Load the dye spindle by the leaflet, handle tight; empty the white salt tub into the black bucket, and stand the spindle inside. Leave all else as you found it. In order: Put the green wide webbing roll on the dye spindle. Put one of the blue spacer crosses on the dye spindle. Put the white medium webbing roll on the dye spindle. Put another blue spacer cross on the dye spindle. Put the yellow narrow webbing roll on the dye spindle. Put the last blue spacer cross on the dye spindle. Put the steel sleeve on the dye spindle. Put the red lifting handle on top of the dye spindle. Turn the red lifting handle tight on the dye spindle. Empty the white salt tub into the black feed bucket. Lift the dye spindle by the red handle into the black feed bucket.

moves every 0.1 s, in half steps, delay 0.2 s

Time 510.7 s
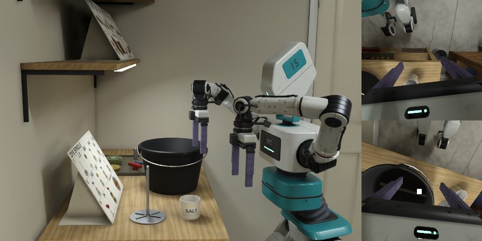C509 R521604682500600500519500402128e548549750 L555613601500600500519500402128e619545562

hold
R500496500 L500496500
R500486500e500486500 L500486500e500486500
R500474500e500472500 L500474500e500472500
R500464500e500462500 L500464500e500462500
R500454500e501458498 L500454500e502458501
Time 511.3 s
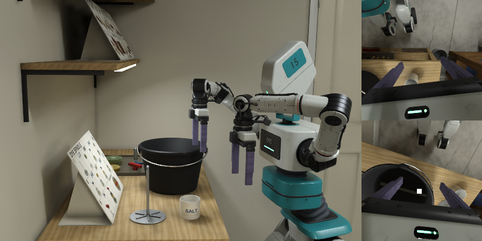C509 R521602681500600500519500402128e549548750 L554610601500600500519500402128e619544562

R500450500e501458498 L500450500e502458501
R500456500e500460500 L500456500e500460500
R500458500e500460500 L500458500e500460500
R500460500e500460500 L500458500e500460500
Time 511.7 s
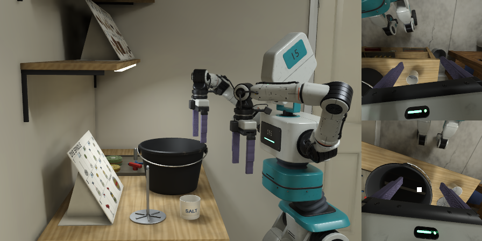C509 R521591682500600500519500402128e549539750 L555600601500600500519500402128e619535562

R500462500e500460500 L500462500e500460500
R500464500e500460500 L500464500e500460500
R500460500e500460500 L500460500e500460500
R500460500e500460500 L500460500e500460500
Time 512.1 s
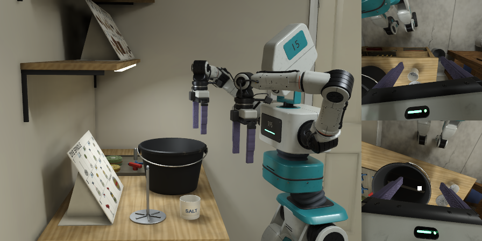C509 R521584682500600500519500402128e549530750 L555592601500600500519500402128e619526562

R500460500e500460500 L500460500e500460500
R500462500e500460500 L500462500e500460500
R500462500e500460500 L500462500e500460500
R500462500e500462500 L500464500e500460500
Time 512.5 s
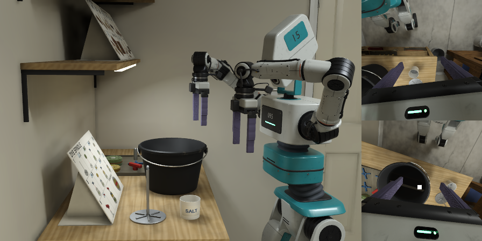C509 R521573682500600500519500402128e549521750 L555582601500600500519500402128e619517562

R500470500e497464501 L500470500e499464497
R500484500e496474503 L500482500e497474496
hold
hold
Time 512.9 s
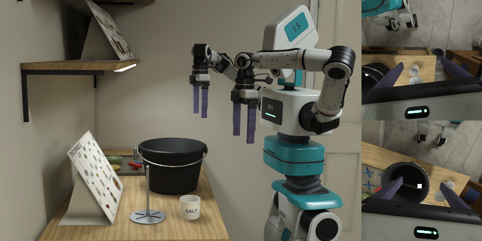C509 R522566681500600500519500402128e549512750 L555575601500600500519500402128e619508562

R500498500
hold
hold
B500500502
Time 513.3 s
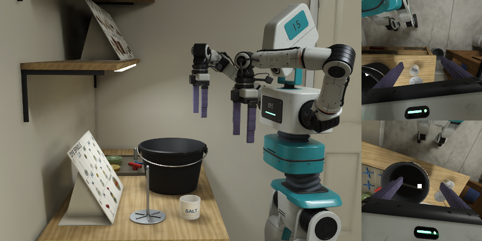C509 R521566681500600500519500402128e548511751 L555575601500600500519500402128e619507562

B500500510
B500500522
L501500498 B500500535
B500500546
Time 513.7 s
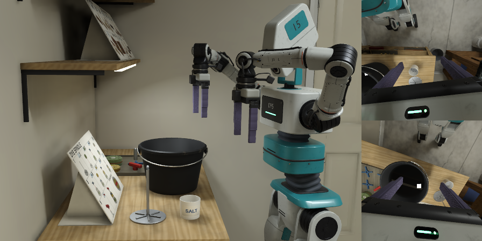C509 R521566679500600500521500402128e548511749 L556575600500600500521500402128e620507562

R501500498 L501500498 B500500556
R501500498 B500500563
L503500499 B500500569
R501498498 B500500572
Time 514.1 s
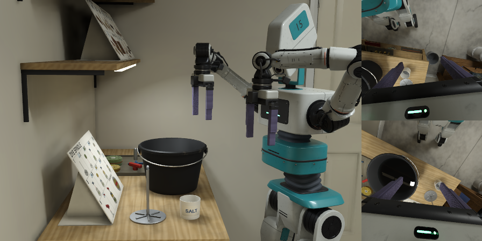C509 R523566662500600500535500407128e539511737 L570575589500600500535500407128e636507561

B500500573
B500500571
R500500500 L500498500 B500500568
B500500562
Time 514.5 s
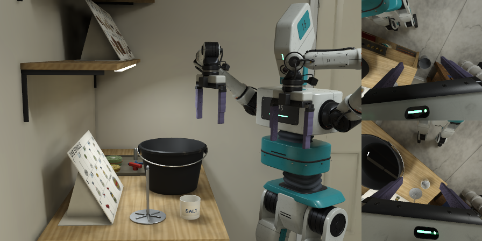C509 R529566641500600500553500415128e528511715 L589575578500600500553500415128e663507565

B500500553
B500500543
L497500501 B500500531
R499500502 B500500519
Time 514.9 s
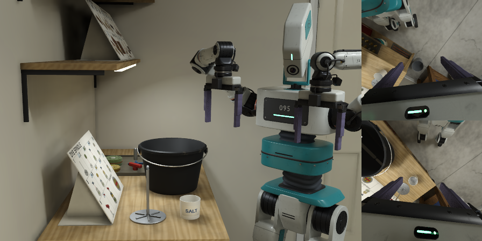C509 R539566620500600500570500428128e524511694 L611575571500600500570500428128e685507573

R496500503 B502500507
L497500501 B511500501
B526500499
B540500500
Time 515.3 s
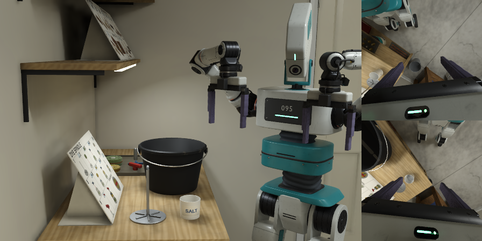C509 R542566616500600500573500432128e523511687 L616575570500600500573500432128e691507577

B547500500
B545500500
B534500500
R504498504 B518500500
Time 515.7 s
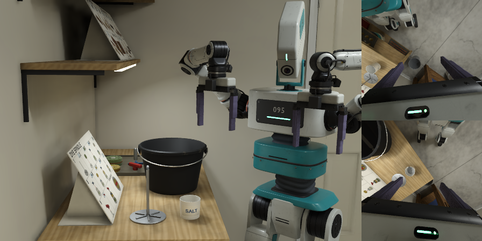C509 R529566602500600500573500432128e512511676 L603575557500600500573500432128e680507565

B504500494
B498500479
B498500462
R495502502 L496500500 B499500452
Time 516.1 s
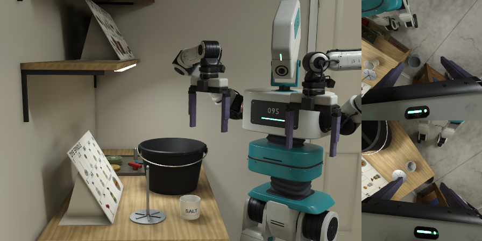C509 R523566599500600500572500431128e505511669 L597575552500600500572500431128e672507558

B500500452
B500500461
R503498499 B501500479
L503500499
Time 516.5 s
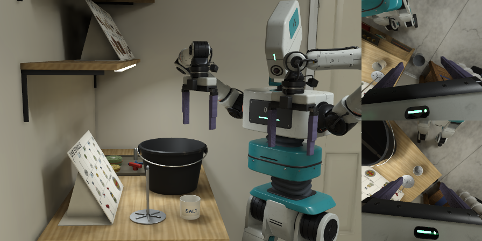C509 R515566613500600500562500421128e508511685 L582575556500600500562500421128e658506551

R502500496
hold
hold
hold
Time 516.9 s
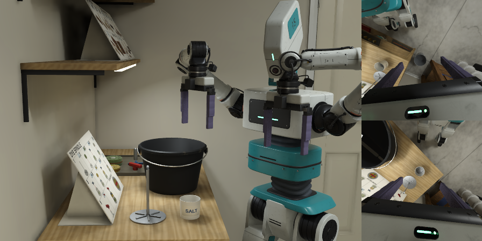C509 R515566614500600500560500420128e508511688 L580575557500600500560500420128e654507550

hold
hold
R499512506501510498500 L484500492503498513500
R496526518499524497500 L463498480504494529500
R486530547498542495500 L437492456505490549500
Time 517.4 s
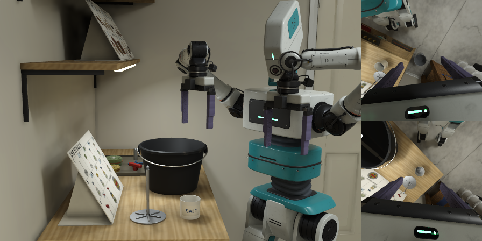C509 R515566614500600500560500420128e508511688 L580575557500600500560500420128e654507550

R477526578495560493496 L416482432502490568500
R470518601493568492500e490516624 L410466402489492577500
R466510615494570490495e500522636 L412448381475494582500
R464504618494570490500e507536635 L425430376466496583500
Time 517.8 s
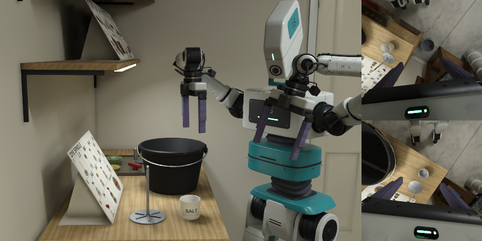C509 R512571622503600499538498408128e505514701 L569573549472596502561520423128e665517544

R462502617495568491500e516550631 L440416386459498582500
R462500617495568491500e525560622 L456404413457502582500
R461498619495568491497e530572611 L472394444459504582500
R461498619495566491500e534582599 L490390479474506585500
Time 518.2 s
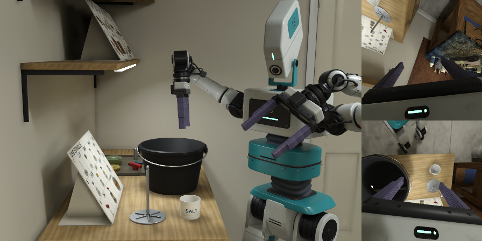C509 R504574650507599488478490403123e506522732 L550558521418554483542538417128e678540540

R461500615495564493500e530590579 L506392505487510585500
R468500591496552494500e515552537 L517414515498510568500e509564509
R475498568500538496500e513518515 L522444520507510550500e496576504
R479498556499532497500e512550521 L522452518508510542500e481592506
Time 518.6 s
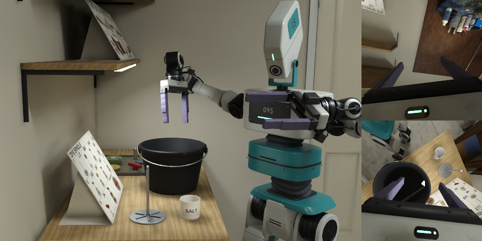C509 R495573676505598478432487428120e514541754 L547535515402491483513538408128e684561541

R481500556496530498500 L521456517507510539500
R485502544499522497500 L513468515506508528500
L505484507503502513500
R499498502
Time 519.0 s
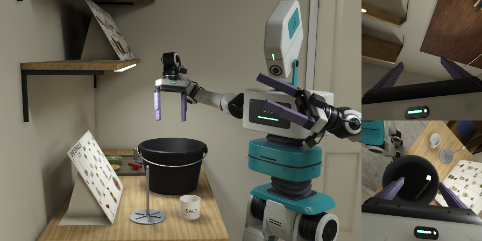C509 R491574690502597475415489449120e517552761 L551523519410459488491544411128e681579542

L501502498
hold
hold
L501500498
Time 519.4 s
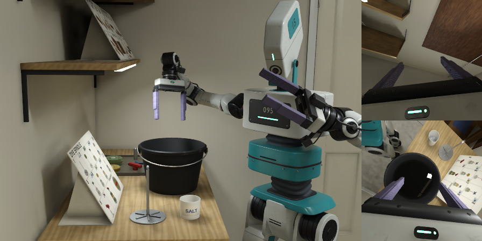C509 R490573692502597475413489452120e518553761 L552521520412454489488544411128e678583543

Re498500499
Re498502499
Re498502499
Re500500500
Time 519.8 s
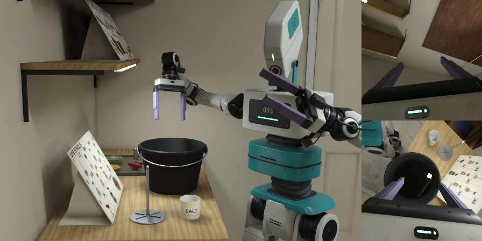C509 R490573692502597475413489452120e518553761 L552521520412454489488544411128e679583543

Re499500502
Re500500500
Re500500500
Re500500500
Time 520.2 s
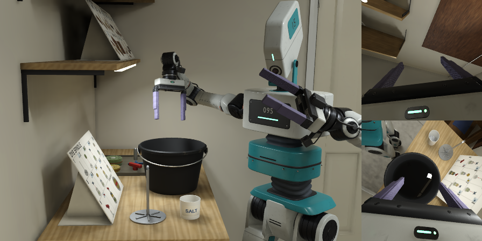C509 R490573692502597475413489452120e518553761 L552521520412454489488544411128e679583542

R491500522498514499497 L515484514495500515500
R475500573496542496500e543516535 L548450544483500547500e491536509
R462500608493562492500e572506553 L567434576463496566500e454592526
R448502651494584490500e600494565 L566452597445486562500e441598524
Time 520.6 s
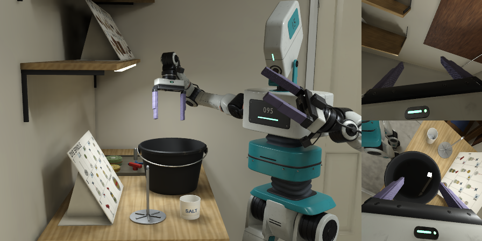C509 R489573695500597474410489458120e518555762 L555518523417445491483540410128e678586543

R431504685492606489497e630472575 L554476625429480554500e458556513
R420506708493618492500e649438573 L543500639425476543500
R412512711496624496500e641420558 L531524645423476538500
R406522695500622500500 L516548644421474534500
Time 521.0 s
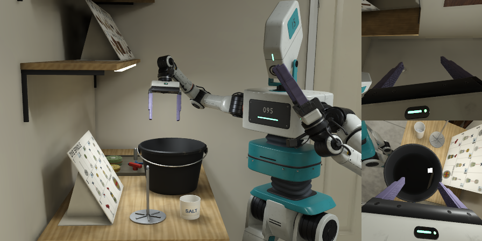C509 R482576710498594467401495491114e527558768 L568510546448416516487489401128e669601547

R411540652498602504500 L502566641418474531500
R418560602496580507500 L489586635417474528500
R420572581496574507500 L476604626416474525500
R421578575496572509500 L467618613416476525500
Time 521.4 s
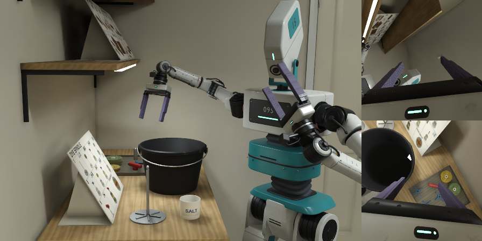C509 R463583745476593474423498564114e548547776 L571521578461427556516435426128e665602546

R419582569497570510500 L458628595415476523500
R419586565499568511500e470512494 L447638576414474520500
R420586563499568511500 L439646557413474517500
R421584561497568510500 L432650533412474515500
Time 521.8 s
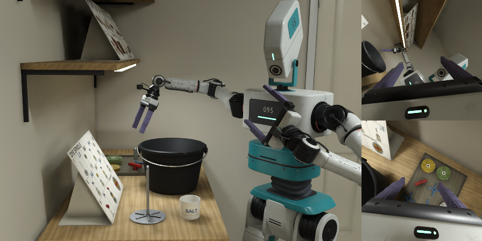C509 R446600762460591490469497595114e548547776 L563548601458464584541410482128e662599543

R426582559497566510500 L427648508414474511500
R433576554499558511500 L425642485416474508500
R446562542500548509500 L427628466417474506500
R464542527500532504500 L434608449420474503500
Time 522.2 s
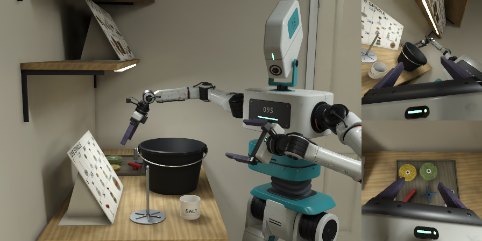C509 R429618777454588510520499598114e536550772 L548580607444514582548425546128e657593538

R478526514501518503500 L439594439425476499500
R489514504501510503500 L449580437423476493500
L458566441421478488500
R499504497 L477536471440486486500
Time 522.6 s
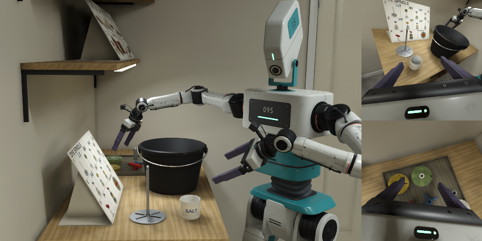C509 R422626783455587521541500591114e527554768 L534604597432554550538467586128e648586533

L496512503464496487500
L502504510482500491500
hold
hold
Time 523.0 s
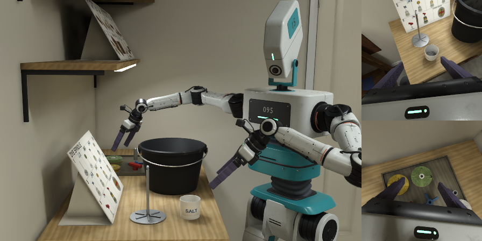C509 R422626783454586521541500591114e526554767 L530610593435574521530499595128e629583533

hold
hold
R492510503
R484522505
R474540512498500499500
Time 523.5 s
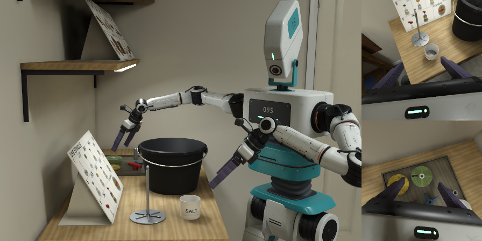C509 R422626783454586521541500591114e526554767 L530611593436574520530500596128e627583533

R465554516
R465556516
R474552512
R485542508
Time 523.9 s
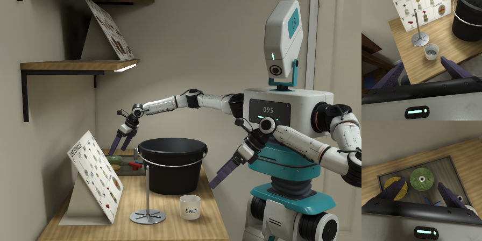C509 R416635785455587520541500591114e519559762 L530611593436574520530500596128e627583533

R490528506 L502500501
R496514504
hold
hold
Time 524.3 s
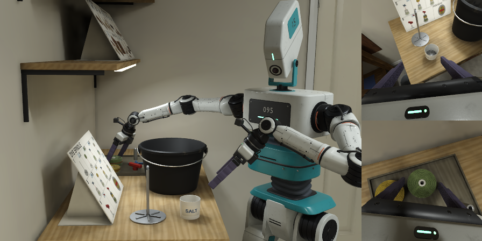C509 R412644787455587520541500591114e513565756 L530611593436574520530500595128e627583533

R500500500500498500460
R500500500500498500460
R500500500500500500460
R500500500500500500460
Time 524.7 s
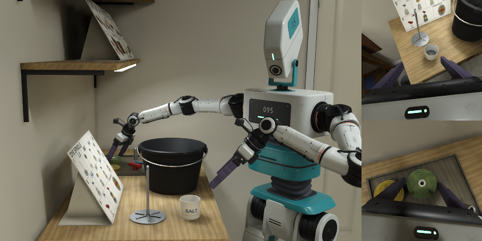C509 R412645787455587520541500591114e512565756 L530611594436574520530500596128e627583533

R500500500500500500460
R500500500500500500490
R500500500500500500490
R500500500500500500490
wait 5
R498484499
R500466496
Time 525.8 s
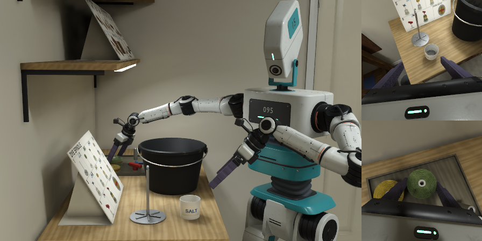C509 R412645787455587520540500591095e513565756 L530611593436574520530500596128e627583533

R507438486
R516414468
R528410443
R538416418
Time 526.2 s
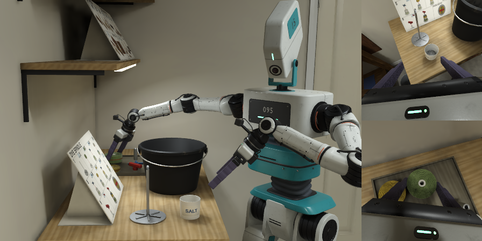C509 R412637786455587520540500591095e515562759 L530611594436574520530500596128e627583533

R542418409500498500500
R543420408e530492521
R544422406498498499500
R543426403
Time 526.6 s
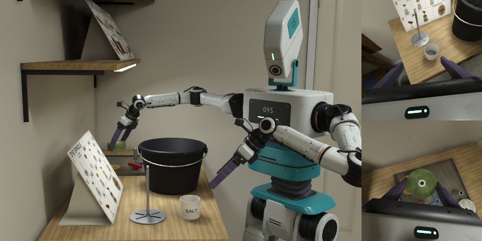C509 R420618770454586521540500592095e525555767 L530611594436574520530500596128e627583533

R545432400499498497500
R548440394
R550450389498498499500
R551458387498496499500
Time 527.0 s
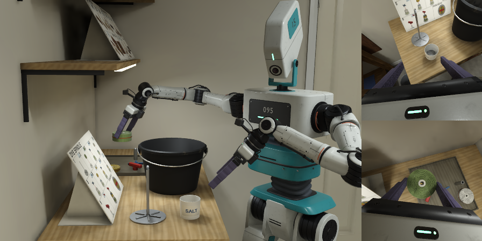C509 R430601749454586520539500592095e528554768 L530611594436574520530500596128e627583533

R554470386
R556480383
R555488380501498498500
R556496378
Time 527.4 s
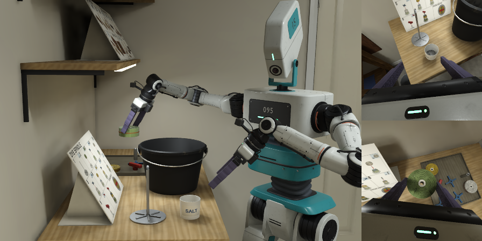C509 R442591724453586519538500593095e522556764 L530611594436574520530500596128e627583533

R556500378499498497500e433512433
R555502380e437504424 Le500498500
R551502387498496499500e446486424 Le500502500
R549500397e458468428
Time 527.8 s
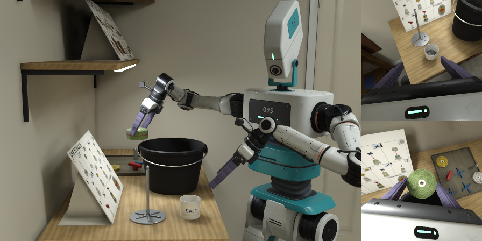C509 R454590698453586519537500593095e508559752 L530611594436574520530500596128e627583533

R551500396e461452421
R553500388e462452405
R554500382501498498500e467450395
R556500383499496497500e482440388
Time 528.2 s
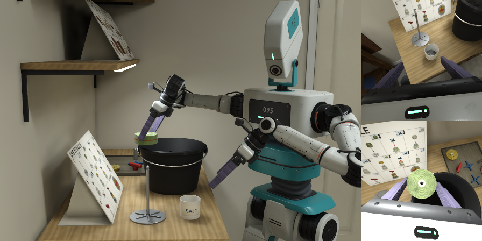C509 R465590674453586518536500593095e498553734 L530611594436574520530500596128e627583533

R556500383498496499500e498426392
R556500383e513418388
R554498391e525422390
R550498400e536430400
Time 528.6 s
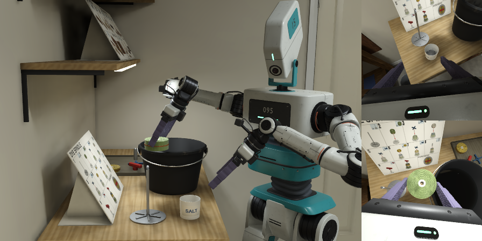C509 R478590648453587518534499594095e493539709 L530611594436574520530500596128e627583533

R537500420e536446422
R523500449497496501500e526468452 L500500500
R511500472
hold
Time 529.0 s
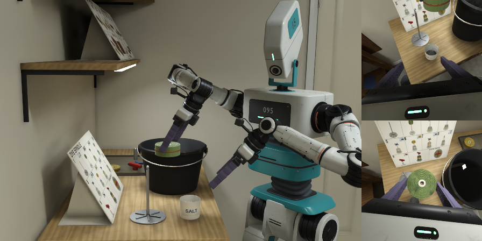C509 R488590626453586518534499594095e500524687 L530611593436574520530500596128e627583533

hold
hold
hold
hold
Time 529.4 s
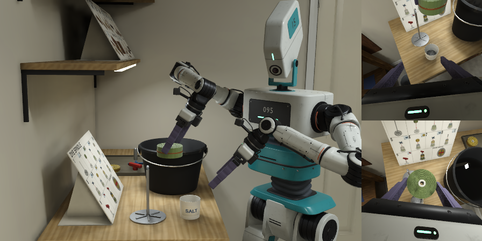C509 R490590623452586516533500594095e502522684 L530611593436574520530500596128e627583533

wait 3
R487498494
R472500484
R452502472
R435502464500500500500
R431502464
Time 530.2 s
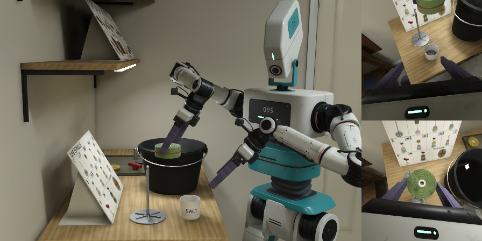C509 R487590621453587516533500594095e502523683 L530611593436574520530500596128e627583533

R435506465
R458520477499500502500
R481532488
R496532496
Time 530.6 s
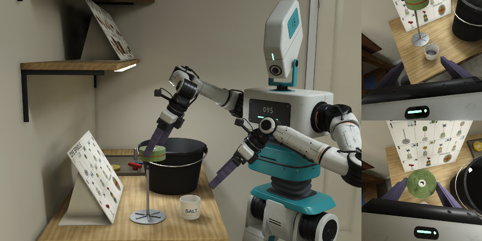C509 R472591613454587517533499594095e502527677 L530611593436574520530500596128e627583533

R500528500
R499534502
R500544500
R500564500
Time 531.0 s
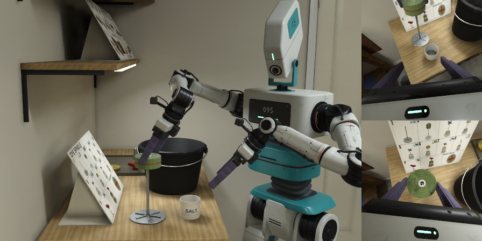C509 R470598612453587517533500594095e501531675 L530611593436574520530500596128e627583533

R500584500
R502592501e494538486
R502594501e496538485
R500594500
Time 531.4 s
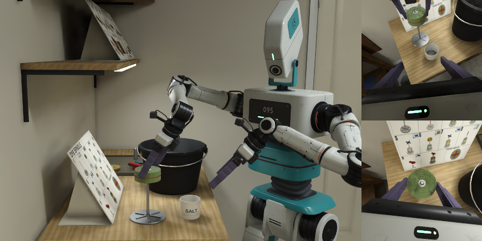C509 R470610612453587517533500594095e499537674 L530611593436574520530500596128e627583533

R500590500
R500576500
R502560501
R502540501
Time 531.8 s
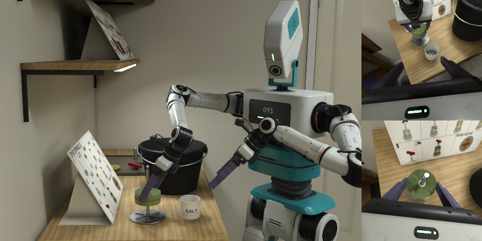C509 R470634612453587517533500594095e498547671 L530611593436574520530500596128e627583533

R500522500
R500508500
hold
hold
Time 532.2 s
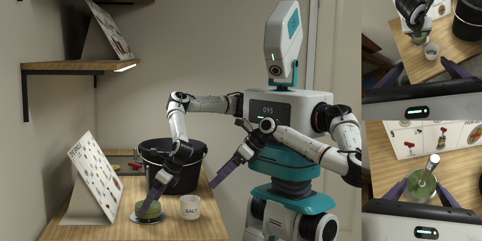C509 R470644612453587517533500594095e498553669 L530611593436574520530500596128e627583533

R500502500502500501517
hold
hold
hold
hold
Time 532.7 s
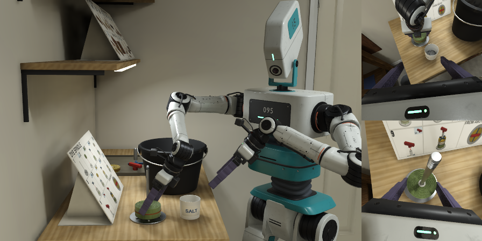C509 R470644612453586517533500594095e498553669 L530611593436574520530500596128e627583533

hold
hold
hold
R505484498
R507466499500500500497
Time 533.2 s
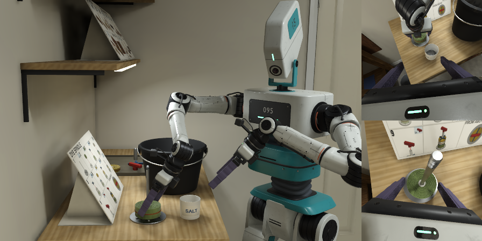C509 R470644612453586517533500594112e498553668 L530611593436574520530500596128e627583533

R504436506498498499500
R494414517
R461418539501494498492
R427434562503490499485
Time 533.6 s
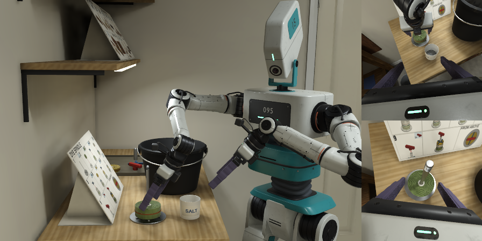C509 R471636612452586516532500595110e498549671 L530611593436574520530500595128e627583533

R412444575500490500500e484466590
R412448579500490500492
R422452586500488500500
R433458596500488500492
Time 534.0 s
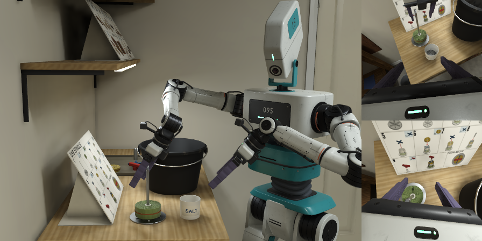C509 R457620625452587513526500596094e494540688 L530611593436574520530500595128e627583533

R446466609500488500500
R459474618502488501492e517500620
R476482622502488501500e528506623
R490488624500488500493
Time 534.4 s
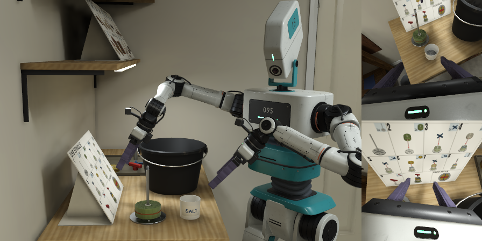C509 R442611646451587508517501599078e494538712 L530611593436574520530500595128e627583533

R500496627500490500500
R506500628500490500492
R509500627503490499500
R511500626503490499493
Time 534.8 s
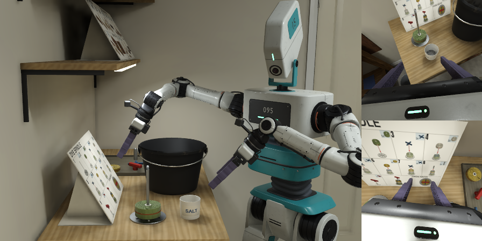C509 R438608670450587503508501600063e502543741 L530611593436574520530500595128e627583533

R511500626500490500500
R510502628500490500493
R512504629503490499500e580580546
R518506627503490499495e578580532
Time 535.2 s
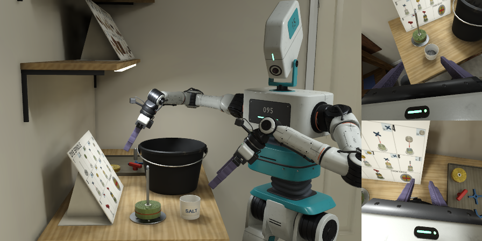C509 R441607702450586498498501600048e520560763 L530611593436574520530500595128e627583533

R527510622501490498500
R535514622501490498497
R544520620502490501500e581554511
R551524614502488501500e580548506
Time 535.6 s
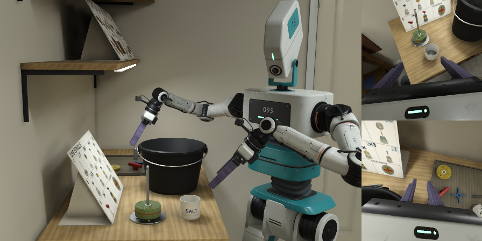C509 R445609730450587494490501599036e538577771 L530611593436574520530500595128e627583533

R559530607501488498500e577540502
R567534604503490499500e577534498
R572536598502490501500e577528493
R576538594500488500500e573522492
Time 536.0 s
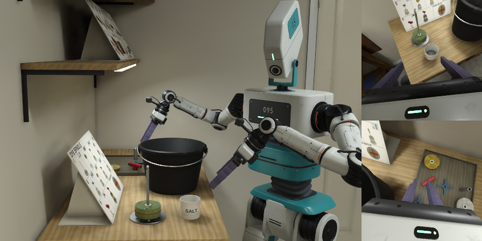C509 R456614756451587489481501598033e556588773 L530611593436574520530500595128e627583533

R579540593501488498500e564516492
R577540592501490498500e554512491
R572538585501490498500e545506491
R564532574503492499500e532504494
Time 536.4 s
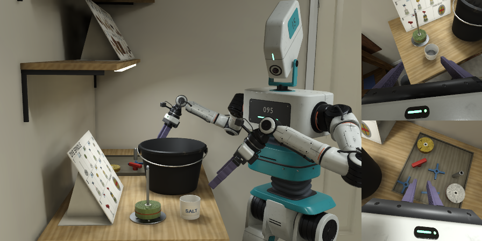C509 R473623778452586485472501596033e573594771 L530611593436574520530500595128e627583533

R545522553503494499500e508518488
R527514531500496500500e480538481
R511508514e480530486
R503504504e491510496
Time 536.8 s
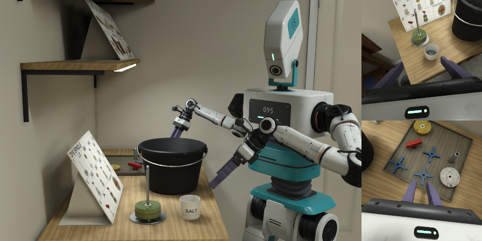C509 R487629794453587483466500594033e579597769 L530611593436574520530500595128e627583533

hold
hold
hold
hold
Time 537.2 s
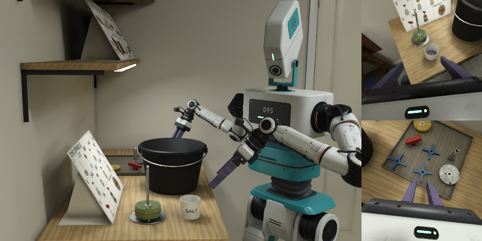C509 R489630796453586482466501594033e577600767 L530611593436574520530500596128e627583533

hold
R495508497
R485520495
R473538491
R463552489502500501500
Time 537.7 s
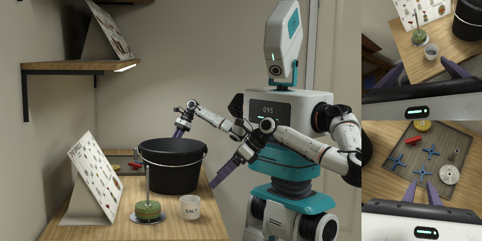C509 R488631796453587482466501594033e577601767 L530611593436574520530500596128e627583533

R467556490e481520488
R475552492e482520487
R485540495e489514490
R493528496e496508494
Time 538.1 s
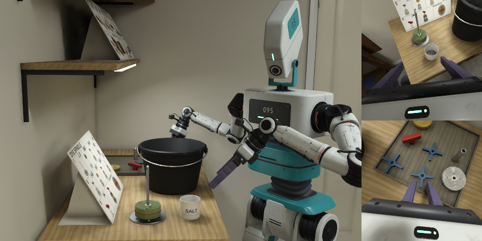C509 R482642793453587483465500594033e573604765 L530611593436574520530500596128e627583533

R496514498e499504497
Re498502499
hold
R500498500500500500467
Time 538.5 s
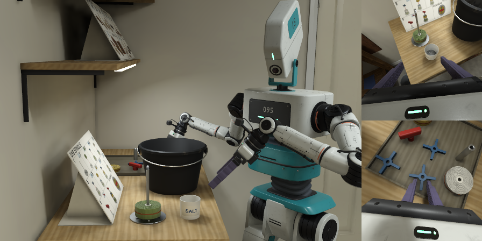C509 R479648792453587483465500594033e572606763 L530611593436574520530500595128e627583533

hold
hold
R500500500
hold
hold
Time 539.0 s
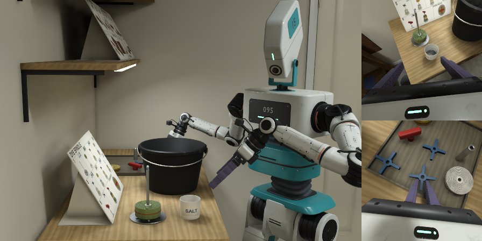C509 R479648792453587483465500594012e572606763 L530611593436574520530500596128e627583533

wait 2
R500486500
R499466497
R494438486e494484513
R484418470e487482513
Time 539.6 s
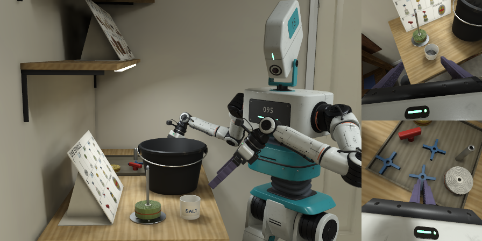C509 R479647793453587483466500594009e572606764 L530611593436574520530500596128e627583533

R470414443e478484514
R461420421e470486512
R458422410e462484510
R456422409e460466518
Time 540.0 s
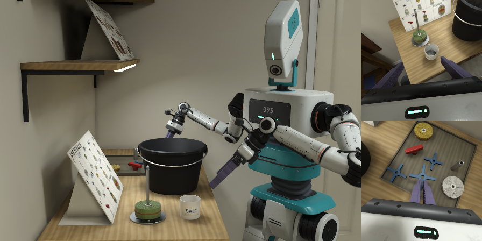C509 R475631785453587483466499594009e569602766 L530611593436574520530500596128e627583533

R456424409e459452524
R457428405e449456517
R460432400e440462508
R465438396e437460505
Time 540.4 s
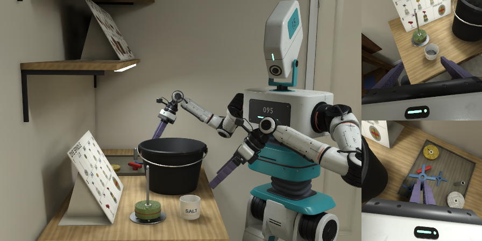C509 R466613765453587483466499594009e561595770 L530611593436574520530500596128e627583533

R473448388e437460500
R477454384e437460496
R482464379e439458492
R485476377
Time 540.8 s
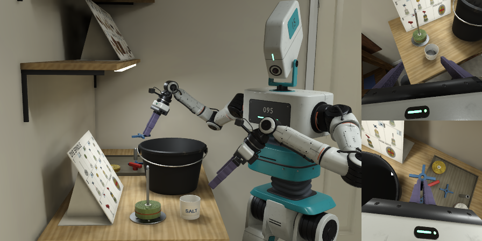C509 R458600741453587484466499594009e547586772 L530611593436574520530500596128e627583533

R492486376
R498494372
R500498373
R500500373
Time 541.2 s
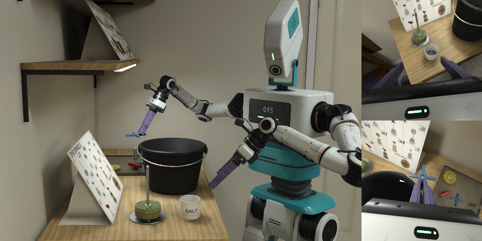C509 R455594714453587484466499594009e533574770 L530611593436574520530500596128e627583533

R501500371
R503500372
R511500374498498499500e437422429
R520500374e442426418
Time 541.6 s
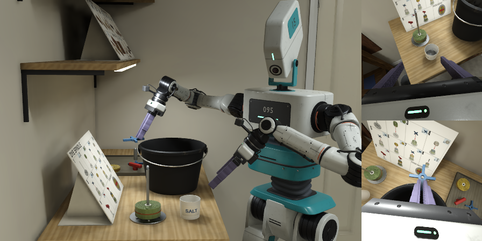C509 R455593685453587484466499594009e518557761 L530611593436574520530500596128e627583533

R530498376e450430411
R541500380e458438404
R552498385e466446401
R563498391e474454398
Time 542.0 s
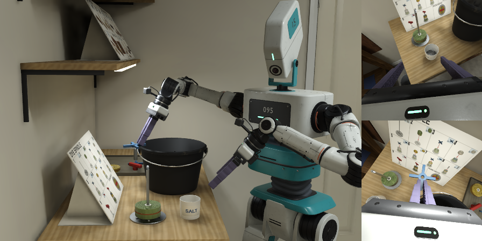C509 R460594657454587484465499594009e504540742 L530611593436574520530500596128e627583533

R567498404e484462405
R563500422e492470418
R549500446
R531500469
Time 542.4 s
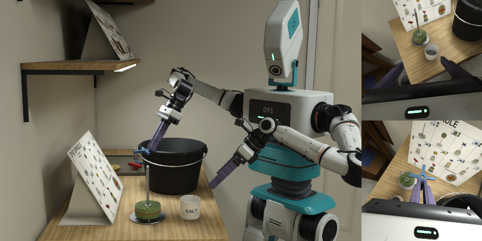C509 R473594633453587483465499594009e499529719 L530611593436574520530500596128e627583533

R513500487
R502500496500498500500
hold
hold
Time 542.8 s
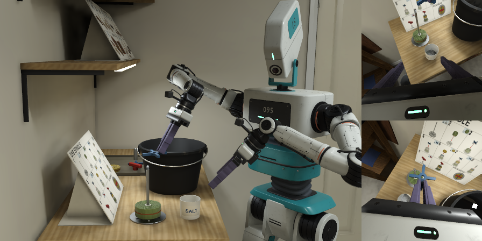C509 R481594625454587483465500594009e498526710 L530611593436574520530500596128e627583533

R500500500
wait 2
R493500488
R486502471
R477506453499500502500
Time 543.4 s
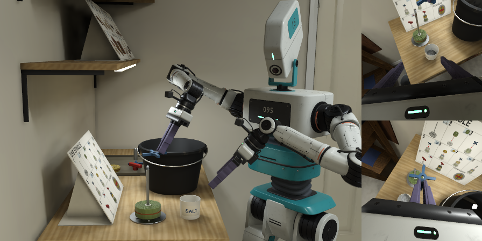C509 R481594625454587483464500593009e498526710 L530611593436574520530500596128e627583533

R472510444
R481522462
R493534483
R497532496e498506495
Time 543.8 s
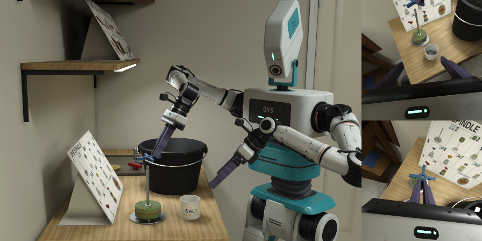C509 R476596614453587483465499594009e497526701 L530611593436574520530500596128e627583533

R500528500
R502534501
R502550501
R498568499
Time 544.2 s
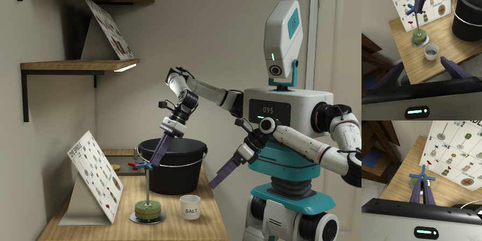C509 R475603614453586482464500593009e497528698 L530611593436574520530500596128e627583533

R498586499
R500594500
R500594500e491542478
R500580500e494534481
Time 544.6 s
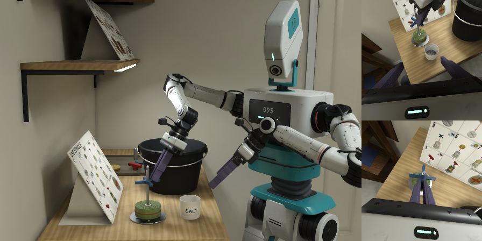C509 R475620613453587483465500593009e494535696 L530611593436574520530500596128e627583533

R500560500e495530487
R500540500e496522494
R500524500e498512495
R500510500
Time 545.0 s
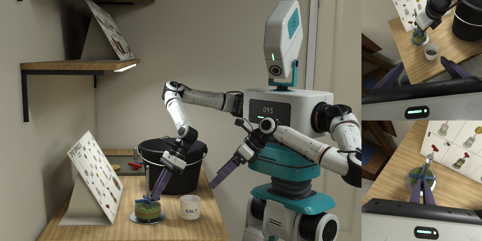C509 R475636613453586482464500593009e493544692 L530611593436574520530500596128e627583533

hold
hold
R499500502500500500523
hold
hold
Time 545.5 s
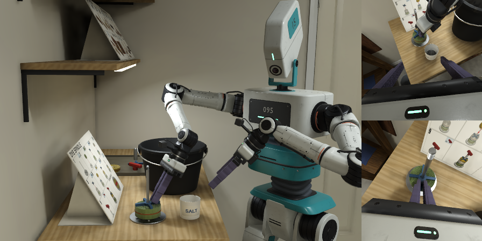C509 R475638613453586482464500593009e492545691 L530611593436574520530500595128e627583533

hold
hold
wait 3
R506486501
R509466504500502500503
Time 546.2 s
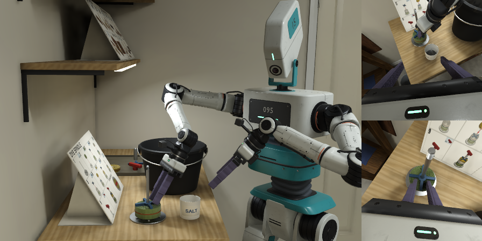C509 R475638614453586482464500593032e492545691 L530611593436574520530500596128e627583533

R510438516500504500500
R506416534500506500510
R487414563500512500500e508456569
R466424588501518498514e512464588
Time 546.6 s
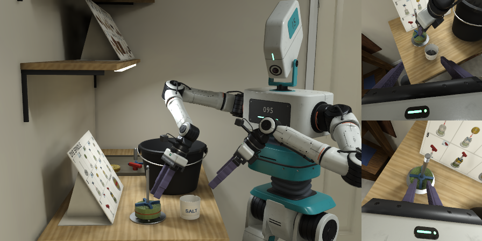C509 R477630615453586483466500594032e493541694 L530611593436574520530500595128e627583533

R453430600501520498500e515478597
R450434602500522500507e519488597
R449436604502522501500e524494592
R448436606503522499508e526502587
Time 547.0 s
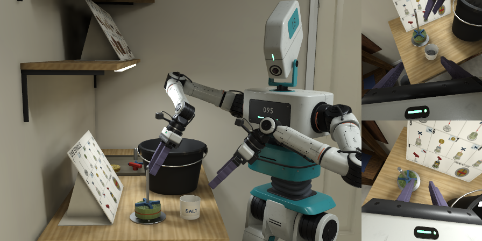C509 R470612633451586488477501597049e495534713 L530611593436574520530500595128e627583533

R450440609503524499500e527510580
R455446614502524501508e531518578
R459452618502524501500e533526577
R466460624503524499508e533536570
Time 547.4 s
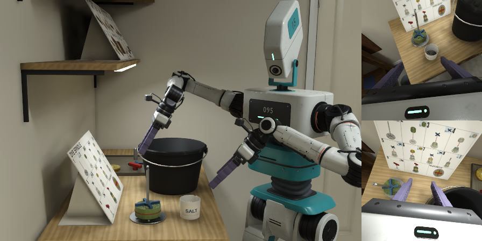C509 R459598656450587496493501600064e501535733 L530611593436574520530500595128e627583533

R471470626503524499500e535544569
R475478628502524501508e538550563
R480484631502524501500e541556558
R485492633502524501508
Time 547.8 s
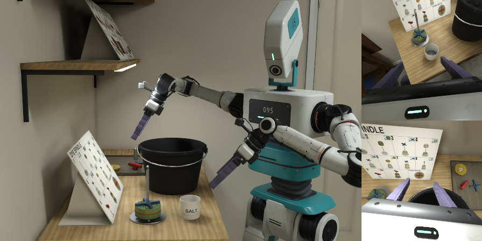C509 R452589683451587505511500599080e509543750 L530611593436574520530500595128e627583533

R489498635502524501500
R493502637503524499507
R496506634503524499500
R499512633502524501504
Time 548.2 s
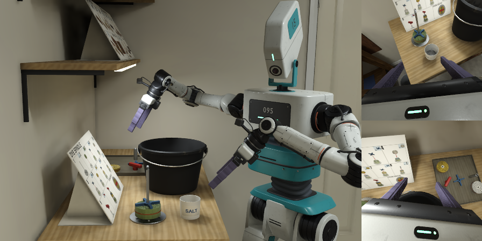C509 R448587712452587513528501596096e518557762 L530611593436574520530500595128e627583533

R505522634502524501500
R510532632503524499503e553542524
R517540629503524499500e557530524
R523546625503524499500e562526524
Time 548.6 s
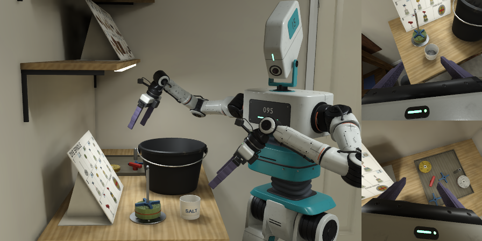C509 R448589741455587521544501590107e528571768 L530611593436574520530500595128e627583533

R528556619502524501500e564528520
R531562613502524501500e563536513
R534568608502522501500e559538507
R538572604502522501500e558534504
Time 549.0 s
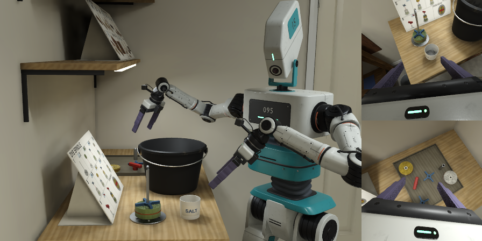C509 R453600768460587528559501581110e542578773 L530611593436574520530500595128e627583533

R539572602503522499500e553528502
R538572599503522499500e545524500
R537568592502520501500e537522498
R533558583500518500500e529518496
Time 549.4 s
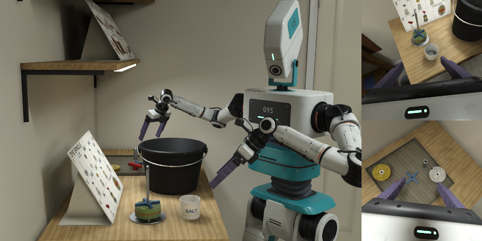C509 R461616792465587536572500570110e554585774 L530611593436574520530500595128e627583533

R523542558500512500500
R514526534502508501500
R505510516
hold
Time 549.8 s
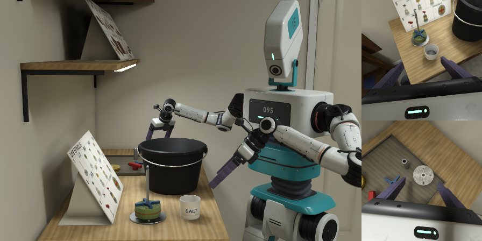C509 R468629810470587540580500560110e560589773 L530611593436574520530500595128e627583533

hold
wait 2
R500500500
hold
hold
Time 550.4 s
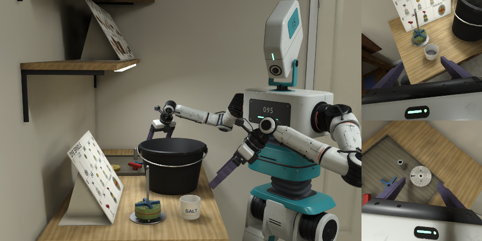C509 R469630812471586541581500558110e561589773 L530611593436574520530500596128e627583533

R496510504
R489522513
R480538523
R472552529e474506494
R476556526e475510492
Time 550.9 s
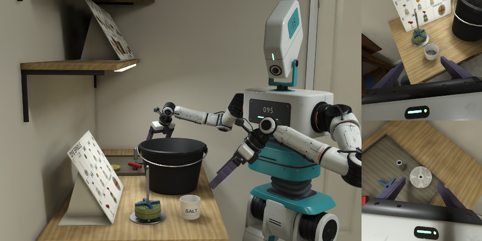C509 R467633814471587541581500558110e560589773 L530611593436574520530500595128e627583533

R481552520e479508494
R488540514e489506495
R494528508499498502500e493506496
R496514503
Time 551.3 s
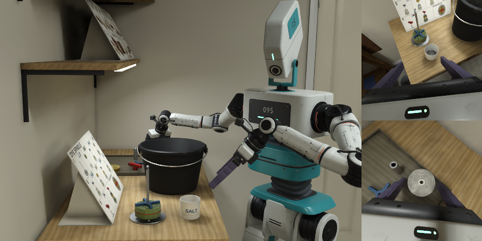C509 R462645819471587541581500558110e554590772 L530611593436574520530500596128e627583533

R500504500500500500500
hold
R500500500500500500460
R500500500500500500460
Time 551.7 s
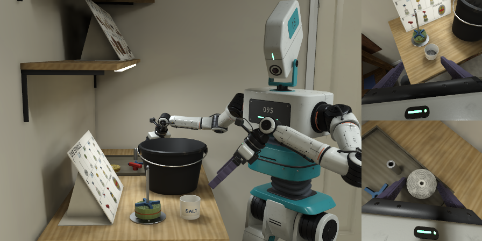C509 R462648820471587540581500559110e554591771 L530611593436574520530500596128e627583533

R500500500500500500460
R500500500500500500460
R500500500500500500490
R500500500500500500490
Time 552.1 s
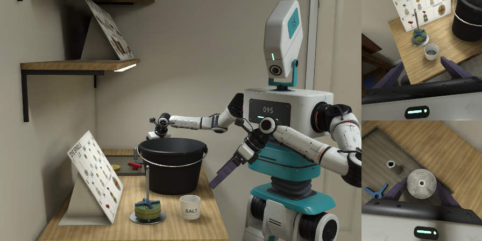C509 R462648820471587540581500559094e554591771 L530611593436574520530500596128e627583533

R500500500500500500490
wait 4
R500486500
R499466497
R495438484
R491420464500498500500e495484506
R484420434500496500500e489488504
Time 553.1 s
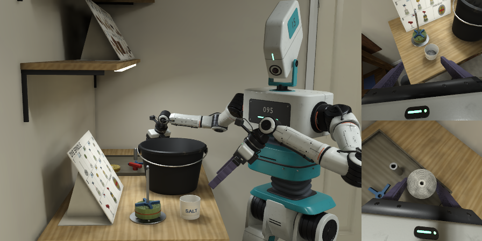C509 R462643820471587540581500559094e554590772 L530611594436574520530500596128e627583533

R475426410500494500500e481486502
R474428400501492498500e473482500
R474430395498492499500e465480498
R472430395498494499500e457474497
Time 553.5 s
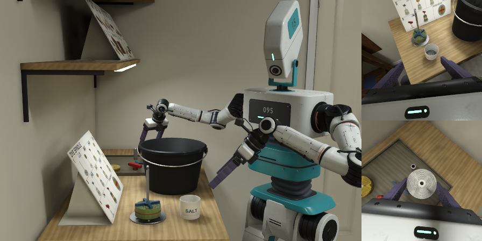C509 R458625804469586540579500562094e552586773 L530611593436574520530500596128e627583533

R474430395498494499500e449468495
R477432393498492499500e448466492
R481436390500492500500e447462490
R487442386500492500500e448458488
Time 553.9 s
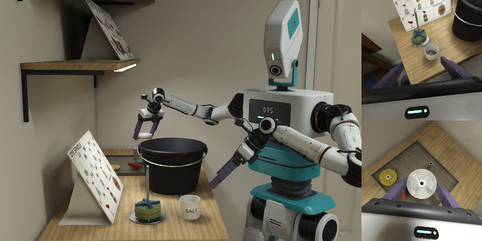C509 R452610780467587538575500566094e543581772 L530611593436574520530500596128e627583533

R496452382498492499500e450460484 Le501494498
R504460379498492499500e450462480
R511468378498492499500
R521478376498492499500
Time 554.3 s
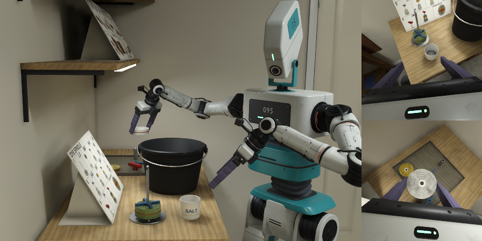C509 R450598755465586536571500570094e532572769 L530611594436574520530500595128e627583533

R528486376498492499500
R532492376498492499500
R536498377498492499500
R541500377498492499500
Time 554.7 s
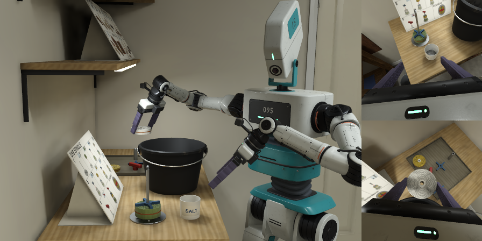C509 R455593727463586534567500574094e522561764 L530611593436574520530500596128e627582533

R541500377498492499500e450434439
R539500376498494499500e450428426
R539500376498494499500e451432413
R539502376498492499500e456440405
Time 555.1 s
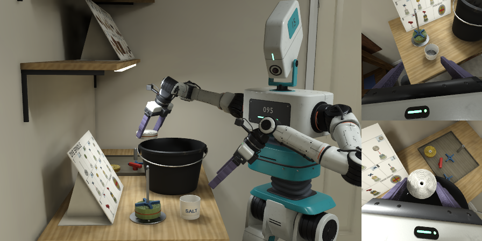C509 R464593700460586532562500578094e511548753 L530611593436574520530500596128e627582533

R539500376498492499500e462446396
R541500377498492499500e470454389
R541500375496492498500e481456386
R539500376496492498500e496450382
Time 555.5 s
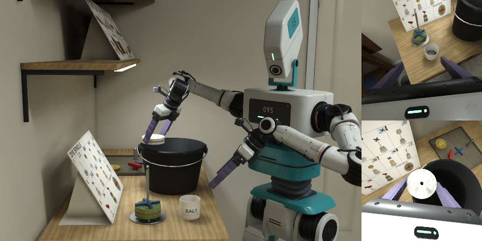C509 R473593673459586530558499581094e501534732 L530611593436574520530500596128e627582533

R539500376498492499500e504458379
R539500376498494499500e508476379
R538500378497494501500e514488382
R534500385497492501500e519496393
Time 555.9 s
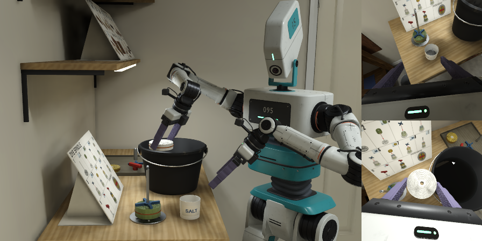C509 R482593646458586528554499584094e499524705 L530611593436574520530500596128e627582533

R532500400498492499500e522500410
R522500428
R512500457497498501500
R505500480497498501500
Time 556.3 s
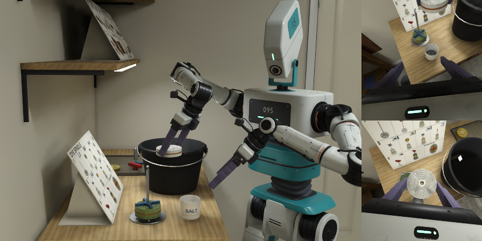C509 R490593623457587526550499587094e503523680 L530611593436574520530500596128e627582533

hold
hold
hold
hold
R500498500
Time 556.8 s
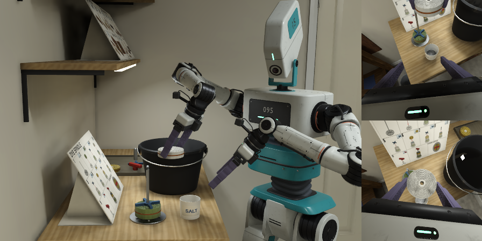C509 R491593619456587524549500587094e504523676 L530611593436574520530500596128e627582533

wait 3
R487500496
R470502489
R448504483
R431504477
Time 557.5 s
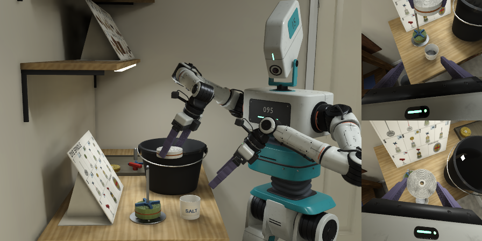C509 R489593619457587524549500587094e504523675 L530611593436574520530500596128e627582533

R427506475
R432510475
R455520482
R481532493
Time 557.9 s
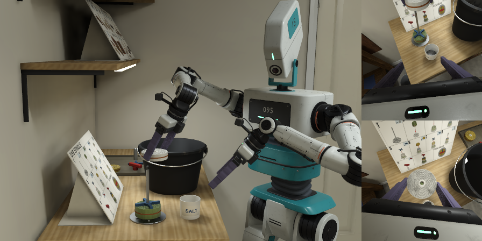C509 R474594614457587525549499587094e504527672 L530611593436574520530500596128e627582533

R495532497
R498528499
R500532500
R502542501
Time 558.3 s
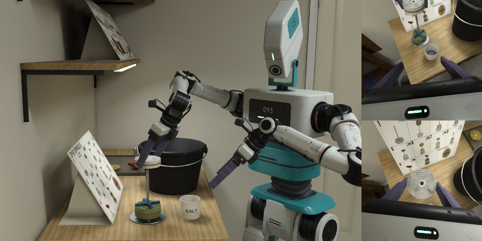C509 R469601612456587524549500587094e503531670 L530611593436574520530500596128e627582533

R500562500
R500580500
R500590500
R500590500
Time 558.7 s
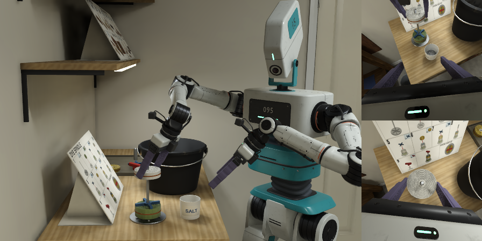C509 R470613612456587525549500587094e501536669 L530611593436574520530500596128e627582533

R500576500
R500556500e501524489
R500536500
R500522500
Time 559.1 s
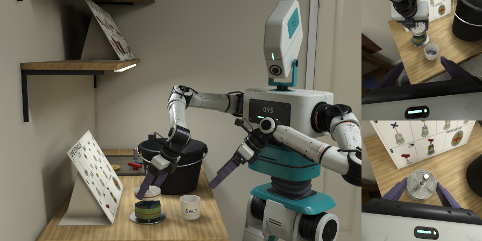C509 R470631612457587525549500587094e500546666 L530611593436574520530500596128e627582533

R500510500
hold
hold
R500500500500500500518
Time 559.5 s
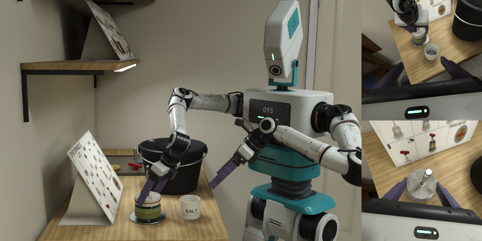C509 R470635612456587524549500587094e500548665 L530611593436574520530500596128e627582533

hold
hold
hold
hold
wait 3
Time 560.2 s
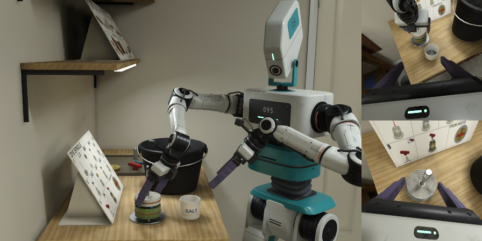C509 R469635612456587524549500587112e500548665 L530611593436574520530500596128e627582533

R505486498
R508468497500500500497
R504438502500498500500
R494416513500496500500
R465416539500494500500
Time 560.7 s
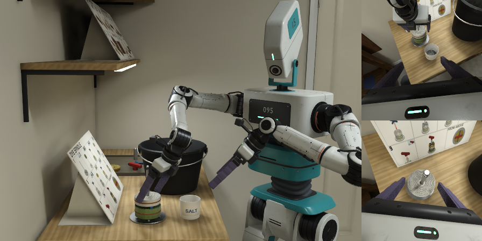C509 R471630612456587524548500587112e501546666 L530611593436574520530500596128e627582533

R435430564502490501500
R423442580503488499484
R427450589501488498475
R438458599500488500500e489478608
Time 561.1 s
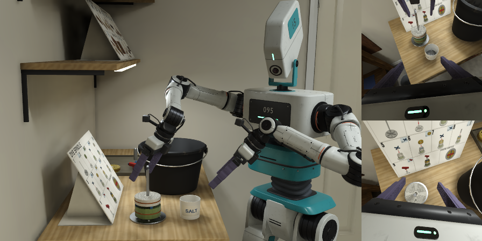C509 R461613622454586521542500591099e498537678 L530611593436574520530500595128e627582533

R449468608500488500492e496486616
R461478615500488500500e504496623
R470486619502488501492e513506627
R479492624502488501500e522518627
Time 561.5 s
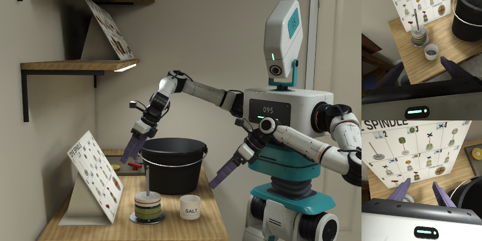C509 R448604645453587516533500594076e495532703 L530611593436574520530500595128e627582533

R485496624500488500492e531534627
R488500623501488498500e537558623
R490500624503490499492
R491500627502490501500
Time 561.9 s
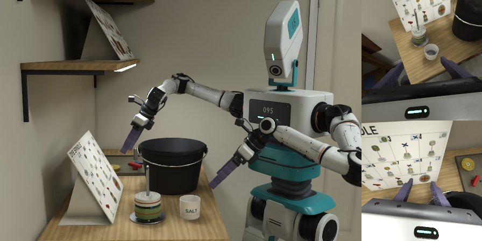C509 R443603672451587511523501597060e500537732 L530611593436574520530500595128e627582533

R490500624502488501493
R491502627503490499500
R493504626501490498493
R497510623500488500500
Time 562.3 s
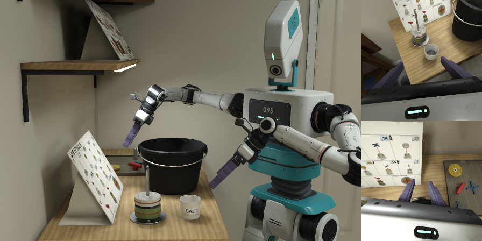C509 R441602697450586507515501599045e513552756 L530611593436574520530500595128e627582533

R503516624502488501496e575576542
R509520622502488501500e573574529
R514526621502488501500e571568519
R519534619502488501500e569556514
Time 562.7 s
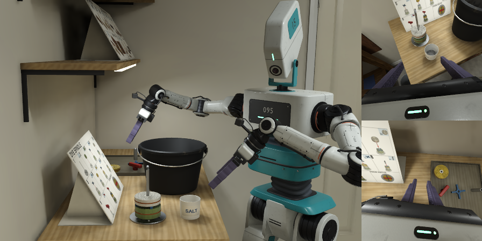C509 R441605729450586502505501600034e530569769 L530611593436574520530500595128e627582533

R526538615503488499500e566546510
R532544612503488499500e564540507
R535548609502488501500e561536503
R538550608500488500500e557528502
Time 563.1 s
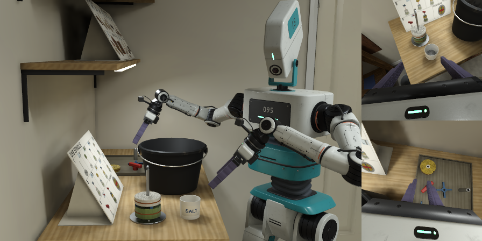C509 R446613755450586497495500600034e545583772 L530611593436574520530500595128e627582533

R539550606500488500500e545520500
R536548598503490499500e532514498
R531542587503492499500e521508499
R524530561502494501500
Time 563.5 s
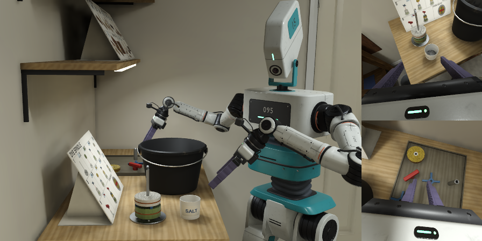C509 R454624779450586492486501599034e557589773 L530611593436574520530500595128e627582533

R514518536502496501500
R505508516
hold
hold
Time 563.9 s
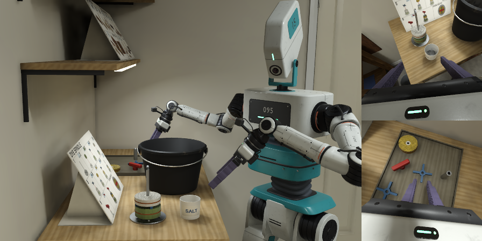C509 R459630791450586491481500598034e561590773 L530611593436574520530500596128e627582533

R500500500
hold
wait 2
R492510498
R484522497
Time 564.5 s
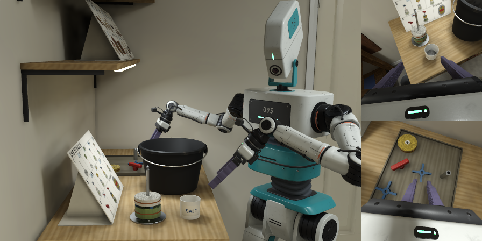C509 R459630791450586491482500598034e561590773 L530611593436574520530500596128e627582533

R473538496
R463552493498500499500e469510491
R466556492e470512489
R474552494e478512489
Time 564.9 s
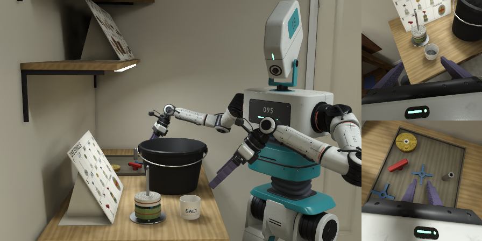C509 R454637790451587491482500598034e558591772 L530611593436574520530500596128e627582533

R486540497
R492528498
R496514498
hold
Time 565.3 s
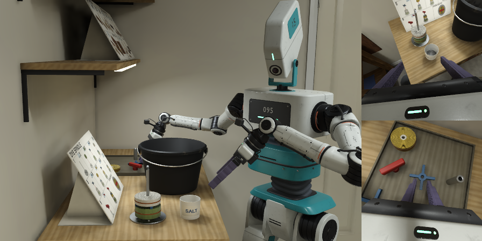C509 R449647789451587490482501598034e553593770 L530611593436574520530500595128e627582533

hold
R502500501500500500466
hold
R500500500
hold
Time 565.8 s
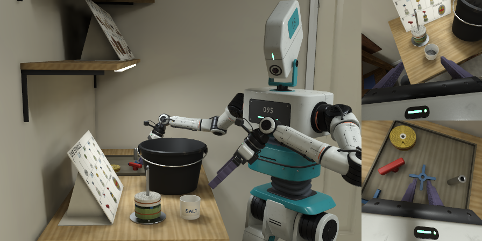C509 R449648789451587490482500598034e553593770 L530611593436574520530500595128e627582533

hold
hold
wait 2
R500486500
R499466497
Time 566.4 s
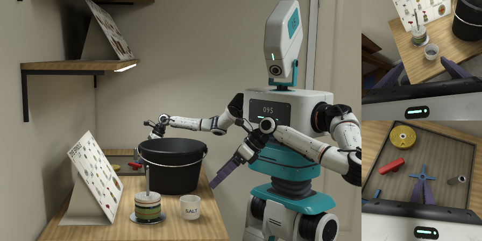C509 R449648789451587490482500598009e553593770 L530611593436574520530500596128e627582533

R495440484e496486507
R490422466e494482508
R484418438e490480506
R478424413e480480504
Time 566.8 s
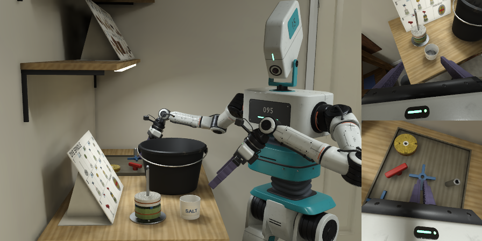C509 R448638786451586491482500598009e553591771 L530611593436574520530500596128e627582533

R474428403e472478502
R474428400e464474500
R474430398e456470498
R478432395500498500500e455468496
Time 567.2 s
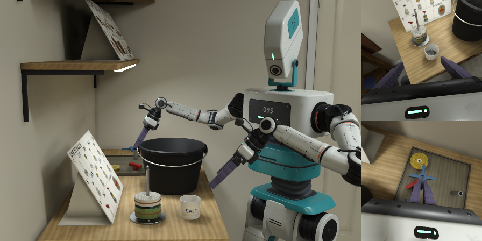C509 R443621767451587491482500598009e549587772 L530611593436574520530500596128e627582533

R482438393e453466492
R486444388
R492452385
R499460381
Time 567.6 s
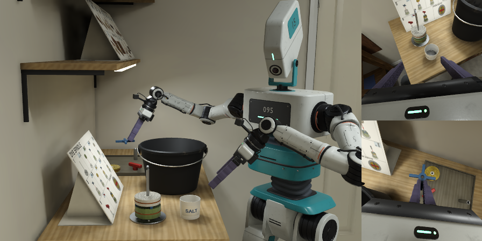C509 R439606743451587491481499598009e539579771 L530611593436574520530500596128e627582533

R507470378
R512478377
R518486377
R523494377
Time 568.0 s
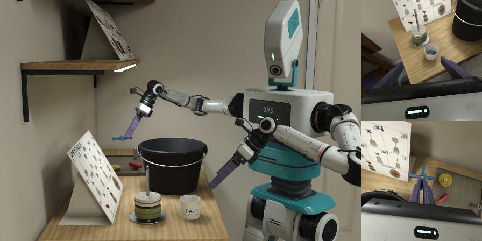C509 R439598717451587491481499598009e528568768 L530611593436574520530500596128e627582533

R527498377
R532498380
R539498381e452434443
R545496382e453432432
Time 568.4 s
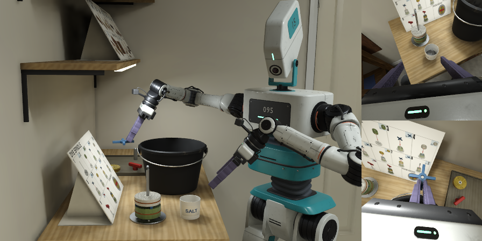C509 R444597692451587491481499598009e516556760 L530611593436574520530500596128e627582533

R550492386e457438425
R556496387e460444418
R560494391e467444413
R567494395
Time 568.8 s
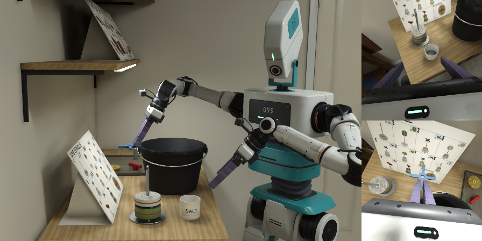C509 R455596663451587491481499598009e505541745 L530611593436574520530500596128e627582533

R573492398
R574492400
R569492409e496462404
R561494421
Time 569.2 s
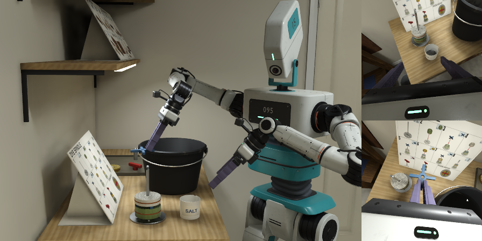C509 R471595639451586491481499598009e499530723 L530611593436574520530500596128e627582533

R544494443
R526498466
R512498486
hold
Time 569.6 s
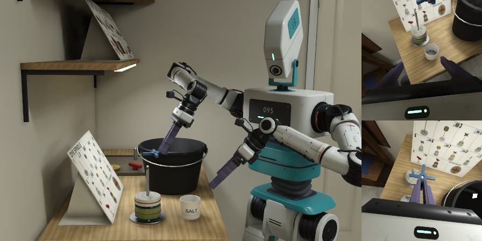C509 R483594624451587491481499598009e499523703 L530611593436574520530500596128e627582533

R500500500
hold
hold
hold
hold
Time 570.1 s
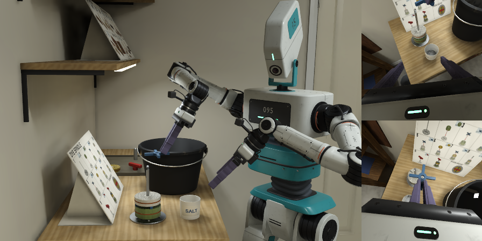C509 R484594623451587491481500598009e499523701 L530611593436574520530500595128e627582533

R491500491
R482502478
R469504463
R463506453
R473518464
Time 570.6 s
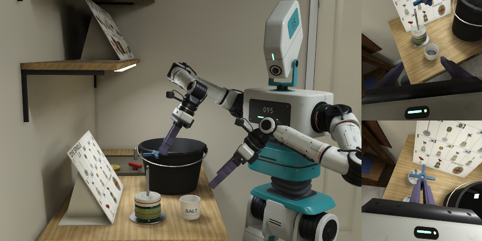C509 R482594621451587491481500598009e499523699 L530611593436574520530500596128e627582533

R486530479
R493532492499500502500
R498528499e498504495
R502526501
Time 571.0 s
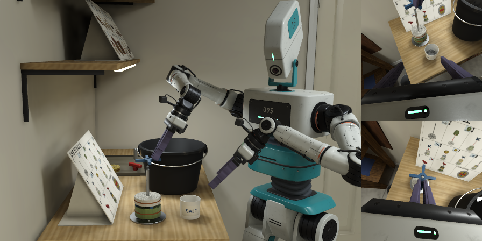C509 R476598613451587491481500598009e498526692 L530611593436574520530500596128e627582533

R500528500
R500548500
R500566500
R498580499
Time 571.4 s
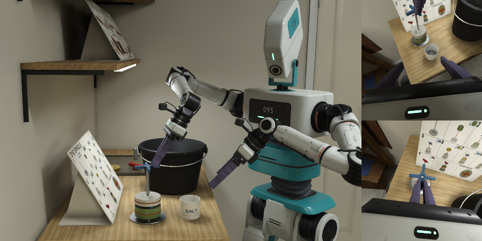C509 R476604613451587491481500598009e497528691 L530611593436574520530500595128e627582533

R500580500
R499568502
R500550500e496520489
R500532500e500510491
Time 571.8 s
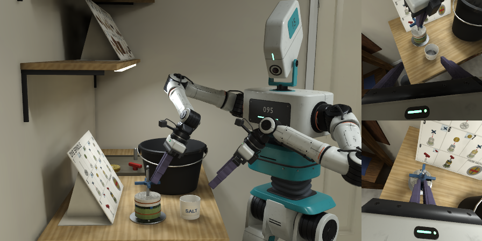C509 R476621613451587491481499598009e495536688 L530611593436574520530500596128e627582533

R500520500
R500510500
hold
hold
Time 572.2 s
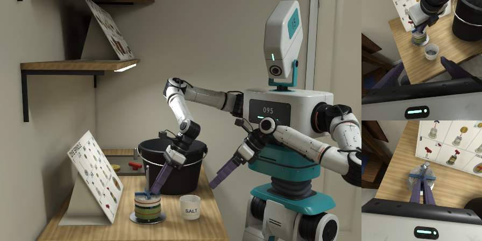C509 R476629613451587491481500598009e495540686 L530611593436574520530500596128e627583533

R500500500500500500523
hold
hold
hold
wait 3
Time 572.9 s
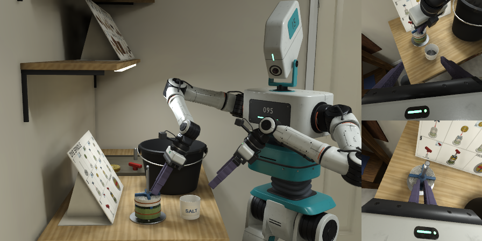C509 R476629613451587491481500598023e495540686 L530611593436574520530500596128e627582533

hold
R504486502
R509468504500500500503
R512438517500502500500
R507418535500506500513
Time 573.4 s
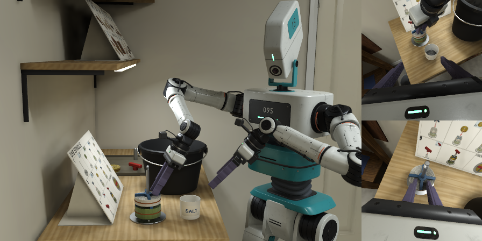C509 R476628613451587491481500598032e495539686 L530611593436574520530500596128e627582533

R488418565500512500500e507458568
R468430591500516500510e507466590
R457440606501520498500
R452444610501520498511
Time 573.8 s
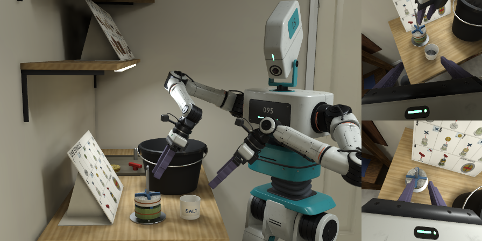C509 R476612621450586493486500599045e496531696 L530611593436574520530500595128e627582533

R450452614502520501500
R451460617502522501511e521510597
R451468618501522498500e526516593
R450476620503520499510e526528587
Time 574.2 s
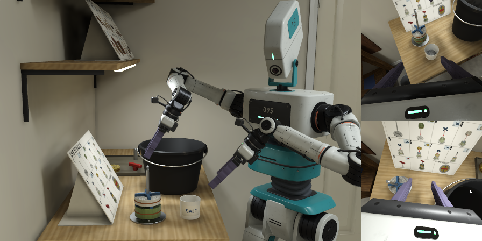C509 R466599645450586499500501600066e498530720 L530611593436574520530500595128e627582533

R449484622502520501500e529538581
R449490622502522501510e530544575
R447498621502522501500e529546563
R447508621502520501507e532546558
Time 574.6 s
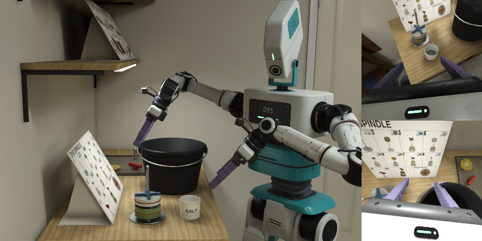C509 R455594672451587507515501599087e504536741 L530611593436574520530500595128e627582533

R450518620502520501500e529556550
R451528618502522501505
R451540617502522501500
R451550612502522501500
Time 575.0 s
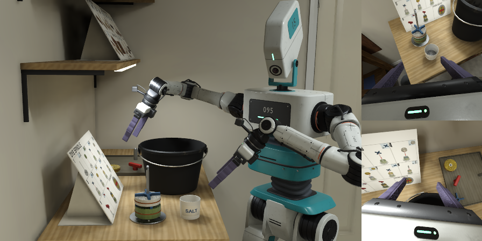C509 R444595698453587514530501595104e511548754 L530611593436574520530500595128e627582533

R454560607502522501500
R457568601502520501503
R458574598501520503500
R462578595501520503500
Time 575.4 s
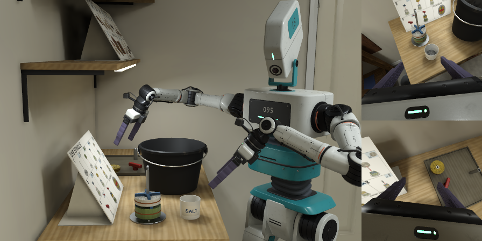C509 R433606723456587522546500589109e516556760 L530611593436574520530500595128e627582533

R464576587502518501500
R467566575502514501500
R476546553501510503500
R485528530501506503500
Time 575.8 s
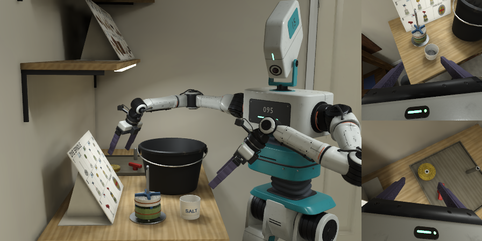C509 R425623745460587529559500581112e517559761 L530611593436574520530500596128e627582533

R492512512
hold
hold
R500500500500502500500
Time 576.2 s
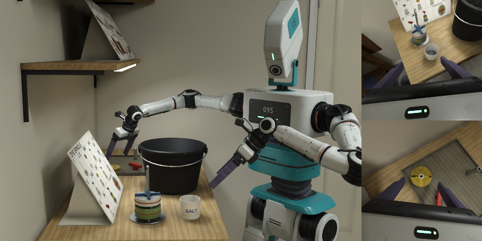C509 R421630753461587531563500578112e516558760 L530611593436574520530500596128e627582533

hold
hold
hold
R494510504
R487520509
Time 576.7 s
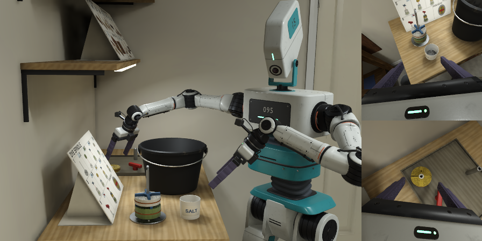C509 R421630753461587532564500577112e516558759 L530611593436574520530500596128e627582533

R476538517
R469552523500498500500e475506474 Le500500500
R470556521e476510472
R478552518e478508471
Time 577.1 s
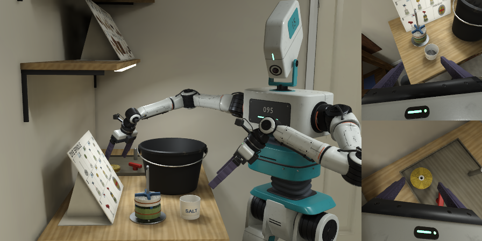C509 R418635755462587532564500577112e513557757 L530611593436574520530500596128e627582533

R484538510e486508479
R492528507e493510488
R496514503e498506495
hold
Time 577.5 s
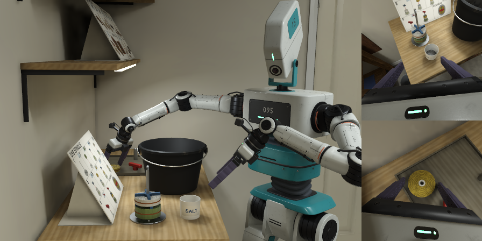C509 R413646759461587531563500578112e507559751 L530611593436574520530500596128e627583533

hold
R500500500499500502460
R500500500500500500460
R500500500500500500460
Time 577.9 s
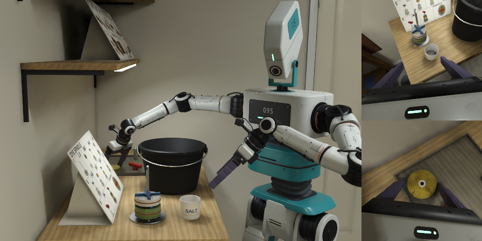C509 R413648759461587531563500578112e507560750 L530611593436574520530500596128e627583533

R500500500
R502500501500500500460
R500500500500500500490
R500500500500500500490
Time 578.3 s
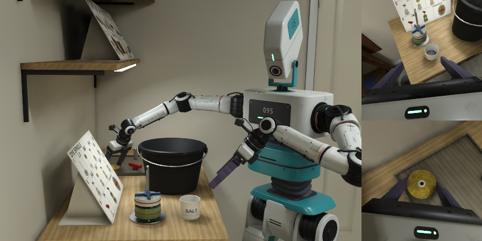C509 R412648759461587531563500578095e507560750 L530611593436574520530500596128e627583533

R500500500500500500490
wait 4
R500486500
R501466498
R506438487
R515416474
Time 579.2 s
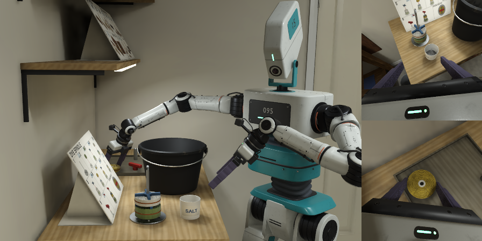C509 R412647759461586531563500578095e507560751 L530611593436574520530500596128e627583533

R527408451500498500500
R536410431
R543410423501496498500
R543412421
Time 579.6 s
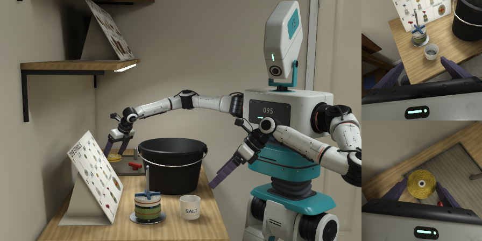C509 R416630753460586531562501578095e513558756 L530611593436574520530500595128e627583533

R544414419499498497500
R546418416501496498500
R548424408501496498500
R550432402
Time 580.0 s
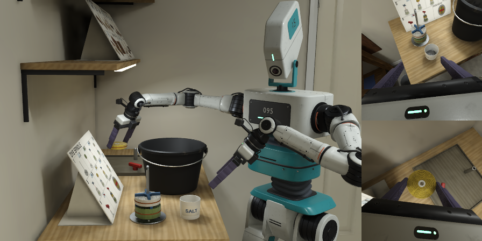C509 R426610735460587530560501580095e514557758 L530611593436574520530500596128e627583533

R554444400499496497500e475470470
R556454396e473464464
R560466391500496500500
R560478387501496498500
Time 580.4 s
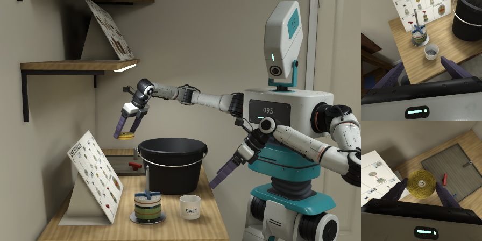C509 R437595715459586529558500582095e510552753 L530611593436574520530500596128e627582533

R561490385501496498500
R563498386499496497500
R563502386499496497500e468466424
R561502385498496499500e477446415
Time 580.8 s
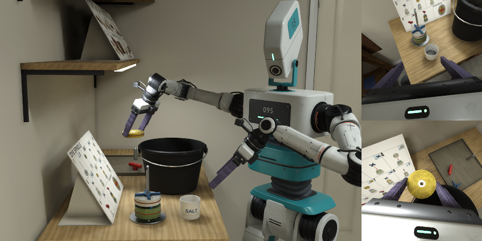C509 R450589690458586528556500583095e502545741 L530611593436574520530500596128e627582533

R561504385500496500500e488430407
R562504388e496432400
R561504390498496499500e499452397
R561506390e508458394
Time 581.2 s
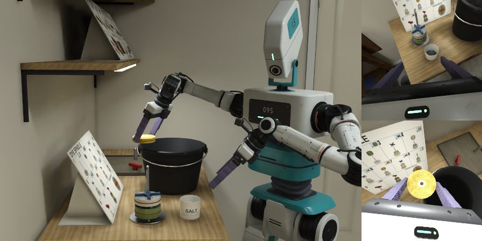C509 R464590665457586527553500585095e497534722 L530611593436574520530500596128e627582533

R561508390498496499500e515466389
R558508391498496499500e518482391
R555508398498494499500
R548506412
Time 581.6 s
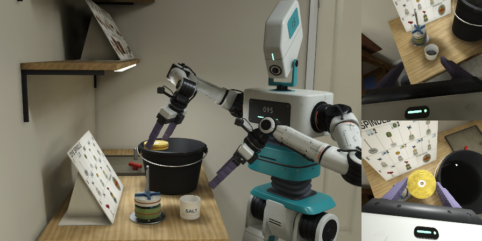C509 R478591640457586526552500586095e499523697 L530611593436574520530500596128e627582533

R535506437
R520504463498498499500
R508502484
hold
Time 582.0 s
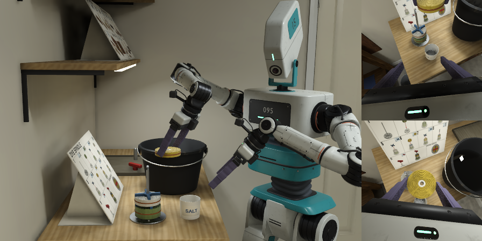C509 R488593621456586525550500587095e503523677 L530611593436574520530500596128e627582533

hold
R500498500
hold
hold
hold
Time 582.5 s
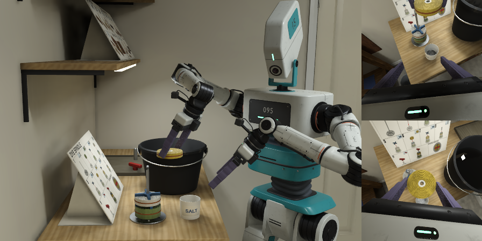C509 R490593619457587524549500587095e504524676 L530611593436574520530500596128e627582533

R485500495
R468502489
R449504481502500501500
R434504476
R429510476
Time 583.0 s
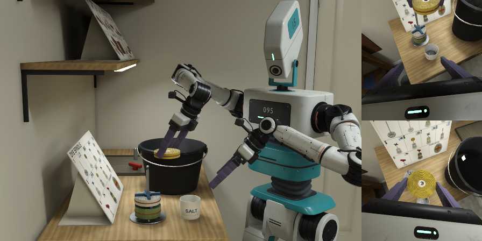C509 R486593618457587524549500587095e504525675 L530611593436574520530500596128e627582533

R435514479
R460524487
R485534495
R496532498
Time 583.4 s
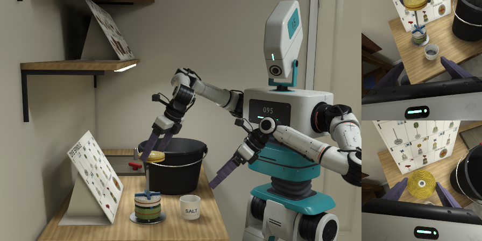C509 R471595613457587525549499587095e504529670 L530611593436574520530500596128e627582533

R500526500
R500534500
R500548500
R500568500
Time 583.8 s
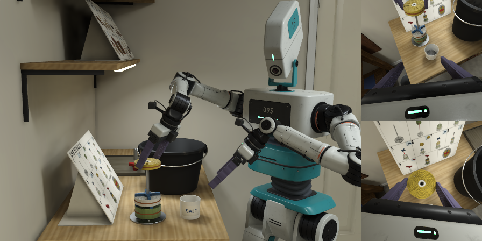C509 R469602612456586525549500587095e503533670 L530611593436574520530500595128e627582533

R500584500
R500576500e495532491
R500558500e498524490
R500538500e498518495
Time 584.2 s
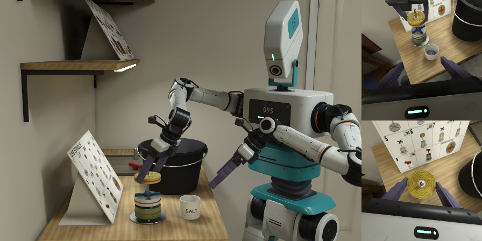C509 R469617612456586525549500587095e501540668 L530611593436574520530500596128e627582533

R500524500
R500510500
hold
hold
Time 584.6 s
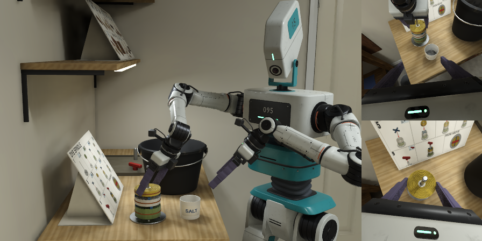C509 R469626612456586525549500587095e501544667 L530611593436574520530500596128e627582533

R500502500500500500517
hold
hold
hold
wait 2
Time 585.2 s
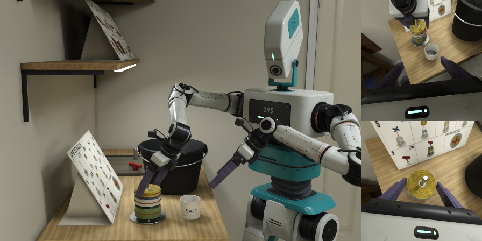C509 R469627612456586525549500587112e500544667 L530611593436574520530500596128e627582533

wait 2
R504484497
R508466497500498500497
R503444508500492500500
R487430527500486500500
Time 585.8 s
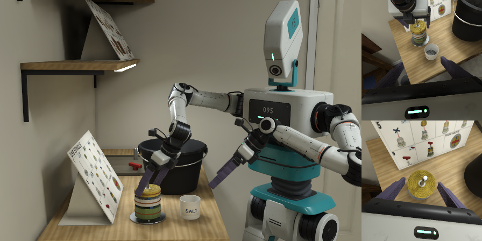C509 R470624612456587524549500587112e501544667 L530611593436574520530500596128e627582533

R458454557500476500500
R432488584501466498500
R420506594501462498482
R419508596500462500473e485502631
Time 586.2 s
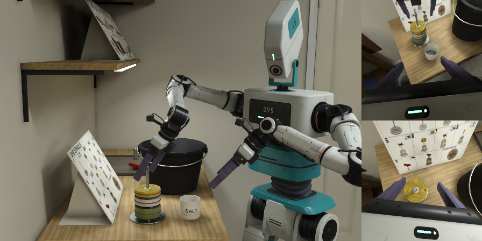C509 R464614621453586517535500594109e498536678 L530611593436574520530500595128e627582533

R425506597500462500500e497506632
R433506601500462500491e509516636
R439506606500460500500
R448506610500460500491e532550638
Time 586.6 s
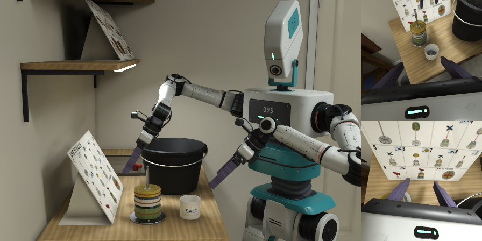C509 R447615642450587502505500600074e494536708 L530611593436574520530500595128e627582533

R459504616502460501500e544558631
R466504619502460501491e556552617
R477502618500460500500
R487502621500460500492
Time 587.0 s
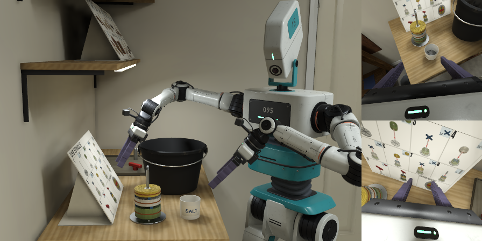C509 R436616668452587487474500597056e501546739 L530611593436574520530500595128e627582533

R495500623502462501500
R504502623502462501493
R513506622500460500500
R523508621501458498495
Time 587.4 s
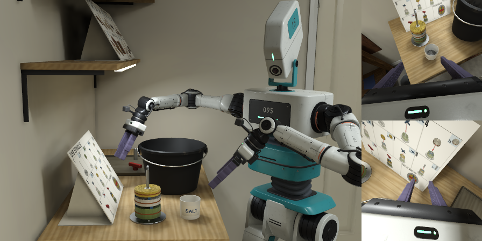C509 R433616695457586473447500585040e517558760 L530611593436574520530500595128e627582533

R533510619503458499500e554544527
R541514616502458501500
R552518611502458501500
R562520609503460499500
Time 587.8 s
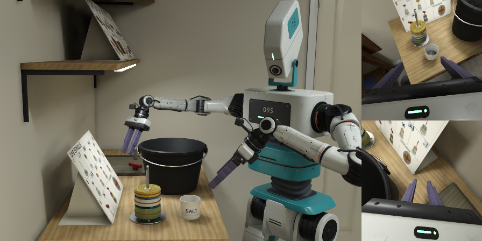C509 R438618719467586462426500567035e531568770 L530611593436574520530500595128e627582533

R570522606503460499500e529520510
R577526601503460499497e528520507
R581528598503460499500e523510507
R582526596503460499500e517500506
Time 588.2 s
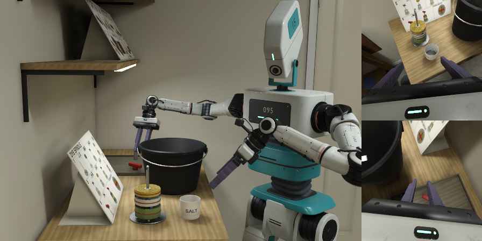C509 R454623746481586453407500537035e540574773 L530611593436574520530500595128e627582533

R576524589504464497500e507496504
R566522579504468497500
R548516557504476497500
R530510535504486497500e498482504
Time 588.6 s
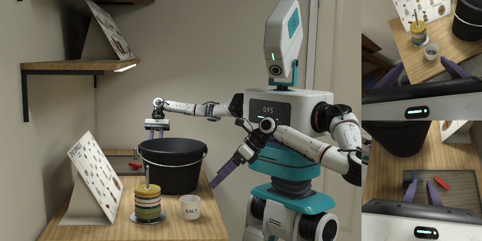C509 R471628766494586449401499510032e545576774 L530611593436574520530500595128e627582533

R514504518503492499500e498482504
hold
hold
hold
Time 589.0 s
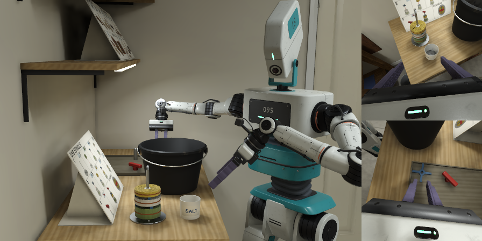C509 R477630773499586449400500501032e545573775 L530611593436574520530500596128e627582533

hold
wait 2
R501510494
R501522485
R501538471
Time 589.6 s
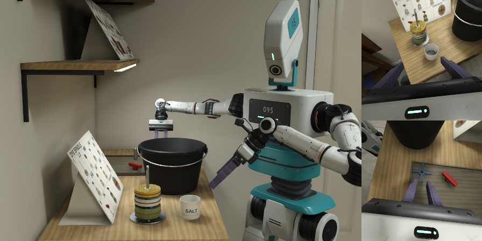C509 R477630773500587450400500500032e545573775 L530611593436574520530500596128e627582533

R501554462
R502558465
R502552474
R502540483500502500500e504518497
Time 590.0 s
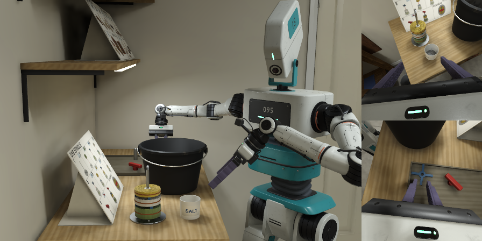C509 R477638767500587450400500500032e547575775 L530611593436574520530500596128e627582533

R500528491e502516496
R500514496
hold
hold
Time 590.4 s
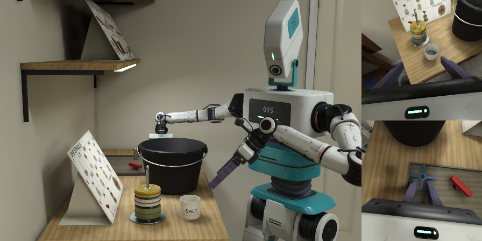C509 R477648763500587450400500501032e548579774 L530611593436574520530500596128e627582533

R499500502500500500468
hold
hold
hold
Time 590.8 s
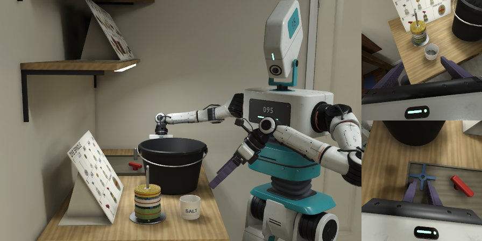C509 R477648763500587450400500501032e548579774 L530611593436574520530500595128e627582533

hold
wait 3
R500486500
R500466500
R500438500
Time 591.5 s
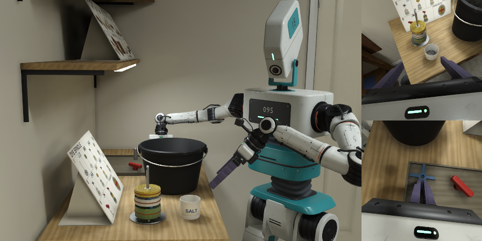C509 R477648763500587450400500501009e548579774 L530611593436574520530500596128e627582533

R501410498e504482506
R501390498e501472507
R503380499e495446511
R501376494e496430509
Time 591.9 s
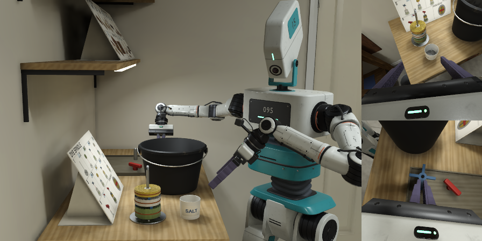C509 R477632763499587450400500501009e550576775 L530611593436574520530500596128e627582533

R499378484e495422506
R500388460e499426502 Le500500500
R499402430498498499500e498442499
R500428402
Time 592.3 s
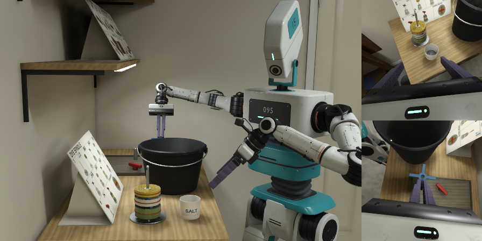C509 R477604761499587451400500501009e550562777 L530611593436574520530500595128e627582533

R501454385
R502476378
R502490374497498501500
R501496371
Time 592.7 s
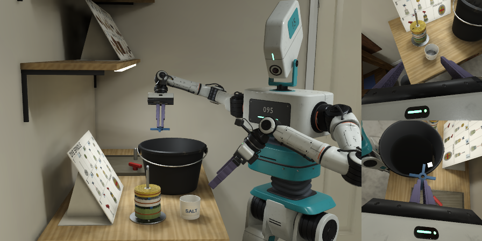C509 R477590739500587451400500500009e549554777 L530611593436574520530500596128e627582533

R501498371
R500500373e450510484
R500502373
R501502371
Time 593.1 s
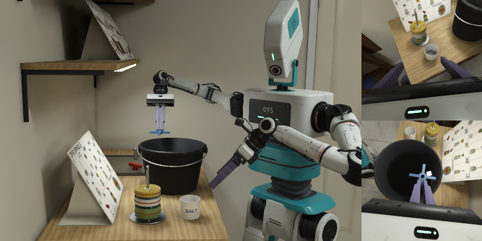C509 R478590711500587451400500499009e544553776 L530611593436574520530500596128e627582533

R501502371498500499500
R500502373
R502504374
R502506374
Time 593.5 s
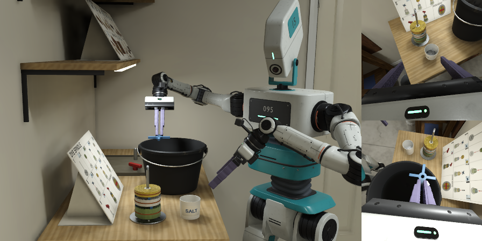C509 R478590682501587451400500499009e529555769 L530611593436574520530500596128e627582533

R500506373
R502508374
R501508376
R500508386499498502500
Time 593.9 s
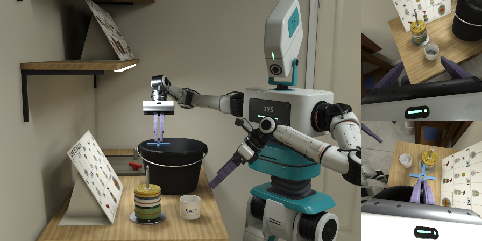C509 R479591657501587451400501499009e510557754 L530611593436574520530500596128e627582533

R500510402
R499508430
R501504458
R500500482
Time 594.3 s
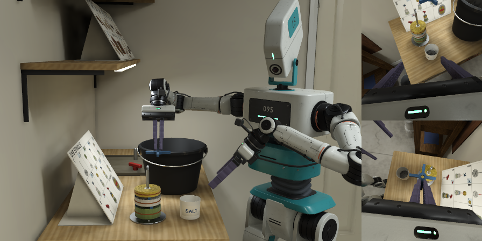C509 R479593632501587451400500498009e497560733 L530611593436574520530500596128e627582533

hold
hold
hold
hold
hold
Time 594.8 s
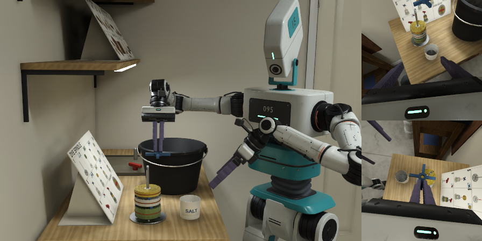C509 R479594626501587450400500498009e495560729 L530611593436574520530500596128e628582533

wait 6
R489502490
R479502479
R466506465
R458510459
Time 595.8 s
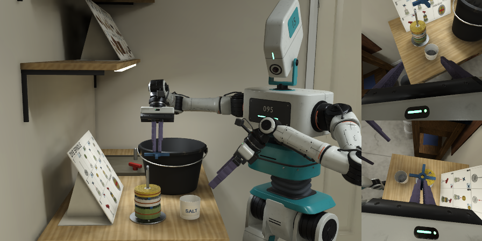C509 R478594625501587450400500498009e495560728 L530611594436574520530500596128e628582533

R469520469497502501500
R483530485
R494532495
R500528500500500500500
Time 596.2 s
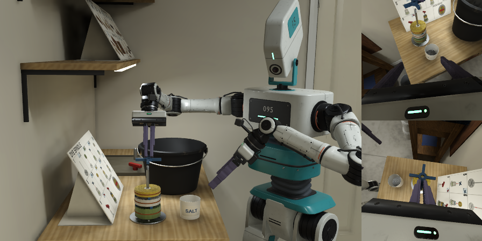C509 R471597618501587450400500499009e492562719 L530611593436574520530500596128e628582533

R500528500
R500536500
R500554500
R502570501
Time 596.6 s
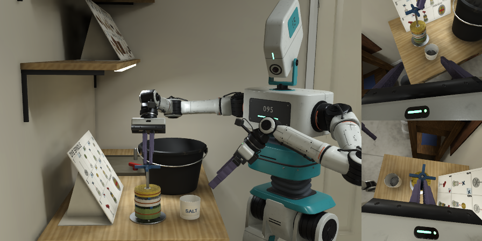C509 R470604617501587450400500499009e493564720 L530611593436574520530500595128e628582533

R500566500
R500552500
R500536500
R500522500
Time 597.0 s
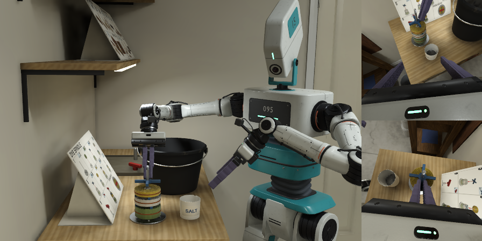C509 R470618617501586450400500499009e494569722 L530611593436574520530500596128e628582533

hold
R500502500
hold
hold
R500502500500500500523
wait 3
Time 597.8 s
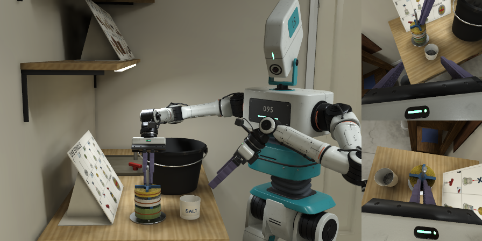C509 R470622617501586450400500499009e494571722 L530611593436574520530500596128e628582533

hold
hold
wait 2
R498486504
R499470511
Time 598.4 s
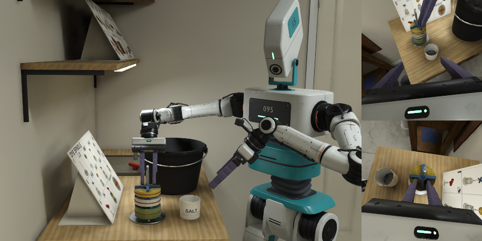C509 R470622617501586450400500499032e494571722 L530611593436574520530500596128e628582533

R499446524500502500500
R496426540500508500503
R492420565500516500500
R489428590500526500500
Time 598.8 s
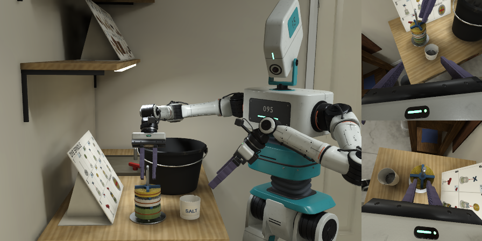C509 R470616620500586450400500499032e494569724 L530611593436574520530500595128e628582533

R488440606501532498500
R487454612501534498500
R484468617501534498500
R485478622502534501504
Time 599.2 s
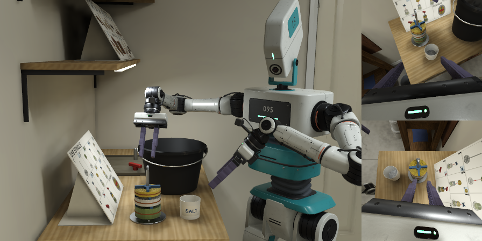C509 R468599639491586450402500518035e500562740 L530611593436574520530500595128e628582533

R486486623502534501500
R486490623501534498500e576484571
R484496624501534498500e576488562
R484498624501536498503e580492555
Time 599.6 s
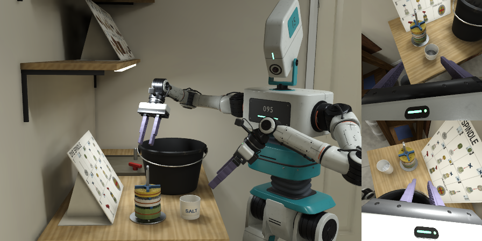C509 R464594666477586455410499544039e515557759 L530611593436574520530500595128e628582533

R485498624501536498500e578492545
R487502625503534499500
R485502624502534501500
R485500624500534500503
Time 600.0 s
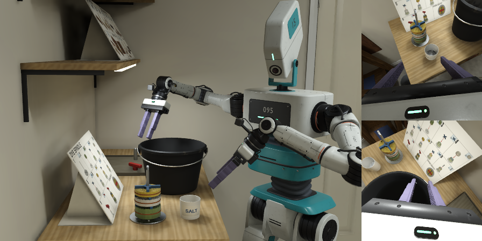C509 R461593694467586462425500567042e533555771 L530611593436574520530500595128e627582533

R486502627500534500500e561494517
R486504627503534499500e554498513
R485510624503536499500e542500510
R485516624500536500500
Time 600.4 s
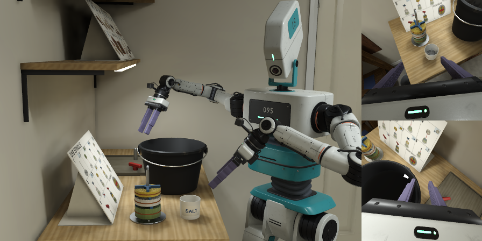C509 R458593718459586471443500582045e549553777 L530611593436574520530500595128e627583533

R487524625500536500500
R490530624503536499503
R490534620502536501500e517504502
R489542617502536501500
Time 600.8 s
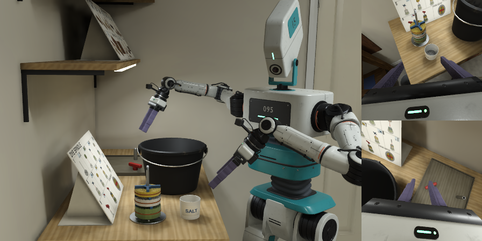C509 R455597750452587484470501595045e558552779 L530611594436574520530500595128e627582533

R489548617502536501500
R490554615502536501500
R491556614502534501500e487510500
R491556609502534501500e480516499
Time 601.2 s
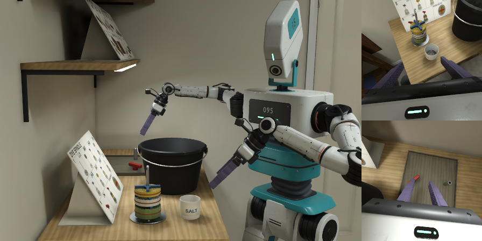C509 R452606777450587498497500600048e561552779 L530611593436574520530500596128e627582533

R492554598502532501500
R493546586502528501500
R495532560500520500500
R496518536500512500500
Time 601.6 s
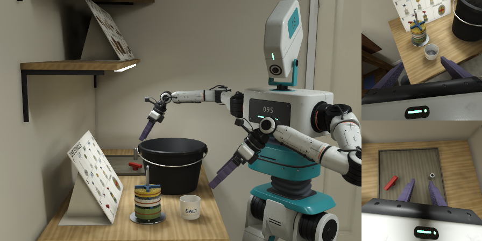C509 R450619801451587511523500597048e557555779 L530611594436574520530500595128e627582533

R497508514
R498502504
hold
hold
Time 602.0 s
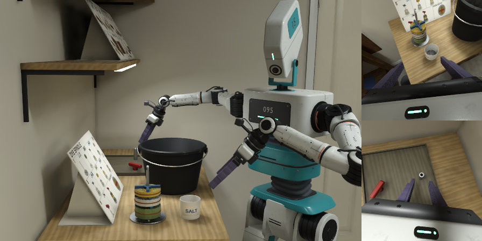C509 R450624810453587516533500594048e553556778 L530611593436574520530500596128e627582533

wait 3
R493510501
R486524502
R475544505
R467558508
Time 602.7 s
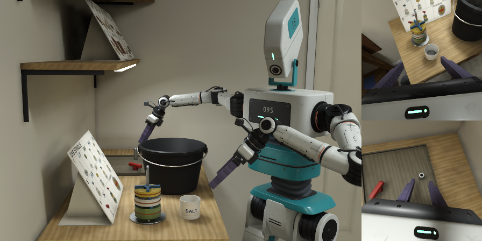C509 R449624811453587516533500594048e552556778 L530611593436574520530500596128e627582533

R466558510
R471552508
R479538505
R486524506
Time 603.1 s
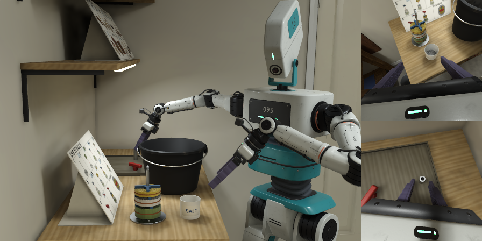C509 R442636812453587516533500595048e543560775 L530611593436574520530500595128e627582533

R494512504
Re500508500
R500500500
R500500500502500501460
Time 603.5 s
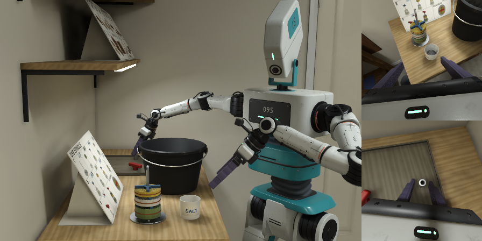C509 R439642813453587516533500594048e537562773 L530611593436574520530500596128e627582533

R500500500502500501460
R502500501500500500460
R500500500500500500460
R500500500500500500479
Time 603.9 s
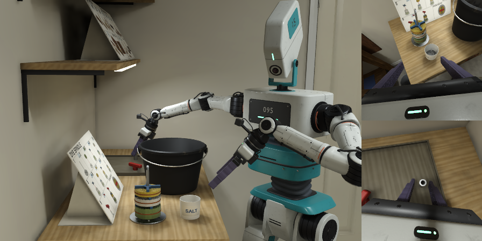C509 R439642813452586517533500595042e537562773 L530611593436574520530500596128e627582533

hold
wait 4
R500486500
R499468497
R501444485
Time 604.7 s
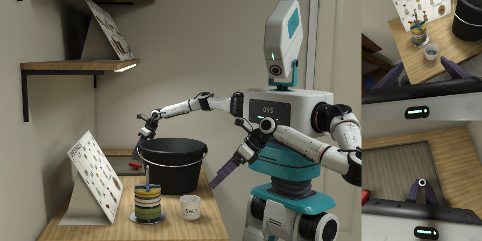C509 R439642813452586517533500595021e537562773 L530611593436574520530500596128e627582533

R500422469
R499416439e530480511
R499422412498500499500e527486509
R500426400
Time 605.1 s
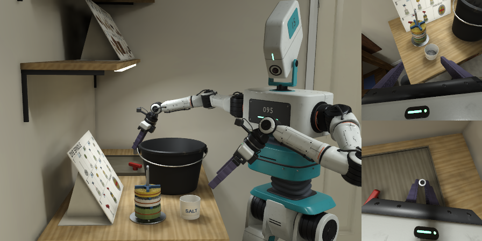C509 R439630810452586517533499594021e541559775 L530611594436574520530500596128e627582533

R501428398
R499430397
R499430397
R503434394e479500494
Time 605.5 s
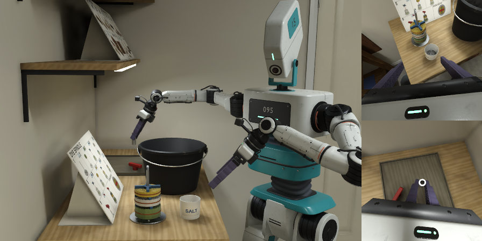C509 R439613789453586517533499594021e546555777 L530611593436574520530500596128e627582533

R505438391
R509446386
R515454385
R518462382
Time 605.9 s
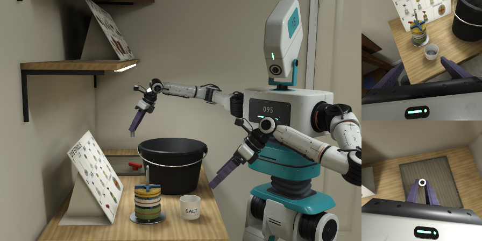C509 R440598766452586517533500594021e543554775 L530611593436574520530500596128e627582533

R522470379
R526478379e441514471
R531486379
R533492378
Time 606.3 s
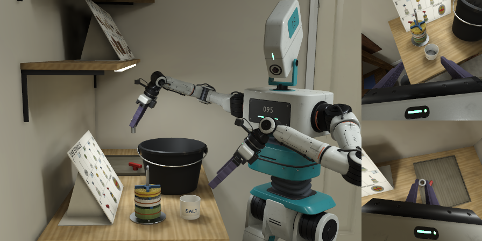C509 R443590744452586517533500594021e534554772 L530611593436574520530500596128e627582533

R536500377
R535502379
R536500382
R536500386
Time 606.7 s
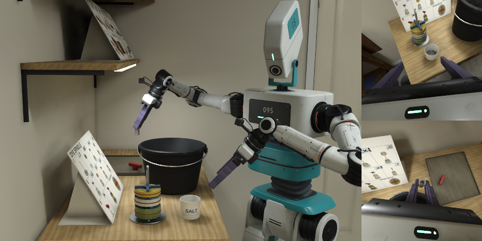C509 R452587714452586517533500594021e519556762 L530611593436574520530500596128e627582533

R533500392e439490421 Le500498500
R533500392e450466422
R533498387e454454413
R536500382e459452402
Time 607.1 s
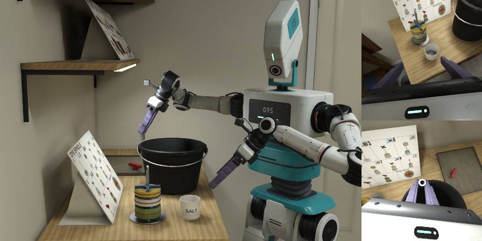C509 R459587688453587517533500594021e504557745 L530611593436574520530500596128e627582533

R537500380e468450397
R539498381e481438395
R538498383e495426397
R538498383e509422391
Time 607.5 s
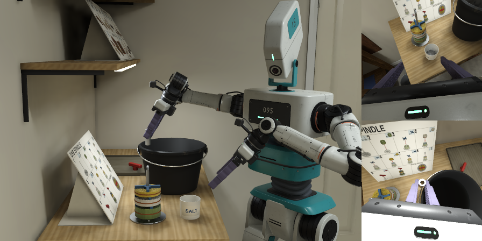C509 R467587662453587517533500594021e494547724 L530611593436574520530500596128e627582533

R538500383e523422391
R534500390e533430396
R529498401e534454405
R522498424e524482429
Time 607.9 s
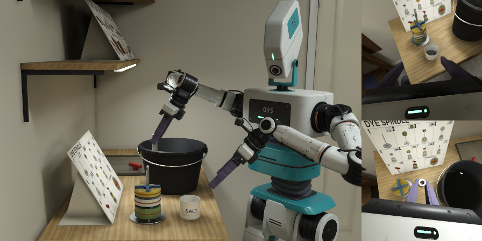C509 R476587636453586517533499594021e496529698 L530611593436574520530500596128e627582533

R515500452
R507500477498500499500
hold
hold
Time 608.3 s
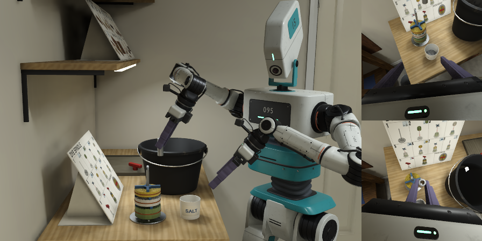C509 R481587619453587517533500594021e502523682 L530611593436574520530500596128e627582533

hold
hold
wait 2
R489500495
R476502486
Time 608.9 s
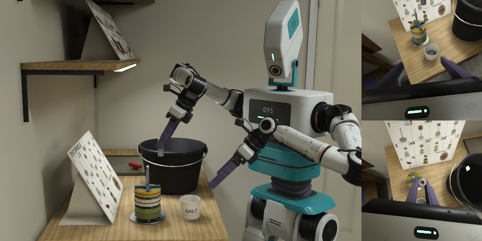C509 R481587618453587517533500594021e502524681 L530611593436574520530500595128e627582533

R458506477
R447508472499498502500
R460520478
R477530488
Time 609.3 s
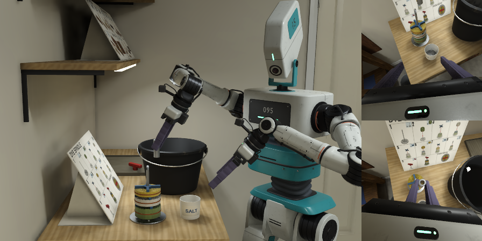C509 R476588615454587517534499594021e502525679 L530611593436574520530500596128e627582533

R491530496
R498526499
R501526498
R502530501
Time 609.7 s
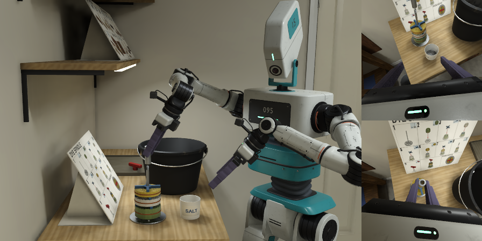C509 R470593612453587516533500594021e501529676 L530611593436574520530500596128e627582533

R502546501
R500560500
R500560500
R501548498
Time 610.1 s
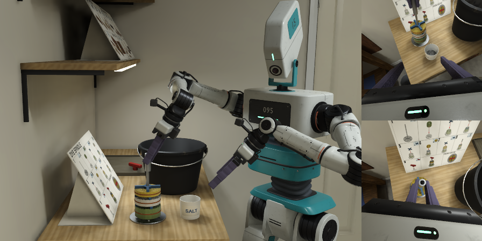C509 R470601612453587516533500594021e500533676 L530611593436574520530500595128e627582533

R503532499
R502520501
hold
hold
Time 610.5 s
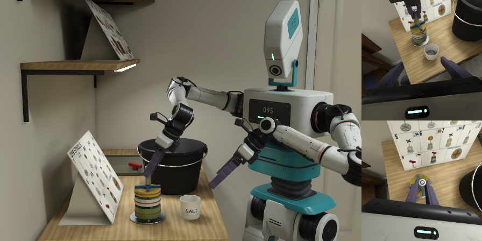C509 R470612612453587516533500594021e498538674 L530611593436574520530500596128e627582533

hold
R500502500501500498527
hold
R500502500500500500500
hold
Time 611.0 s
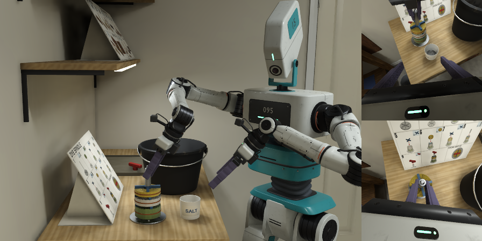C509 R470613612453587516533500595021e498538674 L530611593436574520530500596128e627582533

R500500500
hold
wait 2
R503484499
R509466495
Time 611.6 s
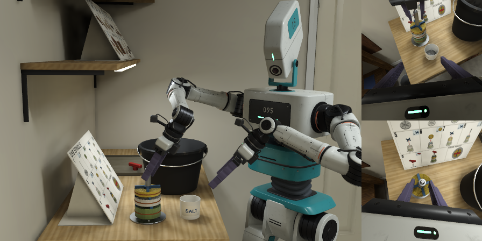C509 R470613612453587516533500595048e498539674 L530611593436574520530500596128e627582533

R519436494
R520416501e513456504
R494432544500504500500e500460540
R466464591500508500500e483478581
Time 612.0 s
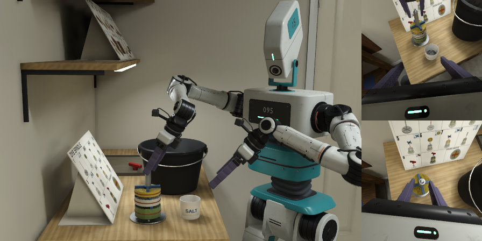C509 R472606611453587516533500595048e500535674 L530611593436574520530500596128e627582533

R451488617501510498500e478492603
R450496620501510498500
R452498619500508500500
R452500619502508501500
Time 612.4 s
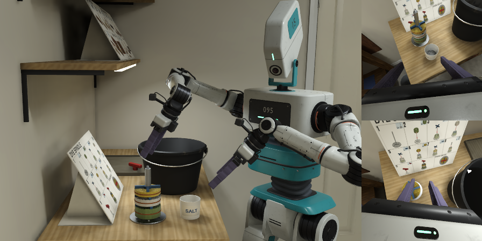C509 R468596624453586518536501593048e497529690 L530611593436574520530500595128e627582533

R451502621503510499500
R450500620503510499500
R450500620502508501500e517520596
R452500619500508500500e524522592
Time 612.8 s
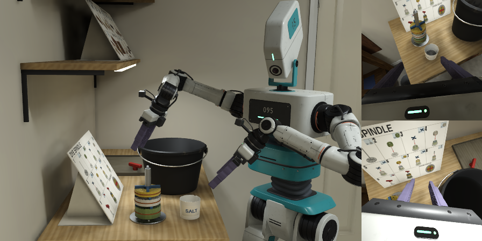C509 R456595655455587521543500590048e496532715 L530611593436574520530500595128e627582533

R456502621500508500500e527530585
R459506623502510501500
R467514622502510501500
R476522624502508501500
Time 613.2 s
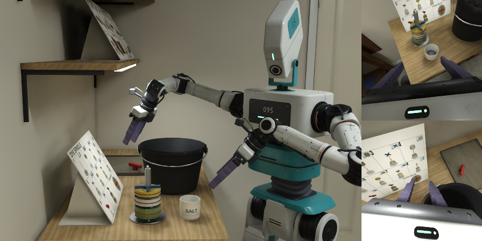C509 R446595678456587523548501588048e501538736 L530611593436574520530500595128e627582533

R490532624502508501500
R501540621502510501500
R511546617502510501500
R522554613502510501500
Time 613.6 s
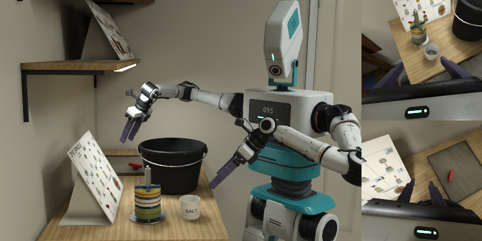C509 R440601710458587527554500584048e510550753 L530611593436574520530500595128e627582533

R533560610500510500500
R537564605500508500500e575570542
R535560596502508501500e574566532
R533554581502506501500
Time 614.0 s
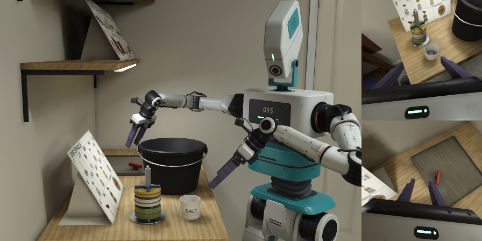C509 R444613735460587530560500580048e525564767 L530611593436574520530500595128e627582533

R524538561501504498500
R515522538501504498500
R505510516
hold
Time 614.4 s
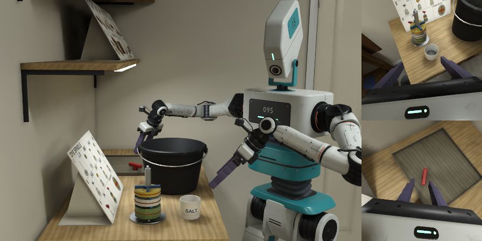C509 R451624753461587531563500577048e540576772 L530611594436574520530500595128e627582533

hold
hold
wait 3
R496508504
R488522512
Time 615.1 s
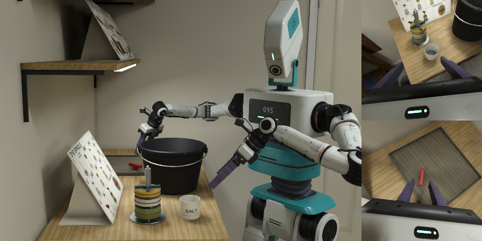C509 R452625756462587532564500577048e541576773 L530611593436574520530500596128e627582533

R477540520
R472552526499500502500e493502496
R472556524e492496498
R480554517e489484499
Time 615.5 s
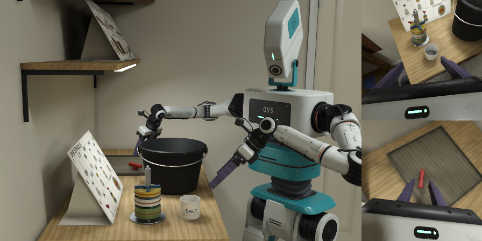C509 R449630758462587532564499577048e540575773 L530611593436574520530500595128e627582533

R488542510e491482500
R493528505e491482500
R496514503
hold
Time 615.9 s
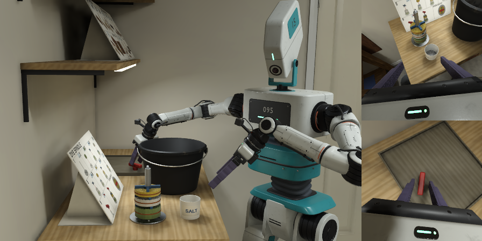C509 R444642762462587532564500576048e537573772 L530611593436574520530500596128e627582533

hold
R500500500500500500460
R500500500500500500460
R500500500500500500460
R500500500500500500460
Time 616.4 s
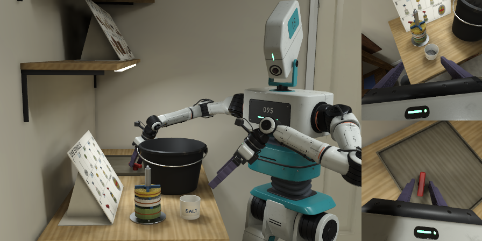C509 R444644763461587532564500577048e537571772 L530611593436574520530500596128e627582533

R500500500500500500477
hold
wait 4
R500486500
R501468498e503486504
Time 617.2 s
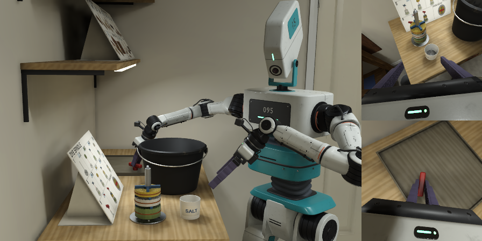C509 R444644763461587532564500577019e537571772 L530611593436574520530500595128e627582533

R502442487e501486503
R500418473500498500500e495496497
R499410448
R500412424500498500500
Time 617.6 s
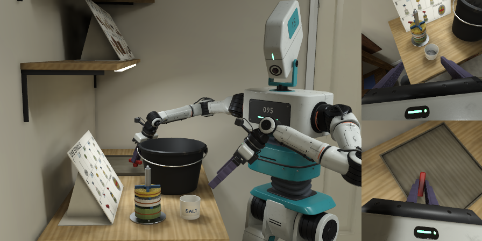C509 R444636761461586532564501577019e537570773 L530611593436574520530500595128e627582533

R500412413501496498500
R500412411501496498500
R500414409500496500500
R503418408500496500500
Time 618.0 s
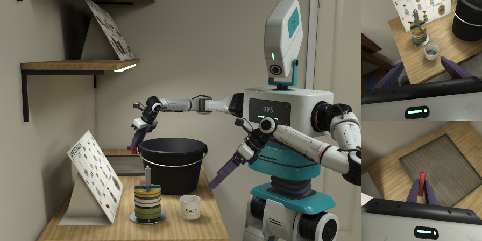C509 R444616747460586531562501578019e531566770 L530611593436574520530500596128e627582533

R506424402500496500500
R508432397501496498500
R513442393501496498500
R519452389498496499500e451446440
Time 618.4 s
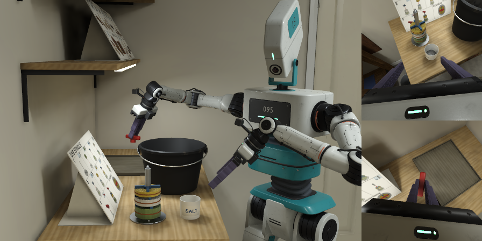C509 R445598726459586530560501580019e519557762 L530611593436574520530500596128e627582533

R523464386498496499500
R526472384500496500500
R530488381500496500500
R532496380498496499500
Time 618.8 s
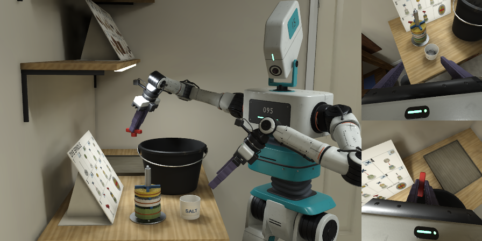C509 R449587701459586529557500582019e507545748 L530611593436574520530500596128e627582533

R536500382498494499500e474456413
R540502384e486440411
R544502384497496501500e491448404
R548504385498494499500e498456401
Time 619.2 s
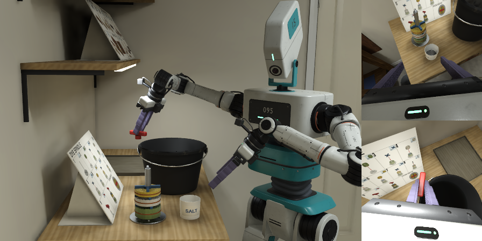C509 R456585674458587528555499584019e499536728 L530611593436574520530500596128e627582533

R550506389e506460398
R554506391497496501500e508472397
R558508391497496501500e510486398
R559508393500496500500e515496398
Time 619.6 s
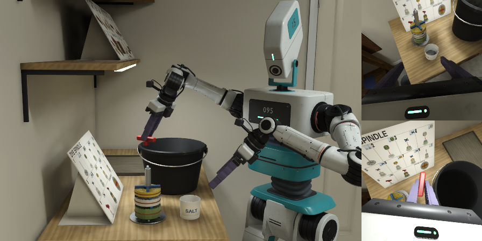C509 R467586648458587527552499585019e498524706 L530611593436574520530500596128e627582533

R555508402500494500500e520500405
R550508417e523500422
R535506442
R521502466498498499500
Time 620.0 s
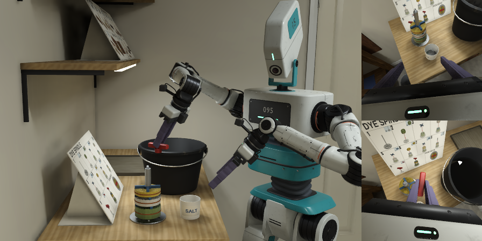C509 R480588625456586525550499587019e502523682 L530611593436574520530500596128e627582533

R510502485
hold
hold
hold
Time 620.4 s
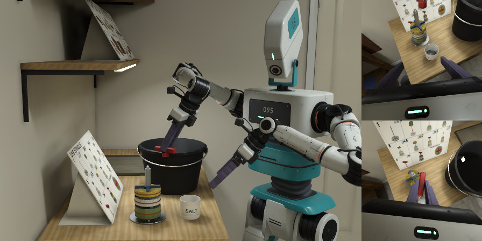C509 R486589616456587524549500587019e505523674 L530611593436574520530500596128e627582533

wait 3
R488500496
R474500494
R455504491
R442506487
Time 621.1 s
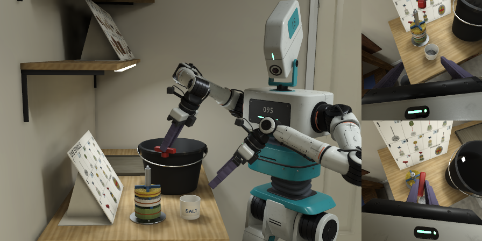C509 R485589616456587524549500587019e505523674 L530611593436574520530500596128e627582533

R440512486
R450518489
R470524492
R490530497
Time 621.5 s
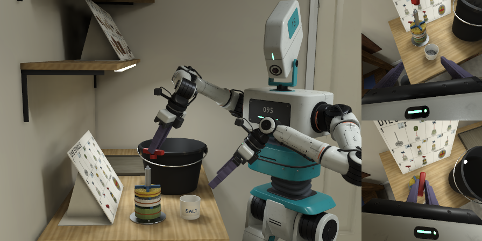C509 R473590613457587525549499587019e504527672 L530611593436574520530500596128e627582533

R500524500
R502516501
R500510500
R500508500
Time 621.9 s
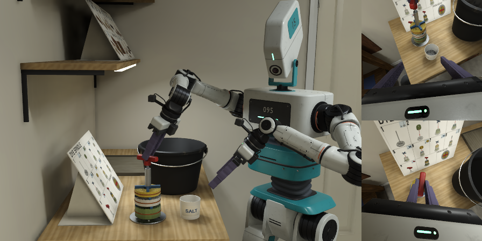C509 R469596612456587524549500587019e503530671 L530611593436574520530500596128e627582533

hold
hold
R500504500500500500527
hold
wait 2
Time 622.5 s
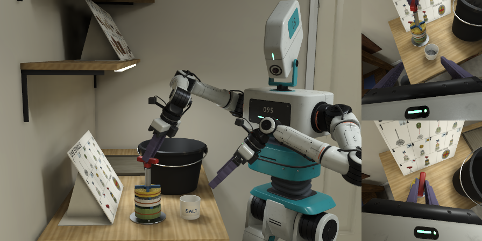C509 R470597612456587524548500587019e503531670 L530611593436574520530500595128e627582533

hold
hold
hold
hold
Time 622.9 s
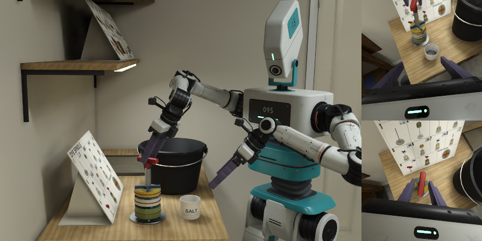C509 R470598612456587524548500587046e503531670 L530611593436574520530500596128e627582533

R500484500 L489504504501498503500
R501470503499500497500 L476508508501498503496
R507472508492500485500 L454512515502498505500
R513482515482500469460 L431518522504498511491
R516492521477500460460 L412526528505498513500
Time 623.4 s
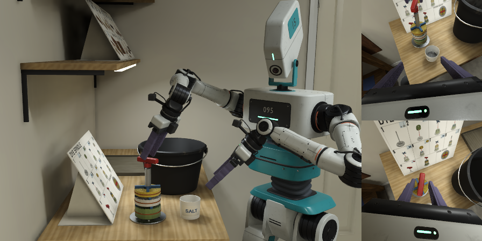C509 R470594613458588523548500588046e503529671 L526612595435573520529500596128e625583534

R519502525476500455460 L402528532504496515500
R521514521478500458500 L398528534503496517500
R516522517481500466500 L398526534503496517500
R509528509490500479473 L410526529504496515500
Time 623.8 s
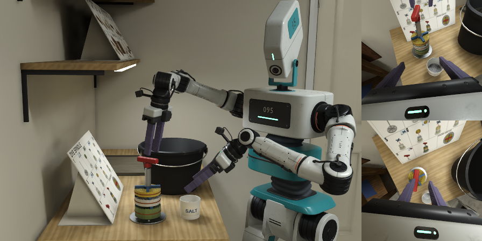C509 R474593617487599507549500587038e498531685 L506617601427566520527500596119e613591540

R504528502 L424520523505498513497
R508518493500496500500 L448514515502498510500
R513506487500490500500 L469508509501498507500
R518500469500480500500 L487502505
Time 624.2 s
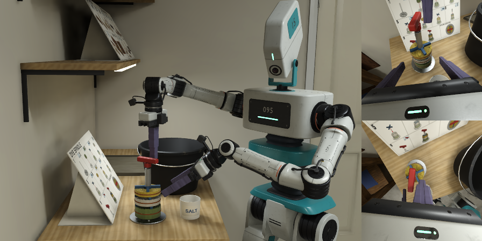C509 R476598619500600500548500588000e494537691 L487623607421558520525500597119e602598551

R517500448500470500500
R498500441500466500500 L499500497
R476502444498466499500
R456502458499466502500
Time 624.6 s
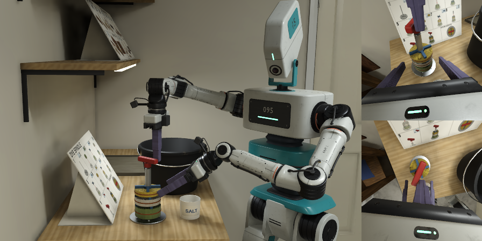C509 R479598612500600501535499594000e495537685 L485623608420556520524500597116e600599553

R444500479499466502500
R440500504499466502500
R445500526499466502500
R462502546499466502500
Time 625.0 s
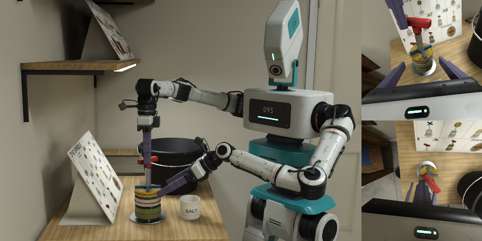C509 R471599603501600501509499600000e499540672 L485623608420556520524500597116e600599553

R481500557499466502500
R504500560500466500500
R527500554500466500500
R548500535500466500500
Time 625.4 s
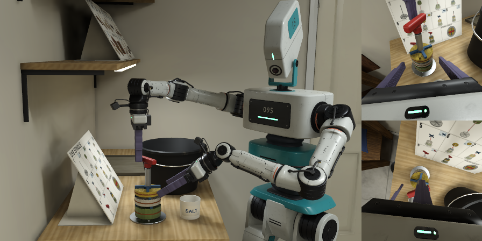C509 R462599614500600500479500598000e496540678 L485623608420556520524500597116e600599553

R559500516501466498500e497492538
R560500492501466498500e501492507
R554500468501466498500e504494478
R534500450501466498500 L500500500
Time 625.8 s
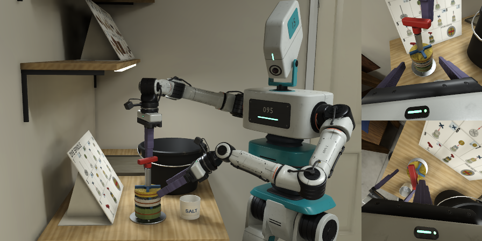C509 R473599620499600500454500589000e494539692 L485623608420556520524500597116e600599553

R514500440501466498500
R489500441501466498500
R467502450500466500500
R449502468497466501500
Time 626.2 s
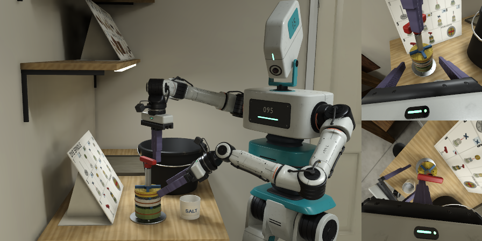C509 R478599609500600501432500573000e495539683 L485623608420556520524500597116e600599553

R440500490497466501500
R443500516499466502500
R450500538499466502500
R469500554499466502500
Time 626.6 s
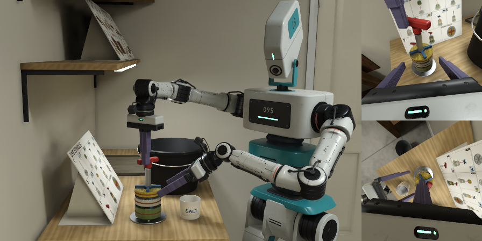C509 R468599604501600500415501553000e499541671 L485623608420556520524500597116e600599553

R492500561500466500500
R517500555502466501500
R539500544500466500500
R554500527500466500500
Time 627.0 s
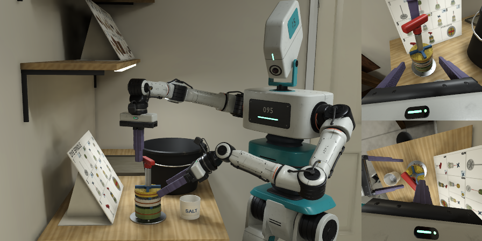C509 R463599615500600500404500529000e495541681 L485623608420556520524500597116e600599553

R560500505501466498500
R558500477501466498500
R545500458501466498500
R525502445501466498500
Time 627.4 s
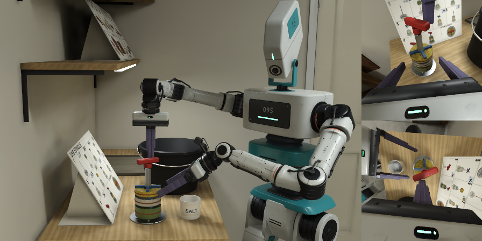C509 R474599619499600500400499503000e493541692 L485623608420556520524500597116e600599553

R501502438501466498500
R476502444500466500500
R456500458500466500500
R443500481497466501500
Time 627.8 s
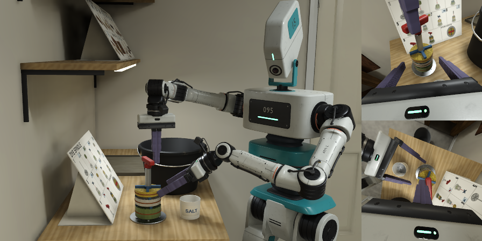C509 R478599607500600501403500476000e495541681 L485623608420556520524500597116e600599553

R438502503497466501500
R446500529499466502500
R460500545499466502500
R481500557499466502500
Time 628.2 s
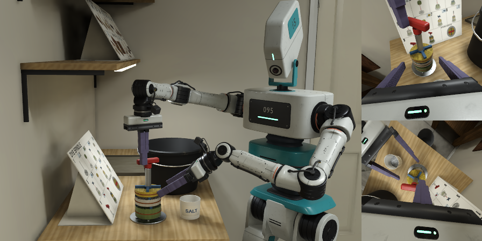C509 R466599605501600500413501451000e499543671 L485623608420556520524500597116e600599553

R506500561500466500500
R528500552502466501500
R548500537502466501500
R558500513501466498500
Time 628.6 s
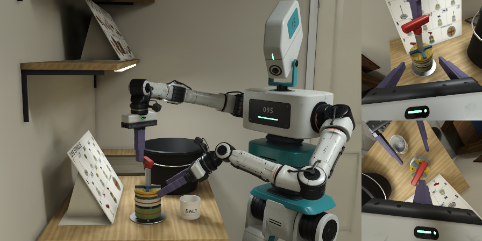C509 R464600617500600500428500430000e494543683 L485623608420556520524500597116e600599553

R560500492501466498500e501492507
R552500468501466498500 Le500494496
R538500454501468498500
R519500467501482498500
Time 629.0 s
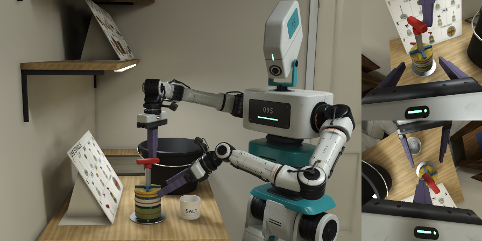C509 R476600618499600500450499414000e493543692 L485623608420556520524500597116e600600553

R505500489
hold
hold
R491500473500484500500
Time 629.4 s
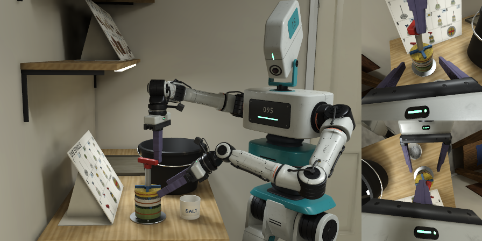C509 R479600613500600500460500408000e494542686 L485623608420556520524500597116e600599553

R481500448500470500500
R465502449500466500500
R449502468500466500500
R441502493499466502500
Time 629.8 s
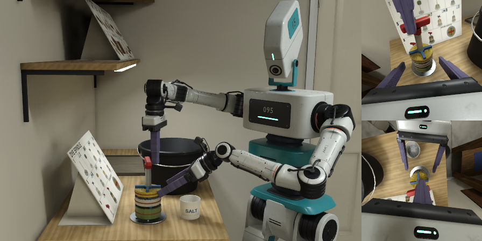C509 R477599606500600500474501404000e496542679 L485623608420556520524500597116e600599553

R441502515499466502500
R451500536499466502500
R470500552499466502500
R492500561499466502500
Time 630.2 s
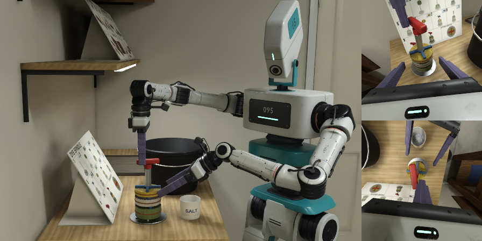C509 R465600606501600500500500400000e498544671 L485623608420556520524500597116e600599553

R517500560499466502500
R540500545502466501500
R553500528503466499500
R548498510501472498500
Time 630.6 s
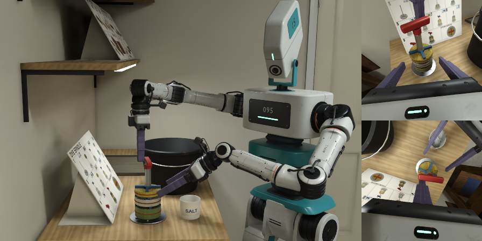C509 R465600618499600499526500403000e494544685 L485623608420556520524500597116e600599553

R535496497501482498500
R518488495501490498500
R503476495501496498540
R490466479500500500540
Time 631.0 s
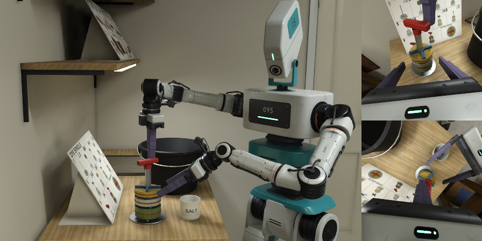C509 R474599620500600500544500410000e492544692 L485623608420556520524500597116e600599553

R483466463500502500540
R485478462500502500540
R490492471500500500536
R494498486
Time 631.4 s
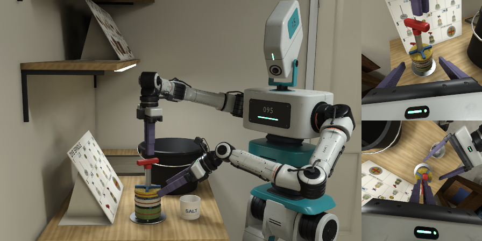C509 R472592615500600500544500410021e494541686 L485623608420556520524500597116e600599553

hold
R498500499
hold
hold
hold
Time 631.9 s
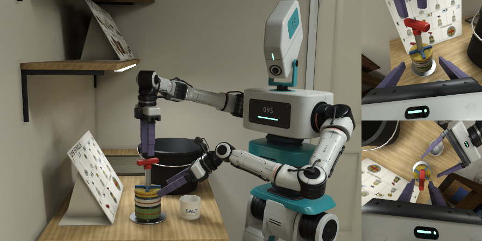C509 R470592612500600500544500410046e496540680 L485623608420556520524500597116e600599553

hold
R500510500500494500500 L490506502
R498522499500488500500 L479514505
R497530501500488500500 L463526511
R497530501500492500500 L449536513
R500526500500496500500 L451534514
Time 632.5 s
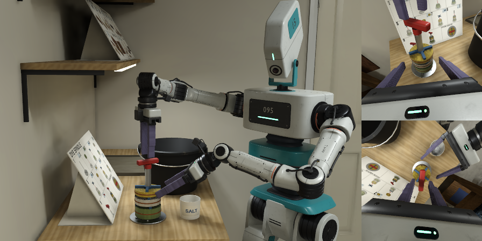C509 R470594611500600500548500412046e495541681 L482625608420556520524500597116e599599554

R500518500500498500460 L461526512
R500508500500500500460 L471520508
R500502500500500500460 L480514504
L490506502
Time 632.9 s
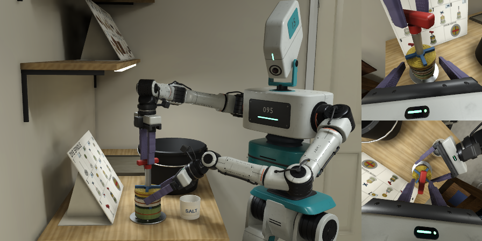C509 R470600612500600500551500414046e495544681 L472632611420556520524500597116e592600561

hold
L500500500
L500500500500500500460
L500500500500500500460
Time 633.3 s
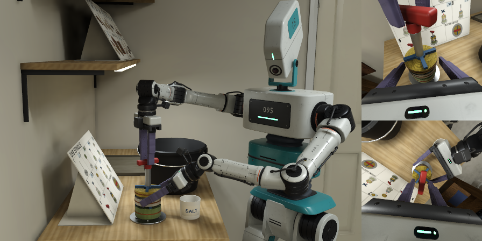C509 R470600612500600500552500414046e495544681 L469634612420556520524500597116e590600563

R500500500500500500462 L500500500500500500460
hold
L500500500500500500460
L500500500500500500490
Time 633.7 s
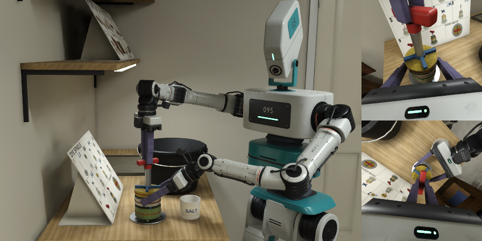C509 R470600611500600500552500414019e495544681 L469634612420556520524500597094e590600563

L500500500500500500490
L500500500500500500490
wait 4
R499500502500542500500
R499500502500586500500
R499500502500598500500
R500500500500598500500e502492501
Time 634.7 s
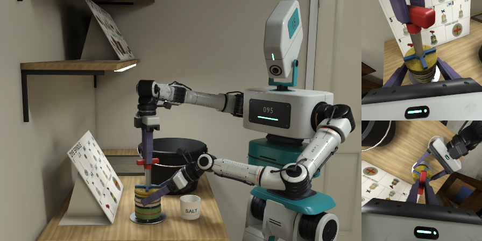C509 R470600611500600500531500405019e495544681 L469634612420556520524500597094e590600563

R500500500500598500500
R500500500500598500500
R500500500499598502500
R499500497499598502500
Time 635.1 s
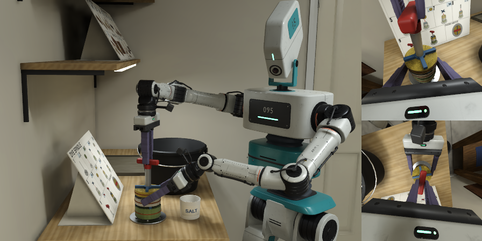C509 R470600612500600500457500410019e495543682 L469634612420556520524500597094e590600563

R499500497500598500500
R499500497500600500500
R499500497499600502500
R498500499499600502500e502488501
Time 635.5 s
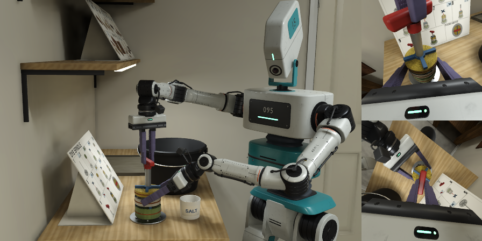C509 R470600612500600500407500464019e495543682 L469634612420556520524500597094e590600563

R496500498500600500500
R496500498500600500500
R496500498499594502500
R496500498499586502500
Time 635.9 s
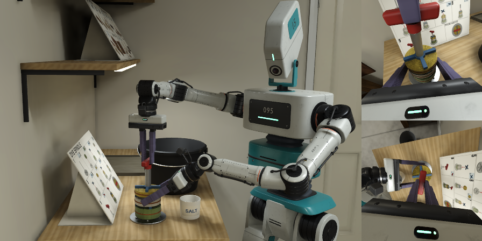C509 R471600612501600500407501538019e495541682 L469634612420556521525500597094e590600563

R496500498499578502500
R494498499499570502500
R494498499500562500500
R494498499500556500500
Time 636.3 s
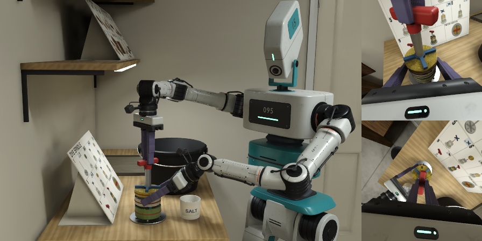C509 R471600612500600500445500584019e495540682 L469634612420556521525500597094e590600563

R496500500501550503500
R496500500501542503500
R495498502499528502500
R495498502
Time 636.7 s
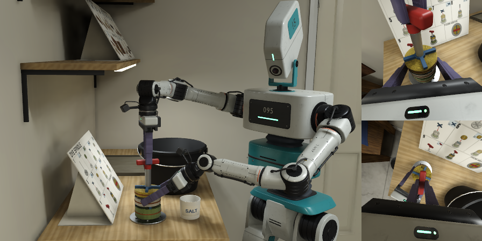C509 R471600611500600500479500598020e495540682 L469634612420556521526500597094e590600563

hold
L500500500
R496498500500506500525
R496498500500504500500
R497498501500500500500 L500500500500496500522
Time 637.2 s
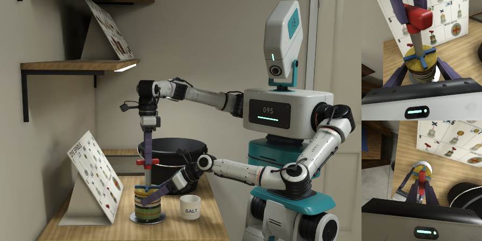C509 R471600611500600500485500599021e495540682 L469634612420556522526500596094e590599563

hold
hold
R500500500
hold
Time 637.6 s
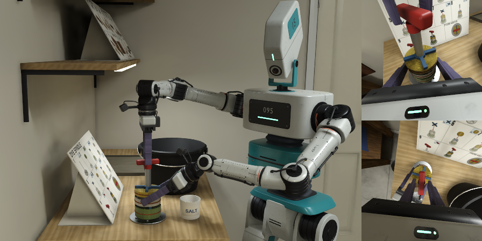C509 R470600612500600500485500599046e495540682 L469634612420556521526500597095e590600563

hold
hold
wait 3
R500488500 L510492498
R501476503 L525484495
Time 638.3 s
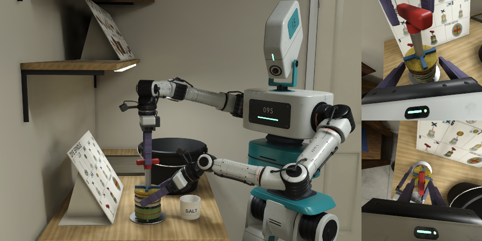C509 R470600612500600500485500599046e496540682 L469634612420556520525500597116e590600563

R503464517 L546470487
R506462538 L566460484501504503496
R510480570 L587466483502516505500e574488432
R515504592 L597482485504528511490e592478423
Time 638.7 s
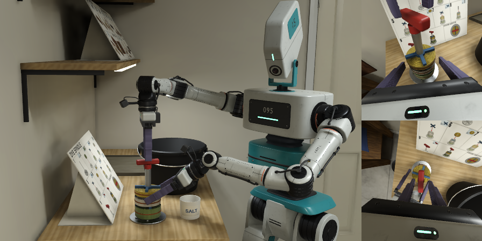C509 R470595613500600500485500599046e496538683 L475630610420556520524500597116e594600559

R511506577 L583496490505532512500e584474434
R507498550 L565506494506532510500e563466449
R506492534 L554508495505530509500e547450454
R506492534 L553508493505528509500e540448460
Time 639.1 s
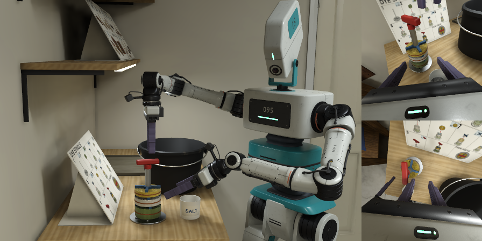C509 R473593630500600499485501599046e494537702 L494625607421550535540500591106e612597544

R506492529 L551508492505526507500e540468473
R502492519 L546508492506522505500e544500488
R501492512 L544506493507522508500e547532505
R502494510 L545506495507524508500e548552515
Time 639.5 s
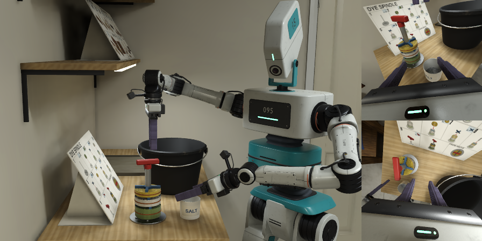C509 R474592637500600499485501599046e494537709 L506627606427543553559500581106e622588536

R503494508 L544504497505522507500e540548518
L538504496504518506500
L526504497504514504500
L512502499
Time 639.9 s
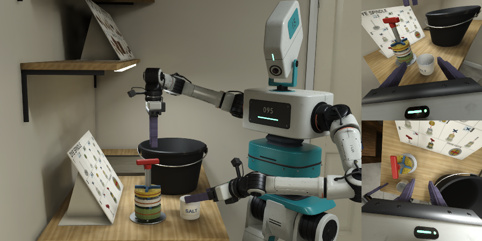C509 R474590639500600500485500599046e494536711 L516628604435537566571500570106e632597538

hold
R499500502
hold
hold
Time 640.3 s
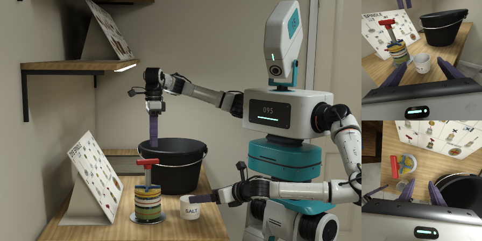C509 R474590639500600500485500599046e494536711 L520629604438534571575500566106e634599539

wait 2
L496508504
L489520513
L479536521
L471546528
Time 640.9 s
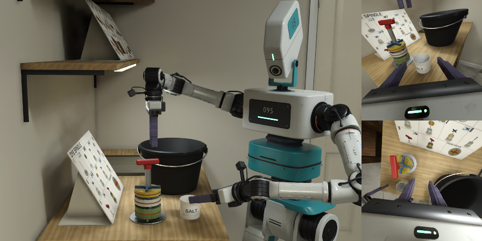C509 R474590640500600500485500599046e494536711 L519629604438534571575500566106e634599540

L466546532
L467540535
L470532534
L474522530
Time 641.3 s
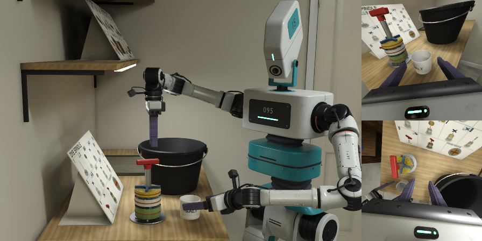C509 R474590640500600500485500599046e494536711 L513638610438534571576500565106e627605545

L480516523
L485512517
L491506509
hold
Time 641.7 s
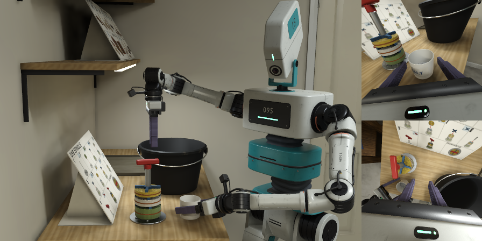C509 R474590640500600500485500599046e494536711 L507644617438534571576500565106e620609550

L500498500
L500498500500502500460
L500500500500502500460
L500500500500500500460
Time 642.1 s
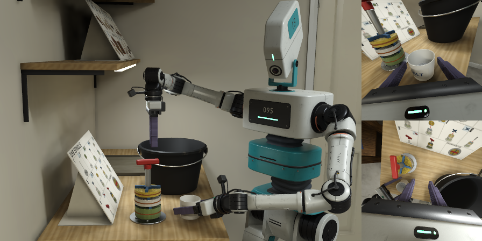C509 R474590639500600500485500599046e494536711 L506645618438534571575500566106e619609550

hold
hold
hold
L500500500500500500460
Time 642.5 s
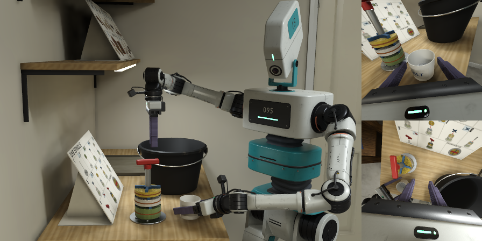C509 R474590640500600500485500599046e494536711 L506645618439534571576500565106e619609550

L500500500500500500460
L500500500500500500490
L500500500500500500490
L500500500500500500490
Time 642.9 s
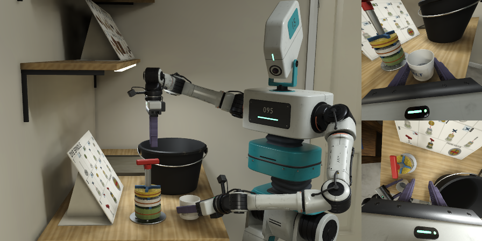C509 R474590640500600500485500599046e494536711 L506645618439534571576500565075e619609550

hold
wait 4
L500488500
L499472502
L499446506
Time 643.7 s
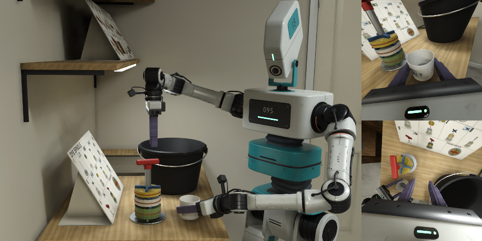C509 R474590640500600500485500599046e494536711 L506645618439534571576500565075e619609550

L499424511
L496410527
L493402541
L491400549
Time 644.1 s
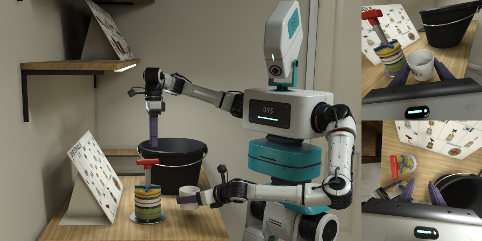C509 R474590639500600500485500599046e494536711 L506633619439534571576500565075e618603546

L490400553
L490402557e446420491
L490404564e444424501
L488414574e440444517
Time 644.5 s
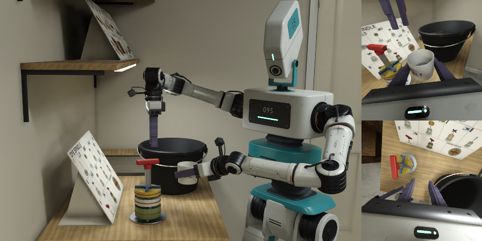C509 R474590640500600500485500599046e494536711 L504612630439534571576500565075e609589541

L488428583e434464534
L484448595
L483470603
L482486609
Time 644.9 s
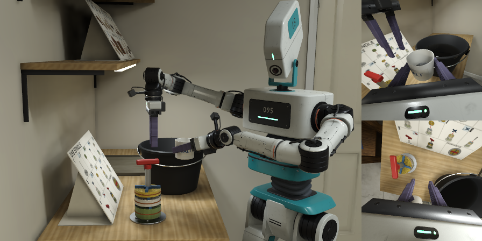C509 R474590640500600500485500599046e494536711 L502594644439535571576500565075e595575545

L481496611
L481500611
L482502609e448512592
L483502597
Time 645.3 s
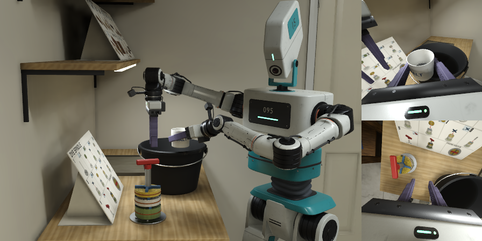C509 R474590640500600500485500599046e494536711 L497588670439534571576500565075e580578561

L486502582
L490500557
L495502533
L497502514
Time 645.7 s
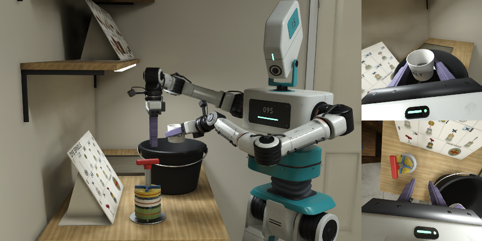C509 R474590640500600500485500599046e494536711 L494588692439534571576500565075e570580580

hold
hold
hold
hold
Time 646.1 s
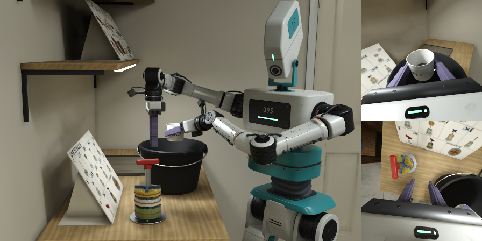C509 R474590639500600500485500599046e494536711 L493588697439534571576500565075e569581584

hold
L501500498490504511500
L501500498480510523500
L501500498465518539500
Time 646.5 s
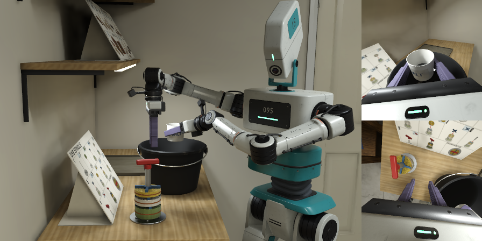C509 R474590640500600500485500599046e494536711 L493588697439534571576500565075e569581584

L501500498456524549500e490438488
L501500498451528554500
L501500498450528556500e495432493
L500500500453526555500
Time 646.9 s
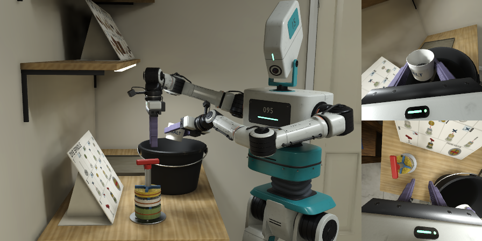C509 R474590639500600500485500599046e494536711 L493588697438534571578537551075e568572582

L500500500455526551500e499438502
Re503504499 L500500500459524547500
L500498500464520542500
R501498498 L502498501464520540500e500474504
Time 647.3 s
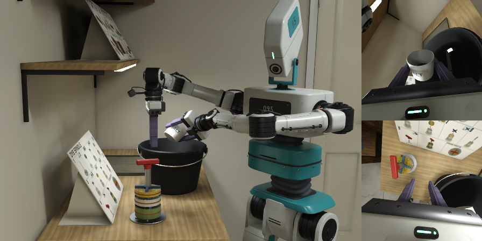C509 R474590640500600500485500599046e494536711 L493589697438534571559579513075e566558581

L500500500465518539500e500488504
L498500499466518537500e501496498
L500500500465520539500e500500500
L500500500467518540500
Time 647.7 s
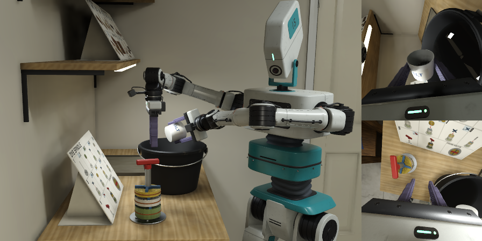C509 R474590639500600500485500599046e494536711 L493588697438535571531593481075e566552582

L500500500467518540500e500500500
L500498500465520539500e500502500
L501500498466518537500e500502500
L500500500467518540500e500498500
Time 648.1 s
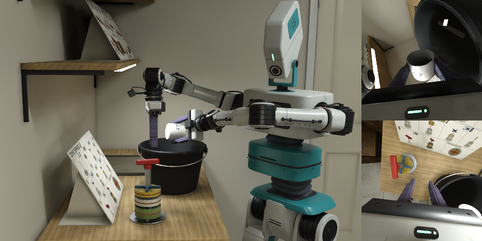C509 R474590639500600500485500599046e494536711 L493588697438534571497589454075e566552582

L500498500464520540500e500498500
L500500500461522543500e499500502
L500500500460522545500e500500500
L500500500467520540500e500500500
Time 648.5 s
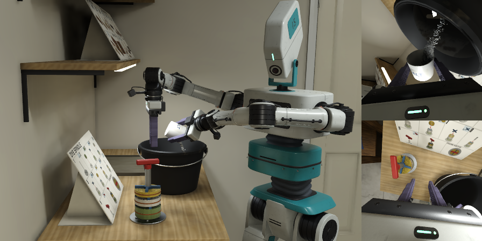C509 R474590639500600500485500599046e494536711 L493588697438535571465568436075e566552582

L502500501477514529500e500500500
L500500500488506514500
L500500500496502504500
hold
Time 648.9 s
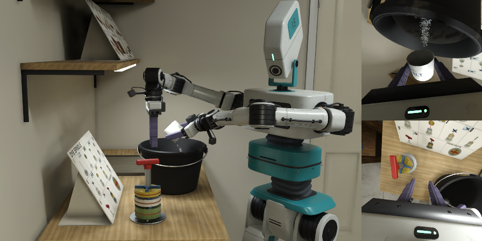C509 R474590639500600500485500599046e494536711 L493588697438534571439536429075e566551582

hold
hold
hold
hold
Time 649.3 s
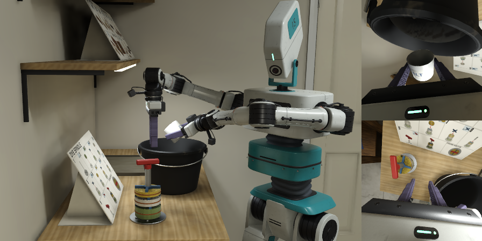C509 R474590639500600500485500599046e494536711 L493588697438534571438534429075e566551583

hold
hold
hold
hold
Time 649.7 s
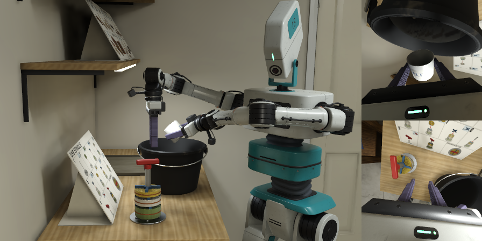C509 R474590639500600500485500599046e494536711 L493588697438534571438534429075e566551583

hold
hold
hold
hold
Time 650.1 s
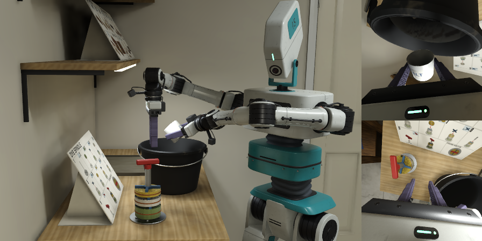C509 R474590639500600500485500599046e494536711 L493588697438534571438534429075e566551583

hold
hold
hold
hold
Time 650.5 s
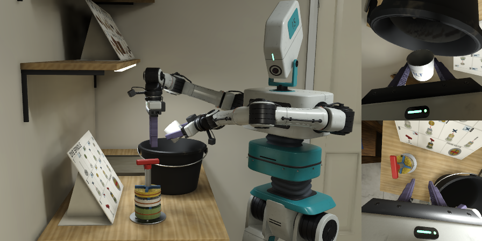C509 R474590639500600500485500599046e494536711 L493588697438534571438534429075e566551583

hold
L500500500510494489500
L500500500521488475500
L500500500536482460500
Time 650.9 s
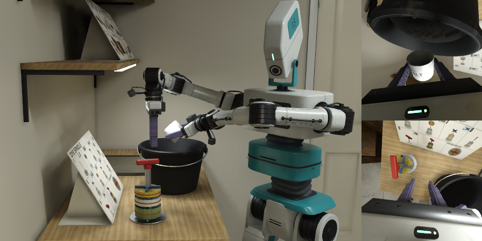C509 R474590639500600500485500599046e494536711 L493588697438534571438534429075e566551583

L500498500549474446500
L500500500552470439500
L500500500553470437500
L500500500555470438500
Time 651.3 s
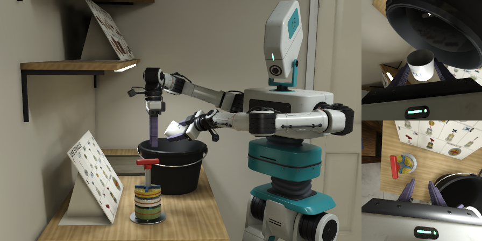C509 R474590639500600500485500599046e494536711 L493588697438534571463567436075e567560581

L500500500555470438500
L500500500555470438500
L499500502553470437500
L499500502553468437500e508534515
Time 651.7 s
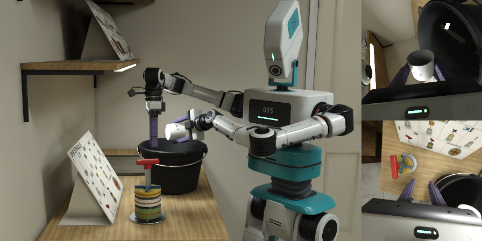C509 R474590639500600500485500599046e494536711 L493588697439535571517594469075e568576583

L500500500553468437500e503510504
L500500500554470440500e500502500
L500498500555470438500e499496497
L500498500553470437500e500500500
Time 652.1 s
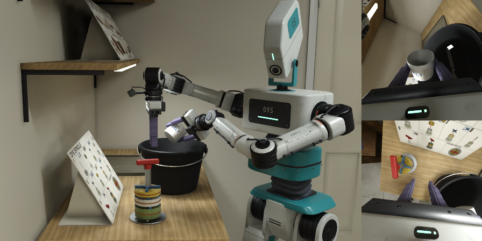C509 R474590639500600500485500599046e494536711 L493589697439535571562577516075e570585586

L500500496552470439500e503506499
L503500475546474447500e512518484
L509500446536480460500e524530465
L515502411520488477500e535522433
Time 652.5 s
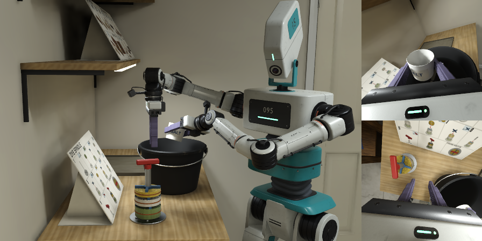C509 R474590639500600500485500599046e494536711 L493588697439535571579533552075e570586586

L518500386e544504406
L522500375
R501500498501500503500 L522502375
R502498487499498511500 L519508376
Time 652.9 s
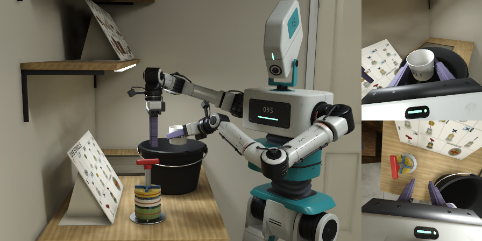C509 R474590639500600500485500599046e494536711 L496588678438534571575499566075e578590572

R503496470497496523500 L520518378
R507490445493494541500 L518544386
R510486425490494557500 L516570399
R512484417489492564500 L514592413
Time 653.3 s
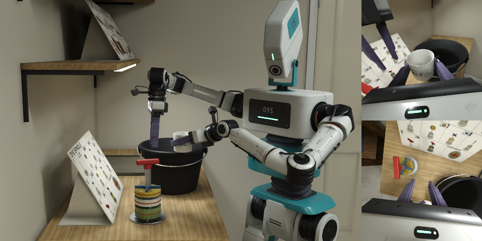C509 R475590636491600499484500599046e495535710 L501591650438534571575500566075e593589552

R513482419488492561500 L510604425
R510484438489494546500 L510610436
R507488459490494529500e510482467 L510612440
R503494481496496513500 L508610448
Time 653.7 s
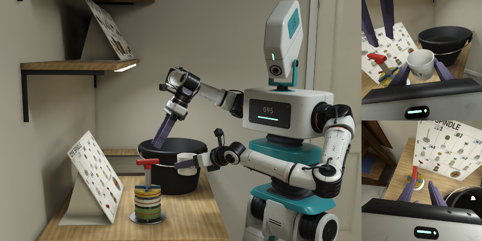C509 R477586619448585490478499598046e497528700 L504610630439534571576500565075e610596545

L507604459
R499502502500500500500 L504588478
L502566492
L500542500
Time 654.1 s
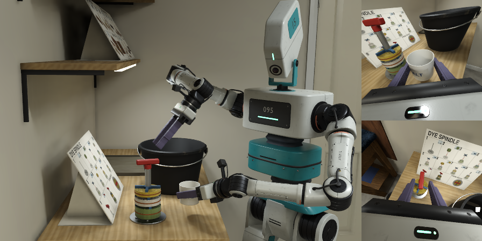C509 R478585613437576485476500597046e498526695 L506634619439534571576500565075e620608549

L500524500
hold
L500502500
hold
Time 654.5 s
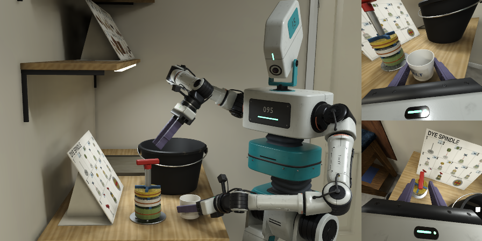C509 R478585613437576485476500597046e498526695 L506645618438534571576500565075e621612553

hold
R500500500 L500502500501500498529
hold
hold
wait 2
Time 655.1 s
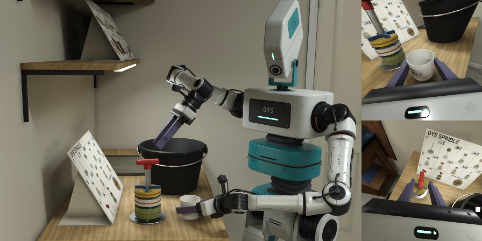C509 R478585613438577485476500597046e498526695 L506645618439534571576499566094e621612553

hold
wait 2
R494506499 L506492492
R486516497 L515482483
R474528494 L527466469
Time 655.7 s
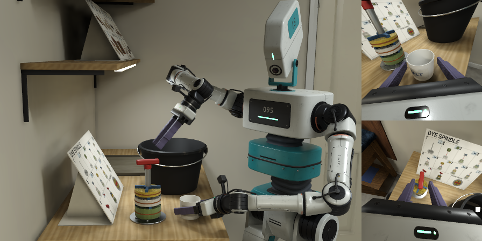C509 R478585613438577485476500597046e498526695 L507645618439534571576499565104e621612553

R467538490500498500500 L537452456
R470542492 L543448450
R480542495 L542450451
R488534496 L530462466
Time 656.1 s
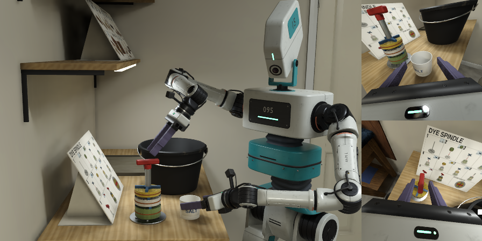C509 R472592612438577484475500597046e496530695 L513636610438534571575499566104e627608548

R494522499 L519476480
R498512499 L509488491
hold
hold
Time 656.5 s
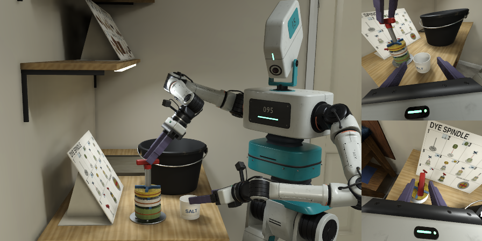C509 R470598611438577484475500597046e495534694 L519629603438534571575499566104e635603542

R500498500500498500460
R500498500500498500460
R500500500500500500460
hold
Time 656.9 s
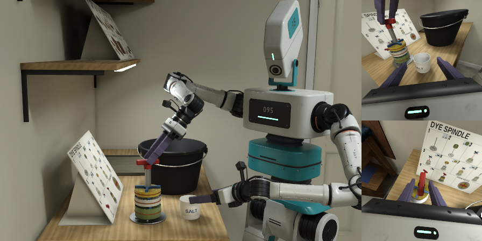C509 R470599611438577484474500597046e495534694 L520629603439534571576499566104e635603542

R500500500500500500462
R500500500
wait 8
R500492500
R500482500
R502462501
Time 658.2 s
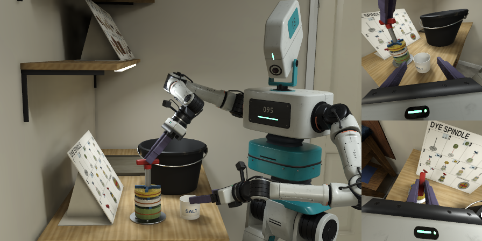C509 R470599611438577484475500597019e495534694 L520629603439534571576499566104e635603542

R503436504499500502500
R503416508497494505500e513464524 L502498501
R508404520497488505500e514462545
R511400532497482505500e511472563
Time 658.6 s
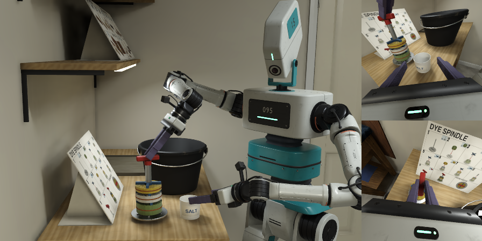C509 R470593612439578485474499597019e496532695 L519629603439534571576499566104e635603542

R511402541496478504500e512480575
R511408546498476504500e515486579
R513408546498476504500e516492575
R514408549498476504500e517498573
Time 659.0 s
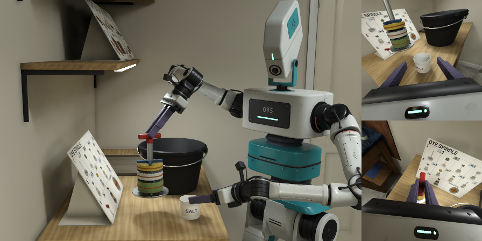C509 R472574618441577476462500592019e498526709 L519629603439534571576499565104e635603542

R515410552496474503500e519504574
R515418559496472503500e521512575
R516426566496472503500e521520575
R519440574498474504500e523528576
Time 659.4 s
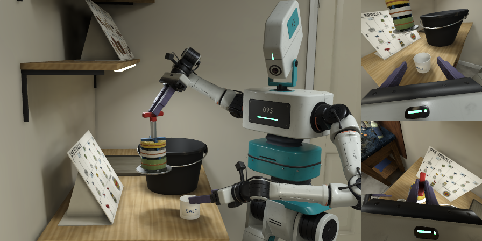C509 R474555630448578465444500583019e502525725 L519629603439534571576499565104e635603542

R520452581496472503500e525538575
R522468587496472503500e527550576
R522480591496474503500e529556572
R523488594499476502500e532558567
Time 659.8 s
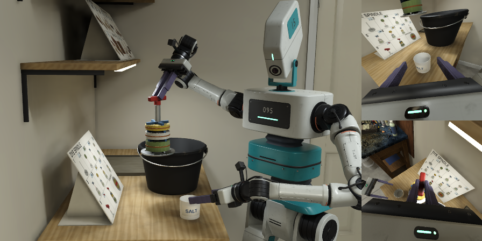C509 R478543646457577454427500568019e507531741 L519629603439534571576499566104e635603542

R523492594499476502500
R524492592497476501500
R522492591497476501500
R521492588497476501500
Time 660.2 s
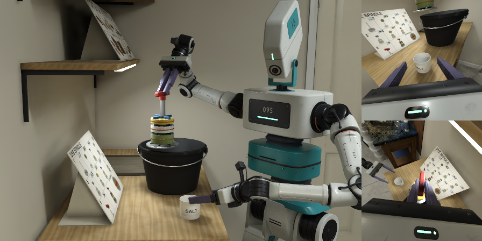C509 R482542667466577446415499553019e513544755 L519629603439534571576499565104e635603542

R520494581497478501500
R518494567497482501500
R515492550498486499500
R511492532496490500500
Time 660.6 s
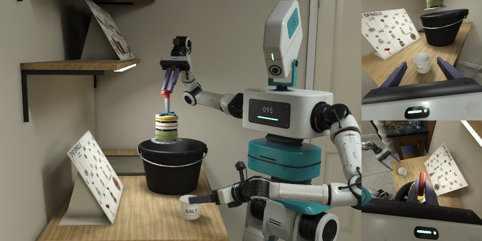C509 R486542685475577441408499538019e520554763 L519629603439534571576499565104e635603542

R506492519496494500500
hold
R504492502
hold
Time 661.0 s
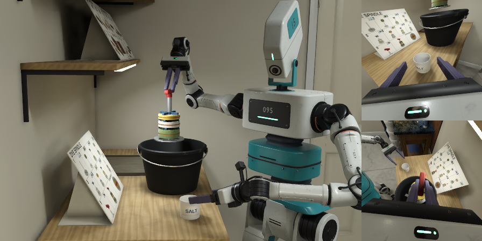C509 R488542696481577438404500529019e522557765 L519629603439534571576499566104e635603542

hold
R503492499497498501500
hold
R503496499
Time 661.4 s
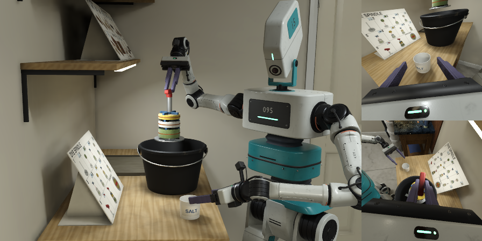C509 R489542696482577438404500528019e522557765 L519629603439534571576499566104e635603542

R504504500
R504520502
R504540502
R504558502e528548516
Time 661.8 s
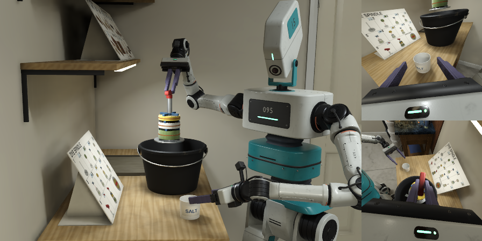C509 R489544696482576438404500528019e523558765 L519629603439534571576499566104e635603542

R504570500e530552512
R504570500
R504560500
R505554503
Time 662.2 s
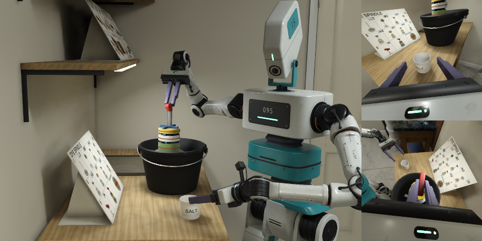C509 R489560696481576437404499528019e529569769 L519629603439534571576499566104e635603542

R504552502
R504552502e530532503
R502552501e528532503
R502552501e529530501
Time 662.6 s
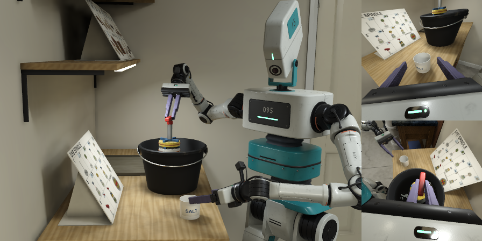C509 R489572696481576437404499528019e538578771 L519629603439534571576499566104e635603542

R504554502
R502552501
R504550502
R502538501
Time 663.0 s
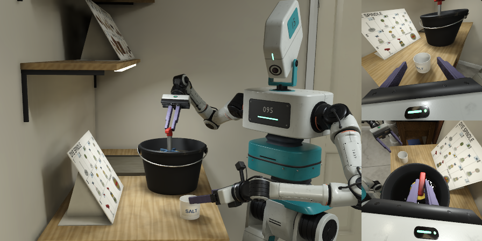C509 R489587696481576437404499528019e546585771 L519629603439534571576499566104e635603542

R502526501e510512498
R502516501
R502510501
R502508501
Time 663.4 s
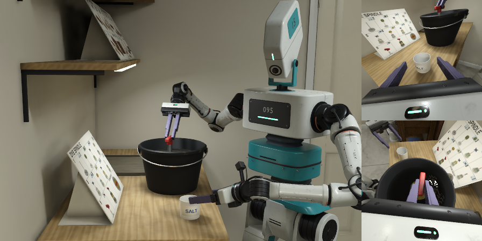C509 R489595696482576438404500528019e551589771 L519629603439534571576499566104e635603542

hold
hold
hold
hold
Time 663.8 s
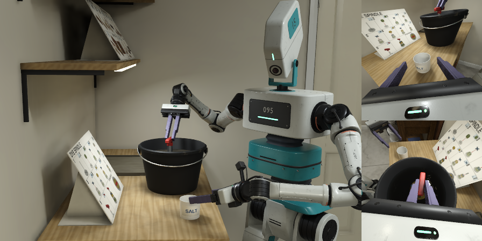C509 R489596696482576437404500528019e552590771 L519629603439534571576499566104e635603542

hold
hold
R500506500502498501533
hold
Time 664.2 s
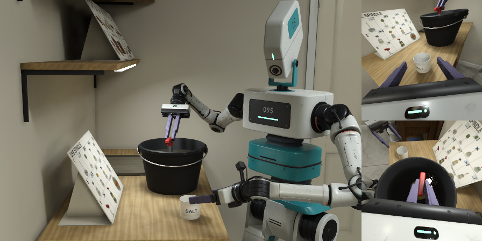C509 R489596696482576437404500528019e552590771 L519629603439534571576499566104e635603542

R502504501502500501500
hold
hold
R500500500
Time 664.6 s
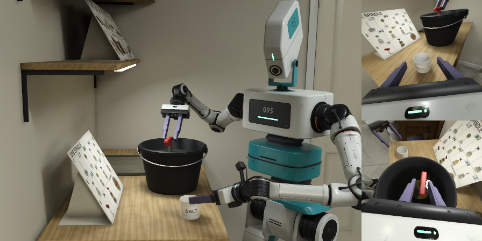C509 R489597696482576437404500527051e552590771 L519629603439534571576499566104e635603542

R500496500
R501488503
R503472508
R505450513e476486499
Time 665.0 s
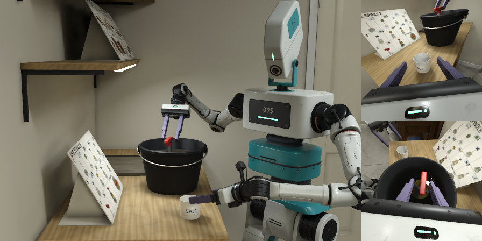C509 R489596696482576438404500527052e552589771 L519629603439534571576499566104e635603542

R505430513e464476500
R504418511e455462500
R503416508e452456498
R501420503e450458493
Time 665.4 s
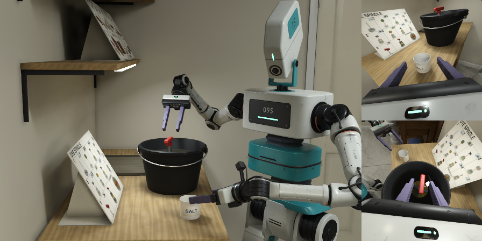C509 R490583699482576438404500527052e547586772 L519629603439534571576499566104e635603542

R500432500
R500454500
R501476498
R500490500
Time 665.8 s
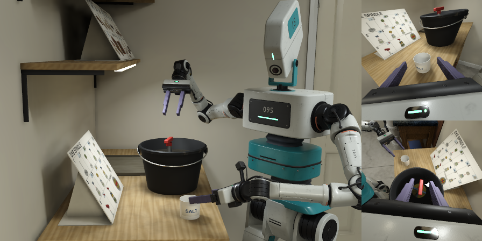C509 R491567699482576438404500527052e537577771 L519629603439534571576499566104e635603542

hold
hold
hold
hold
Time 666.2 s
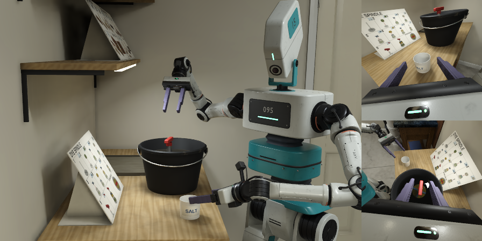C509 R491565699482576438404500527052e535575770 L519629603439534571576499566104e635603542

hold
hold
hold
hold
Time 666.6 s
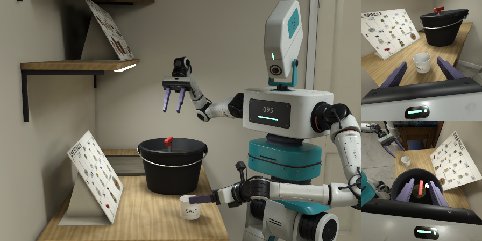C509 R491565699482576438404500527052e535575770 L519629603439534571576499566104e635603542

hold
hold
hold
hold
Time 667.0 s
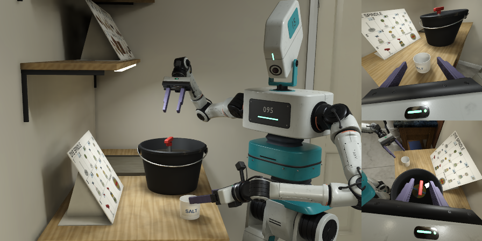C509 R491565699482576438404500527052e535575770 L519629603439534571576499566104e635603542

hold
hold
hold
hold
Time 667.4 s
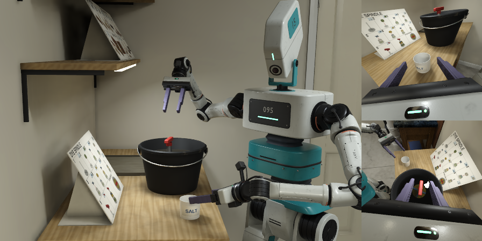C509 R491565699482576438404500527052e535575770 L519629603439534571576499566104e635603542

hold
hold
hold
hold
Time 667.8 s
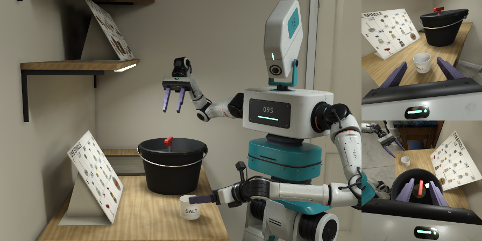C509 R491565699482576438404500527052e535575770 L519629603439534571576499566104e635603542

hold
hold
hold
hold
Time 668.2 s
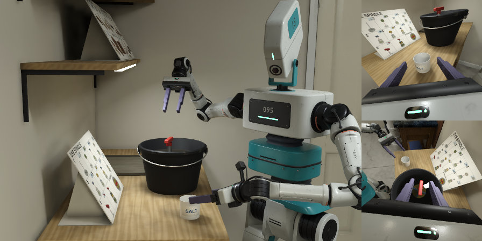C509 R491565699482576438404500527052e535575770 L519629603439534571576499566104e635603542

done
